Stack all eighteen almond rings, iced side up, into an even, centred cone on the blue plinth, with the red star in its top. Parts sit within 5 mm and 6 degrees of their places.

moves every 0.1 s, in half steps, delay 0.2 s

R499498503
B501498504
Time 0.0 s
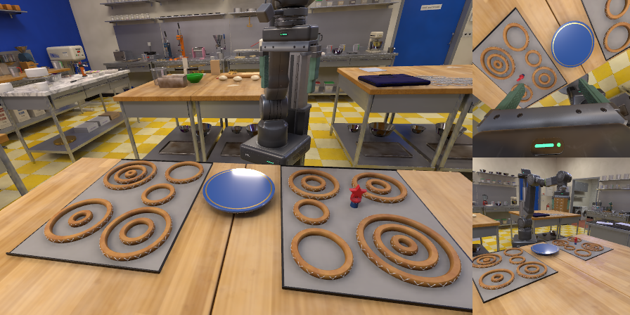C529 R529533389500600500422500563110e542475481

B502494515
B504488530
B506483544
B509479555
B510475564
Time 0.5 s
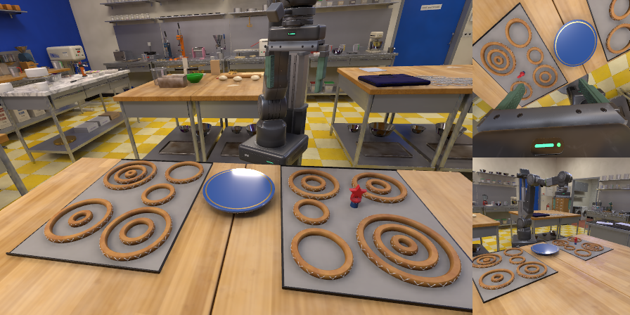C529 R534533390500600500419500558110e541475482

B511473570
B511472572
B511473571
B511474567
B510477560
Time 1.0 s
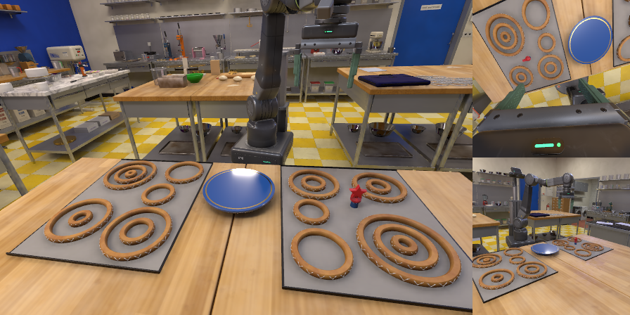C529 R553532393500600500407500536110e538475484

B508481550
B505486537
B503491523
hold
hold
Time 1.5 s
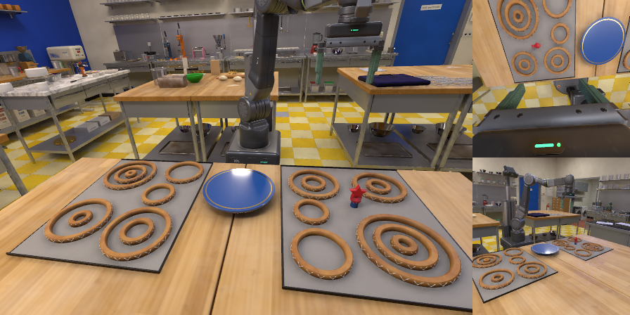C529 R567532399500600500402500518110e534475485

hold
hold
hold
R498512496500500500460
R497528488500500500460
R498548470500500500460
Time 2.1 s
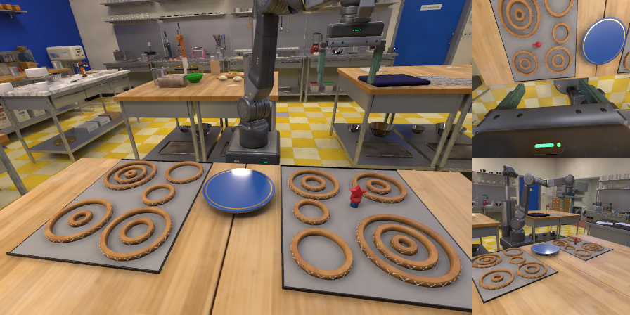C529 R567533399500600500401500517110e534475486

R498564455
R499576442500500500460
R497580436500500500460
R498580434497500499472
R498578434497500499500
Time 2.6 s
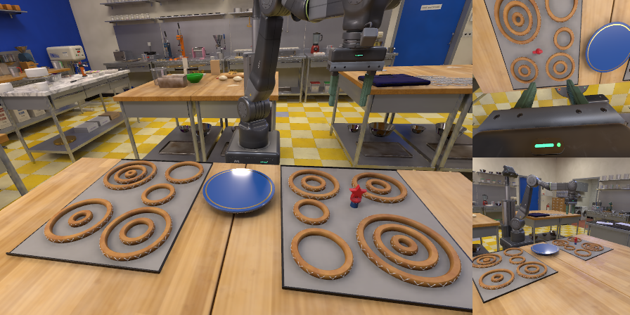C529 R567547390500600501401499517054e538479476

R498578434
R498580434
R498578434
R498578435
R497578436
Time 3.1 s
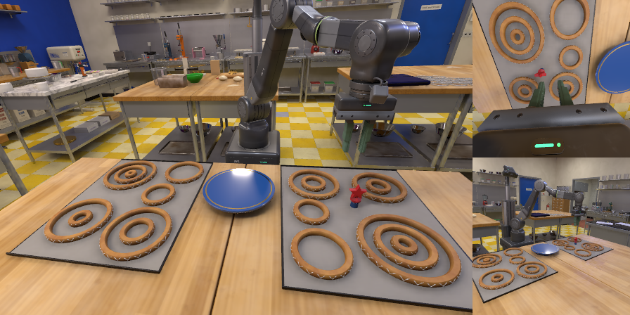C529 R567569371500600500401500517026e544489458

R497580436
R498580435
R498580440
R497570453
R499554468
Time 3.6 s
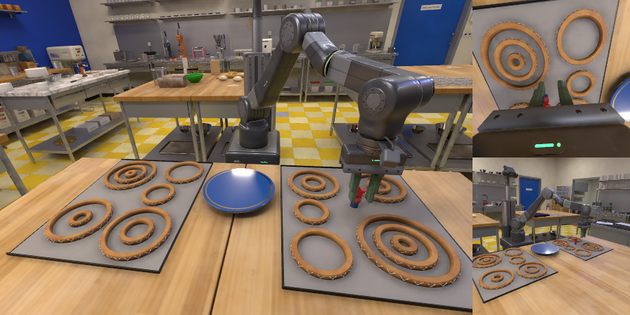C529 R567592352500600500401500517026e548506439

R499532483
R498516496
R498504501
hold
hold
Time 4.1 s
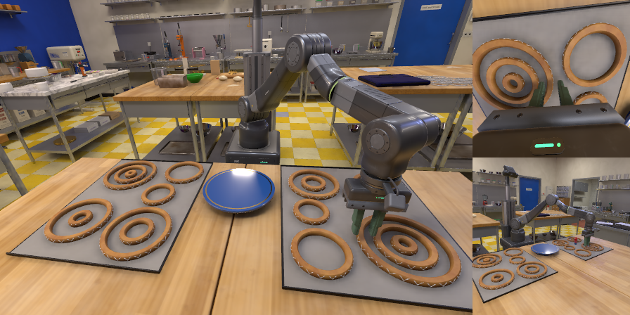C529 R567605344500600500401500517026e550516430

hold
hold
hold
R498496505
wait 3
R500510504
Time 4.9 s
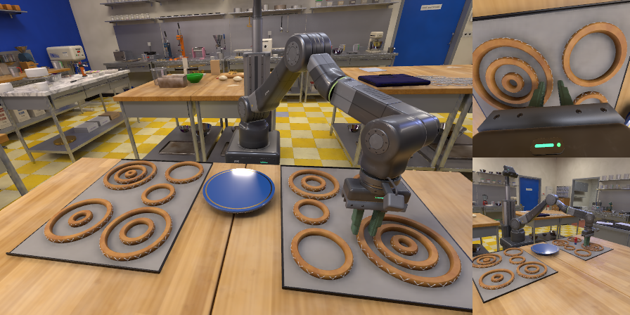C529 R567605344500600500401500517026e550516431

R502524504
R502528504
R499524503500500500495
R499518503
R499514503
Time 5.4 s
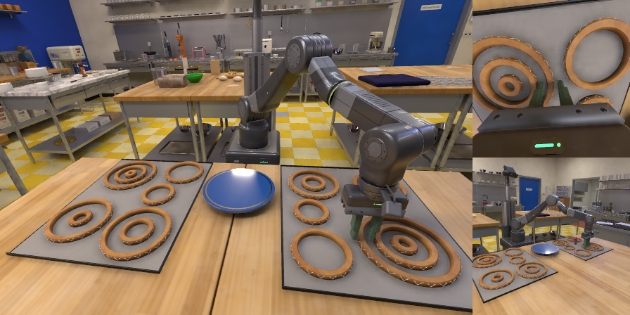C529 R568610345500600500401500517026e551517430

R499506503
R499500503500500500495
hold
R499498503500500500495
hold
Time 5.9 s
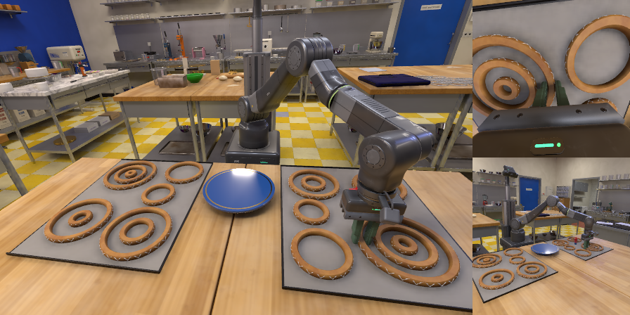C529 R568613345500600500401500517016e551519429

hold
R499482503
R497464503
R495434504
R492412506
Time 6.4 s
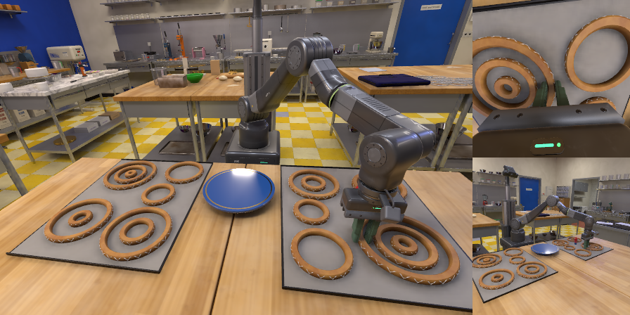C529 R568611345499600500401499517016e551518429

R482398510499500498500
R472396516
R459400526
R447408534
R435422541
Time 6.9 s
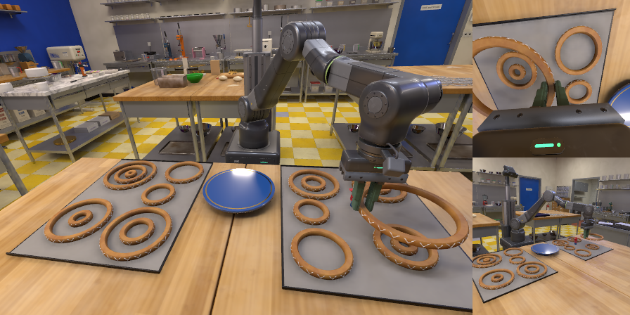C529 R563586347500600500401500517016e547509435

R425436547
R414452554
R409466556
R407478557
R408488559
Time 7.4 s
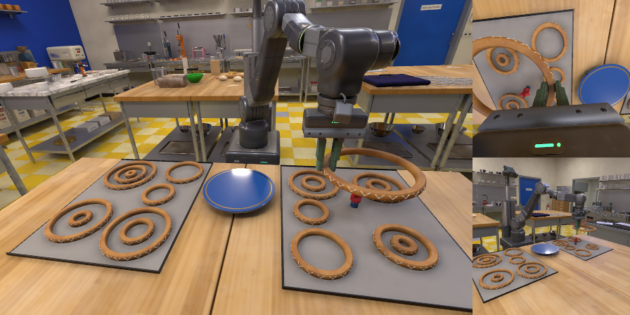C529 R543569359500600500401500517016e536493448

R406498560
R406506560
R405514558
R407518557
R410522558
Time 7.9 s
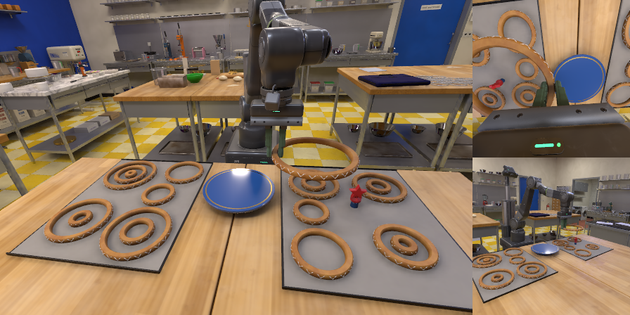C529 R518568375500600500401500517016e524483462

R411528557
R411534556
R413536555
R415540556
R420544552
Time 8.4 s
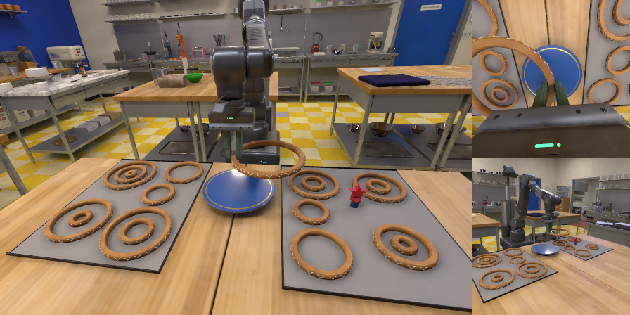C529 R493577389500600500401500517016e515479470

R434544544
R452538531
R475526517
R491514508
hold
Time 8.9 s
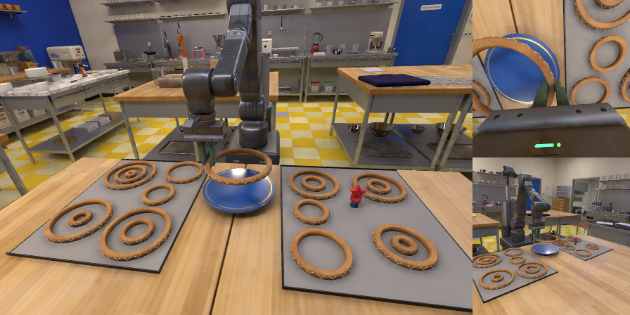C529 R475588400500600500401500517016e508479471

hold
R501498502
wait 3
R503498501
hold
R503498501
hold
hold
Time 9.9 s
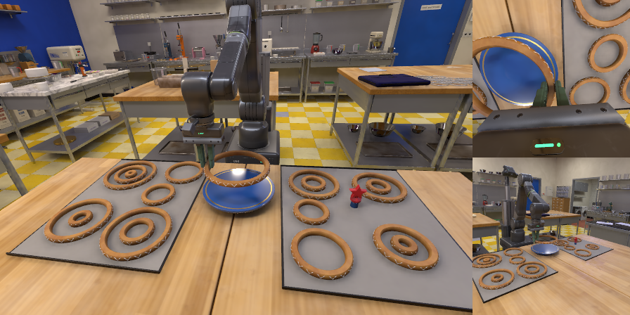C529 R475590401500600500401500517016e508479470

hold
R501516502
R501534502
R503548501
R502552499
R500546500
R501538502
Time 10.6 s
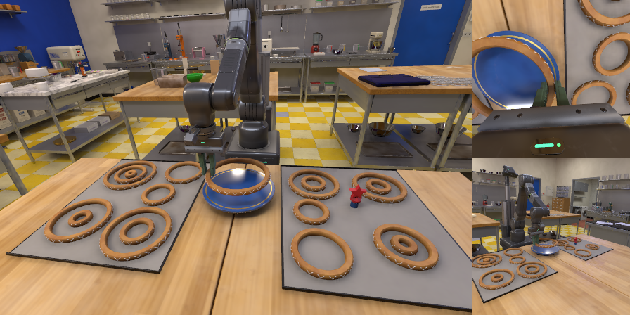C529 R475598400500600500401500517016e507481467

R502524504
R502516504500500500510
R501506502
hold
hold
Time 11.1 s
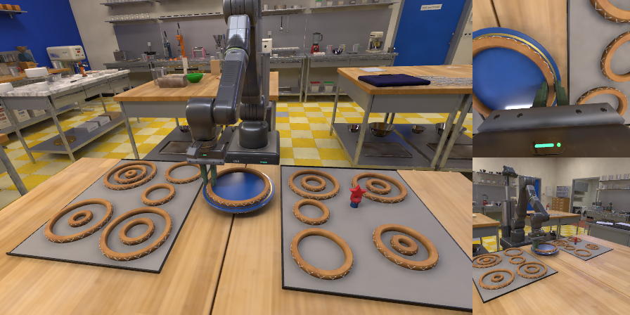C529 R475606400500600500401500517016e506484461

R501498502
hold
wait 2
R501484502
R495468504
R470460517
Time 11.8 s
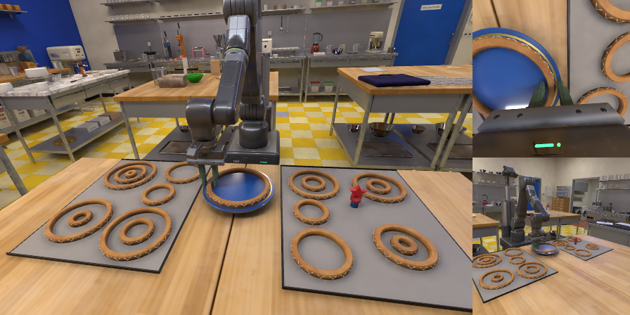C529 R475606400500600500401500517026e506484461

R442464531
R418474542
R408486548
R404492550
R404496550
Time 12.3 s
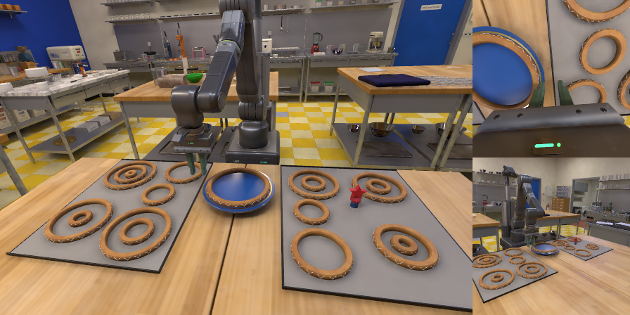C529 R464598406500600500401500517026e502481467

R404502550
R406508549
R406514549
R409516547
R426522540
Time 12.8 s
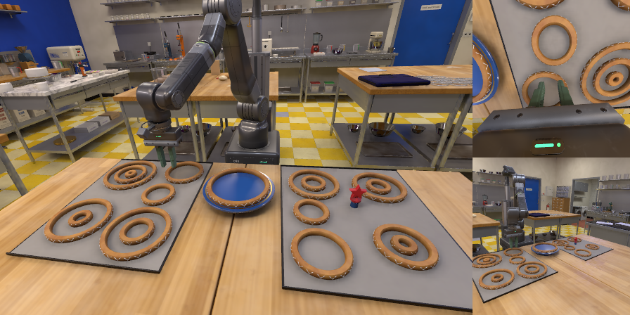C529 R437598419501600500401501517026e490483470

R446524527
R472520516
R490512507
hold
R503500501
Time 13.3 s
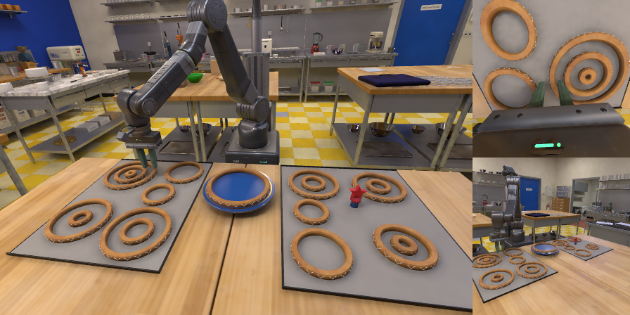C529 R419604427500600500401500517026e478487469

hold
hold
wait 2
R503512501
R503526501
R503532501
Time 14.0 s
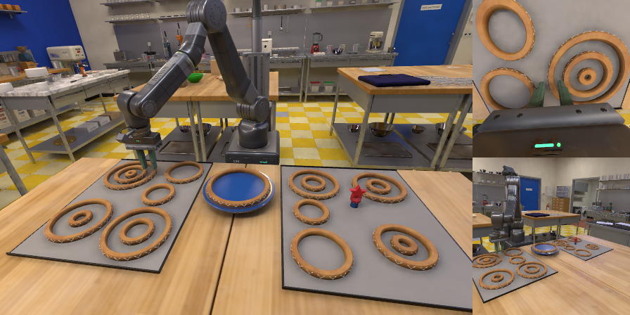C529 R419605428500600500401500517026e478488469

R503530503500500500495
R503522503
R501514502
R501506502498500501495
hold
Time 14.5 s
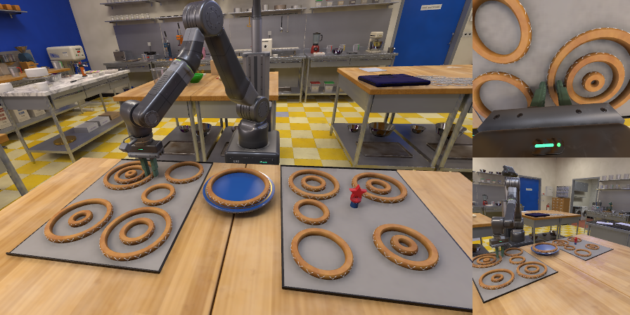C529 R419612428500600500401500517021e475490466

R503498501500500500495
hold
R503498501
hold
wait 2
R503484501
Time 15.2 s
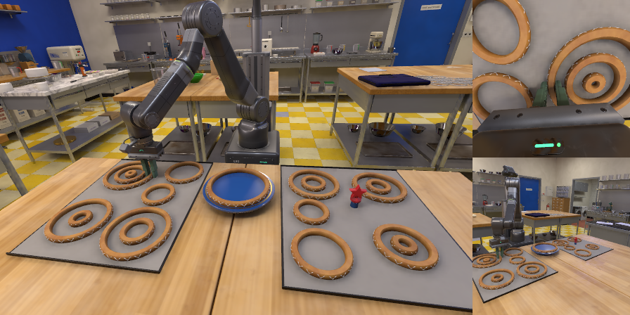C529 R419613428500600500401500517016e475491465

R506466499
R524446494
R545434487
R569440479
R588454471
R597466467
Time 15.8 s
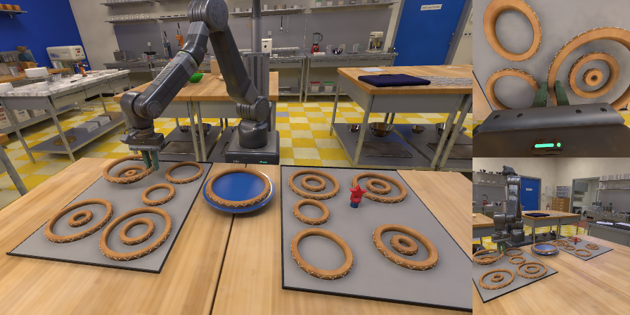C529 R423603426500600500401500517016e481486469

R599472466
R601480468
R601484468
R601488466
R601490466
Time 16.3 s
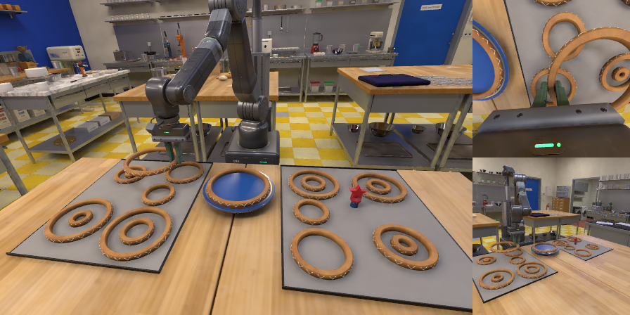C529 R449594417500600500401500517016e497480473

R602494465
R603496467
R601498468
R601500466
R601504466
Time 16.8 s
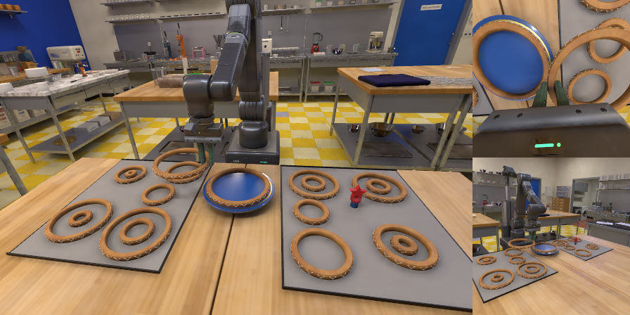C529 R477592408500600500401500517016e509478474

R601508466
R601510466
R597512467
R580516472
R559520481
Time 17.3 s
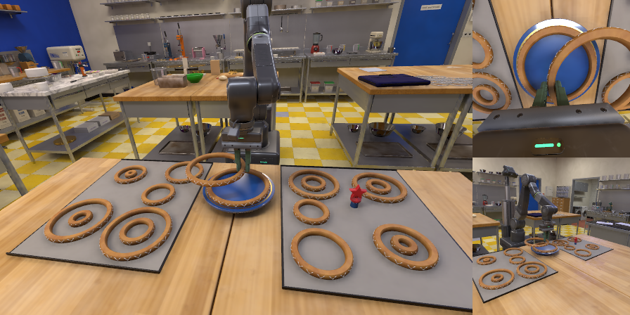C529 R504594398500600500401500517016e519479470

R533516490
R514510496
hold
hold
hold
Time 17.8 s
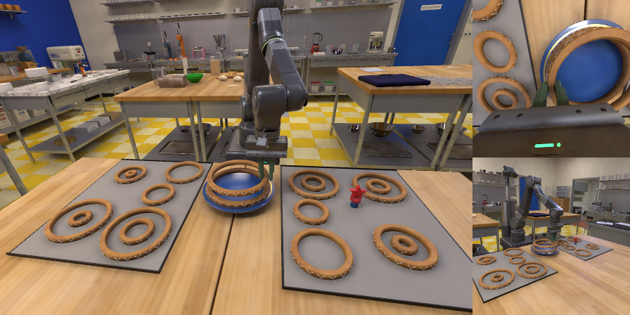C529 R518599393500600500401500517016e524481465

R499500503
hold
R499510503
R499518503
R499520503
R498516501500500500510
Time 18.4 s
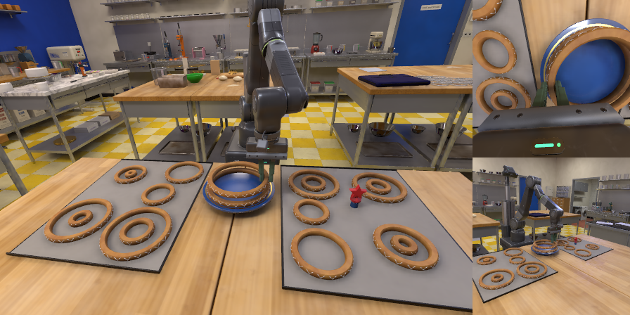C529 R518601393500600500401500517016e524482464

R499508503
hold
hold
hold
hold
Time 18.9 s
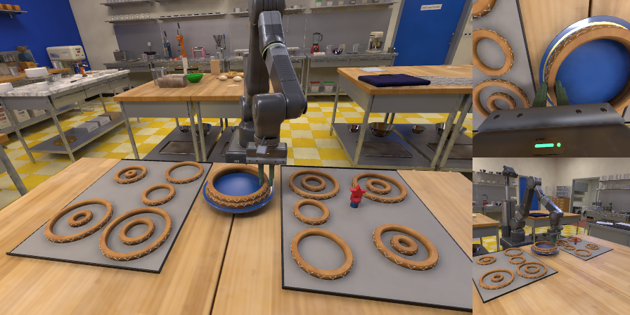C529 R518604393500600500401500517025e525483462

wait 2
R499484503
R496470500
R478454490
R458448479
R434458467
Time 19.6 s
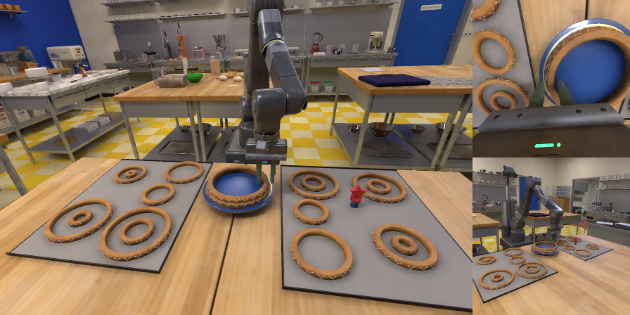C529 R517599393500600500401500517026e524482464

R419474458
R411490455
R410496453
R410502453
R411506455
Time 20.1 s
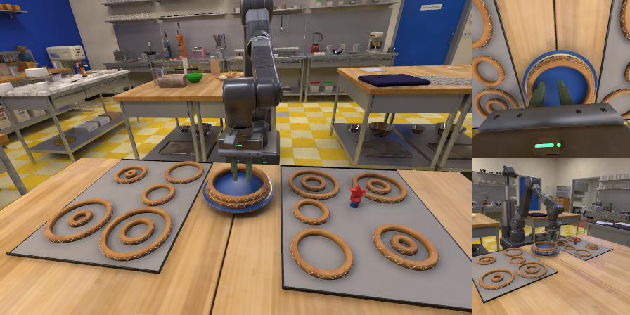C529 R498592382501600500401501517026e517484460

R411510455
R411512455
R412516457
R414520456
R416524456
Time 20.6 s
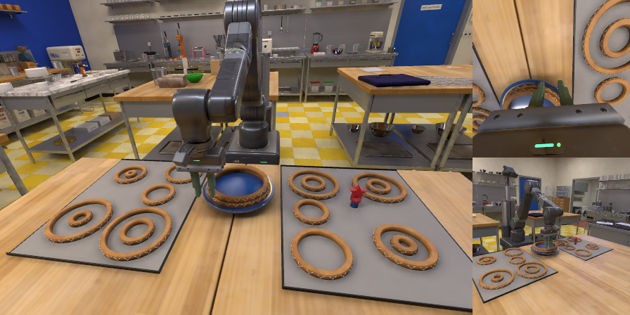C529 R473594369501600501401501517026e506493447

R418528457
R433530466
R453530477
R476520489
R491512495
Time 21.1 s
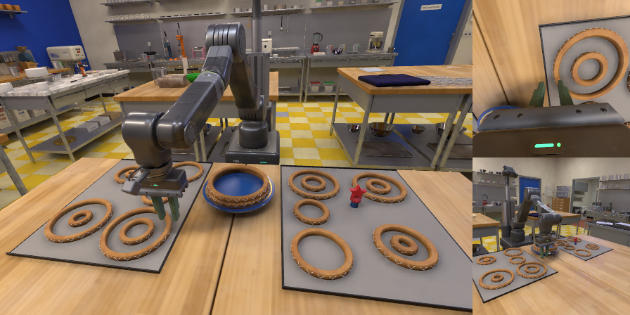C529 R452602358501600501401501517026e494507434

hold
R501500502
hold
hold
R501512502
R501526502
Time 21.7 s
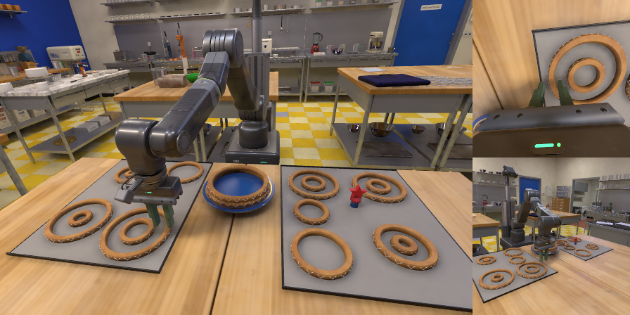C529 R450605357500600500401500517026e491511432

R501532502
R501530502500500500495
R501522502
R503514501
hold
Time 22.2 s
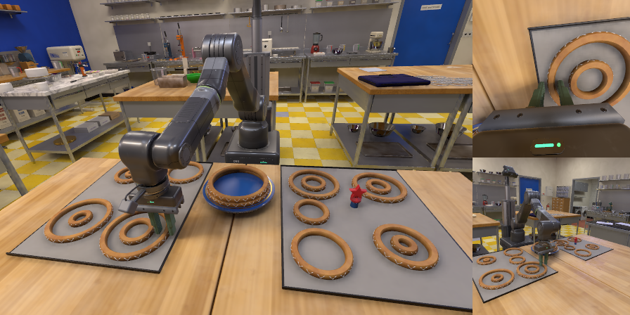C529 R450612357500600500401500517026e491513430

R501500502498500501495
hold
R501498502500500500495
hold
hold
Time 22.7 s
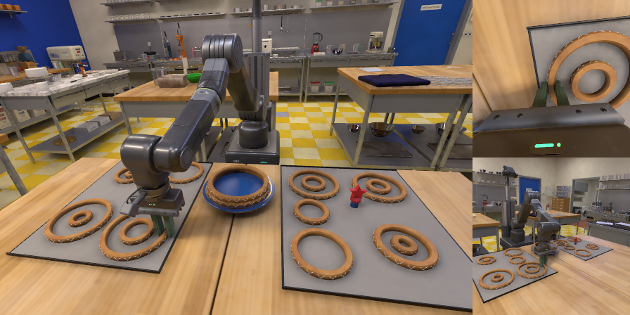C529 R450613357500600500401500517016e491514430

R502484504
R504470505
R521454513
R543444525
R566448537
R579458542
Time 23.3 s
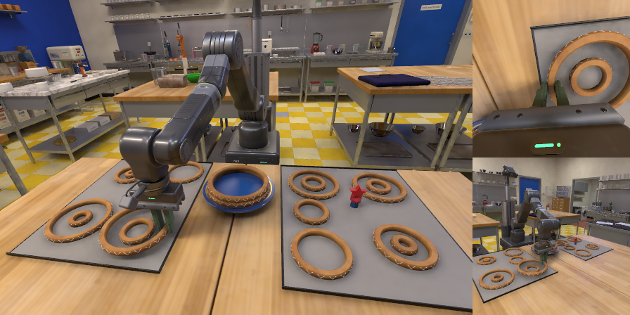C529 R452608358501600500401501517016e492510432

R582468545
R583472547
R586476548
R587478550
R586482548
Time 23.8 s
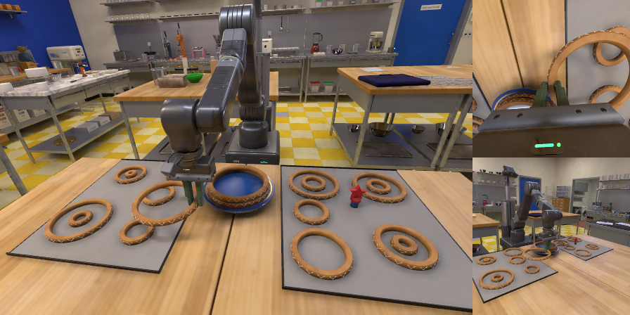C529 R472597369500600500401500517016e504495445

R586484548
R586488548
R587490550
R588494549
R585498546
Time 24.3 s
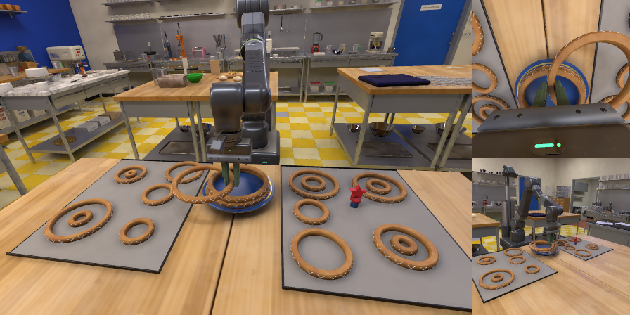C529 R495593382500600500401500517016e515485458

R569506540
R550512531
R529512518
R512510508
hold
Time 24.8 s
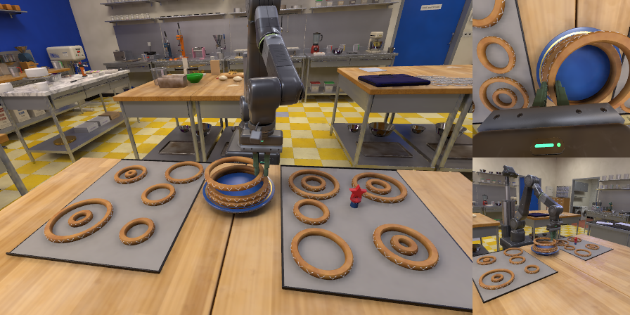C529 R516594393500600500401500517016e523480467

hold
R499498503
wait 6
R496508502
R496518502
R499520503
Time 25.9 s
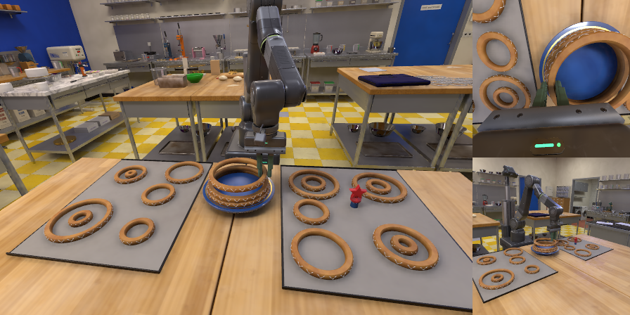C529 R517596394500600500401500517016e523481467

R501516502500500500510
R501508502
R499502503
hold
hold
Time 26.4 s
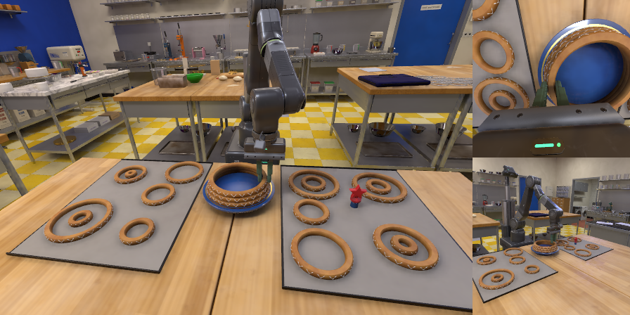C529 R517600394501600500401500517016e524482464

hold
hold
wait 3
R499484503
R496468502
R475450498
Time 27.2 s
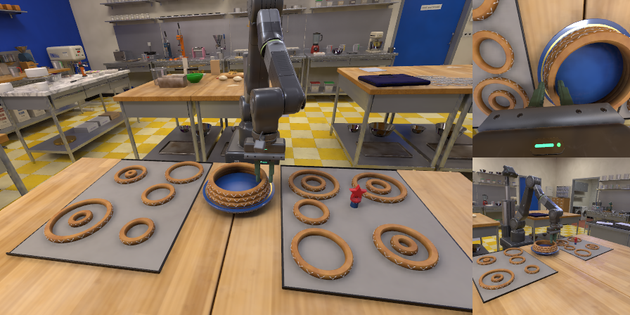C529 R517600394500600500401500517026e524482464

R451444493
R423454487
R406470484
R396484481
R396494481
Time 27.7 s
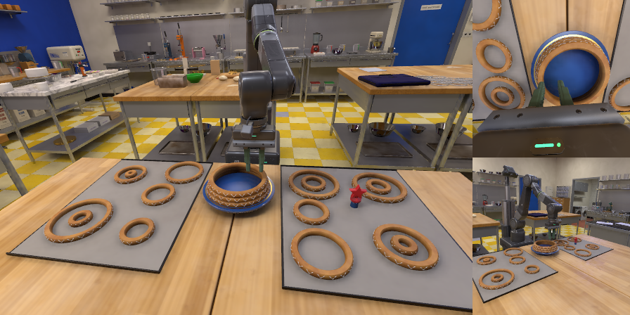C529 R507589392501600500401501517026e519480468

R396500481
R396502481
R394506482
R396508481
R397510483
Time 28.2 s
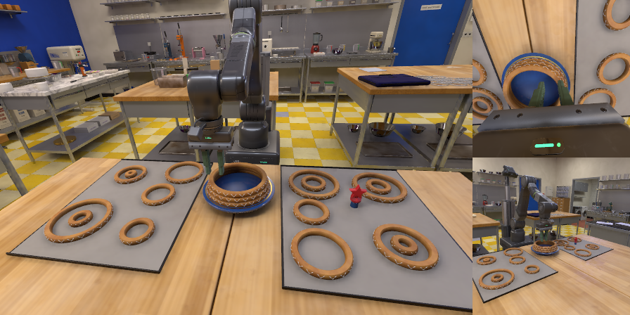C529 R479587386501600500401501517026e508484461

R397510483
R398512480
R398516480
R399518482
R399518482
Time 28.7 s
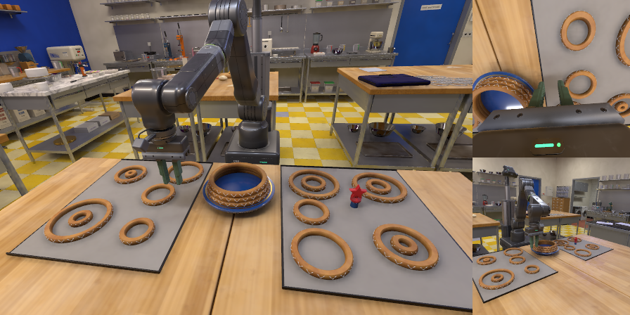C529 R450590380501600500401501517026e494492451

R401520482
R401524482
R402528483
R406530484
R422530485
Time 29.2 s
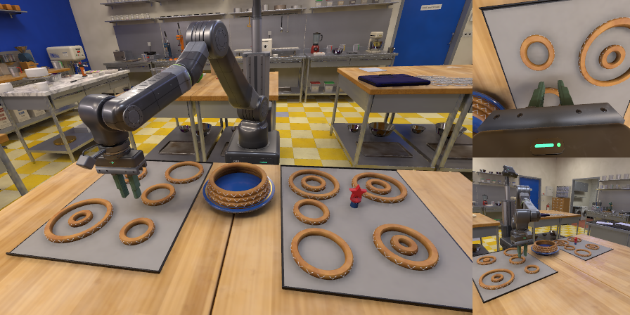C529 R422596375501600500401501517026e478507442

R443526489
R470518496
R488510498
R500504500
hold
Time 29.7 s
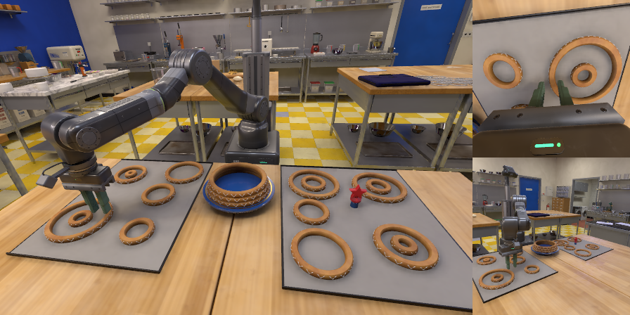C529 R403604371501600500401501517026e466523435

hold
hold
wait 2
R505496502
hold
hold
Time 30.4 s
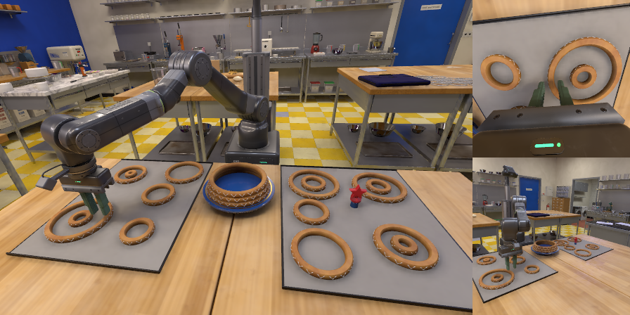C529 R403605371501600500401501517026e466523435

hold
R503514501
R503528501
R503532501
R503526501498500501495
R503518501
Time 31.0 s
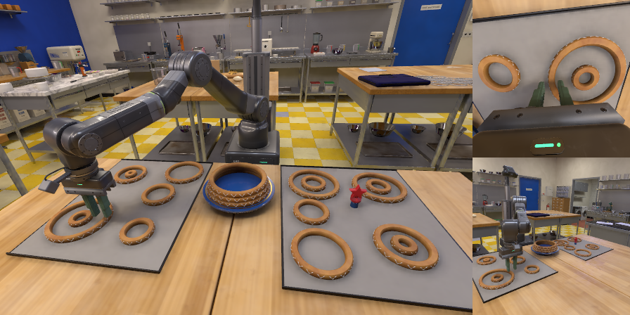C529 R403608371501600500401501517026e465524435

R503512503
R503506503500500500495
hold
R501498502500500500495
hold
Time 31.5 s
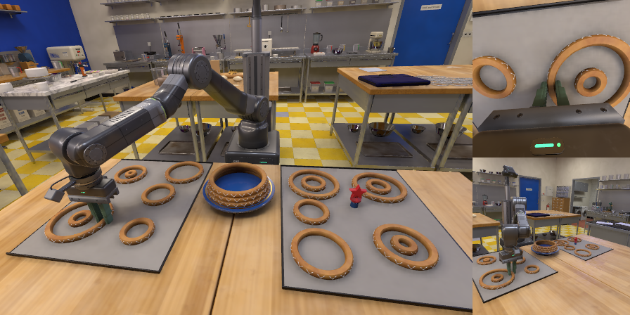C529 R403613371500600500401500517016e465525434

hold
R503498501
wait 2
R503484501
R507468501
R527450506
R551440513
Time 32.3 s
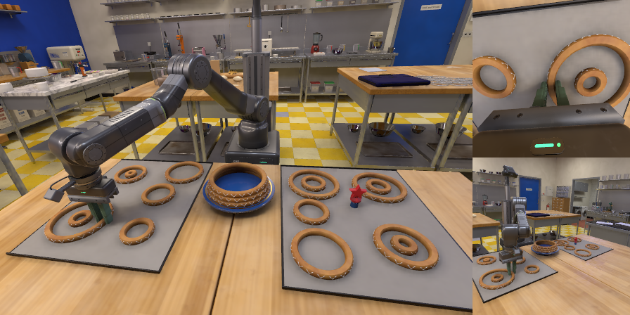C529 R403612371501600500401501517016e465525434

R575444518
R591456520
R598464521
R600470520
R603474521
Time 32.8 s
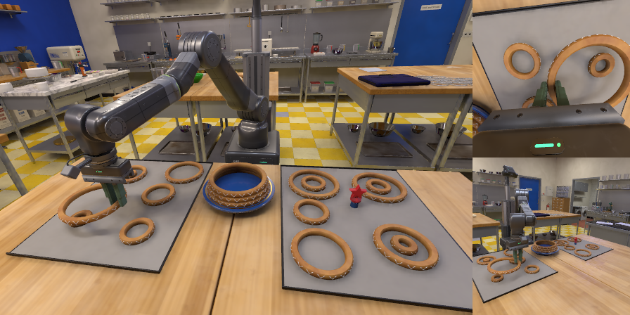C529 R418599374500600499401501517016e476509440

R603478521
R603480521
R603482521
R603482521
R603484521
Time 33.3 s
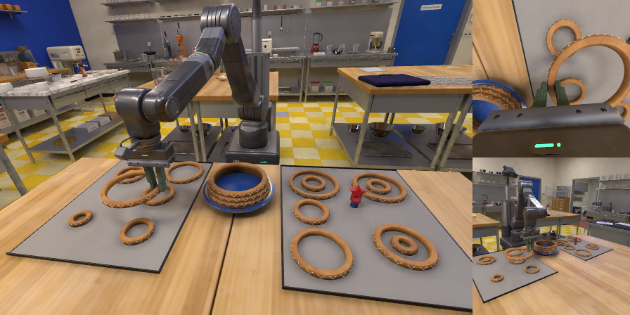C529 R446593379500600499401500517016e492494450

R603488523
R603490521
R601490522
R601492522
R603494521
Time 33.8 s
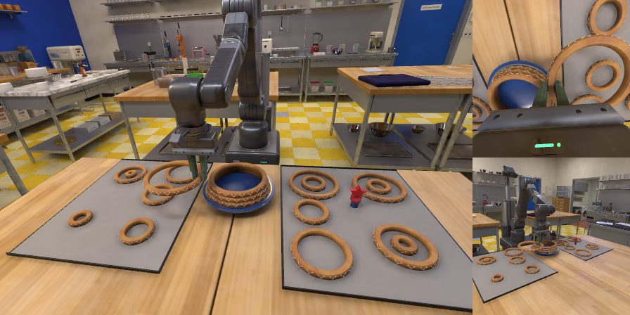C529 R474590385500600499401500517016e506485459

R603496521
R603500521
R599504523
R582508519
R563510514
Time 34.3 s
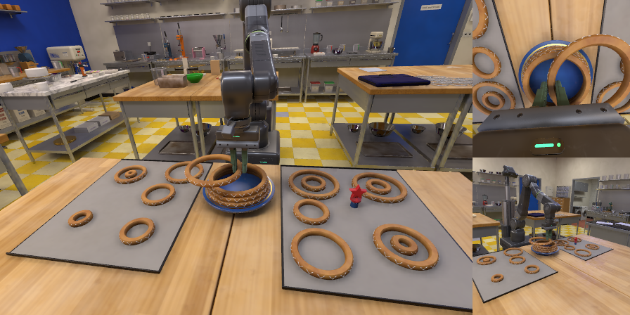C529 R502589391500600499401500517016e518480467

R536512508
R515510504
hold
hold
hold
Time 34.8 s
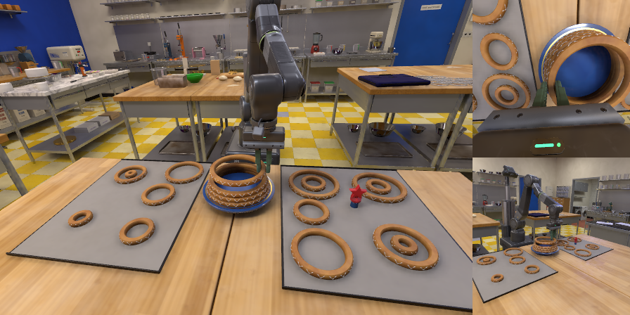C529 R516592394500600500401500517016e523480469

R499498503501500502500
R499500503
R499508503
R499518503
R499520503
R501516502500500500510
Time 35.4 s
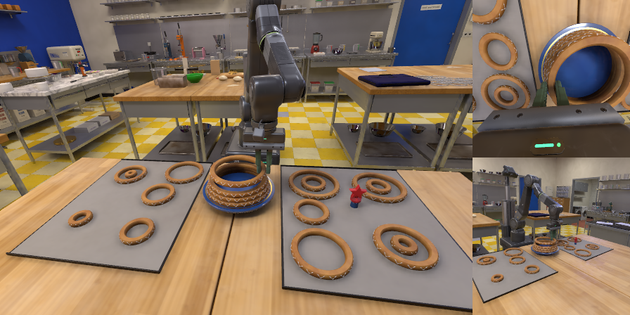C529 R516593394500600500401500517016e523480468

R501508502
R499502503
hold
hold
hold
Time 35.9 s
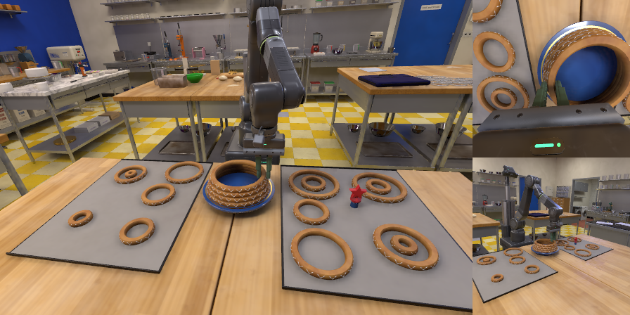C529 R516597394500600500401500517019e523481466

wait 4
R497498503
hold
hold
hold
R498484501
R502468504
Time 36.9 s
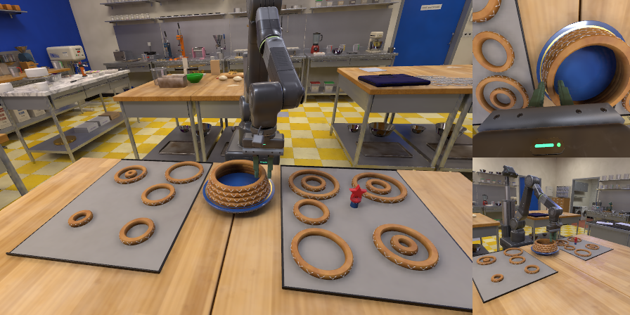C529 R516597394500600500401500517026e523481466

R520456516
R541454530
R560482544500508500500
R573520554500518500500
R577548554500524500500
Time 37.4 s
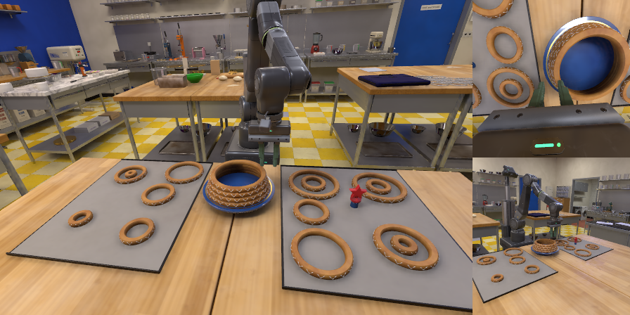C529 R522588398500600500402500518026e524478474

R571558550499524498500
R554556540499522498500
R539546529500520500500
R520530517502514499500
R508516508
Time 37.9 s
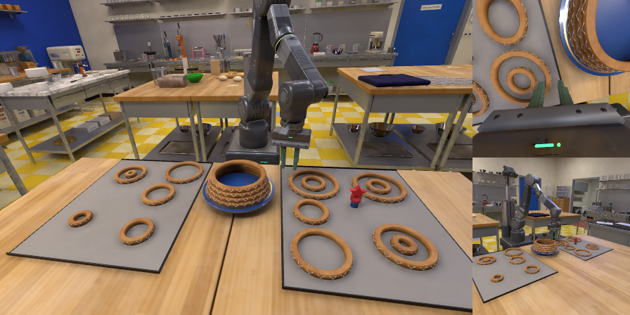C529 R540601411500600500407500538026e531477477

R501506502
hold
hold
R498512501
R498528501
R498532501
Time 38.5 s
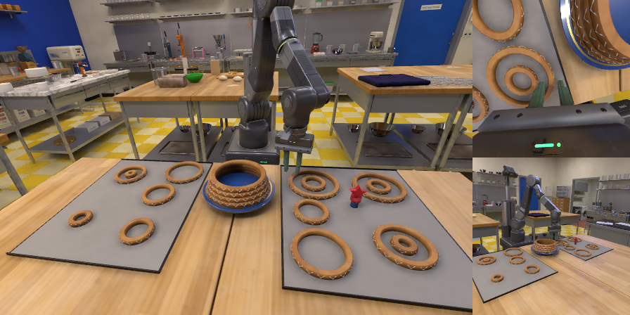C529 R542605412500600500409500542026e533478475

R498528501500500500495
R499522503
R499516503
hold
hold
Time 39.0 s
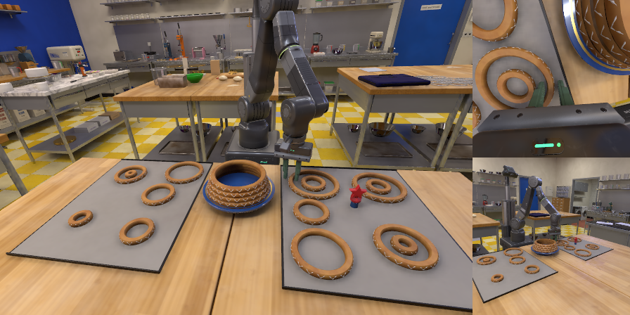C529 R541612412500600501409500542026e535481469

R499498503498500501495
hold
R501498502500500500495
hold
R498500501
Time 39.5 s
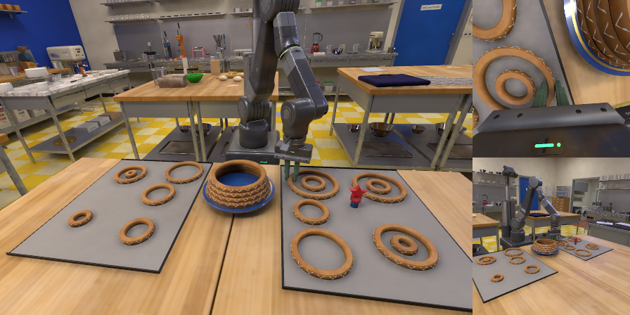C529 R542613412500600500409500542016e536481469

hold
hold
R498484501
R498466501
R489442500
R478424501
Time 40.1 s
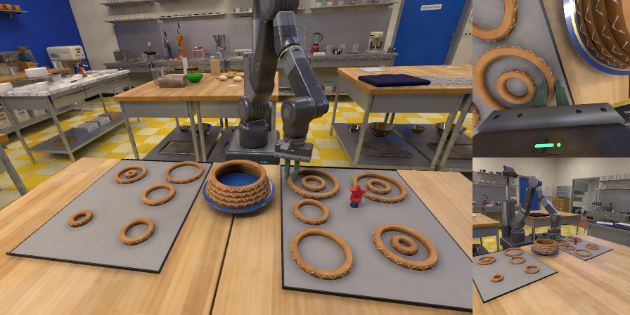C529 R542611412499600500409499542016e535481469

R455418497
R435424495
R418438492
R409452491500500500500
R402464490
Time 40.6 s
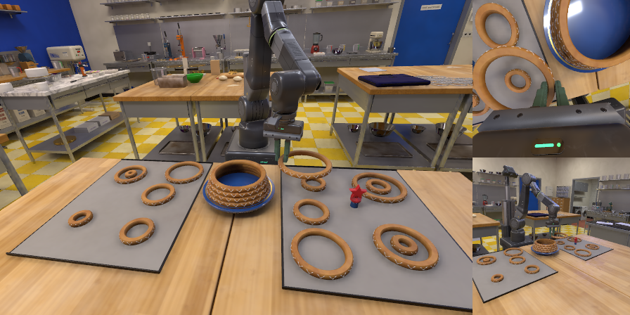C529 R530592411500600500409500542016e527475482

R399474489
R397484488
R396492490
R398500489
R399508489
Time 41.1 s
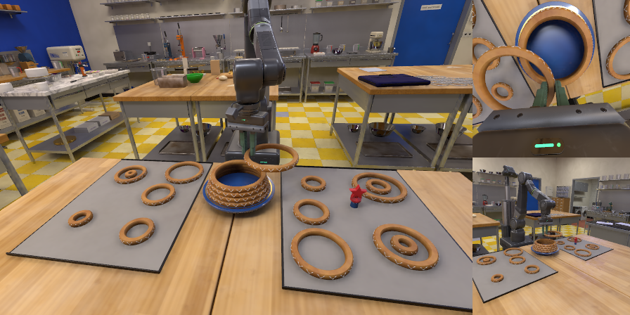C529 R503584407500600500409500542016e519474484

R417516490
R441522495
R469520498
R487514501
hold
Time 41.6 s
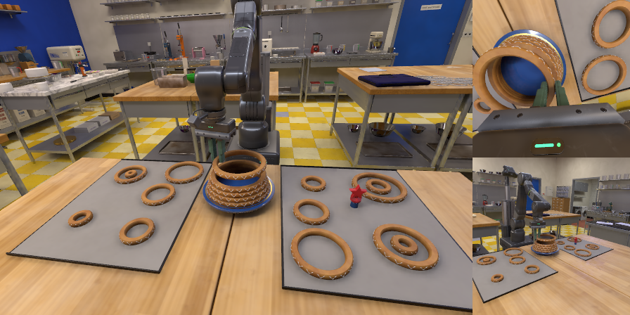C529 R482588405500600500409500542016e511477476

R501500502
hold
hold
R501510502
R501520502
R503520501
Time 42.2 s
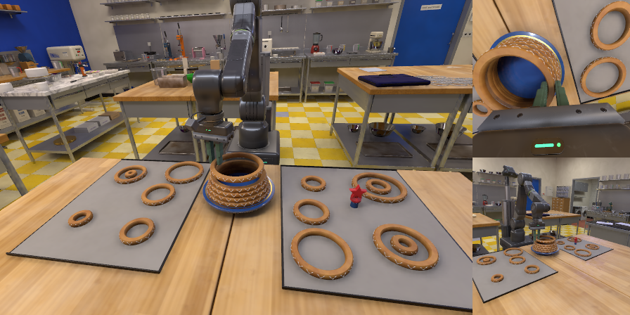C529 R481589404500600500409500542016e510477475

R503516501500500500510
R501508502
hold
hold
hold
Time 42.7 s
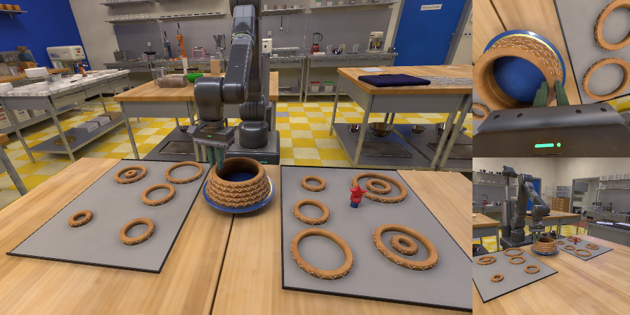C529 R481594404500600500409500542016e510478472

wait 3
R501482502
R505466502
R529452501
R556446500
R584458497500496500500
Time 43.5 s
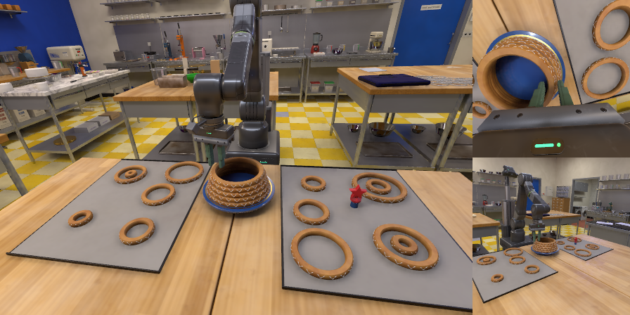C529 R481590404500600500409500542026e510478474

R601478496499494498500
R610494497499492498500
R611502496500492500500
R611508496500492500500
R611512494499492498500
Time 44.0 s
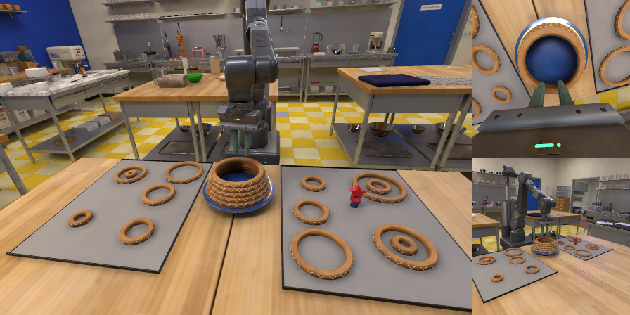C529 R504582403500600500407500538026e518475481

R609516495499492498500
R609518495499494498500
R609520495501494497500
R609522495502492499500
R607526496500492500500
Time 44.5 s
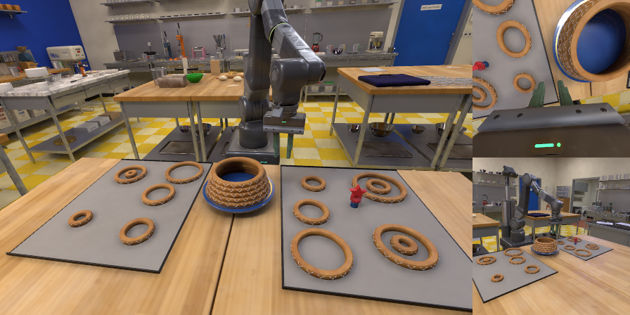C529 R534585402500600500405500531026e528476479

R607526496499492498500
R605528496499492498500
R604532495499492498500
R604536495499492498500
R598536495499492498500
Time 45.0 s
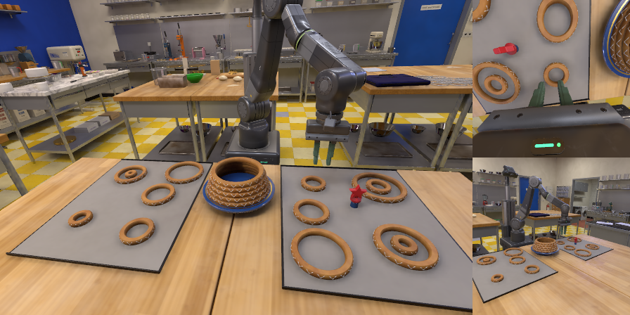C529 R564592401499600500403499524026e541481473

R581536496499492498500
R558532499499494498500
R530522500
R512512502
R503506501
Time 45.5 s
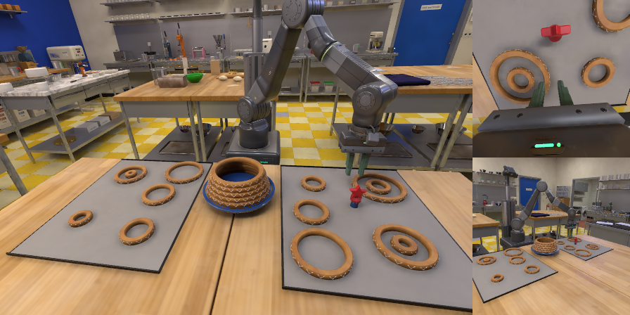C529 R588602399500600500402500517026e555488466

hold
hold
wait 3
R496498502
hold
hold
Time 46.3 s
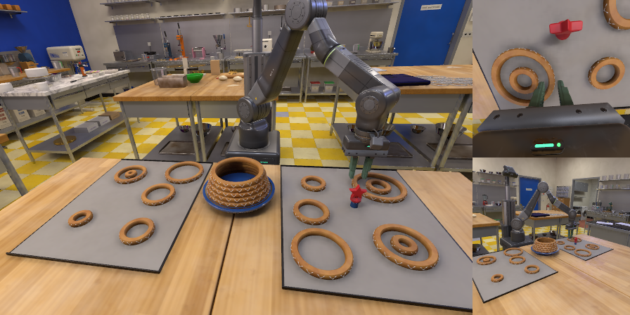C529 R590604399500600500401500517026e556489465

hold
R496512502
R496526502
R498532501
R498528501500498500495
R498522501
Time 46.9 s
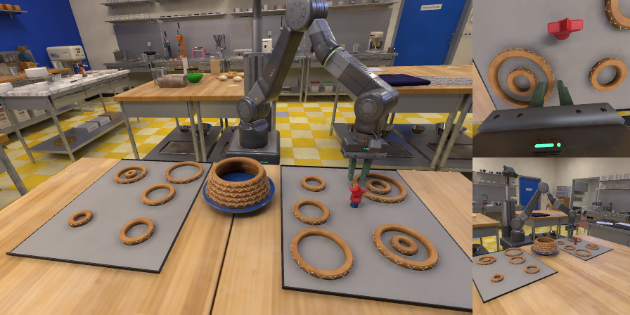C529 R589607399500600500401500517026e557490464

R498514501500500500500
R499506503
R499500503500500500495
hold
R498498501500500500495
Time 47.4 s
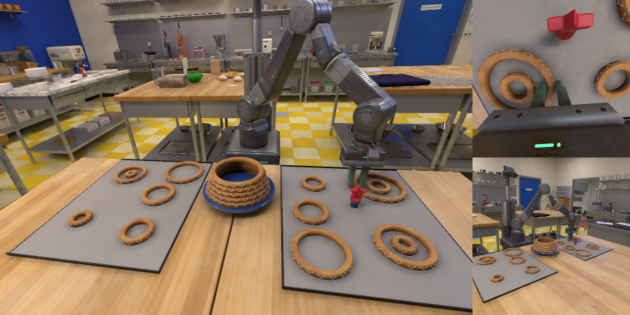C529 R589613399500600500401500517021e559493461

hold
hold
R499484503
R497466503
R494440502
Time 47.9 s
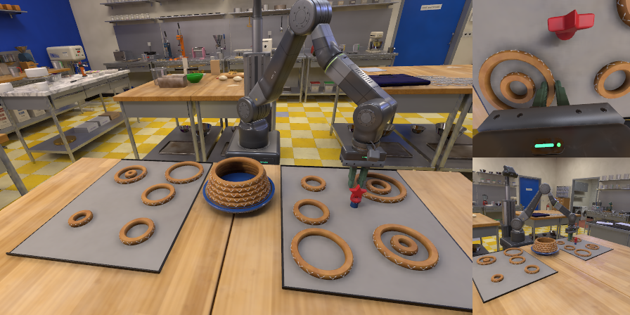C529 R589613399500600500401500517016e559493461

R488420503
R475408502
R460406502
R442412503
R429422502
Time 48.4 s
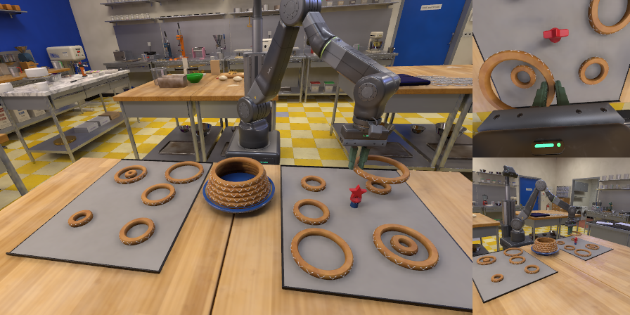C529 R585594399500600500401500516016e552486468

R418436502
R410448504
R403460502
R399470502
R397480503
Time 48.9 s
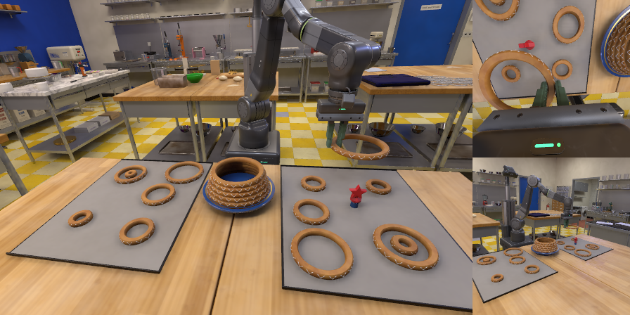C529 R565576399500600500401500516016e538478478

R395486504
R395492504
R394496502
R394502502
R397506503
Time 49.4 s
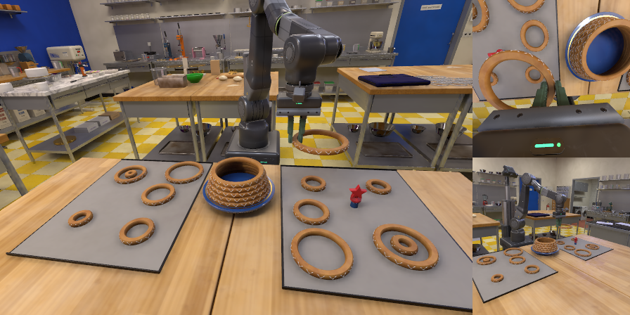C529 R536572399500600500401500516016e527475483

R397510503
R397514503
R397520503
R399522502
R400526501
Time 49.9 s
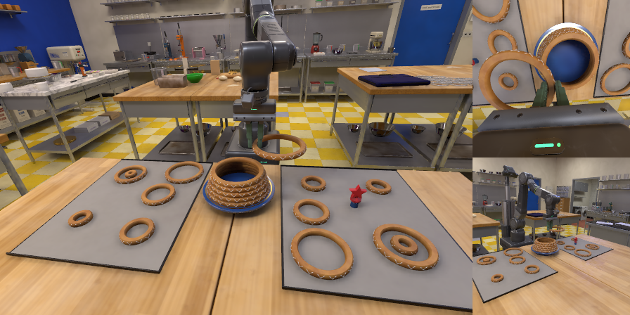C529 R508575399500600500401500516016e520475482

R405530502
R420532502
R442530503
R468522503
R488512503
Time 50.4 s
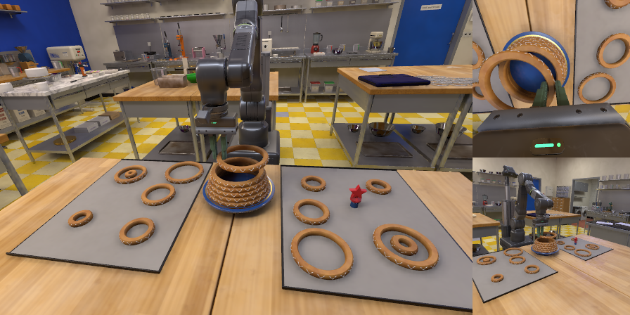C529 R483583399500600500401500517016e512477475

R499504503
hold
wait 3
R503498501
hold
R503498501
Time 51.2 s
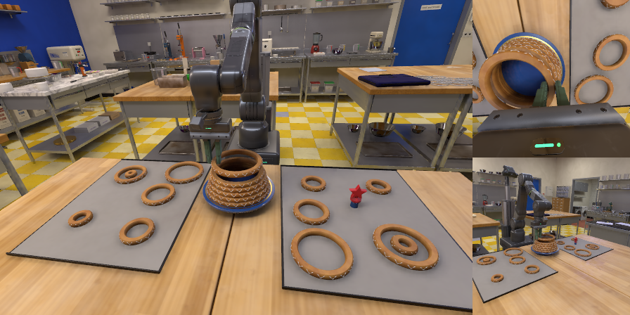C529 R480586400500600500401500516016e510478472

hold
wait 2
R501510502
R501520502
R501520502
R501516502500500500510
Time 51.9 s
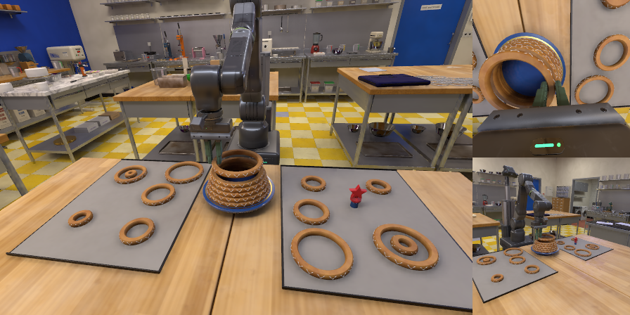C529 R481587399500600500401500516016e510478472

hold
hold
hold
hold
hold
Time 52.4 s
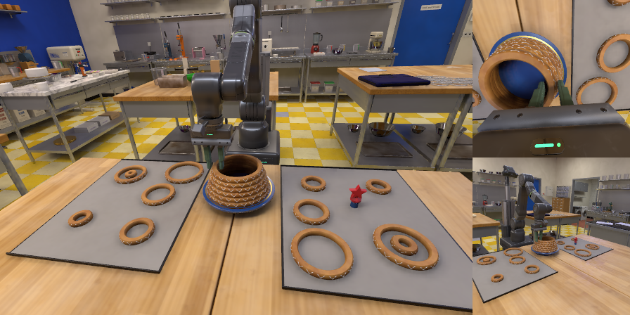C529 R481590399500600500401500517026e510479470

R501486502
R498472505
R488460523
R477460543
R464480563
R457510577
R455532578
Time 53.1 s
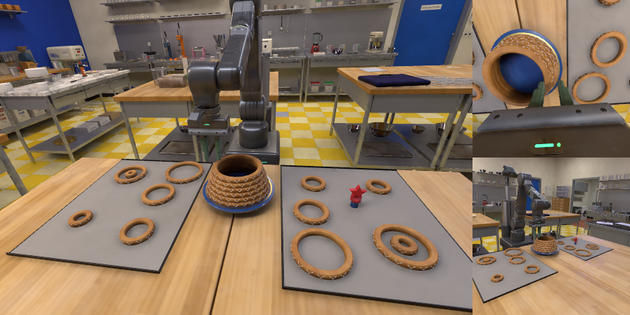C529 R478583404500600500401500517026e510477477

R457544573500500500500
R462558564
R469566555
R480562539
R490552522
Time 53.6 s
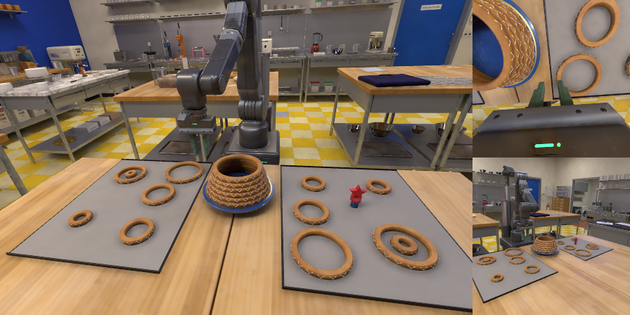C529 R466592423500600500401500516026e506475483

R498534510
R500518504
R501506502
hold
hold
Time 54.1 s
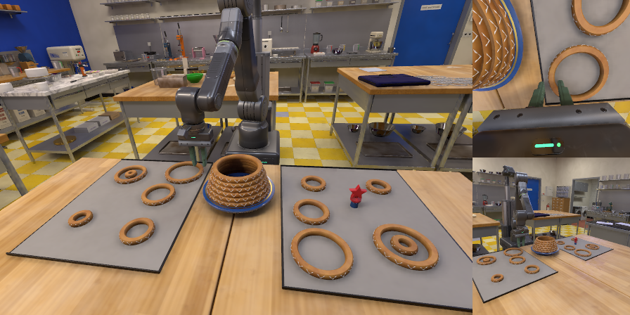C529 R463604429500600500401500516026e502477477

hold
R500514500
R500528500
R501532502
R501528502500500500495
R501522502
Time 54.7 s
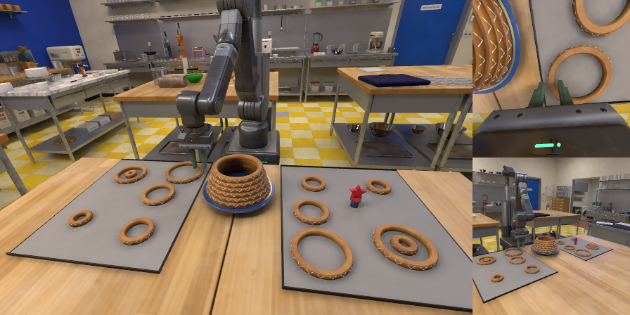C529 R463608428500600500401500517026e501478475

R501514502
R501506502
R501502502500500500495
hold
R501500502500500500495
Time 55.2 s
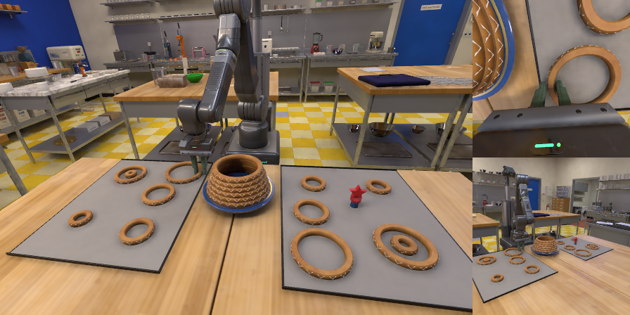C529 R463613428500600500401500517021e499480471

hold
hold
R501484502
R503466501
R509440496
R519420488
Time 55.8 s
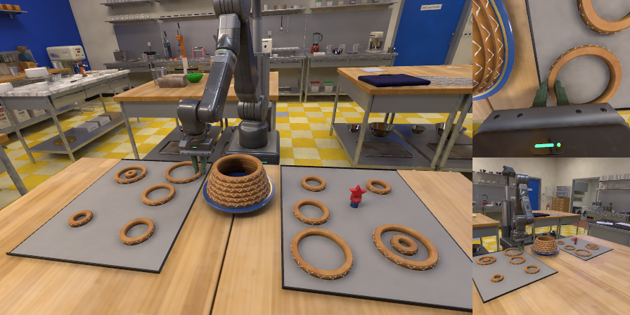C529 R463612428500600500401500517016e500480471

R535412476
R551416467
R564426457
R572438450
R577450445
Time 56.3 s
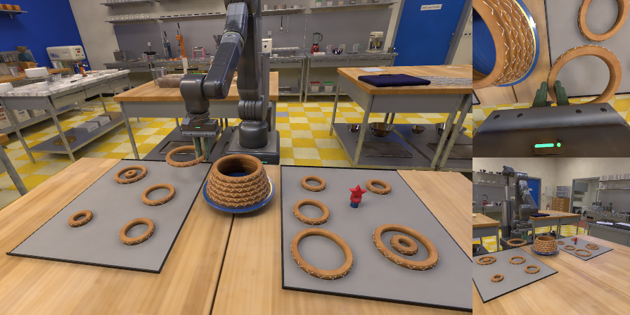C529 R470592424500600500401500517016e508475484

R580458444
R584468442
R586478442
R588488441
R584500442
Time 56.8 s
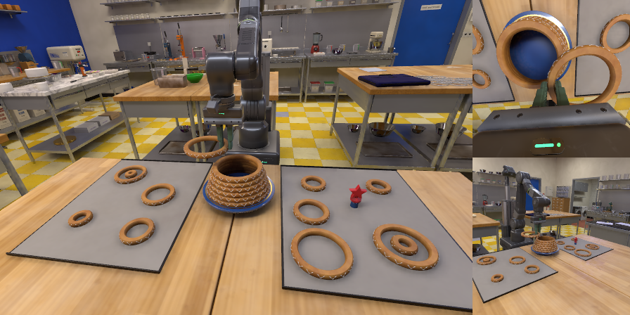C529 R491579409500600501401500517016e515474485

R569514453
R549524468
R525522483
R508516494
hold
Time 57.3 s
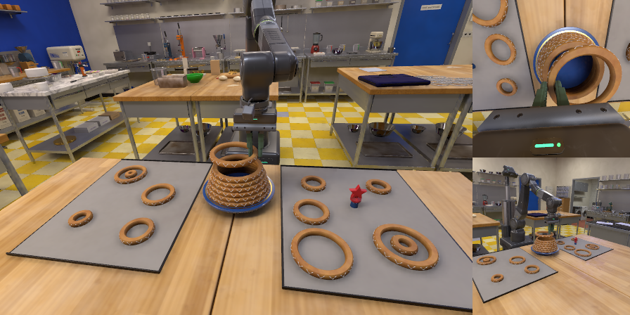C529 R512580395500600501401500517016e521477475

hold
hold
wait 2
R497500503
hold
hold
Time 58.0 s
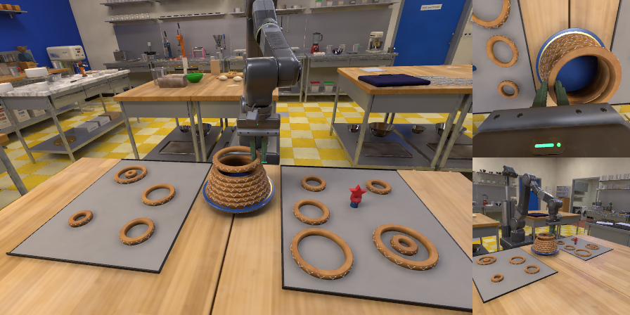C529 R513583394500600500401500517016e521478474

hold
R499508503
R499518503
R499520503
R501516502498500501510
R501508502
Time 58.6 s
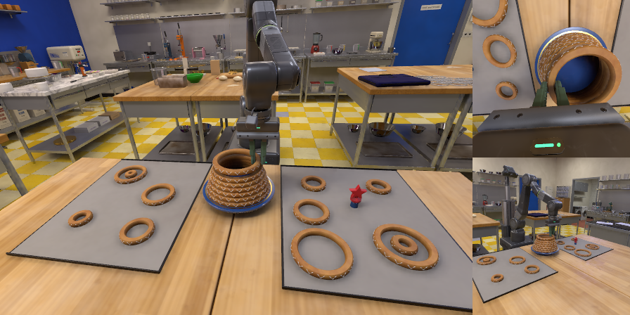C529 R512585394500600501401500516016e521478473

hold
hold
hold
hold
hold
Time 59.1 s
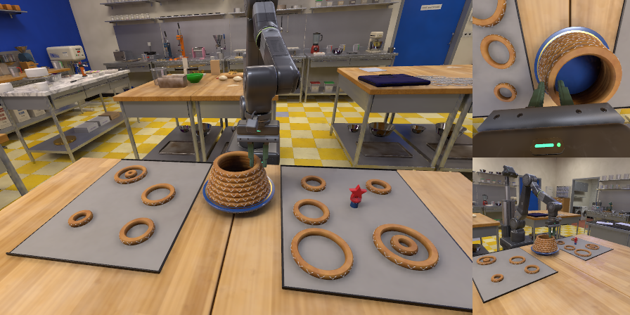C529 R512587394500600500401500517026e521478472

hold
R499486503
R500470500
R504452485
R509446466
R518466440
R524492420
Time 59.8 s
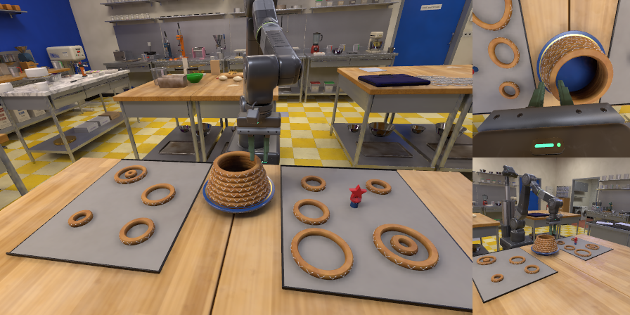C529 R513580392500600500401500516026e521478474

R527516410
R526530413
R524538418
R523542421
R523546421
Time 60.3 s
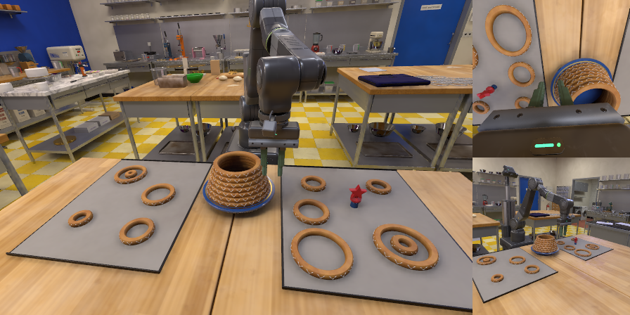C529 R520581370500600500401500516026e524486457

R522550423
R521554428
R519556433
R516552445
R510544463
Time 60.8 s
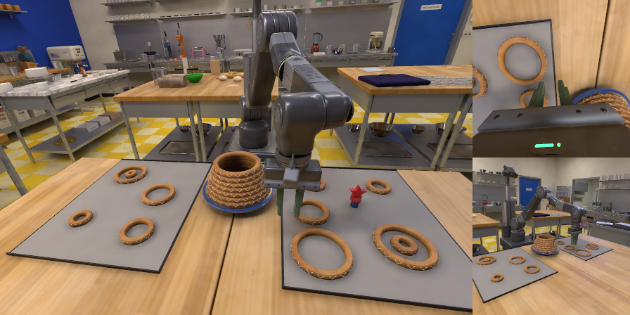C529 R526595348500600500401500517026e529502437

R504528483
R500514496
hold
hold
hold
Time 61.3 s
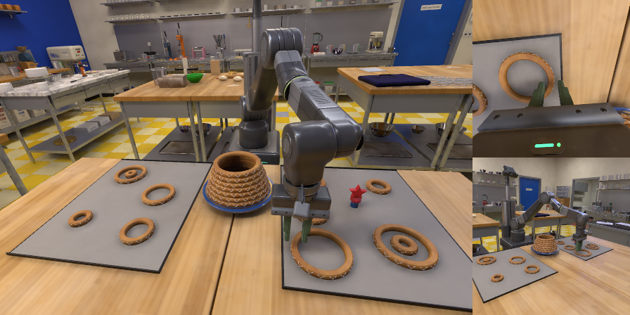C529 R528604341500600500401500516026e531512428

hold
R498514501
R498528501
R499532503
R499526503500500500495
R499522503
R499516503
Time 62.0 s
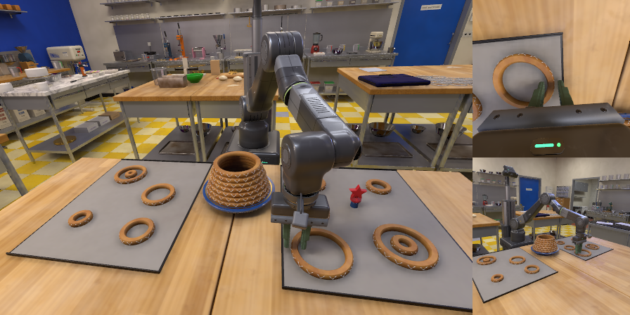C529 R528610341500600500401500517026e531514426

hold
hold
hold
hold
hold
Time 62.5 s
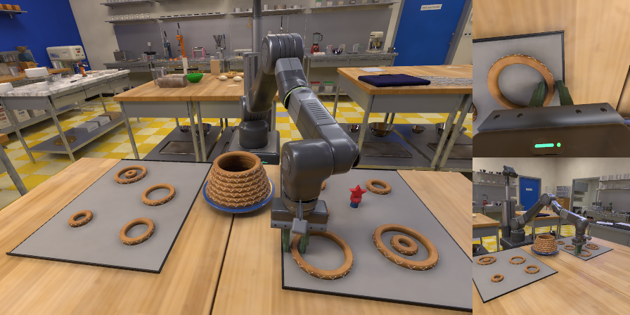C529 R528613341500600500401500516026e531516425

R499498503500500500495
hold
R499498503500500500495
hold
hold
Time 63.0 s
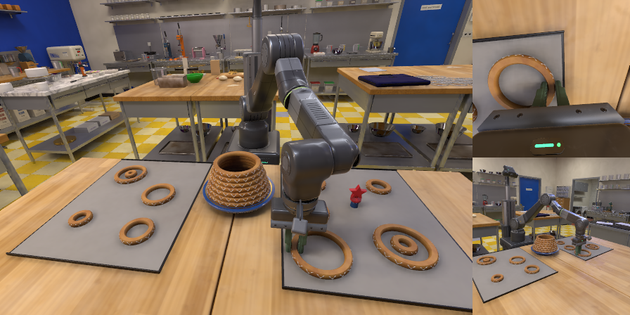C529 R528613341500600500401500517017e531516425

R501484502
R499466503
R491440510
R483422522
R471414539
R458420555
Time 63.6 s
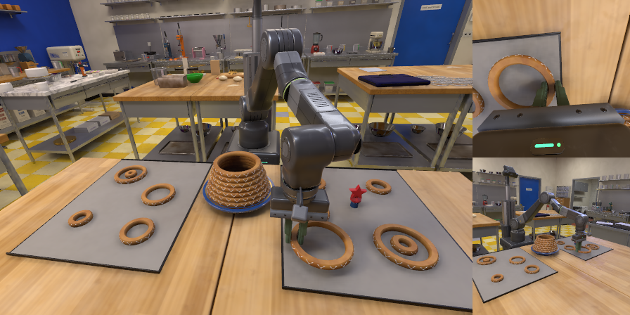C529 R527604342500600500401500516016e531512428

R448430568
R445442574
R442452577
R441458580
R438464583
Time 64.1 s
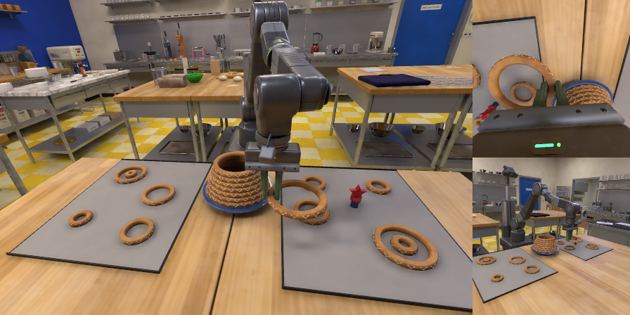C529 R515585358500600500401500516016e524496443

R436470584
R436476584
R437482586
R437488586
R438494583
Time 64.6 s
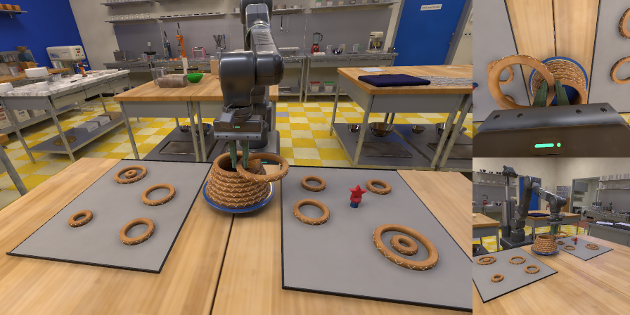C529 R497577380500600500401500516016e517483462

R447504570
R460510554
R478512531
R492510512
hold
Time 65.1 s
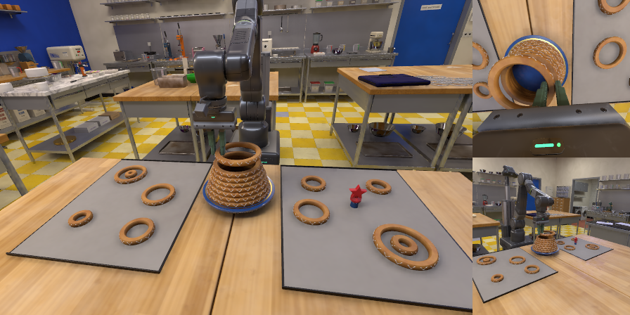C529 R483578399500600500401500517016e512477476

hold
R501498502
hold
R501500502
R501510502
R501518502
R500520500
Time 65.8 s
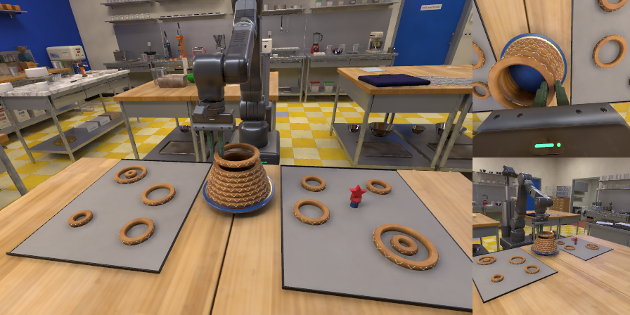C529 R483580399500600500401500516016e512477476

R499516503499500498510
R499508503
hold
R501500502
hold
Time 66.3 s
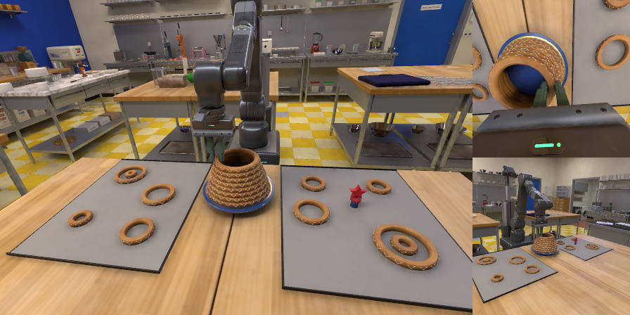C529 R483584399500600500401501517016e511478474

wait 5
R503498501
hold
hold
hold
R501486502
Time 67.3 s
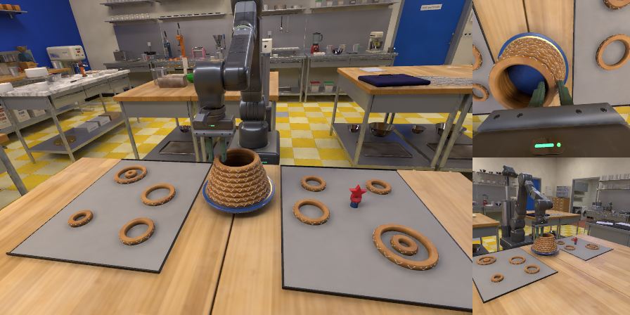C529 R483584399501600500401501517026e511478474

R504470500
R522454491
R543450477
R566464461
R582484452
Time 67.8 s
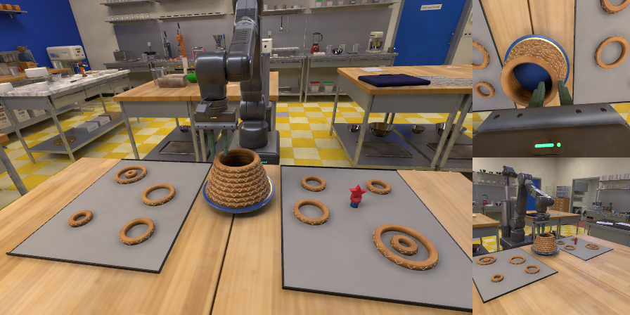C529 R486577397501600500401501517026e512477476

R588500447
R589508449
R587516450500500500500
R587518450
R585520450
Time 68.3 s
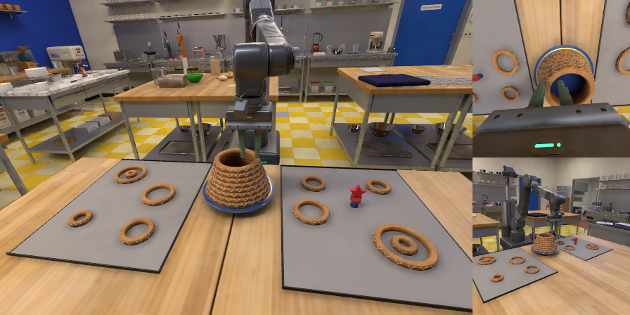C529 R509575384500600500401500517026e519479469

R585522450
R585526450
R584526451
R584528451
R584530451
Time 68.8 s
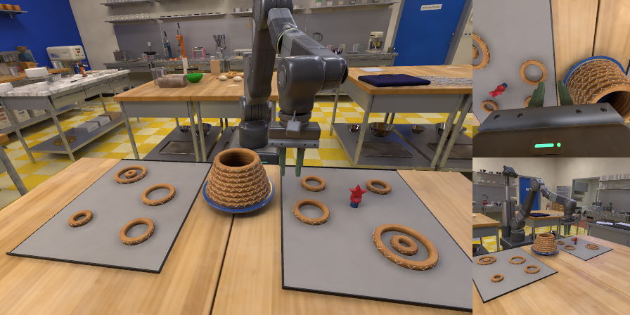C529 R532582370500600500401500517026e529487456

R582532452
R580532453
R580534453
R580538453
R580540453
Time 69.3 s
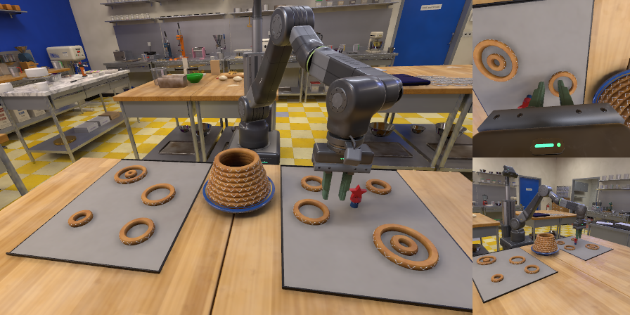C529 R555590356500600500401500517026e541499443

R576542454
R560538463
R544534475
R523522488
R509512496
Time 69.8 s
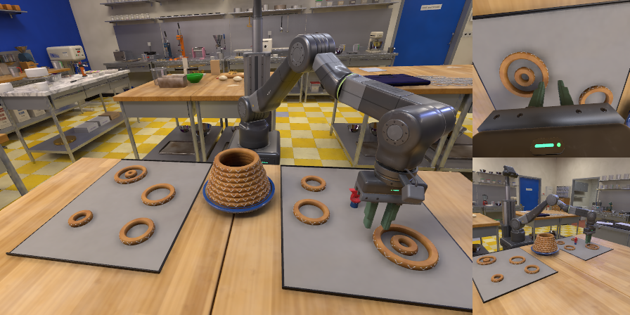C529 R575602344500600500401500517026e553516431

R500504500
R499500503
hold
hold
hold
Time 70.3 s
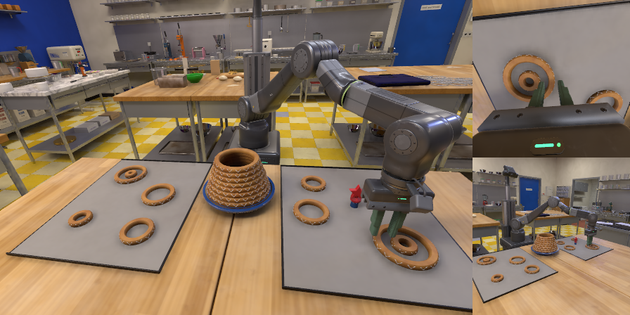C529 R577605343500600500401500517026e555521429

hold
R496498502
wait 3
R497512503
R497526503
R496530502
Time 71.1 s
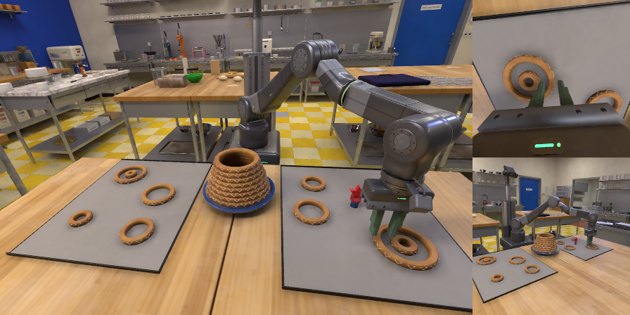C529 R577605343500600500401500517026e555520429

R496526502500500500495
R499520503
R499514503
R499506503500500500495
hold
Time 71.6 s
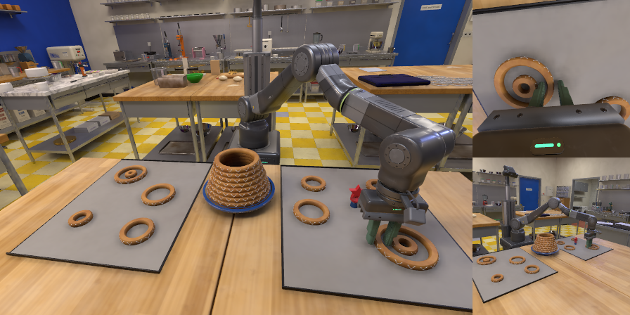C529 R577612343500600500401500517021e556523428

R499500503500500500495
hold
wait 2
R499484503
R497468503
R487442510
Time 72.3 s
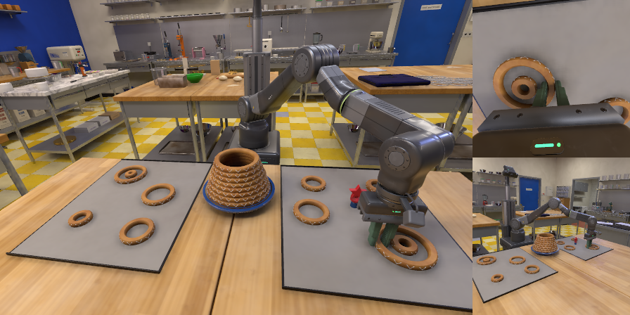C529 R577613343500600500401500517016e556523428

R473424518
R452418529
R437428540
R426438547
R422448551
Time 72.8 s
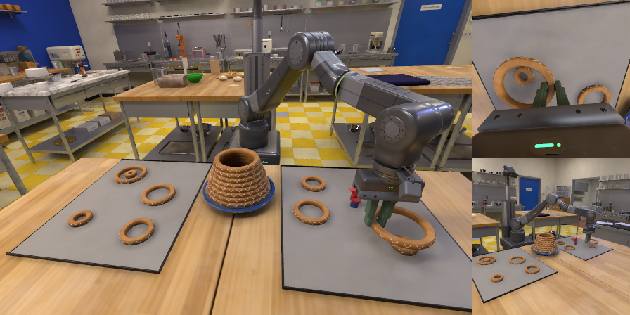C529 R571598346500600500401500516016e551513433

R416456553
R414460554
R414464554
R414466554
R413470555
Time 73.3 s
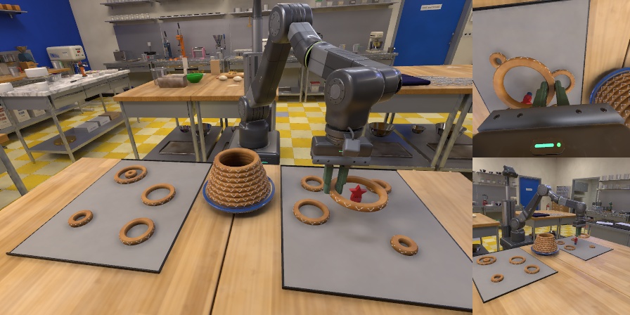C529 R550584359500600500401500517016e539496446

R411474556
R411476556
R411478556
R411482556
R411484557
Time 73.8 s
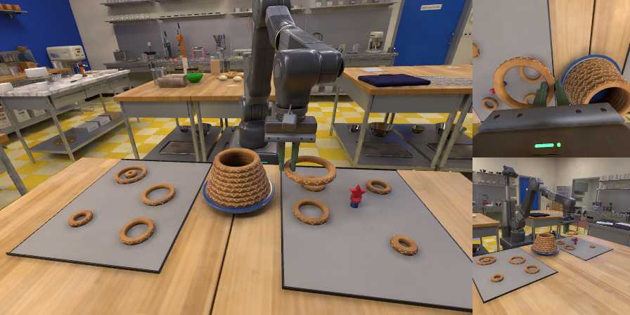C529 R526577373500600500401500516016e527484460

R411486557
R411488556
R411494556
R414498554
R427504549
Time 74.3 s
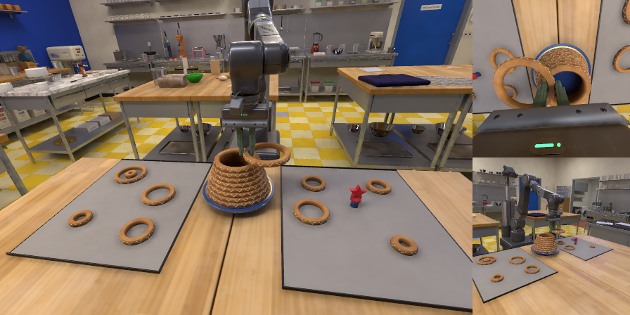C529 R501573388500600500401500516016e517478472

R446508536
R470510522
R487510510
hold
hold
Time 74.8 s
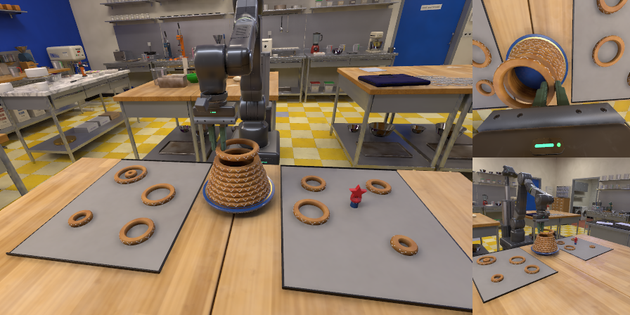C529 R484575399500600500401500516016e512476477

hold
hold
hold
R503500501
hold
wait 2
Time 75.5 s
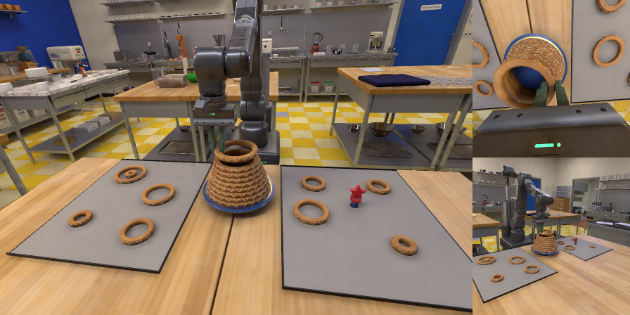C529 R484576399500600500401500517016e512476477

R501508502
R501518502
R501520502
R501516502499500498510
R501508502
hold
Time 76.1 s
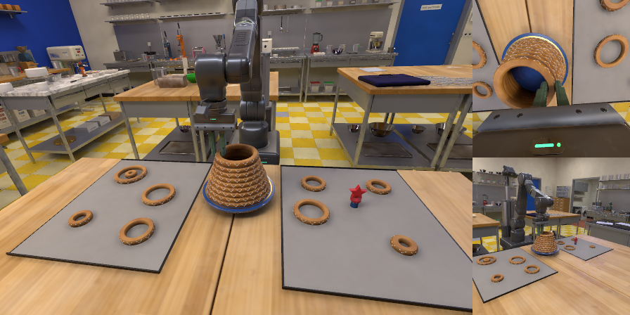C529 R484580399500600500401500517016e512477476

hold
hold
hold
R501484502
R495468504
R471458514
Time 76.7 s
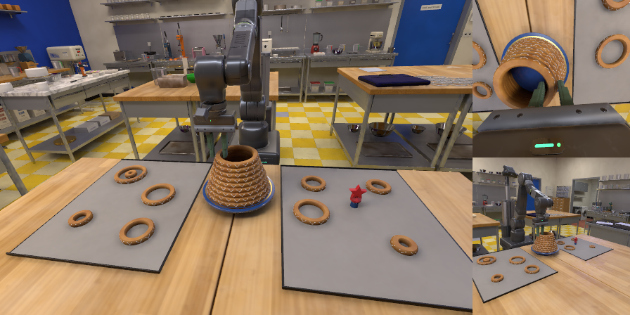C529 R484580399501600500401501517026e512477475

R444462526
R418482537
R404502541
R401518542
R401526542
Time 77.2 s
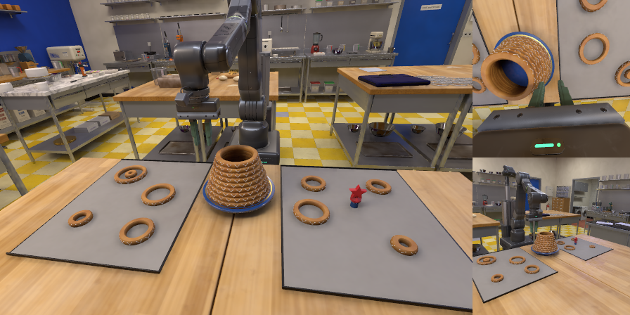C529 R470573405501600500401501517026e509476480

R403532544
R405536543
R406540540
R408542539
R409546541
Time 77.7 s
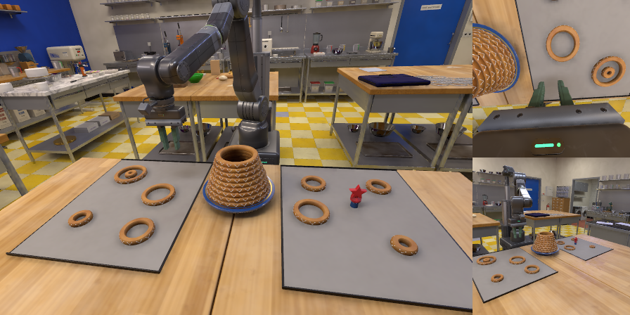C529 R443581416501600500401501516026e498478477

R411550540
R414554537
R419556535
R438554529
R458546520
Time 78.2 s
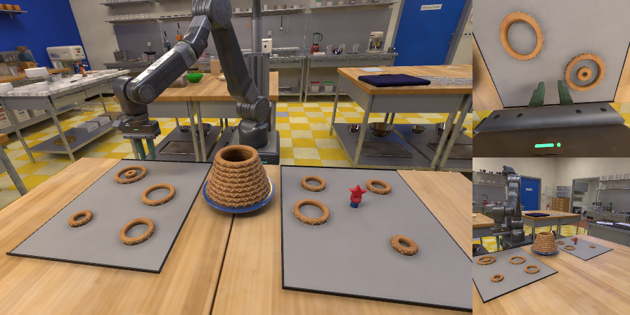C529 R418595426501600500401501516026e482485472

R479530511
R493516505
R501506502
hold
hold
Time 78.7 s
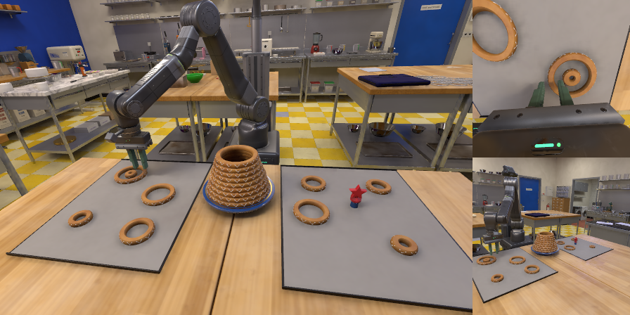C529 R410605429501600500401501516026e473490469

hold
hold
hold
R505496502
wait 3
R503514501
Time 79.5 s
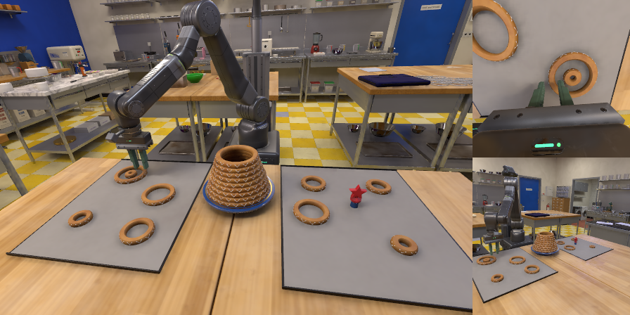C529 R410605429501600500401501517026e473490469

R503528501
R503532501
R503526501499500503495
R503520501
R503514501
R503506501500500500495
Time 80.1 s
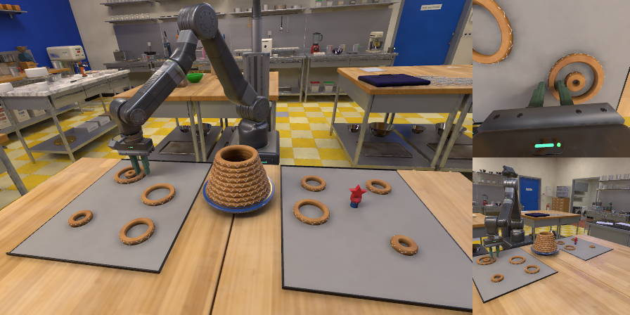C529 R410611429500600500401500517026e471492466

hold
R503498501500500500495
hold
hold
hold
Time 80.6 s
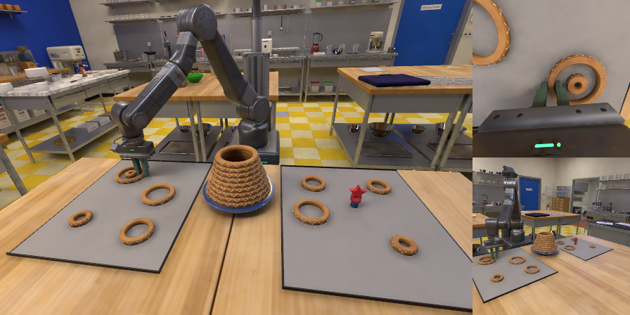C529 R410613429500600500401500517017e470493465

R502482504
R505464502
R522442495
R542426486
R565424479
R582432474
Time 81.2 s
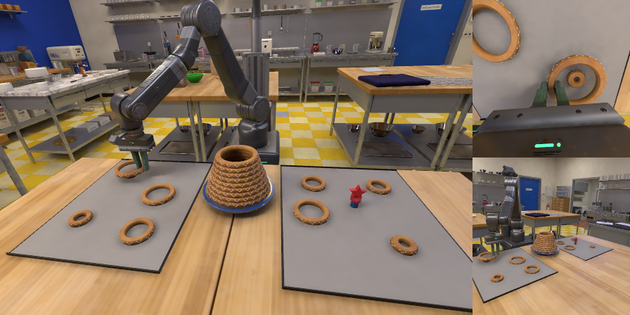C529 R413604428500600500401500517016e474490468

R591440470
R595444468
R597450467
R599454466
R601458466
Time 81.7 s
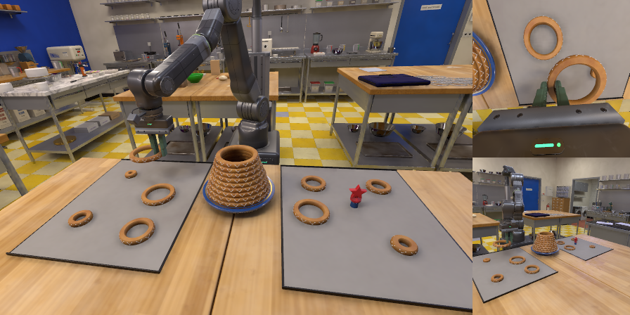C529 R436587420500600500401500517016e491481475

R602462465
R602464465
R602466465
R602470465
R602472465
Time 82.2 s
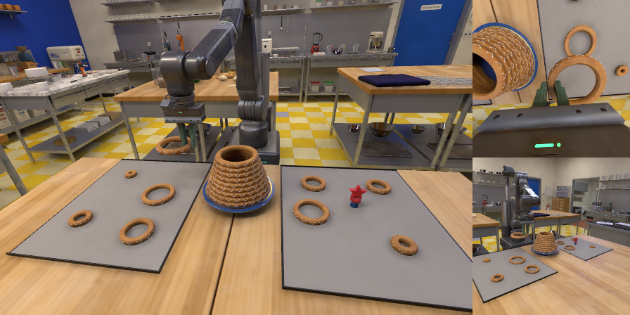C529 R463577411499600500401499517016e505476481

R604474464
R604478464
R606484463
R602490465
R585502470
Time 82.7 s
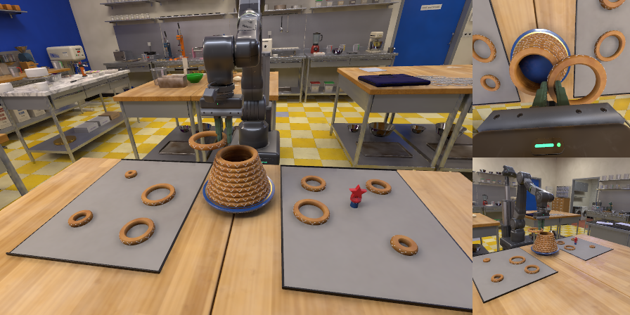C529 R492570401499600500401499517016e514474483

R564510477
R537514489
R514512496
hold
R499500503
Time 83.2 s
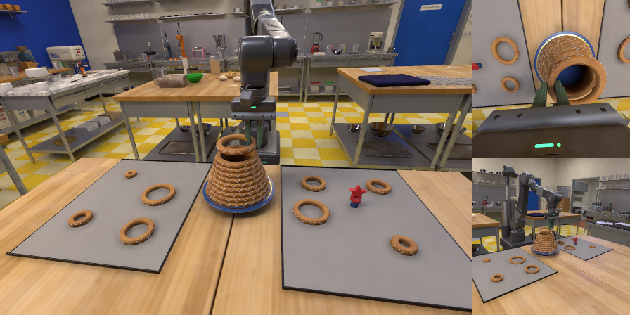C529 R510572395500600500401500516016e520476479

hold
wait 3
R498500501
R496500502
hold
hold
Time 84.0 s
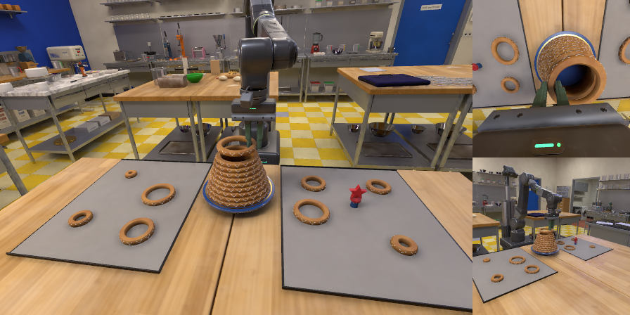C529 R509572395500600500401500517016e520476478

hold
R499510503
R500520504
R501520502
R501514502500500500510
R501508502
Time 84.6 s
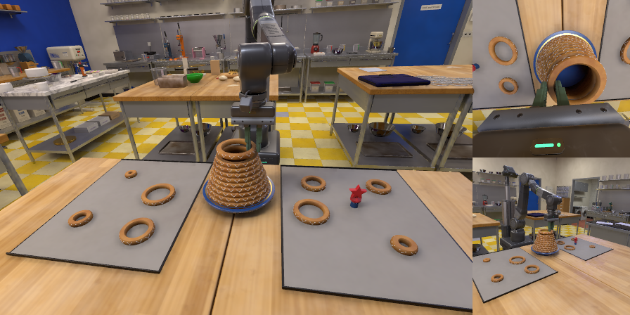C529 R509575395500600500401500517016e520476478

hold
hold
hold
R499500503
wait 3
R499484503
R494468502
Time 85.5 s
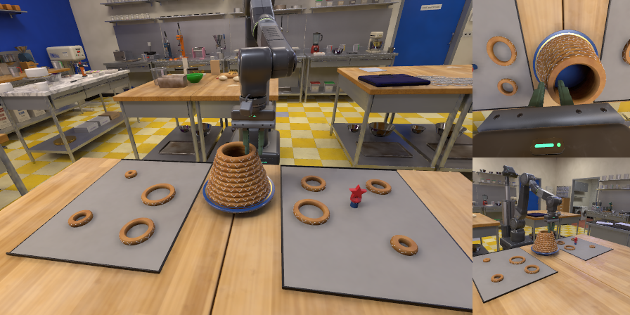C529 R509577395500600500401500517026e520476477

R468458503
R436458503
R411468505
R398482506
R394496506
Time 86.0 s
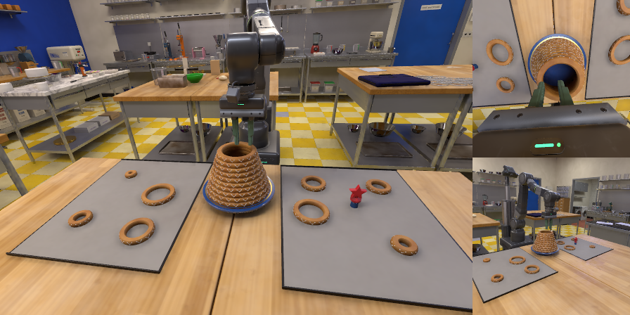C529 R500568395500600500401500517026e518476479

R394504506
R397514507
R398524506
R400536506
R407548505
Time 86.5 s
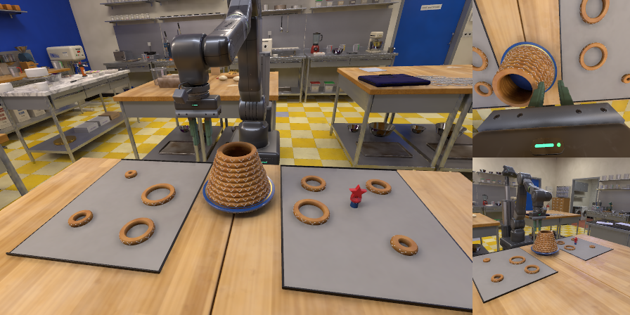C529 R471570396501600500401501516026e509477475

R417564505
R431576506
R448586505
R462590503
R477582503
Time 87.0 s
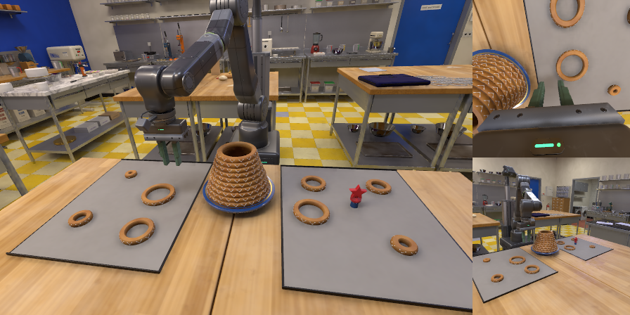C529 R448586397501600500401501516026e497484465

R490564502
R499538503
R501518502
R501506502
hold
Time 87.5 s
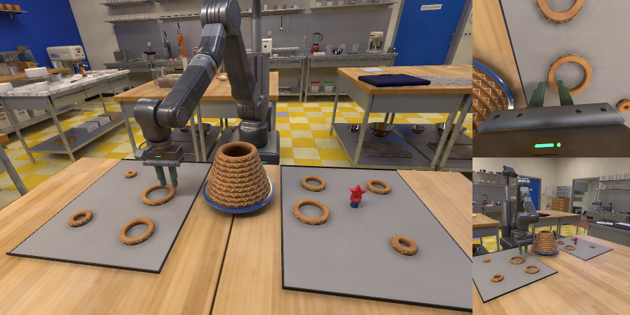C529 R444604397500600500401500516026e490490456

hold
hold
hold
R503498501
R504498500
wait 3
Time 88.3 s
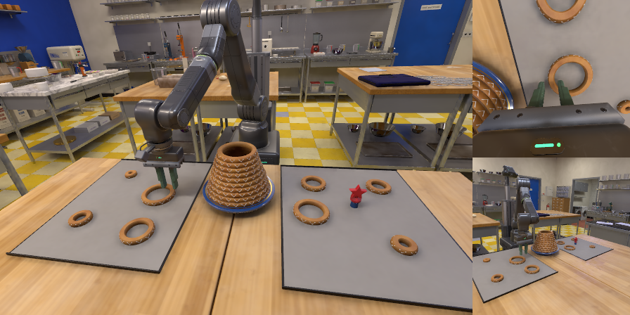C529 R444605397500600500401500517026e490491455

R501512502
R503526501
R503532501
R501528502500502500495
R502522504
R501514502
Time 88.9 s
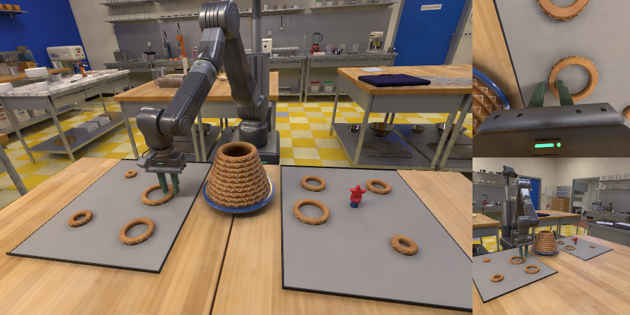C529 R444610397500600500401500517026e489492453

R503506501
hold
hold
R501498502498500501495
hold
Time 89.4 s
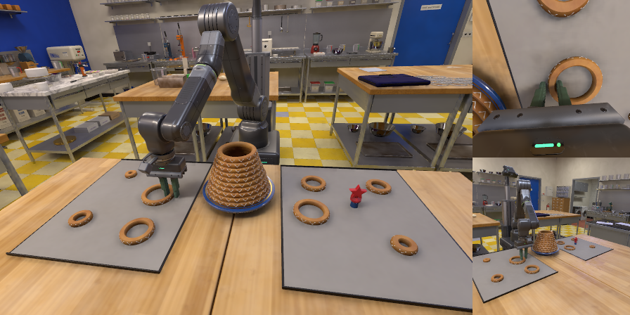C529 R444613397500600500402500517021e488494452

R501498502500500500495
hold
hold
R501482502
R503464501500500500495
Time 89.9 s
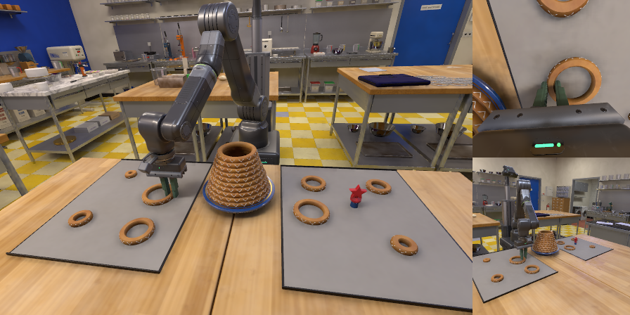C529 R444613397500600500402500517015e488494452

R505438502
R512418502
R524404501
R537400500
R554404499
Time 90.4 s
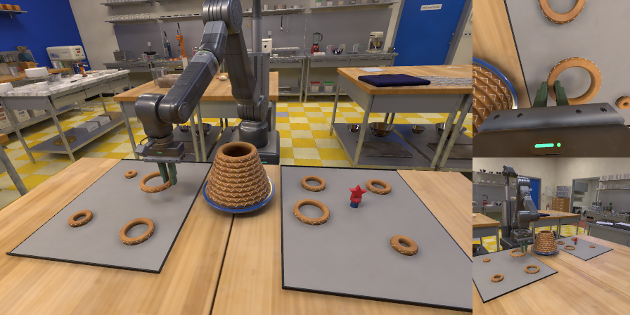C529 R446598397500600500402500517015e491489457

R567414500
R578426499
R586436498
R595446498
R600456499
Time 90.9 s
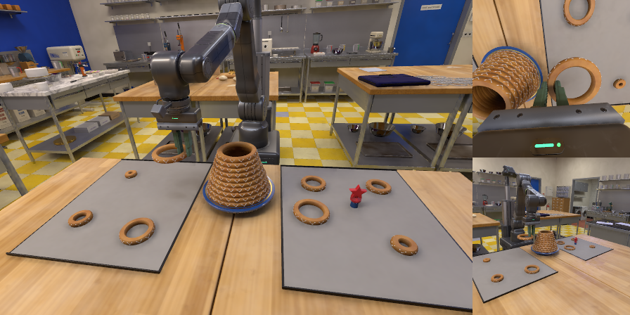C529 R463575396500600500402500517015e503480470

R604466499
R606476498
R606488498
R603498497
R586508498
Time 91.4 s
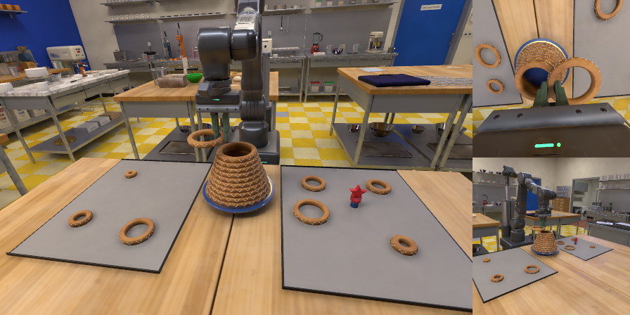C529 R490566396500600500402500517015e514476479

R565516498
R535516500
R513512501
R501506502
R499502503
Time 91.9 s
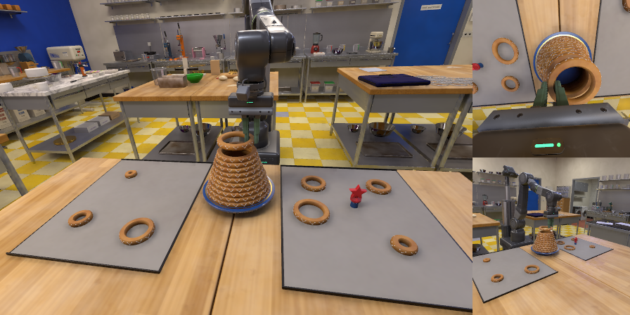C529 R508569395500600500402500517015e519475480

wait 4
R499498503
hold
hold
R498510501
R498520501
R498522501
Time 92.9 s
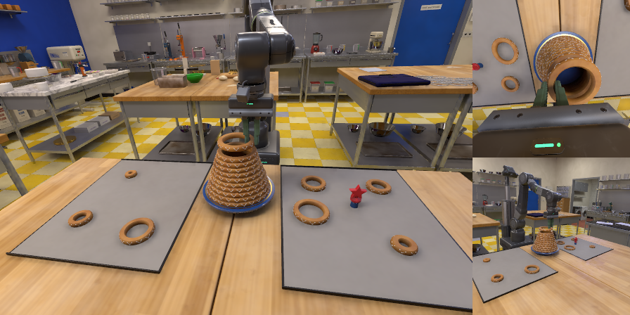C529 R508570395500600500402500517015e519475480

R499516503500500500511
R501508502
hold
hold
hold
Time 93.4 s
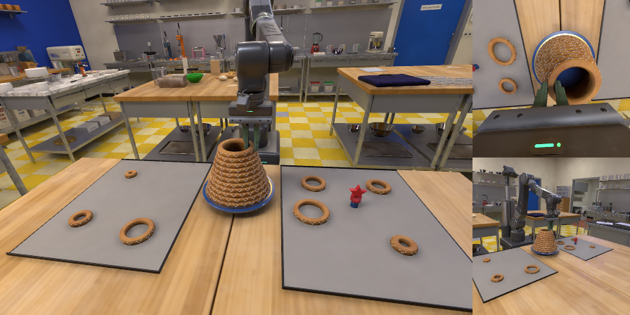C529 R508574395500600500402500517018e519476478

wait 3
R499484503
R503468501
R518452492
R537448480500500500540
R559466464500500500540
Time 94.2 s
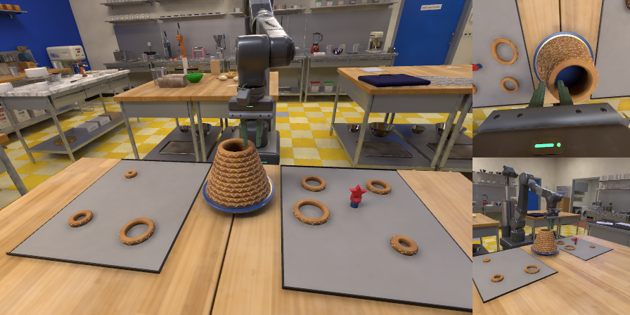C529 R508570395500600500402500517026e519476479

R576496454500500500540
R584522451500498500540
R580540453500498500540
R573554458499500498540
R566562461499500498539
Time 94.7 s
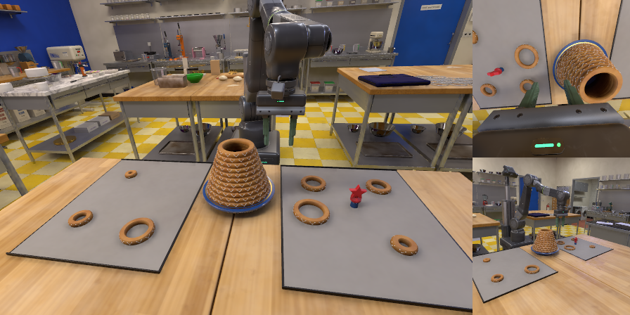C529 R527567383500600500401500517061e525478473

R558572467
R548580471
R537588480
R527590486
R517578493
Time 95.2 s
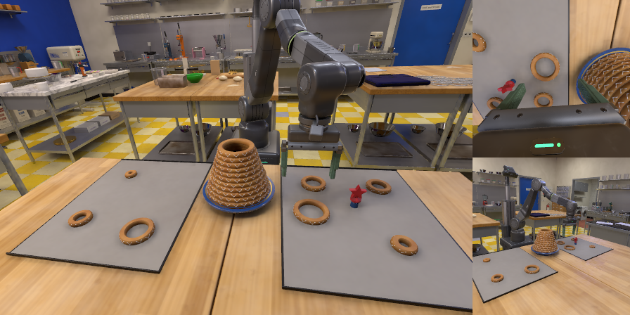C529 R543587373500600501401500517108e534487457

R507560497
R500538500
R498520501
hold
hold
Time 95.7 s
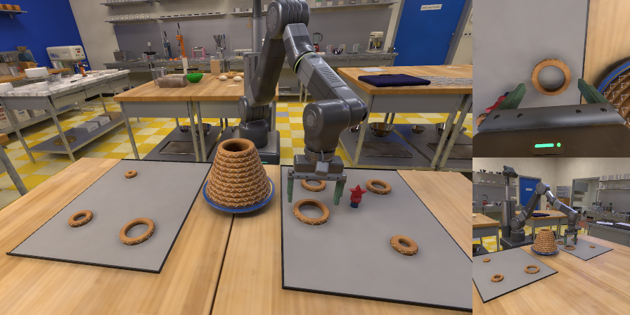C529 R547604371500600500401500517108e538494448

R499498503
R499498503
R499500503
R499512503
R499526503
R498530501
R498528501498500501495
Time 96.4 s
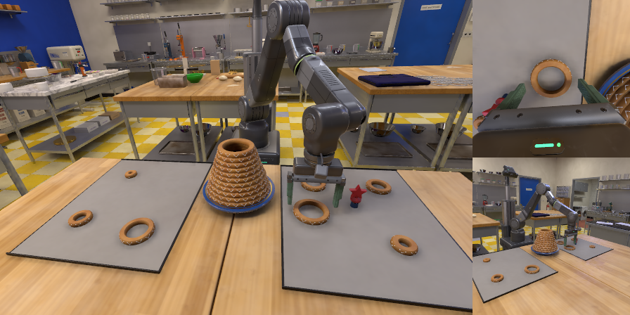C529 R547607371500600500401500517108e539495448

R499520503
R500514504
R499506503
R498502501500500500495
R498498501
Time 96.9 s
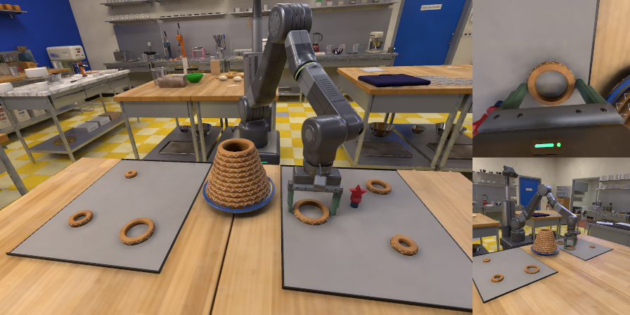C529 R547613371500600500401500517103e540497445

R499498503500500500495
hold
R499498503500500500495
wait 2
R499484503
R499466503
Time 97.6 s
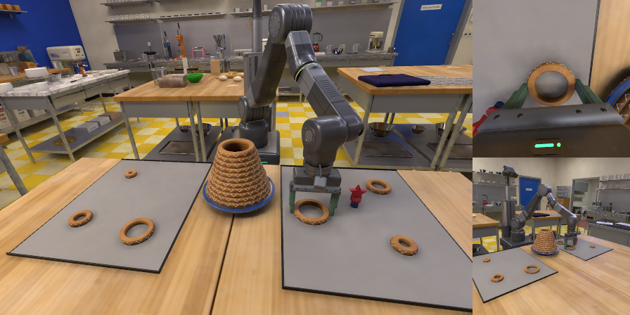C529 R547613371500600500401500517093e540497444

R495440504
R492418506
R482404510
R473402514
R463404520
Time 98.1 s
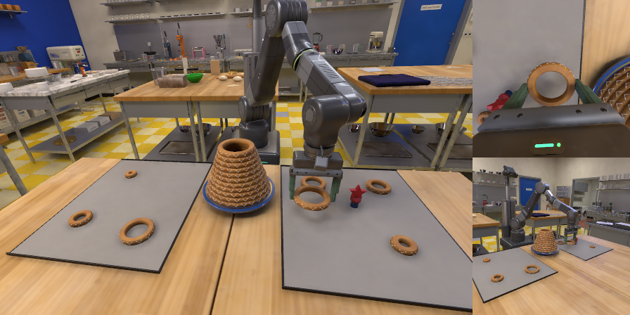C529 R546599372500600500401500517093e538493450

R455410526
R444416531
R434424535
R427434538
R422444542
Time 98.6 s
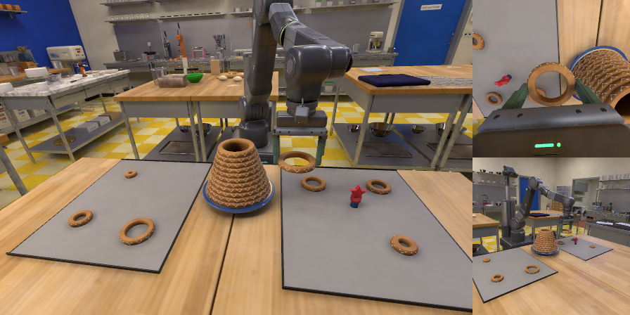C529 R533574378500600499401500517093e530483463

R417456544
R414466548
R410480549
R411492547
R430510539
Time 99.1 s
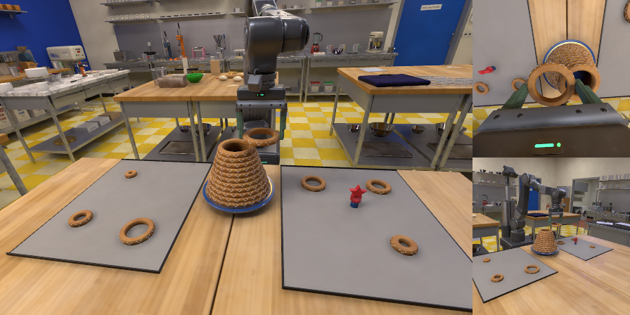C529 R511562389500600499401500517093e521477477

R451522528
R474522515
R492514506
R499506503
hold
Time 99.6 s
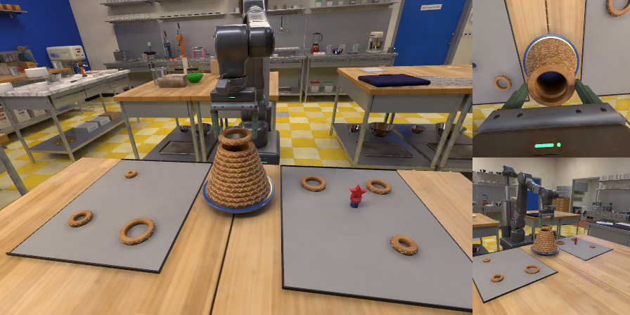C529 R497566397500600500401500517093e516475482

hold
R501510502
R501520502
R501520502
R501514502500500500514
R501508502
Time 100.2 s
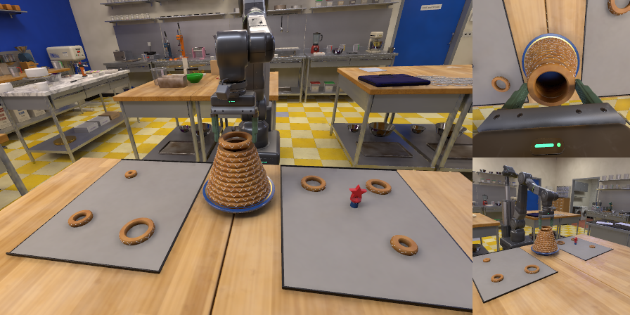C529 R497569397500600500401500517093e516475481

hold
hold
hold
hold
hold
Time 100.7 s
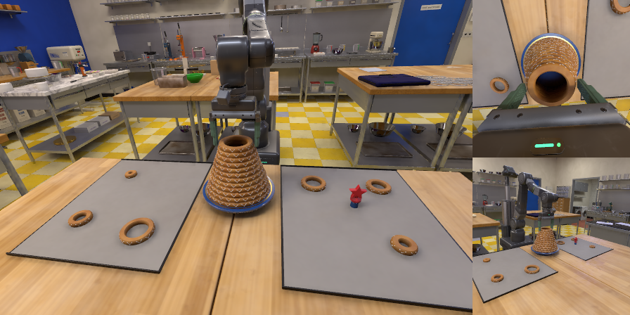C529 R497571397500600500401500517108e516475480

hold
R499486503
R498468501
R484448494
R467440484500500500491
R442462471
R421494458
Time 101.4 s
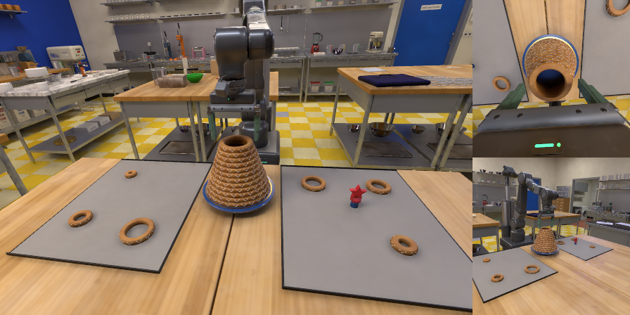C529 R496565396500600500401500517107e516475481

R412522453
R413536454
R417542459
R420546460
R423552461
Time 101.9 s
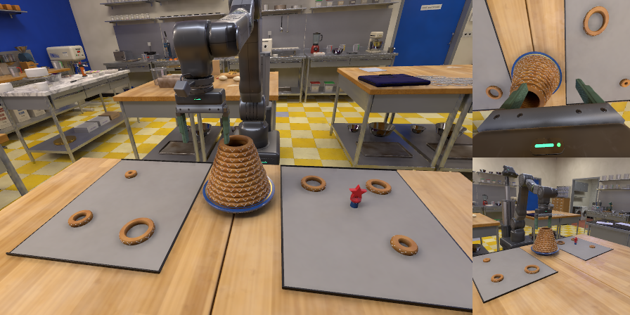C529 R476564385500600500401500517098e508480468

R424556461
R426556460
R427558462
R428562463
R430564464
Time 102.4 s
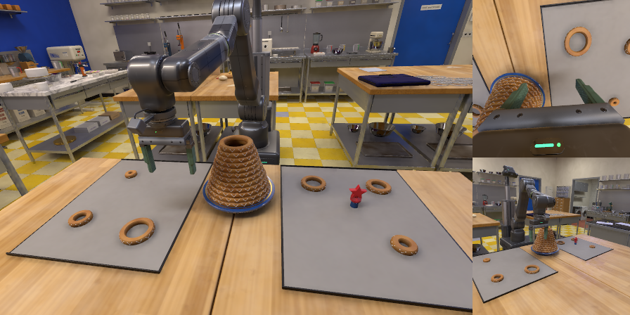C529 R454579373500600500401500517098e497492451

R433566466
R436566468
R450558474
R465548480
R483530490
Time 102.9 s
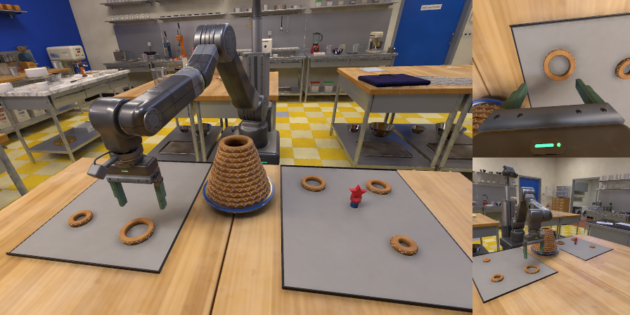C529 R435597363500600500401500517098e484509436

R495516498
hold
hold
hold
R501498502
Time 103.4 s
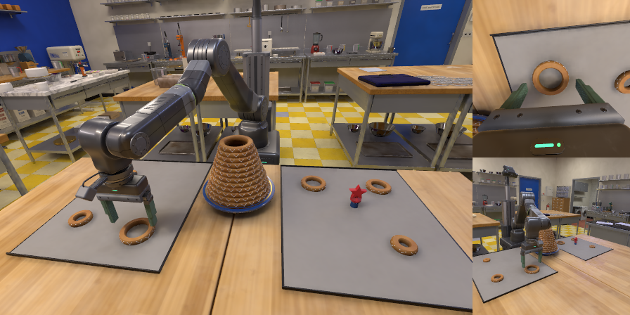C529 R430605360500600500401500517098e481516432

R501500502
R503512501
R503526501
R503532501
R501528502500500500495
R501520502
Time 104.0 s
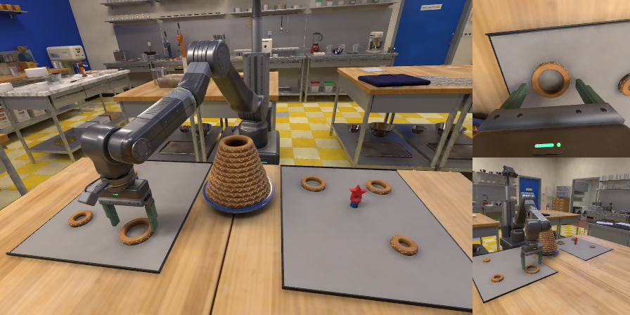C529 R430609360500600500401500517098e480517431

R501512502
R503506501500500500495
hold
R503498501500500500495
hold
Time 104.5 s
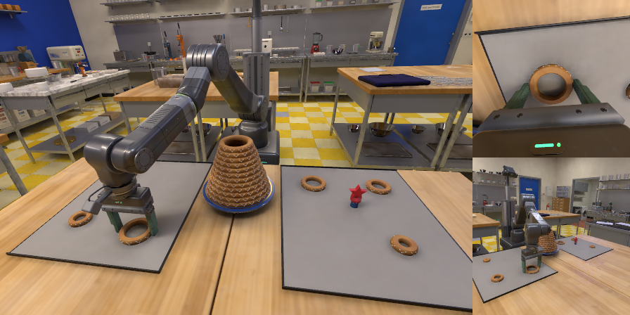C529 R430613360500600500401500517089e480519430

R501498502498500501495
hold
hold
hold
hold
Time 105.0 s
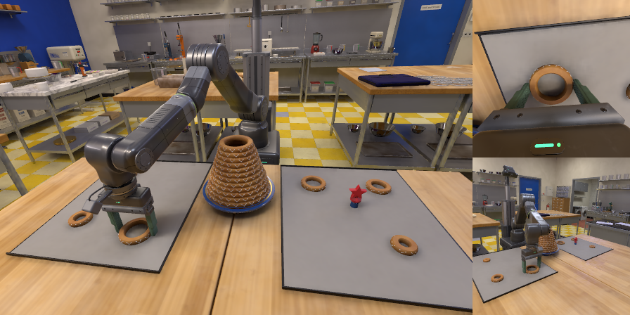C529 R430613360500600500401500517087e480519430

hold
R505498502
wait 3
R501482502
R503464503
R515442509
R531426517
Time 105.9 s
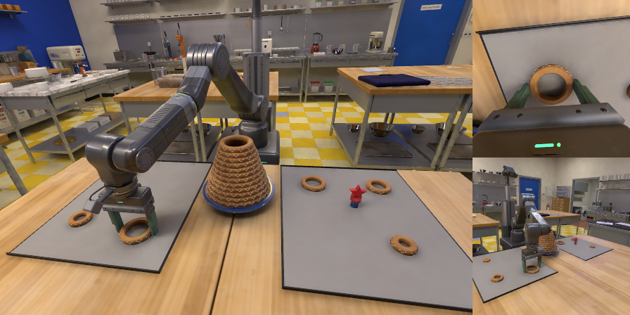C529 R430612360500600500401500517087e480518431

R548418525
R560418533
R566422537
R571426539
R574430540
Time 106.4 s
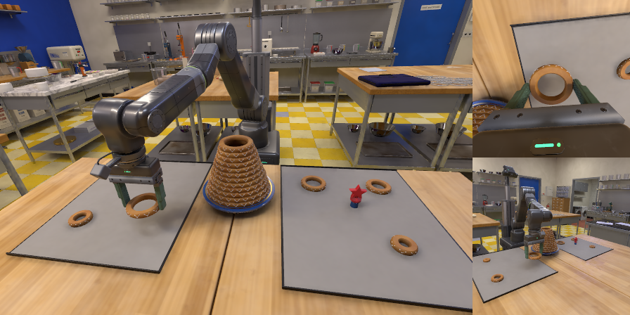C529 R439593365500600499401500517087e487505439

R576434541
R577436543
R577438543
R580442544
R582446545
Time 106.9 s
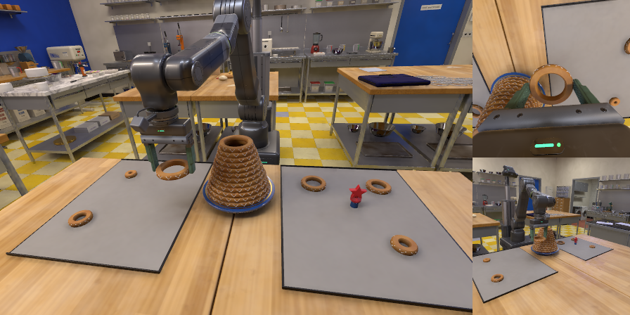C529 R459575376500600499401500517087e500488455

R583448547
R583454547
R588466547
R588478547
R569502540
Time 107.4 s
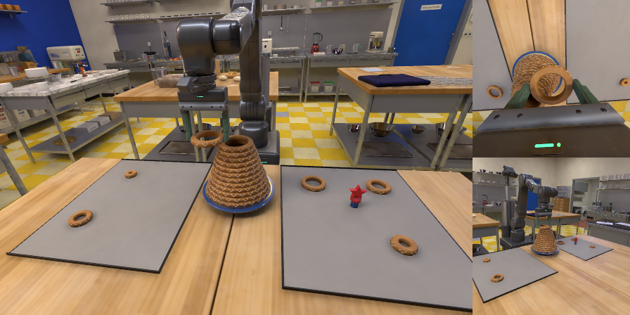C529 R481561388499600499401500517087e511478473

R544524527
R521526513
R509516505
R501506502
hold
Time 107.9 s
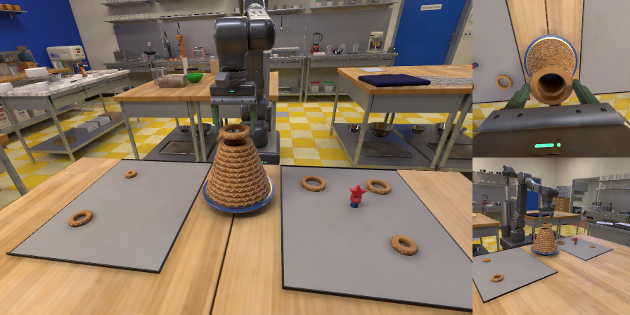C529 R497562397500600500401500517087e516474483

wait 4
R499500503
hold
hold
hold
R501508502
R501518502
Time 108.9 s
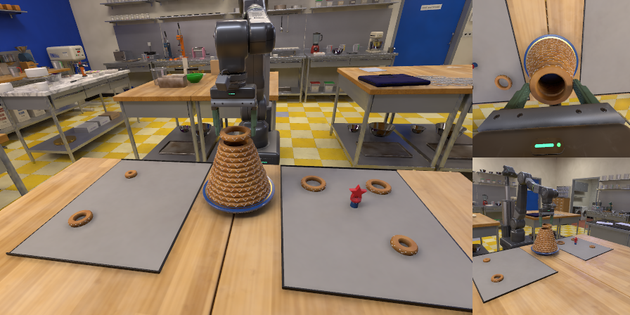C529 R497563397500600500401500517087e516475482

R501522502
R499516503500500500512
R499508503
hold
hold
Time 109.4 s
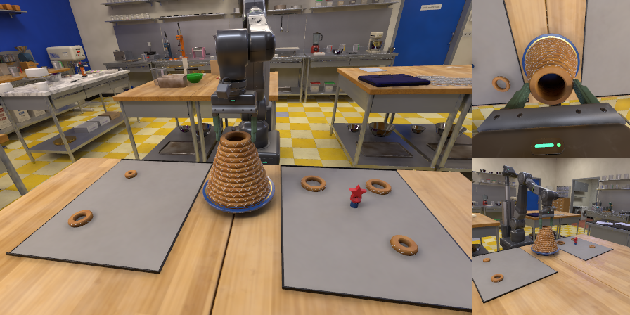C529 R497568397500600500401500517087e516475481

hold
hold
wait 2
R501484502
R505466502
R521448504
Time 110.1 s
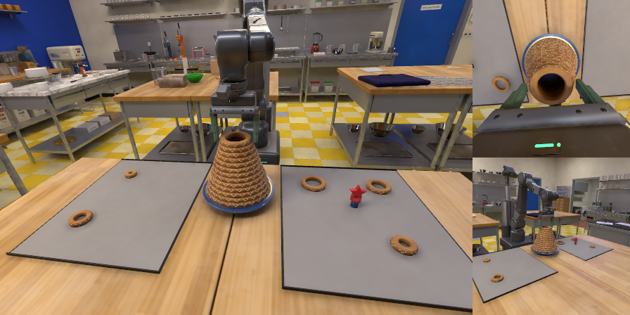C529 R497568397500600500401500517099e516475481

R546442506500500500491
R576462511
R598490515
R606516513
R604534514
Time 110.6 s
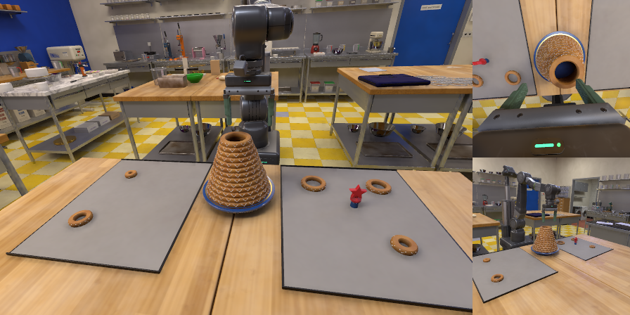C529 R510557398500600500401500517094e519473487

R599546512
R594554512
R588564512
R581570511
R574578510
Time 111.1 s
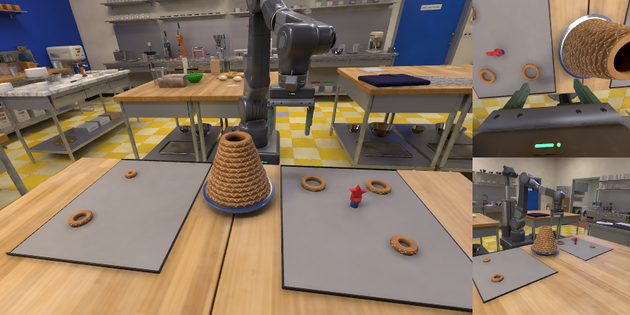C529 R537568401499600500401499517090e525474487

R567586508
R556592509
R543594508
R526582504
R512564503
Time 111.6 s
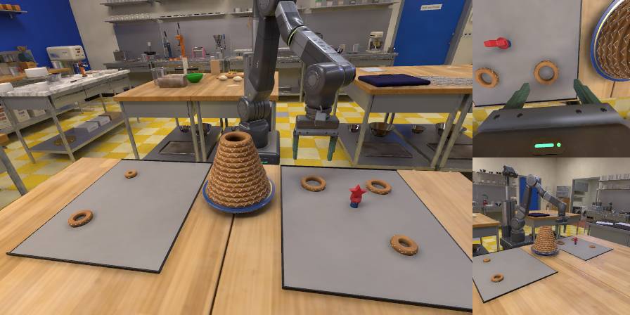C529 R555591404499600500401499517090e535478478

R503540503
R499520503
R498506501
hold
hold
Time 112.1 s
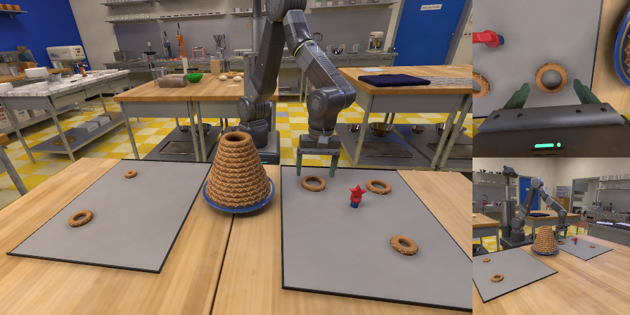C529 R558604404500600500401500517090e541482470

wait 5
R497514503
R497528503
R498532501
R498528501500500500495
R499522503
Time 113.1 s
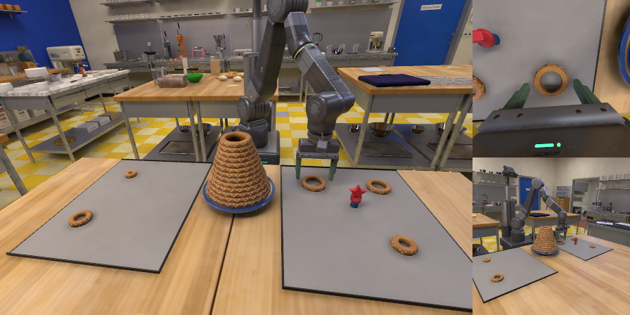C529 R558608404500600500401500517090e542483468

R499514503
R499506503
hold
R498498501500500500495
R498498501
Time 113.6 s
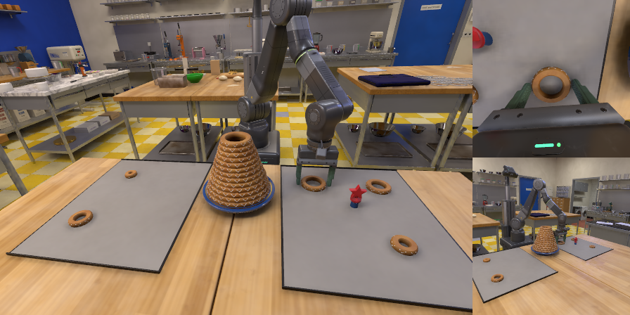C529 R558613404500600500401500517085e544485464

R499500503499500498495
hold
hold
hold
R499484503500500500495
R496464502
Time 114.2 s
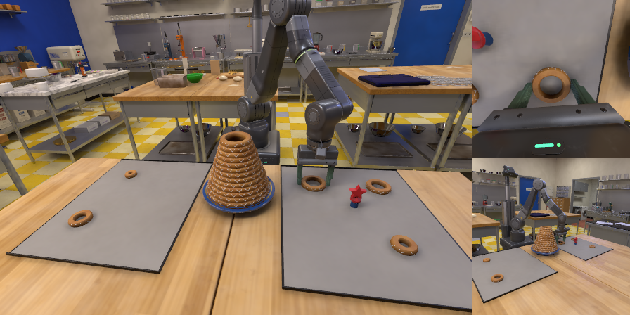C529 R558613404500600500401500517078e544485465

R492436501
R485416500
R471402499
R457400497
R443402494
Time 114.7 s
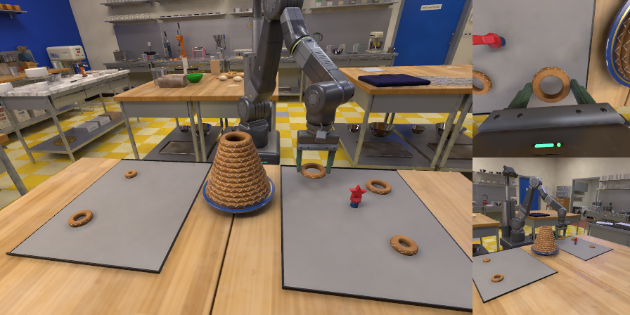C529 R556598404500600499401500516078e539481472

R434408493
R427416492
R421422493
R414428493
R409434491
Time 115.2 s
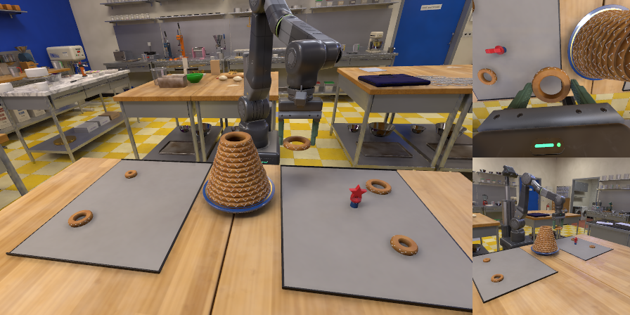C529 R539573402501600500401501517078e528475484

R406442488
R402450490
R398460489
R398474489
R416500492
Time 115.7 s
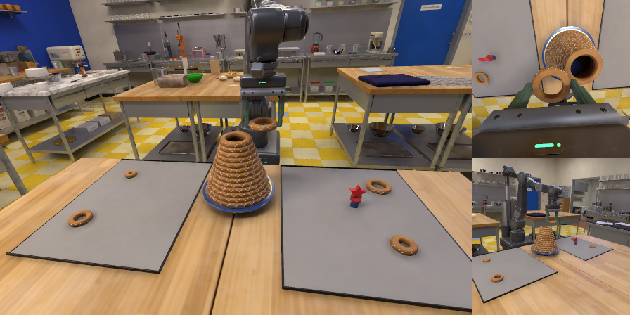C529 R513557399501600500401501516078e521473488

R441522495
R471524497
R491516499
hold
R501502502
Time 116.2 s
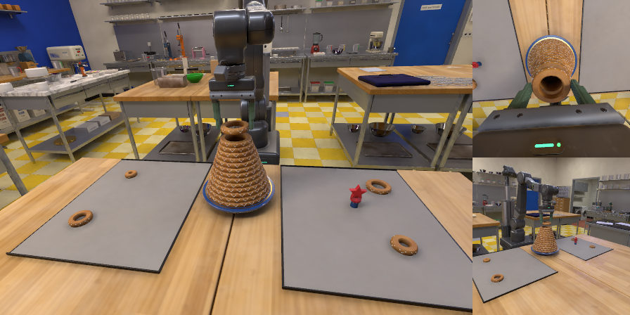C529 R497559396500600500401500517078e516474484

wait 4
R502498504
R503500503
hold
hold
hold
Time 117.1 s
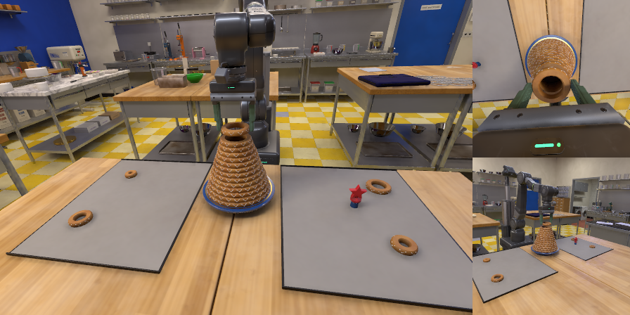C529 R497560397500600500401500517078e516474483

R499508503
R499518503
R501520502
R501516502500500500511
R501508502
hold
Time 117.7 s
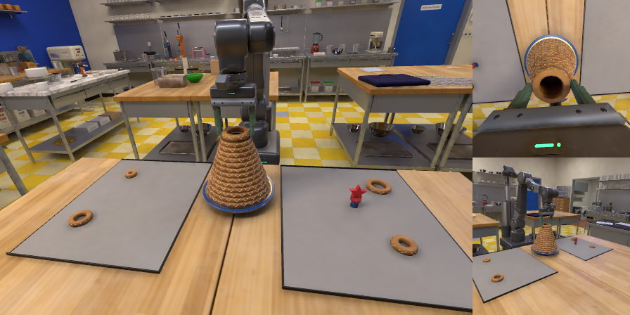C529 R497563397500600500401500517078e516475482

hold
hold
R499500503
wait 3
R501484502
R505468502
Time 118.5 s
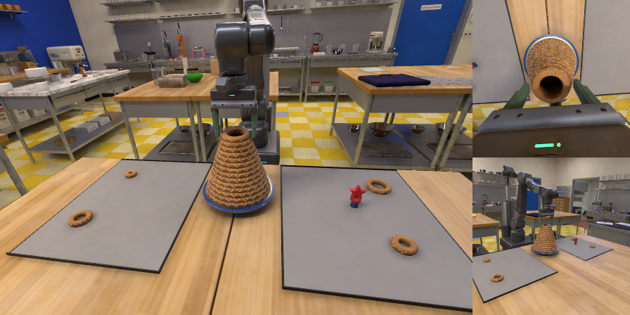C529 R497564397500600500401500517089e516475482

R529456501
R559456501500500500491
R587474500
R601498502
R607516500
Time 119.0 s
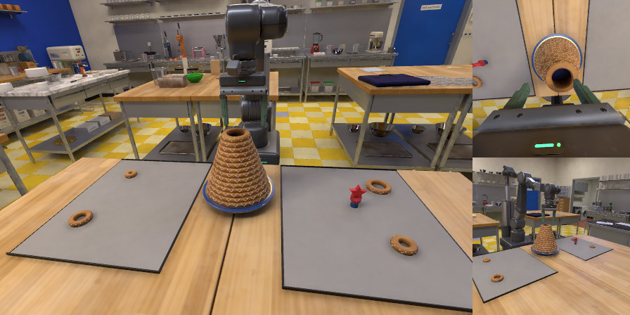C529 R506555396500600500401500517089e518474485

R607524500
R605530501
R605534501
R603536502
R600538501
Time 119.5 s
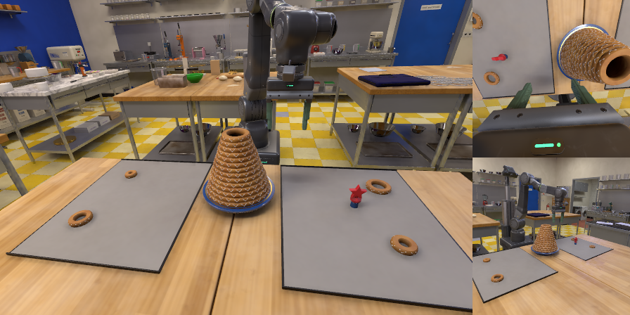C529 R535561396500600500401500517080e525474485

R598540501
R600544499
R598546500
R596546500
R596548500
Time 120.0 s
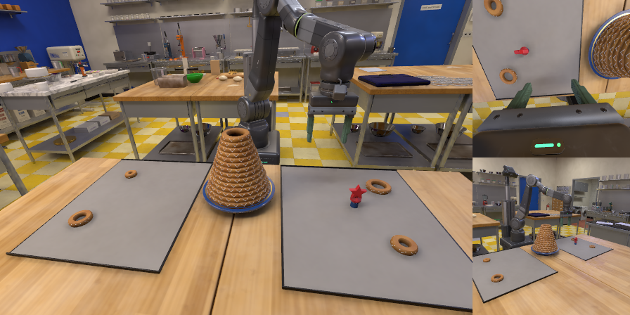C529 R563572396500600500401500517080e535477478

R594550501
R592554502
R590556501
R587562500
R579564501
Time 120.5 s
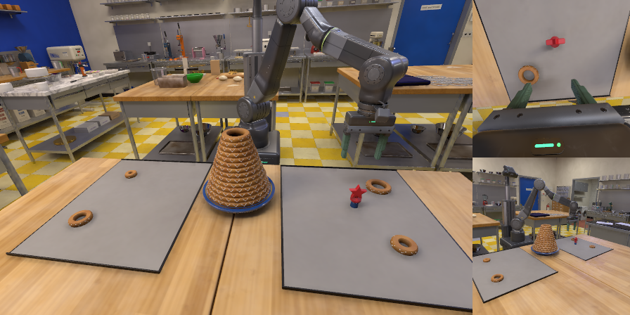C529 R589587396500600500401500517080e550484470

R562560502
R540552502
R520534500
R504516500
R499504503
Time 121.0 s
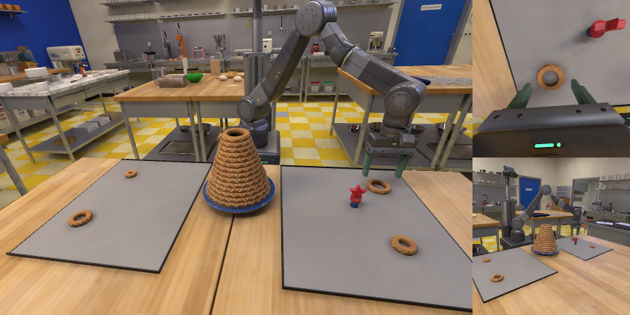C529 R606603396500600500401500517080e564494463

hold
R499498503
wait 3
R496498502
hold
R496498502
hold
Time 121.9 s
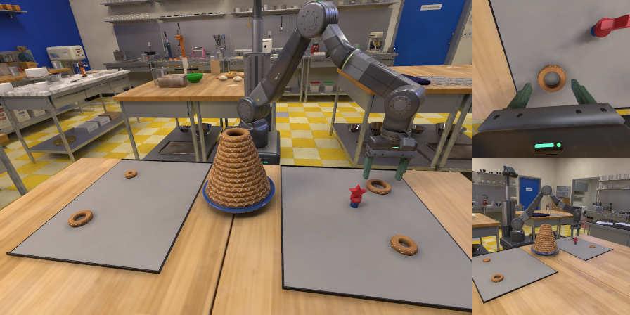C529 R606604396500600500401500517080e565495462

hold
hold
R499512503
R499526503
R499532503
R498528501500500500495
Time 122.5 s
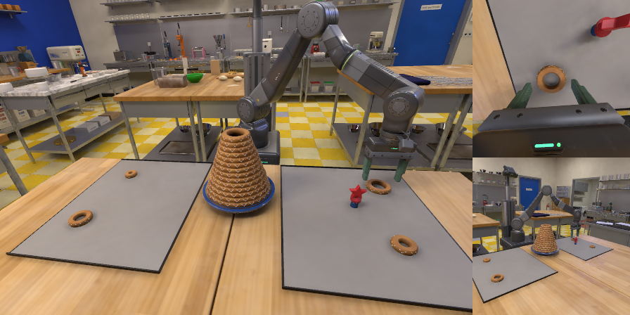C529 R606606396500600500401500517080e565496462

R496522502
R497514503
R499506503
R499500503500500500495
R498498501
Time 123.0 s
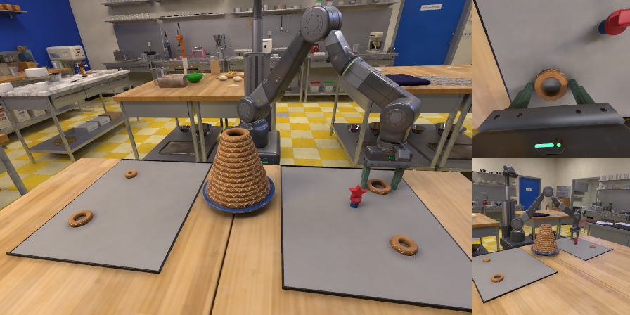C529 R606613396500600500401500517075e568498460

R498498501500500500495
hold
R499498503500500500495
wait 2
R498484501
R494466502
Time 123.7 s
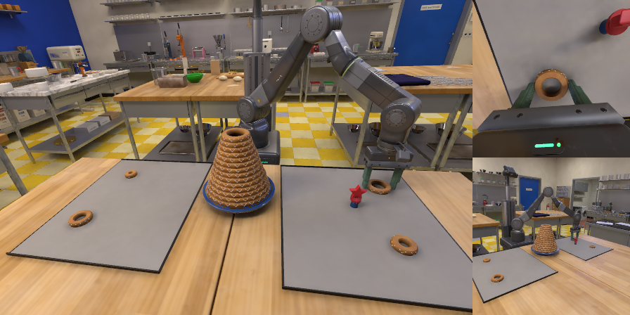C529 R606613396500600500401500517069e568499460

R473446503
R449434502
R427430503
R416432503
R409434502
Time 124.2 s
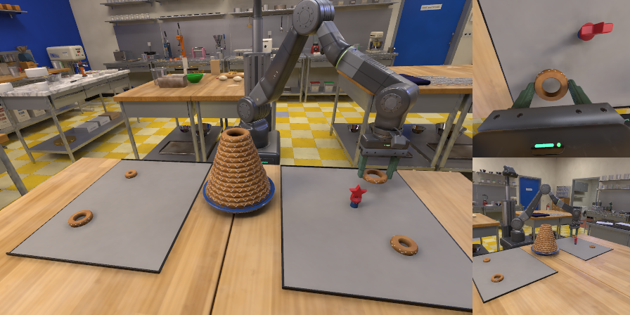C529 R599601396500600500401500517069e562493463

R408438503
R406440503
R404442504
R403444502
R403446502
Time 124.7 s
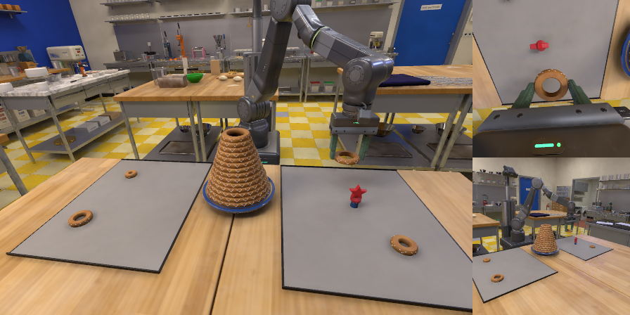C529 R574584396500600500401500517069e545482471

R403448502
R401448503
R401450503
R401452503
R399454504
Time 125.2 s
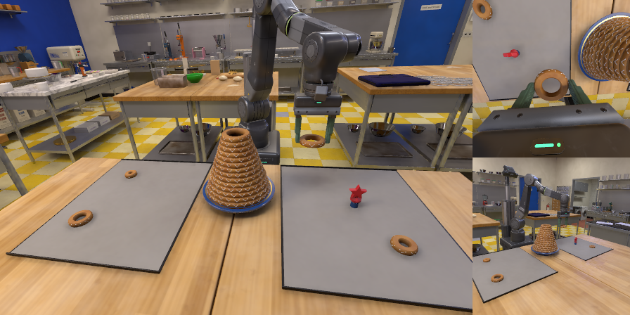C529 R548570396500600500401500516069e532476480

R399454502
R399456502
R397462503
R395468504
R397474503
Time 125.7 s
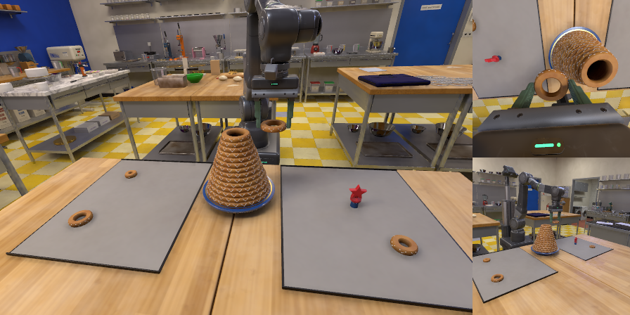C529 R520558397500600500401500516069e522474485

R414492502
R435508502
R466514502
R488512503
hold
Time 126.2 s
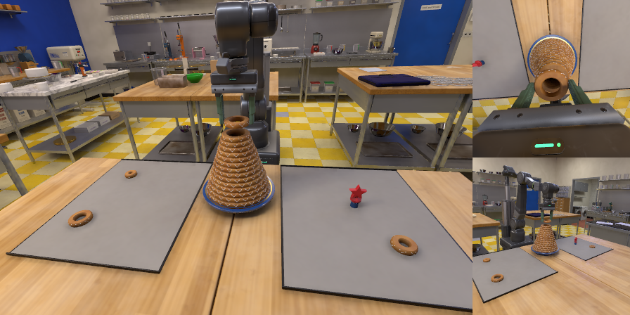C529 R497555397500600500401500517069e517474485

hold
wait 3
R503500501
hold
hold
hold
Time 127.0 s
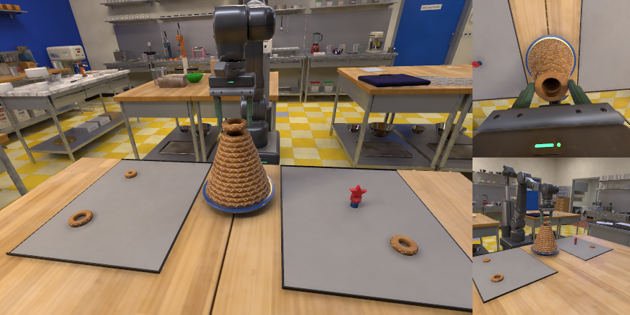C529 R497556397500600500401500517069e516474484

R501510502
R501520502
R501520502
R499516503500500500512
hold
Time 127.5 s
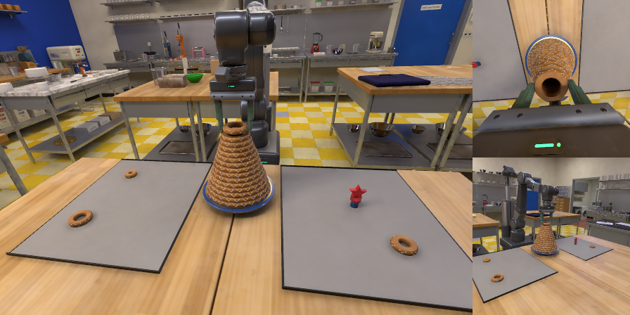C529 R497559397500600500401500517069e516474483

hold
R501500502
hold
hold
hold
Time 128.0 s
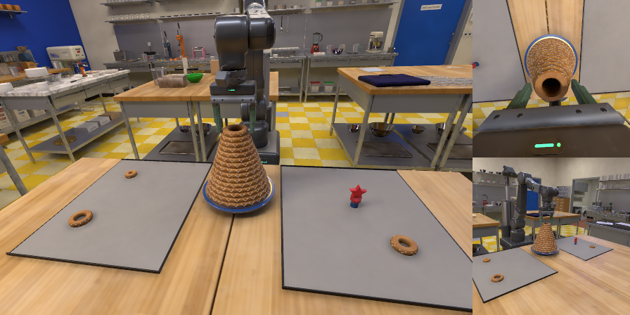C529 R497561397500600500401500517081e516474483

hold
R499484503
R496468502
R478452499
R454446494500500500491
R427464488
R406492484
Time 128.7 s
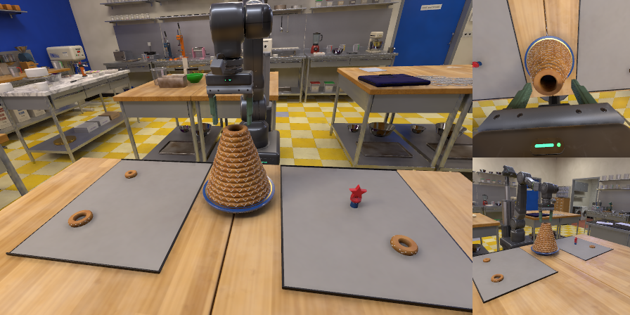C529 R494553396500600500401500517081e516474484

R398514480
R399526482
R402532483
R404536484
R404538484498502501500
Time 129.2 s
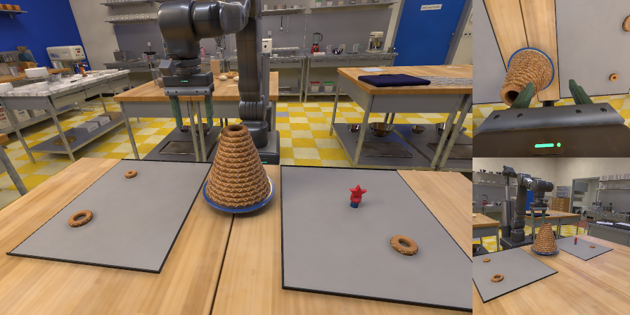C529 R468554391500600501401500517072e508478474

R406540484
R406544484
R409546485
R409546485
R410546484
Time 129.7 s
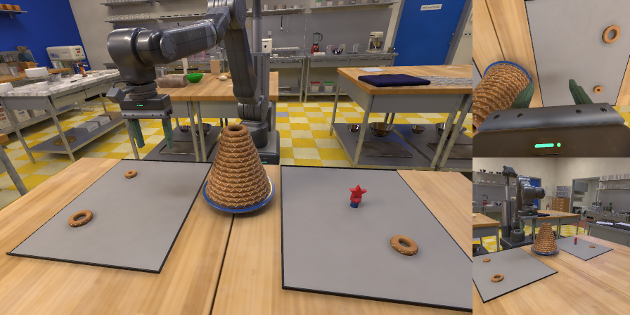C529 R442566386501600500402501517072e495486461

R410550484
R411550486
R413552485
R413552485
R415554484
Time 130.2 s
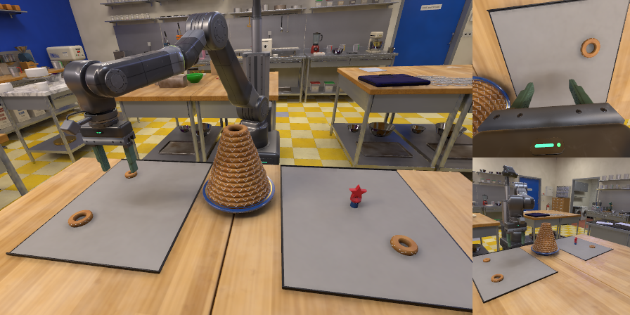C529 R417580381501600500402501517072e479499449

R415556484
R418558485
R423560487
R437554490
R455544491
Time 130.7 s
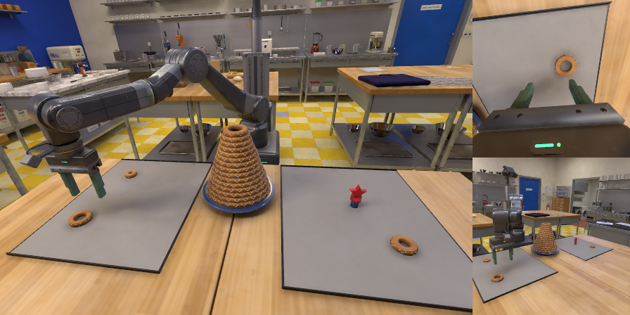C529 R393596376501600500402501517072e462521439

R476526495
R491514499
hold
hold
hold
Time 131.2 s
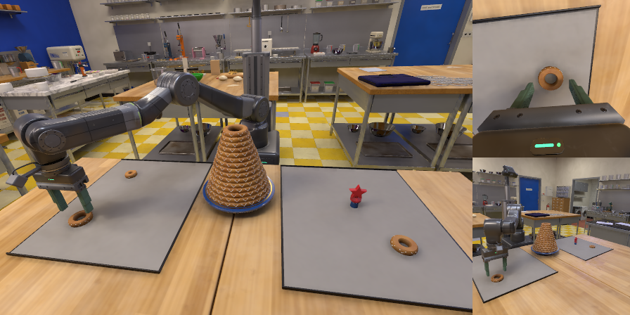C529 R384605375500600500402500517072e454537435

hold
R503498501
R504498500
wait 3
R503510501
R504524500
R504532500
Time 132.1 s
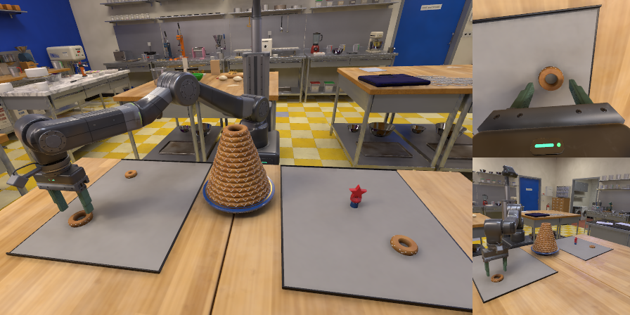C529 R384605374500600500402500517072e454537435

R503528501500498500495
R503520501
R503512503
R503504503
R501500502500502500495
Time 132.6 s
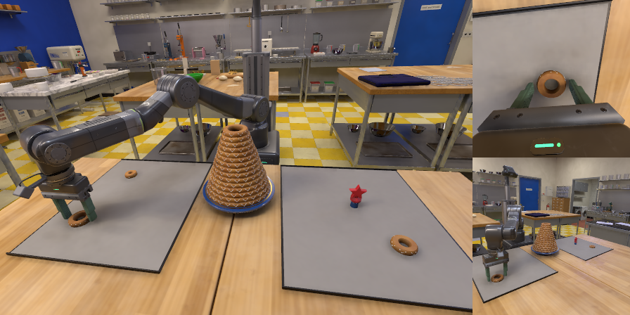C529 R384612374500600500401500517072e454539434

hold
R503498501500500500495
hold
R503496501498500501495
hold
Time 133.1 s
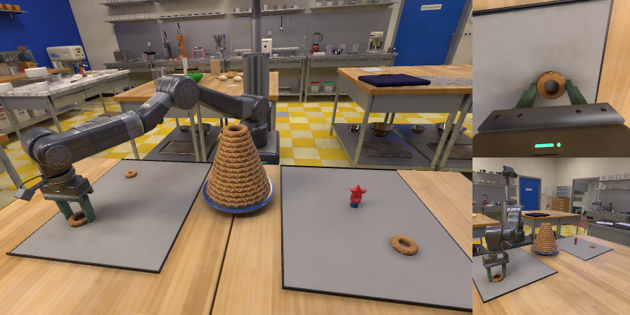C529 R384613374501600500401501517059e454540434

hold
hold
R503484503
R506466504
R525446507
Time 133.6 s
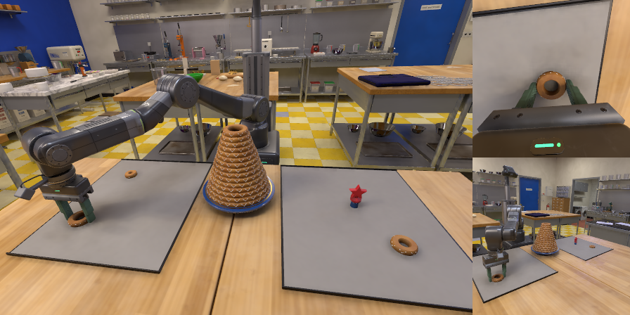C529 R384613374500600500401500517059e454539434

R548436510
R569430514
R581434517
R587436520
R588438519
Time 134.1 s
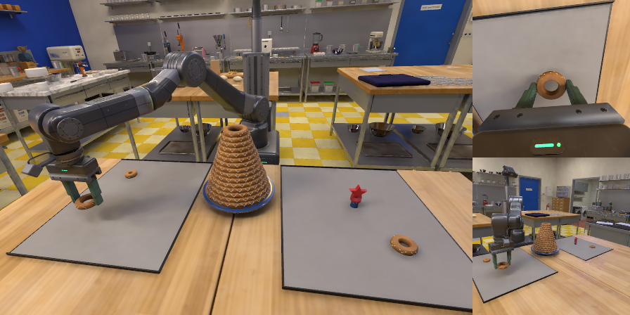C529 R396598376500600499401500517059e461524438

R588442519502500499500
R590444518
R590444518
R591444520
R594446521
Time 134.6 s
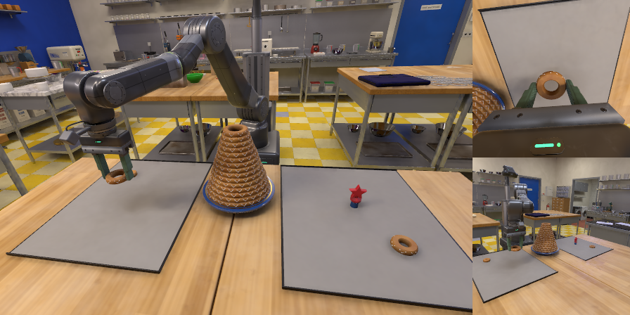C529 R419582381500600500402500517059e477502447

R596448520
R593450519
R593452519
R594452521
R596452520
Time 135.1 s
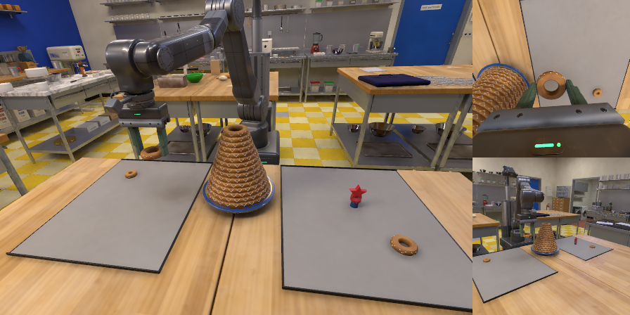C529 R444568386500600500402500517059e493487459

R596454520
R596458520
R596460520
R597462519
R600468520
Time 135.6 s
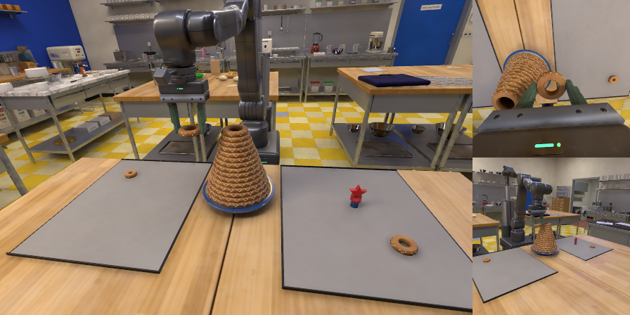C529 R470557391500600500401500517059e507478473

R596476522
R580492520
R560506513
R534512507
R512510503
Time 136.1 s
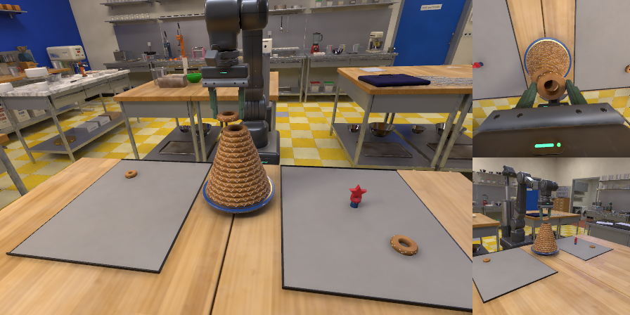C529 R495551396500600500401500517059e515474484

R501506502
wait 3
R501498502
hold
R499498503
hold
hold
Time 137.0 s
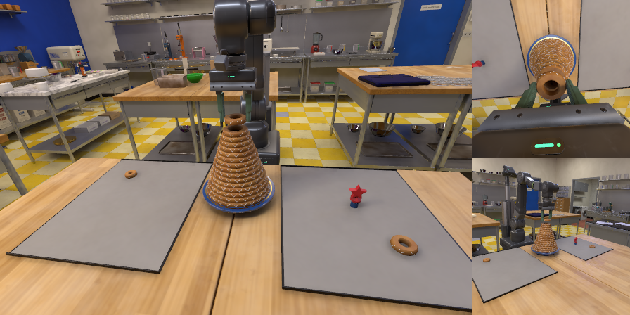C529 R497553397500600500401500517059e516474485

hold
R499510503
R499520503
R501522502
R501516502500500500513
R501508502
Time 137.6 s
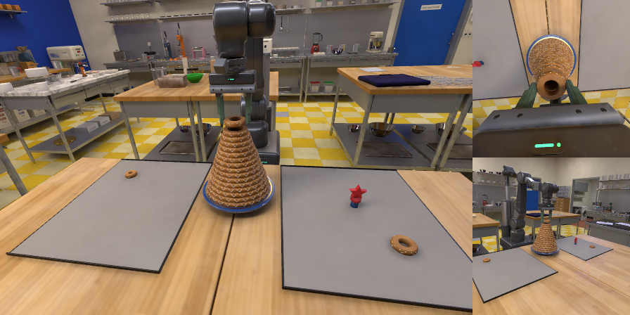C529 R497555397500600500401500517059e516474485

hold
hold
hold
hold
hold
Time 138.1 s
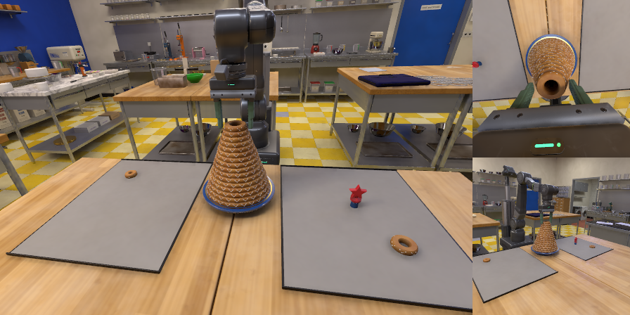C529 R497558397500600500401500517072e516474484

hold
R499484503
R504466500
R521452489
R544448475500500500491
R570470459
R586500448
R593524443
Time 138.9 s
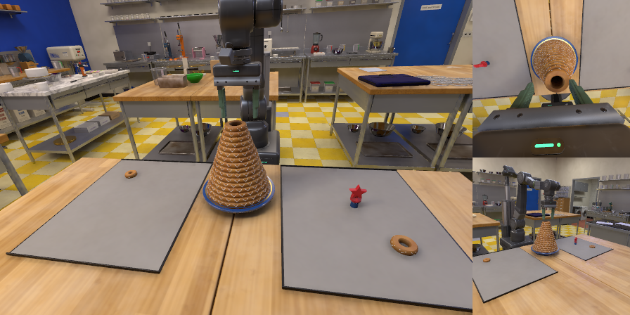C529 R502549394500600500401500517072e518474484

R592534445
R589542449
R587544450
R585548449
R585550449
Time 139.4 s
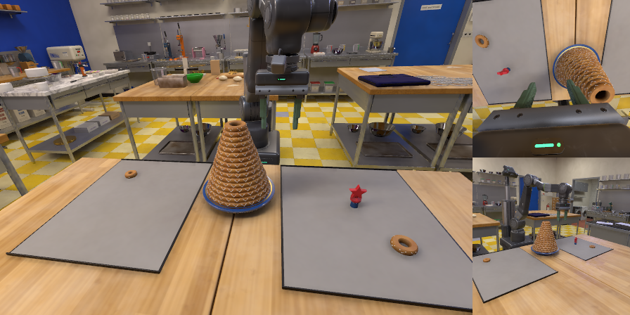C529 R526555379500600501402500517063e525479470

R584552451
R582554454
R580556453
R579556451
R580558453
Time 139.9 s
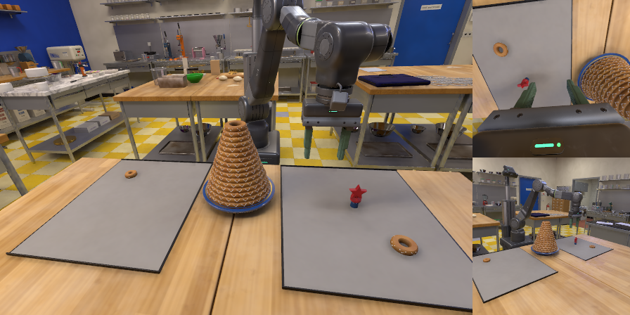C529 R550569365500600501401500517063e537489454

R578560454
R576560454
R576562454
R574564455
R571566457
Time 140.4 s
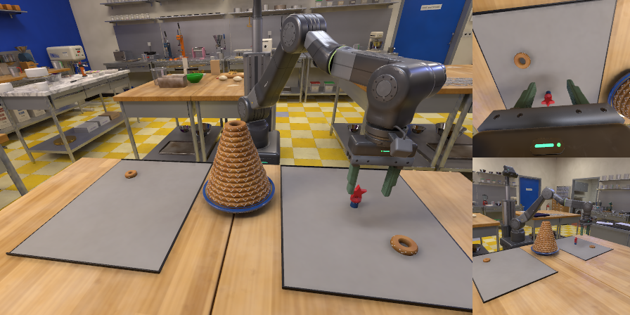C529 R572585352500600501401500517063e550506439

R558558467
R540548476
R521528489
R509516496
hold
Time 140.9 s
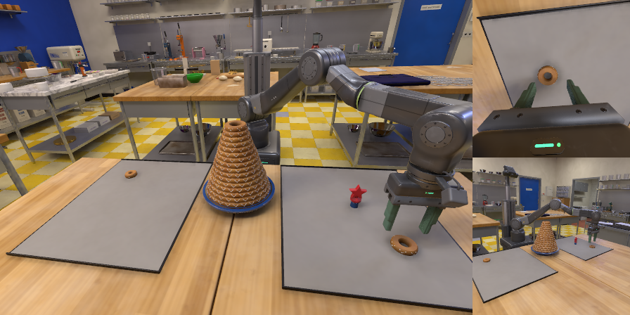C529 R589602341500600501402500517063e562527428

hold
hold
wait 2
R497498503
R495498504
hold
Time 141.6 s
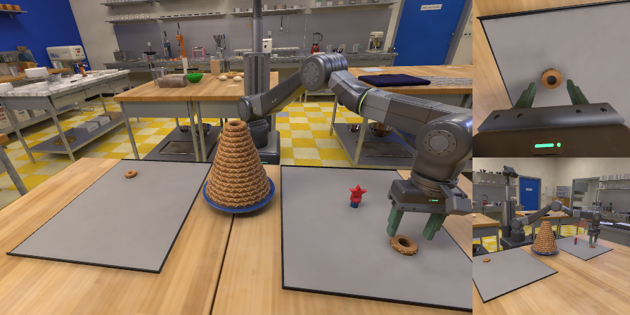C529 R590604340500600500401500517063e562529427

hold
hold
R499512503
R499526503
R498532501
R496526502498500501495
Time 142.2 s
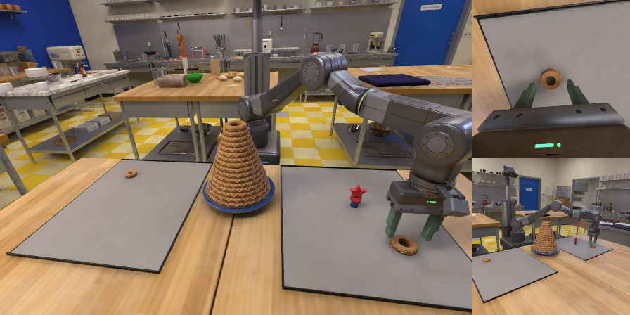C529 R590606341500600500401500517063e562529427

R497520503
R500512504
R499506503
R498500501500500500495
R498498501500500500495
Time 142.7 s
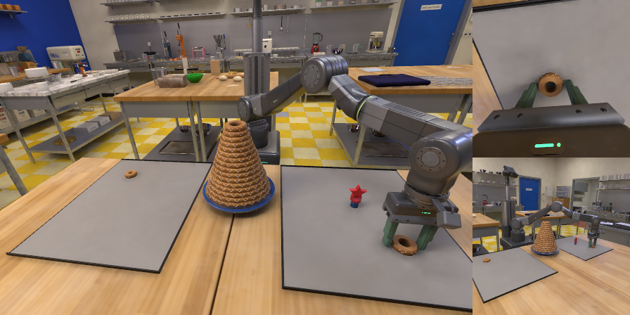C529 R590613341500600500401500517057e563531427

R499496503500500500495
R499498503499500498495
hold
R499496503500500500500
R499498503500500500495
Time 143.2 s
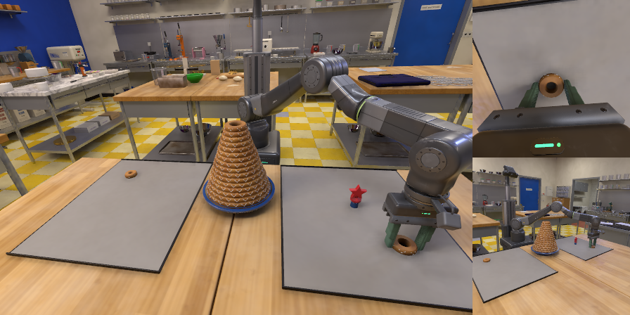C529 R590613341500600500401500517051e563531427

hold
hold
R496482502
R493464505
R478442516
R458430529
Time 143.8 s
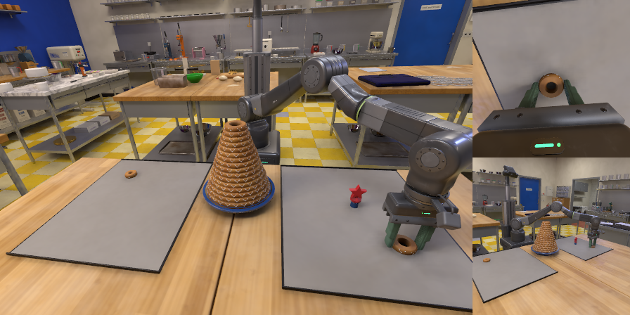C529 R590612341500600500401500517051e563530427

R439424539
R427428544
R422430546
R421432549
R420434552
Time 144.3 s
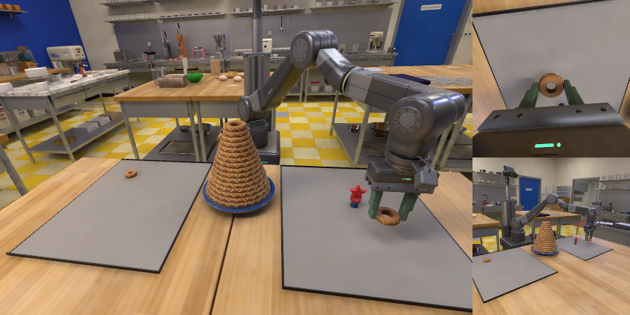C529 R578594348501600499401501517051e554512435

R420438552
R417438551
R417440551
R418440552
R416442553
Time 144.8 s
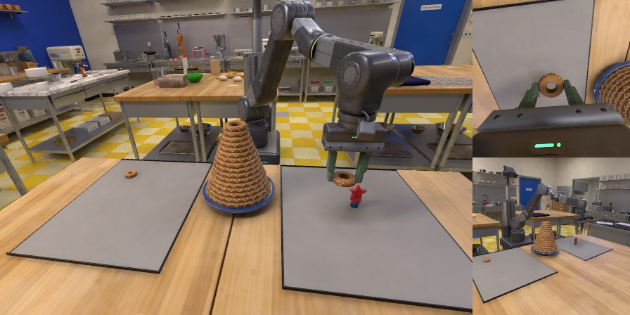C529 R556577361501600499401501517051e541494450

R416444553
R416446553
R414446554
R413448555
R413452555
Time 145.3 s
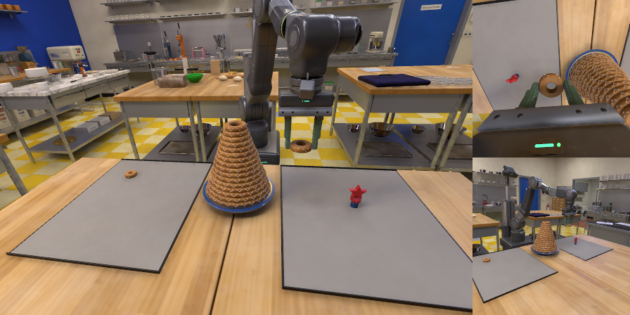C529 R534562375501600499401501517051e529482465

R413454555
R411460556
R413468555
R426484547
R444502537
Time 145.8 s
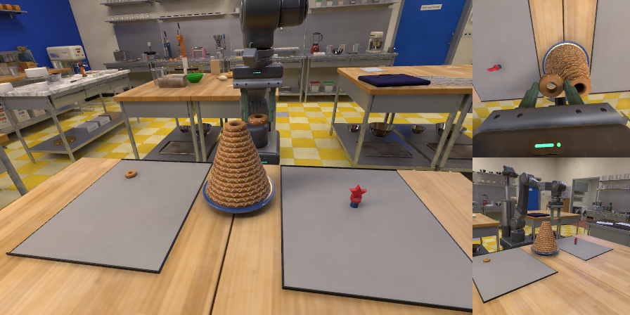C529 R509550389501600499401501517051e519475480

R469512520
R489512509
hold
hold
hold
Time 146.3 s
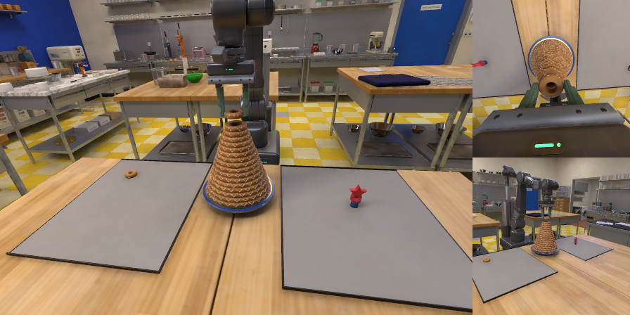C529 R497550397500600500401500517051e516474486

hold
R501500502
R503500501
R503500501
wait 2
R501510502
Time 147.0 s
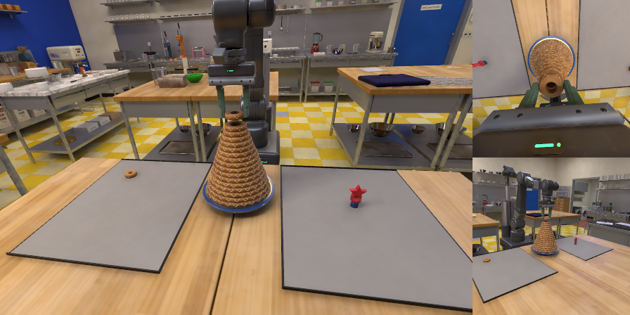C529 R497550397500600500401500517051e516474486

R501520502
R501522502
R501516502500500500512
hold
hold
R499500503
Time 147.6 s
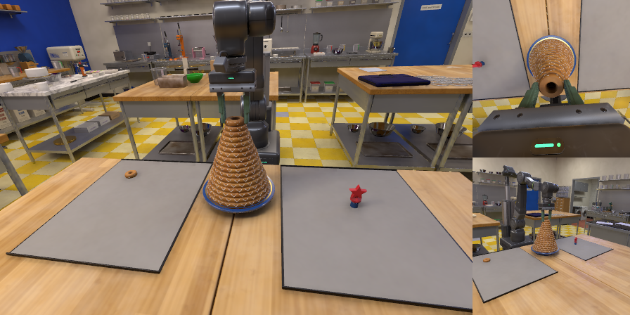C529 R497554397500600500401500517051e516474485

hold
hold
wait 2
R501484502
R496466502
R476452510
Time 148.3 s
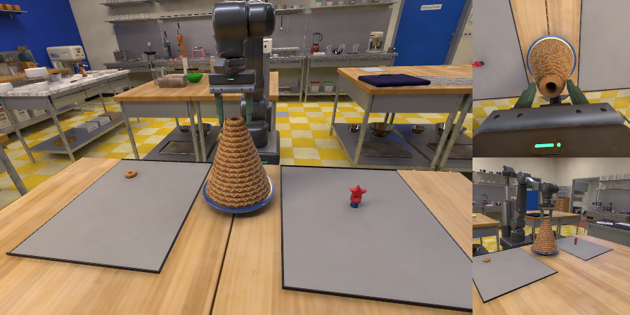C529 R497555397500600500401500517063e516474485

R451450519500500500491
R426474530
R408504535
R401526538
R402538535
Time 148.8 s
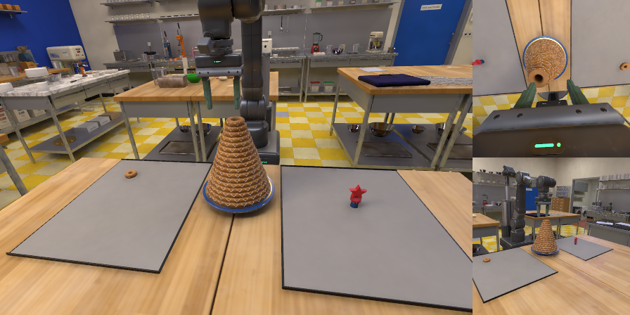C529 R487545400500600500401501517063e514473488

R404544535
R406548536
R410552534
R412554533
R412556533
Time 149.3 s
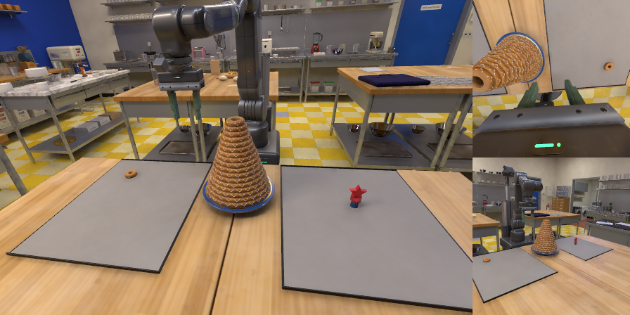C529 R461555409501600500401501517054e507474486

R412556533
R414558532
R416560532
R416562532
R416562532
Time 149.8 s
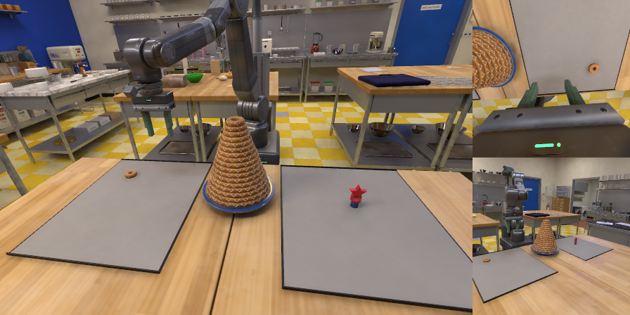C529 R436571418501600500401501517054e496478480

R418564533
R420564532
R421566529
R427568527
R440560523
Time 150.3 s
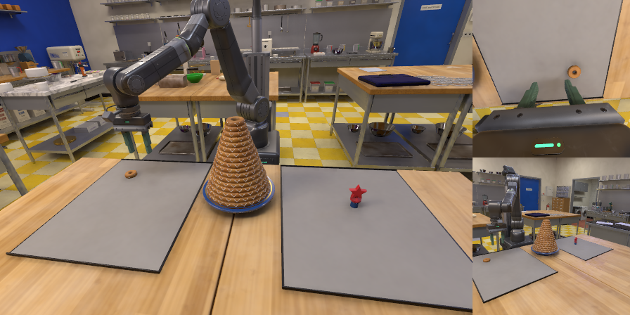C529 R413589426501600500401501517054e479485472

R458548518
R478530509
R493516505
R501504502
hold
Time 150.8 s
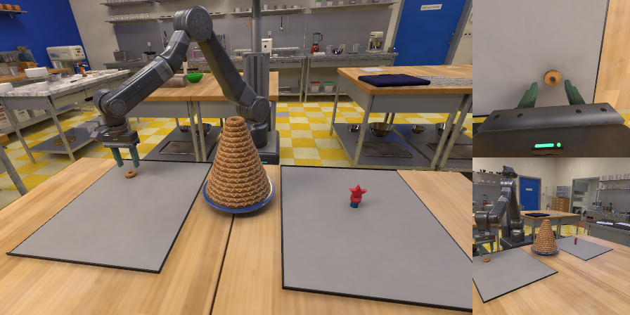C529 R398604431501600500401501517054e466494468

hold
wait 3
R505498502
hold
R503498501
hold
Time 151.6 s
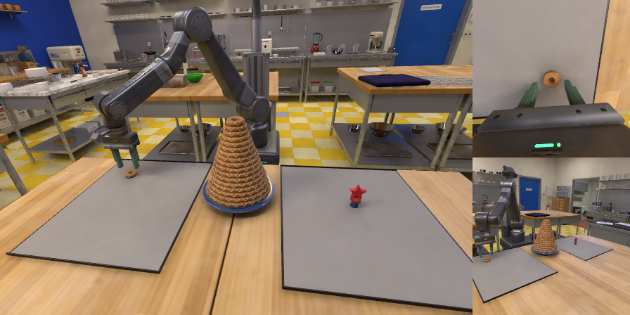C529 R398605431500600500401500517054e466494468

R501500502
R501512502
R501526502
R503530501
R503526501500500500495
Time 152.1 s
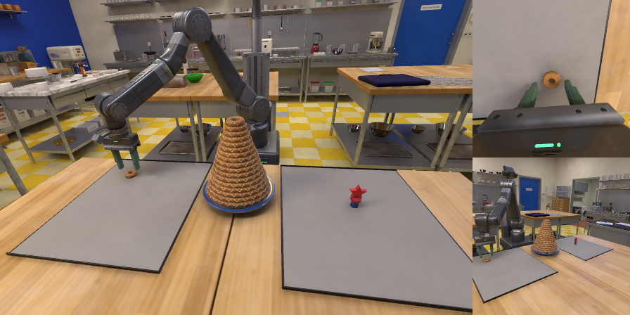C529 R398607431500600500401500517054e465495468

R503520501
R503514503
R502506504
R501500502498500501495
hold
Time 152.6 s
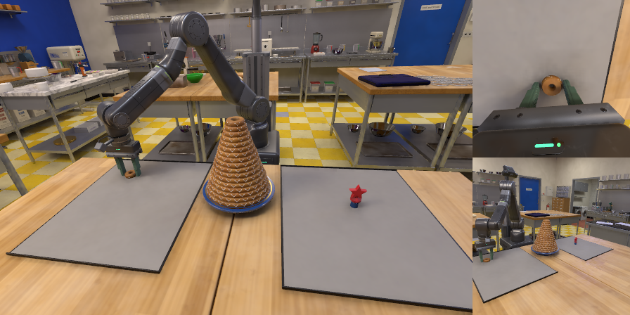C529 R398613431501600500401501517049e463498466

R503498501501500502495
hold
R503498501500500500495
hold
hold
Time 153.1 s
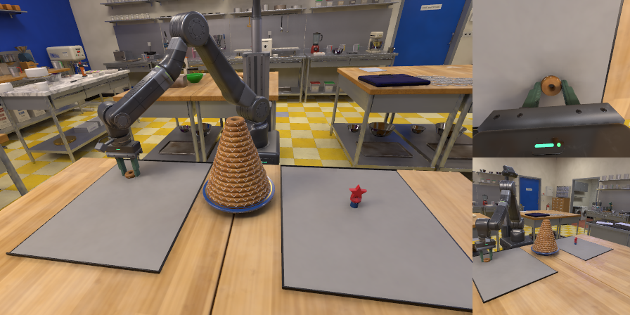C529 R398613431500600500401500517041e463497466

R503484501
R506466499
R522442495
R541426489
R559418481
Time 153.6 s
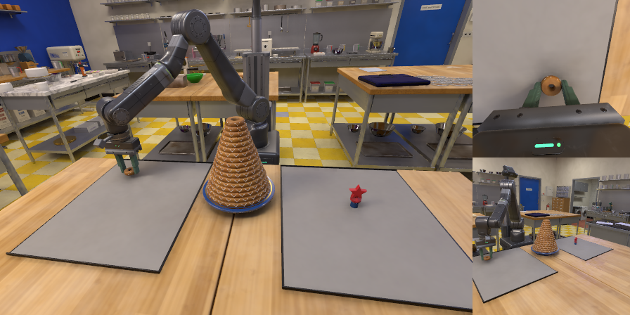C529 R399608431500600500402500517041e464496467

R572420476
R580424474
R582430474
R584432473
R586434472
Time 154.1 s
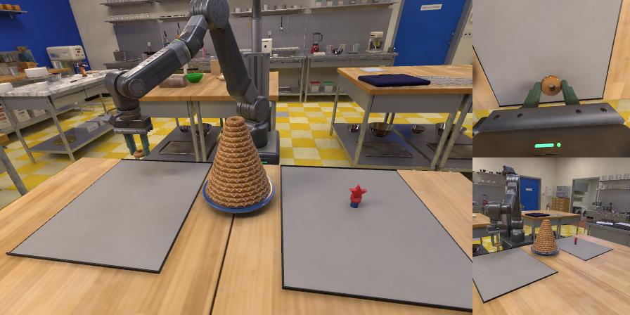C529 R416587425500600500402500517041e480485473

R588434471
R590436470
R590440470
R591442470
R591442468
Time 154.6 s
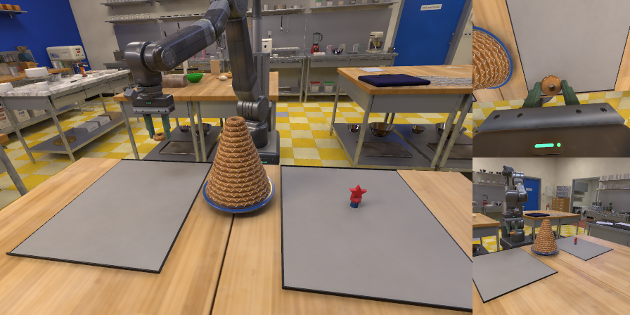C529 R440570417500600500402500517041e497477480

R591442470
R591446470
R593448469
R595450468
R597454467
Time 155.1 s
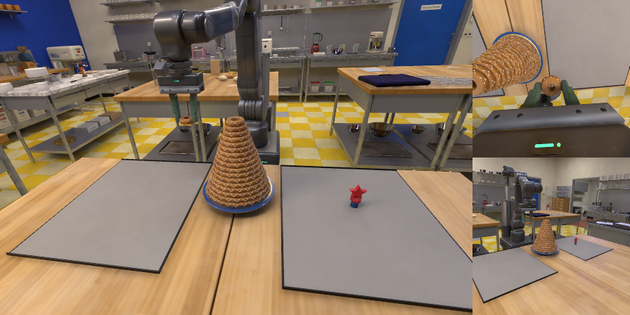C529 R465555408500600500402499517041e508474486

R599460466
R596468465
R581486472
R561504480
R533512490
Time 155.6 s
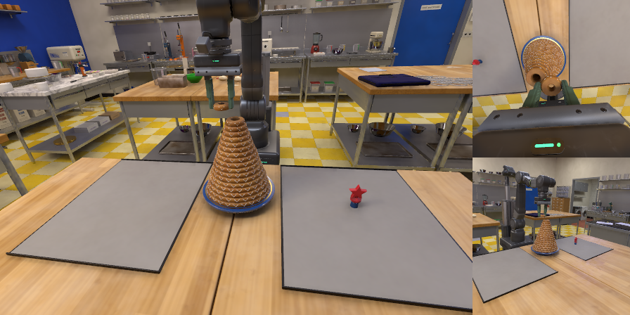C529 R491544399499600500401499517041e515473488

R512512497
hold
hold
R499500503
hold
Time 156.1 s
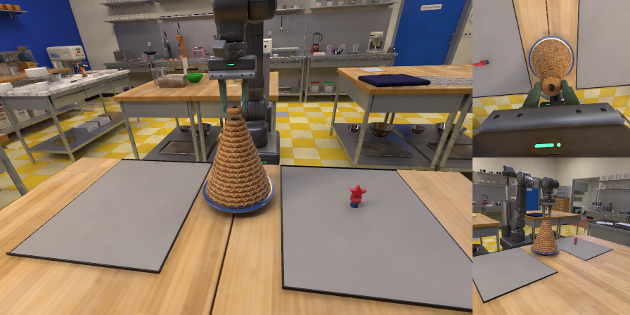C529 R497547397500600500401500517041e517474486

hold
hold
R499500503
R497500503
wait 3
R501510502
R501520502
R501520502
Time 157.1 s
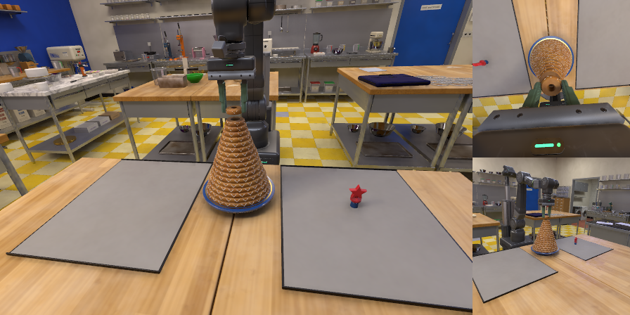C529 R497547397500600500401500517041e516474486

R501514502500500500512
R501508502
hold
hold
hold
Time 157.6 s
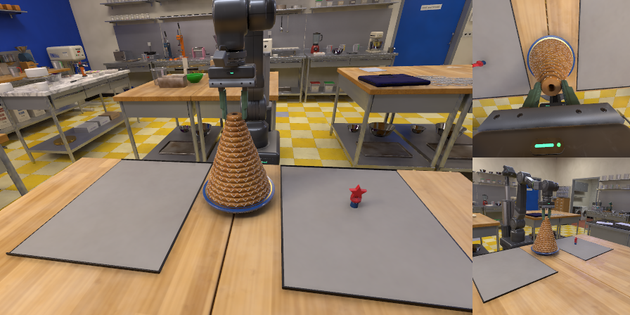C529 R497551397500600500401500517042e516474485

hold
R499486503
R503472501
R518458497
R538454492500502500471
R562474487500514500500
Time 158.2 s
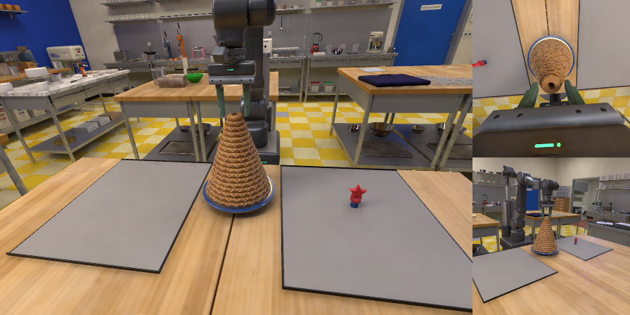C529 R497549397500600500401500517053e516474486

R579498481500530500500
R587516480500538500500
R585524481499538498500
R582532482499536498500
R581536481499536498500
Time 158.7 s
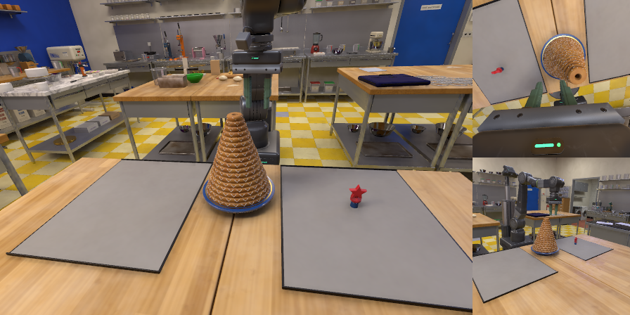C529 R514544392499600500406499535025e521474484

R579538481500538500500
R577540482500538500500
R577542482499538498500
R575544483499538498500
R574546484497538499500
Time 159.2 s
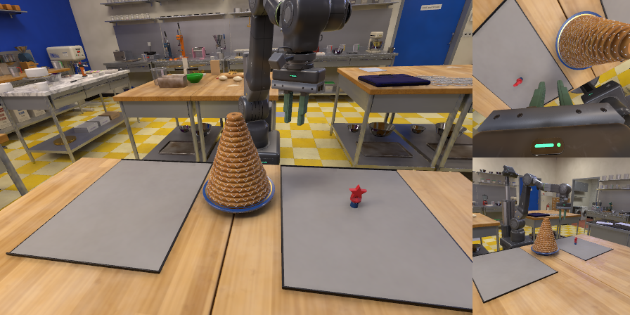C529 R536554387499600500424499566024e528477477

R574548484500538500500
R572550485500536500500
R569552484499536498500
R567554484499538498500
R565558485499538498500
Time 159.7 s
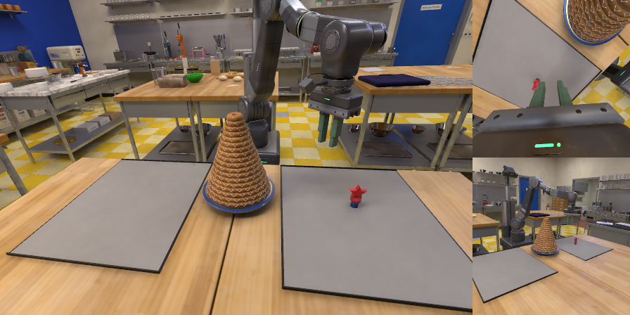C529 R557568382499600501452499588024e537482468

R563562488497538499500
R556562489497538499500
R540556492500538500500
R524546494500536500500
R511530500499536498500
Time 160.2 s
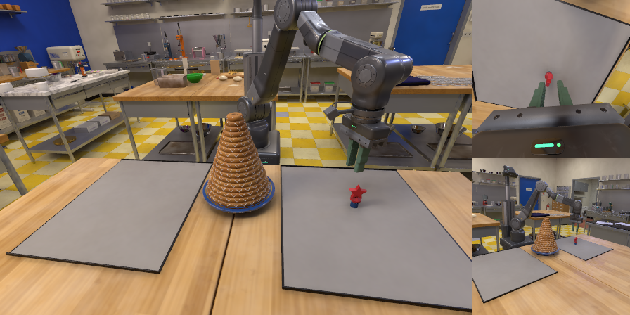C529 R575584378500600500486500599024e548490459

R503514503499534498500
R499504503500522500500
hold
hold
hold
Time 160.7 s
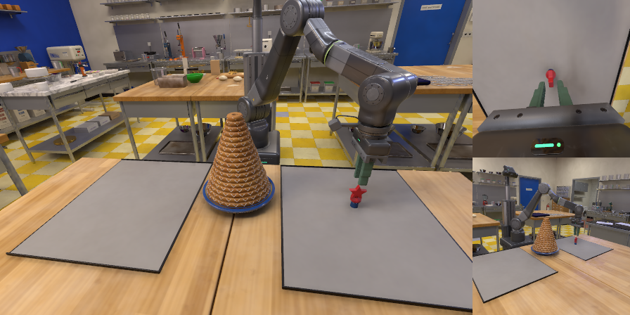C529 R579592377500600500517500599024e551493455

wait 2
R496498502
hold
R497496503
hold
R499498503
R499502503
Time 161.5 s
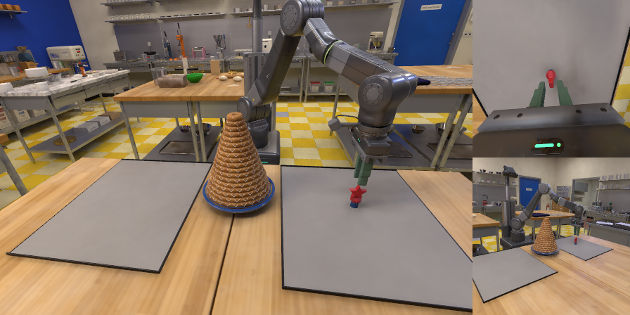C529 R578592377500600500517500599024e551493456

R499520503
R499538503
R500546500
R499546503499500498495
R499536503
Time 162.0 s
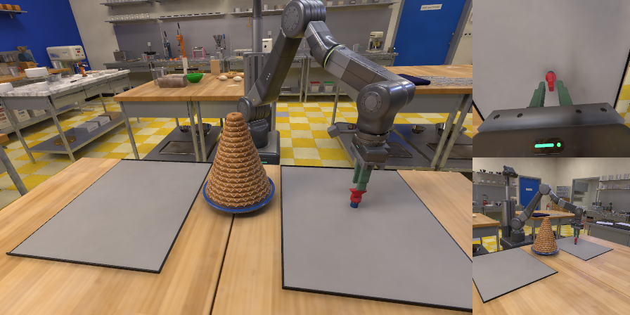C529 R579598377500600500517500599024e552494454

R498522501
R499510503498500501495
hold
R499498503500500500496
hold
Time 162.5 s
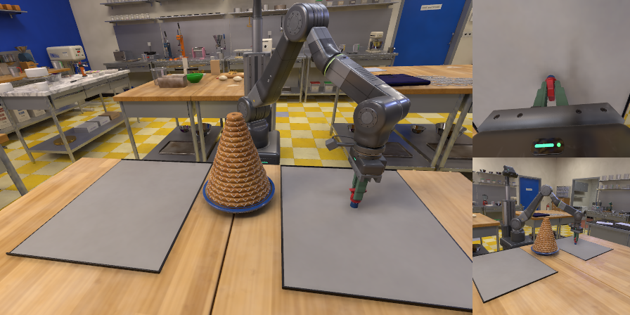C529 R579605377500600500517500599014e553497451

R496498502500500500497
hold
R499498503500500500497
R499498503500500500497
R499498503500500500497
R499494503500500500497
R499482503500500500497
R497466503500500500497
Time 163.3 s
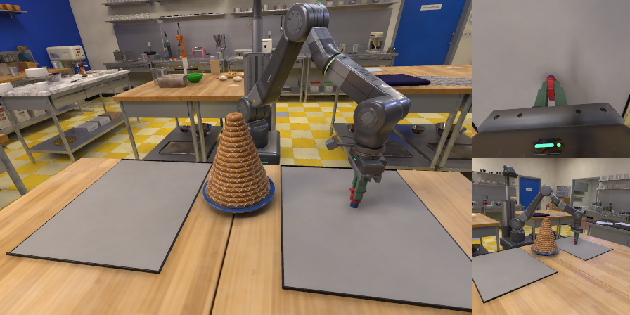C529 R579605377500600500517500599012e554497451

R485444506500500500497
R469424509500500500497
R449416513500500500497
R436418519500500500497
R428420520500500500497
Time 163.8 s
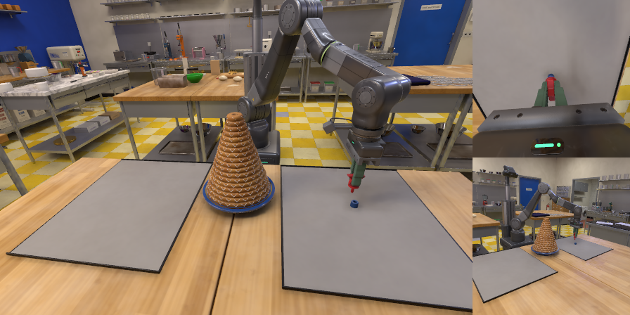C529 R574592378500600500517500599012e550492456

R424424521500500500497
R422426520500500500497
R420428521500500500497
R419428524500500500497
R419430524501500502497
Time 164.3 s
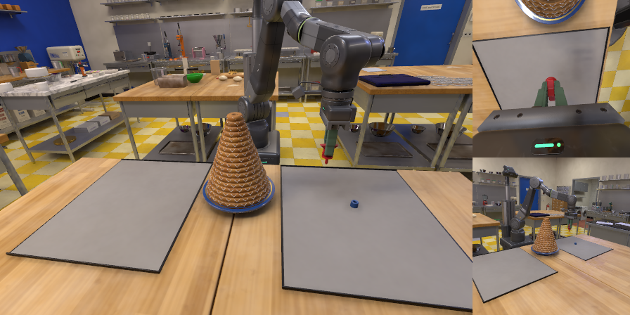C529 R554571383500600500517500599012e537482467

R418432522501500502497
R416434523500500500497
R414436524500500500497
R414436524500500500497
R414438524501500502497
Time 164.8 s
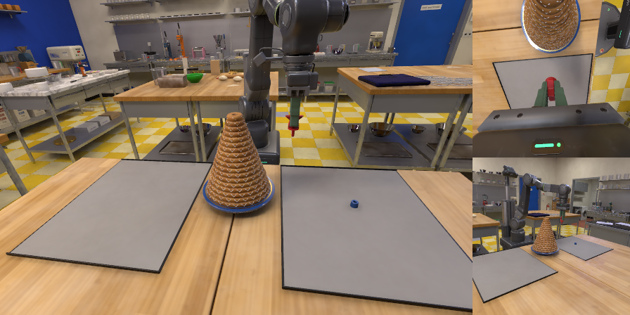C529 R532552388501600500517500599012e527476478

R411442525501500502497
R408448524500500500497
R408454524500502500497
R423476522501502502497
R442498516501500502497
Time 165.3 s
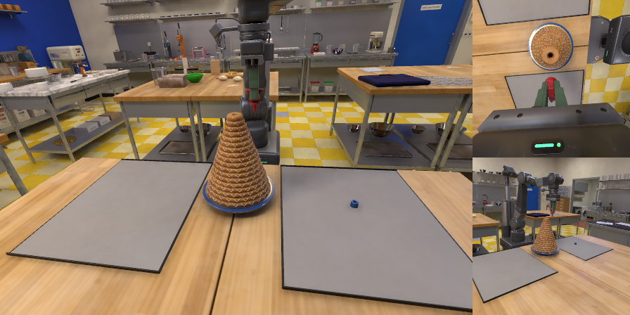C529 R508537394501600500517500599012e519474486

R469510509500500500497
R489510505500500500497
R499506503501500502497
R501502502501500502497
R501500502498500501497
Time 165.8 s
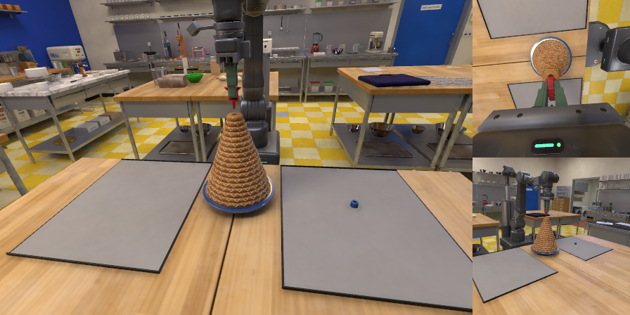C529 R497537397501600500517500599012e516473487

R501498502498500501497
R501498502500500500497
R501500502500500500497
R499500503500500500497
R499506503500500500497
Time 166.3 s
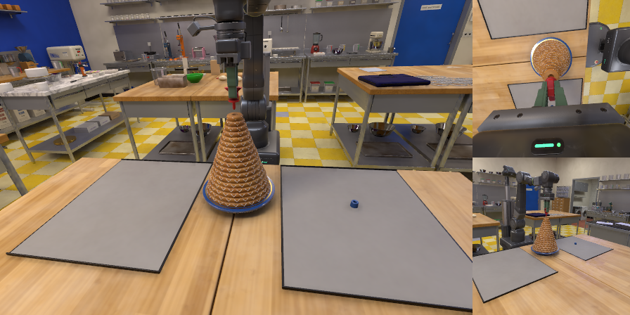C529 R497537397500600500517500599012e516473487

R501514502500500500497
R501518502500500500497
R501518502500500500497
R499522503500500500497
R501524502500500500497
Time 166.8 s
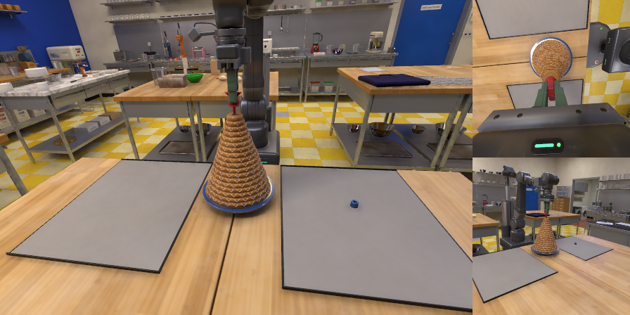C529 R497540397500600500517500599012e516473487

R501520502500500500497
R501514502500500500516
hold
hold
hold
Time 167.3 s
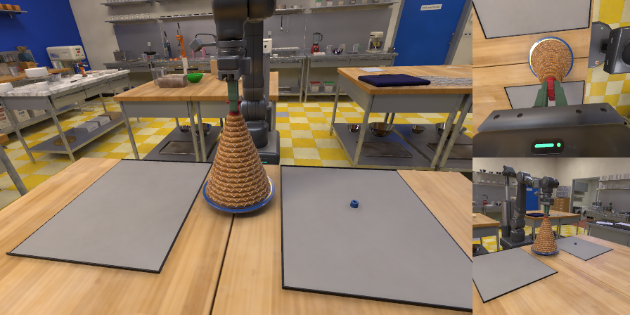C529 R497546397500600500517500599015e516473486

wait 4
R501500502
hold
R501500502
hold
hold
R501486502
R503468501
R511444500
R521430498500500500540
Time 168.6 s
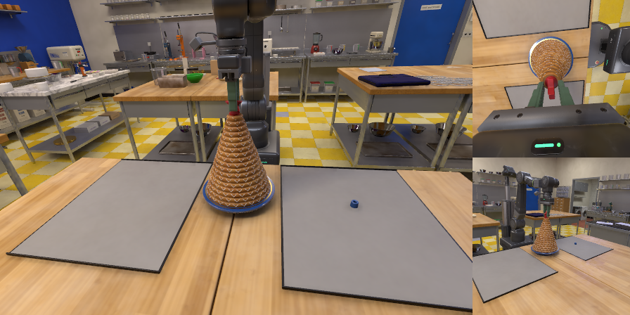C529 R497544397500600500517500599028e516473487

R540428496500500500540
R555436492500500500540
R560454492500500500540
R553476492499500498540
R537490495
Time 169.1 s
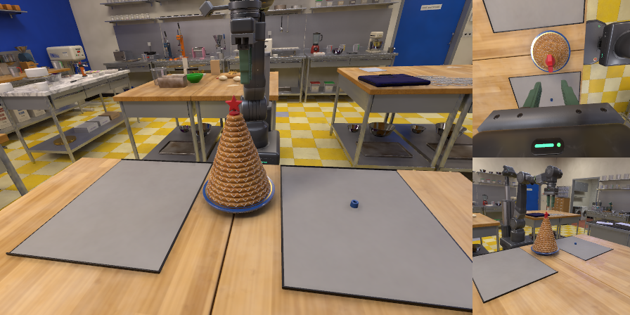C529 R507527395500600500517500598050e518473487

R523496497
R511498500500500500500
hold
hold
hold
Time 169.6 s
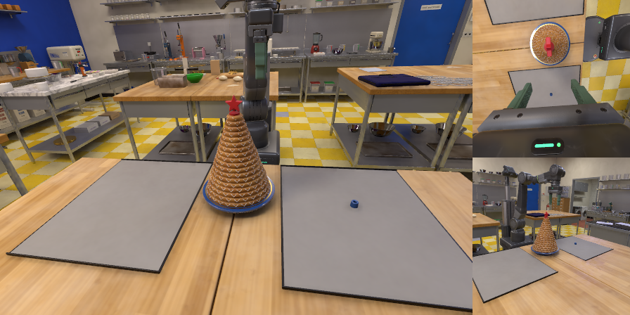C529 R515525394500600500517500599079e520474486

hold
hold
hold
hold
hold
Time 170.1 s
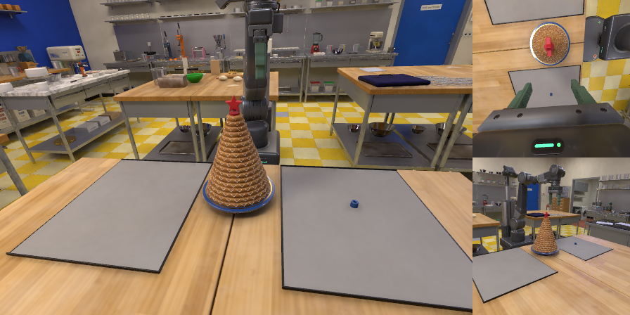C529 R514525394500600500517500599079e520474486

hold
hold
hold
hold
hold
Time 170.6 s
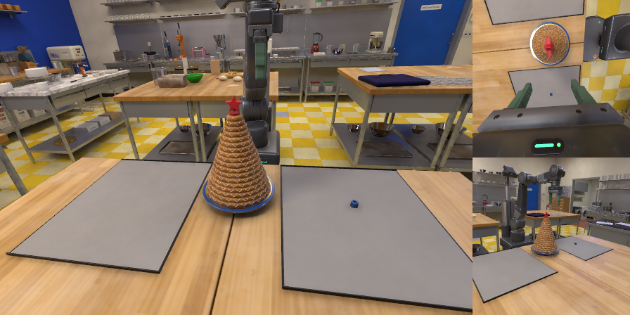C529 R514525394500600500517500599079e520474486

done
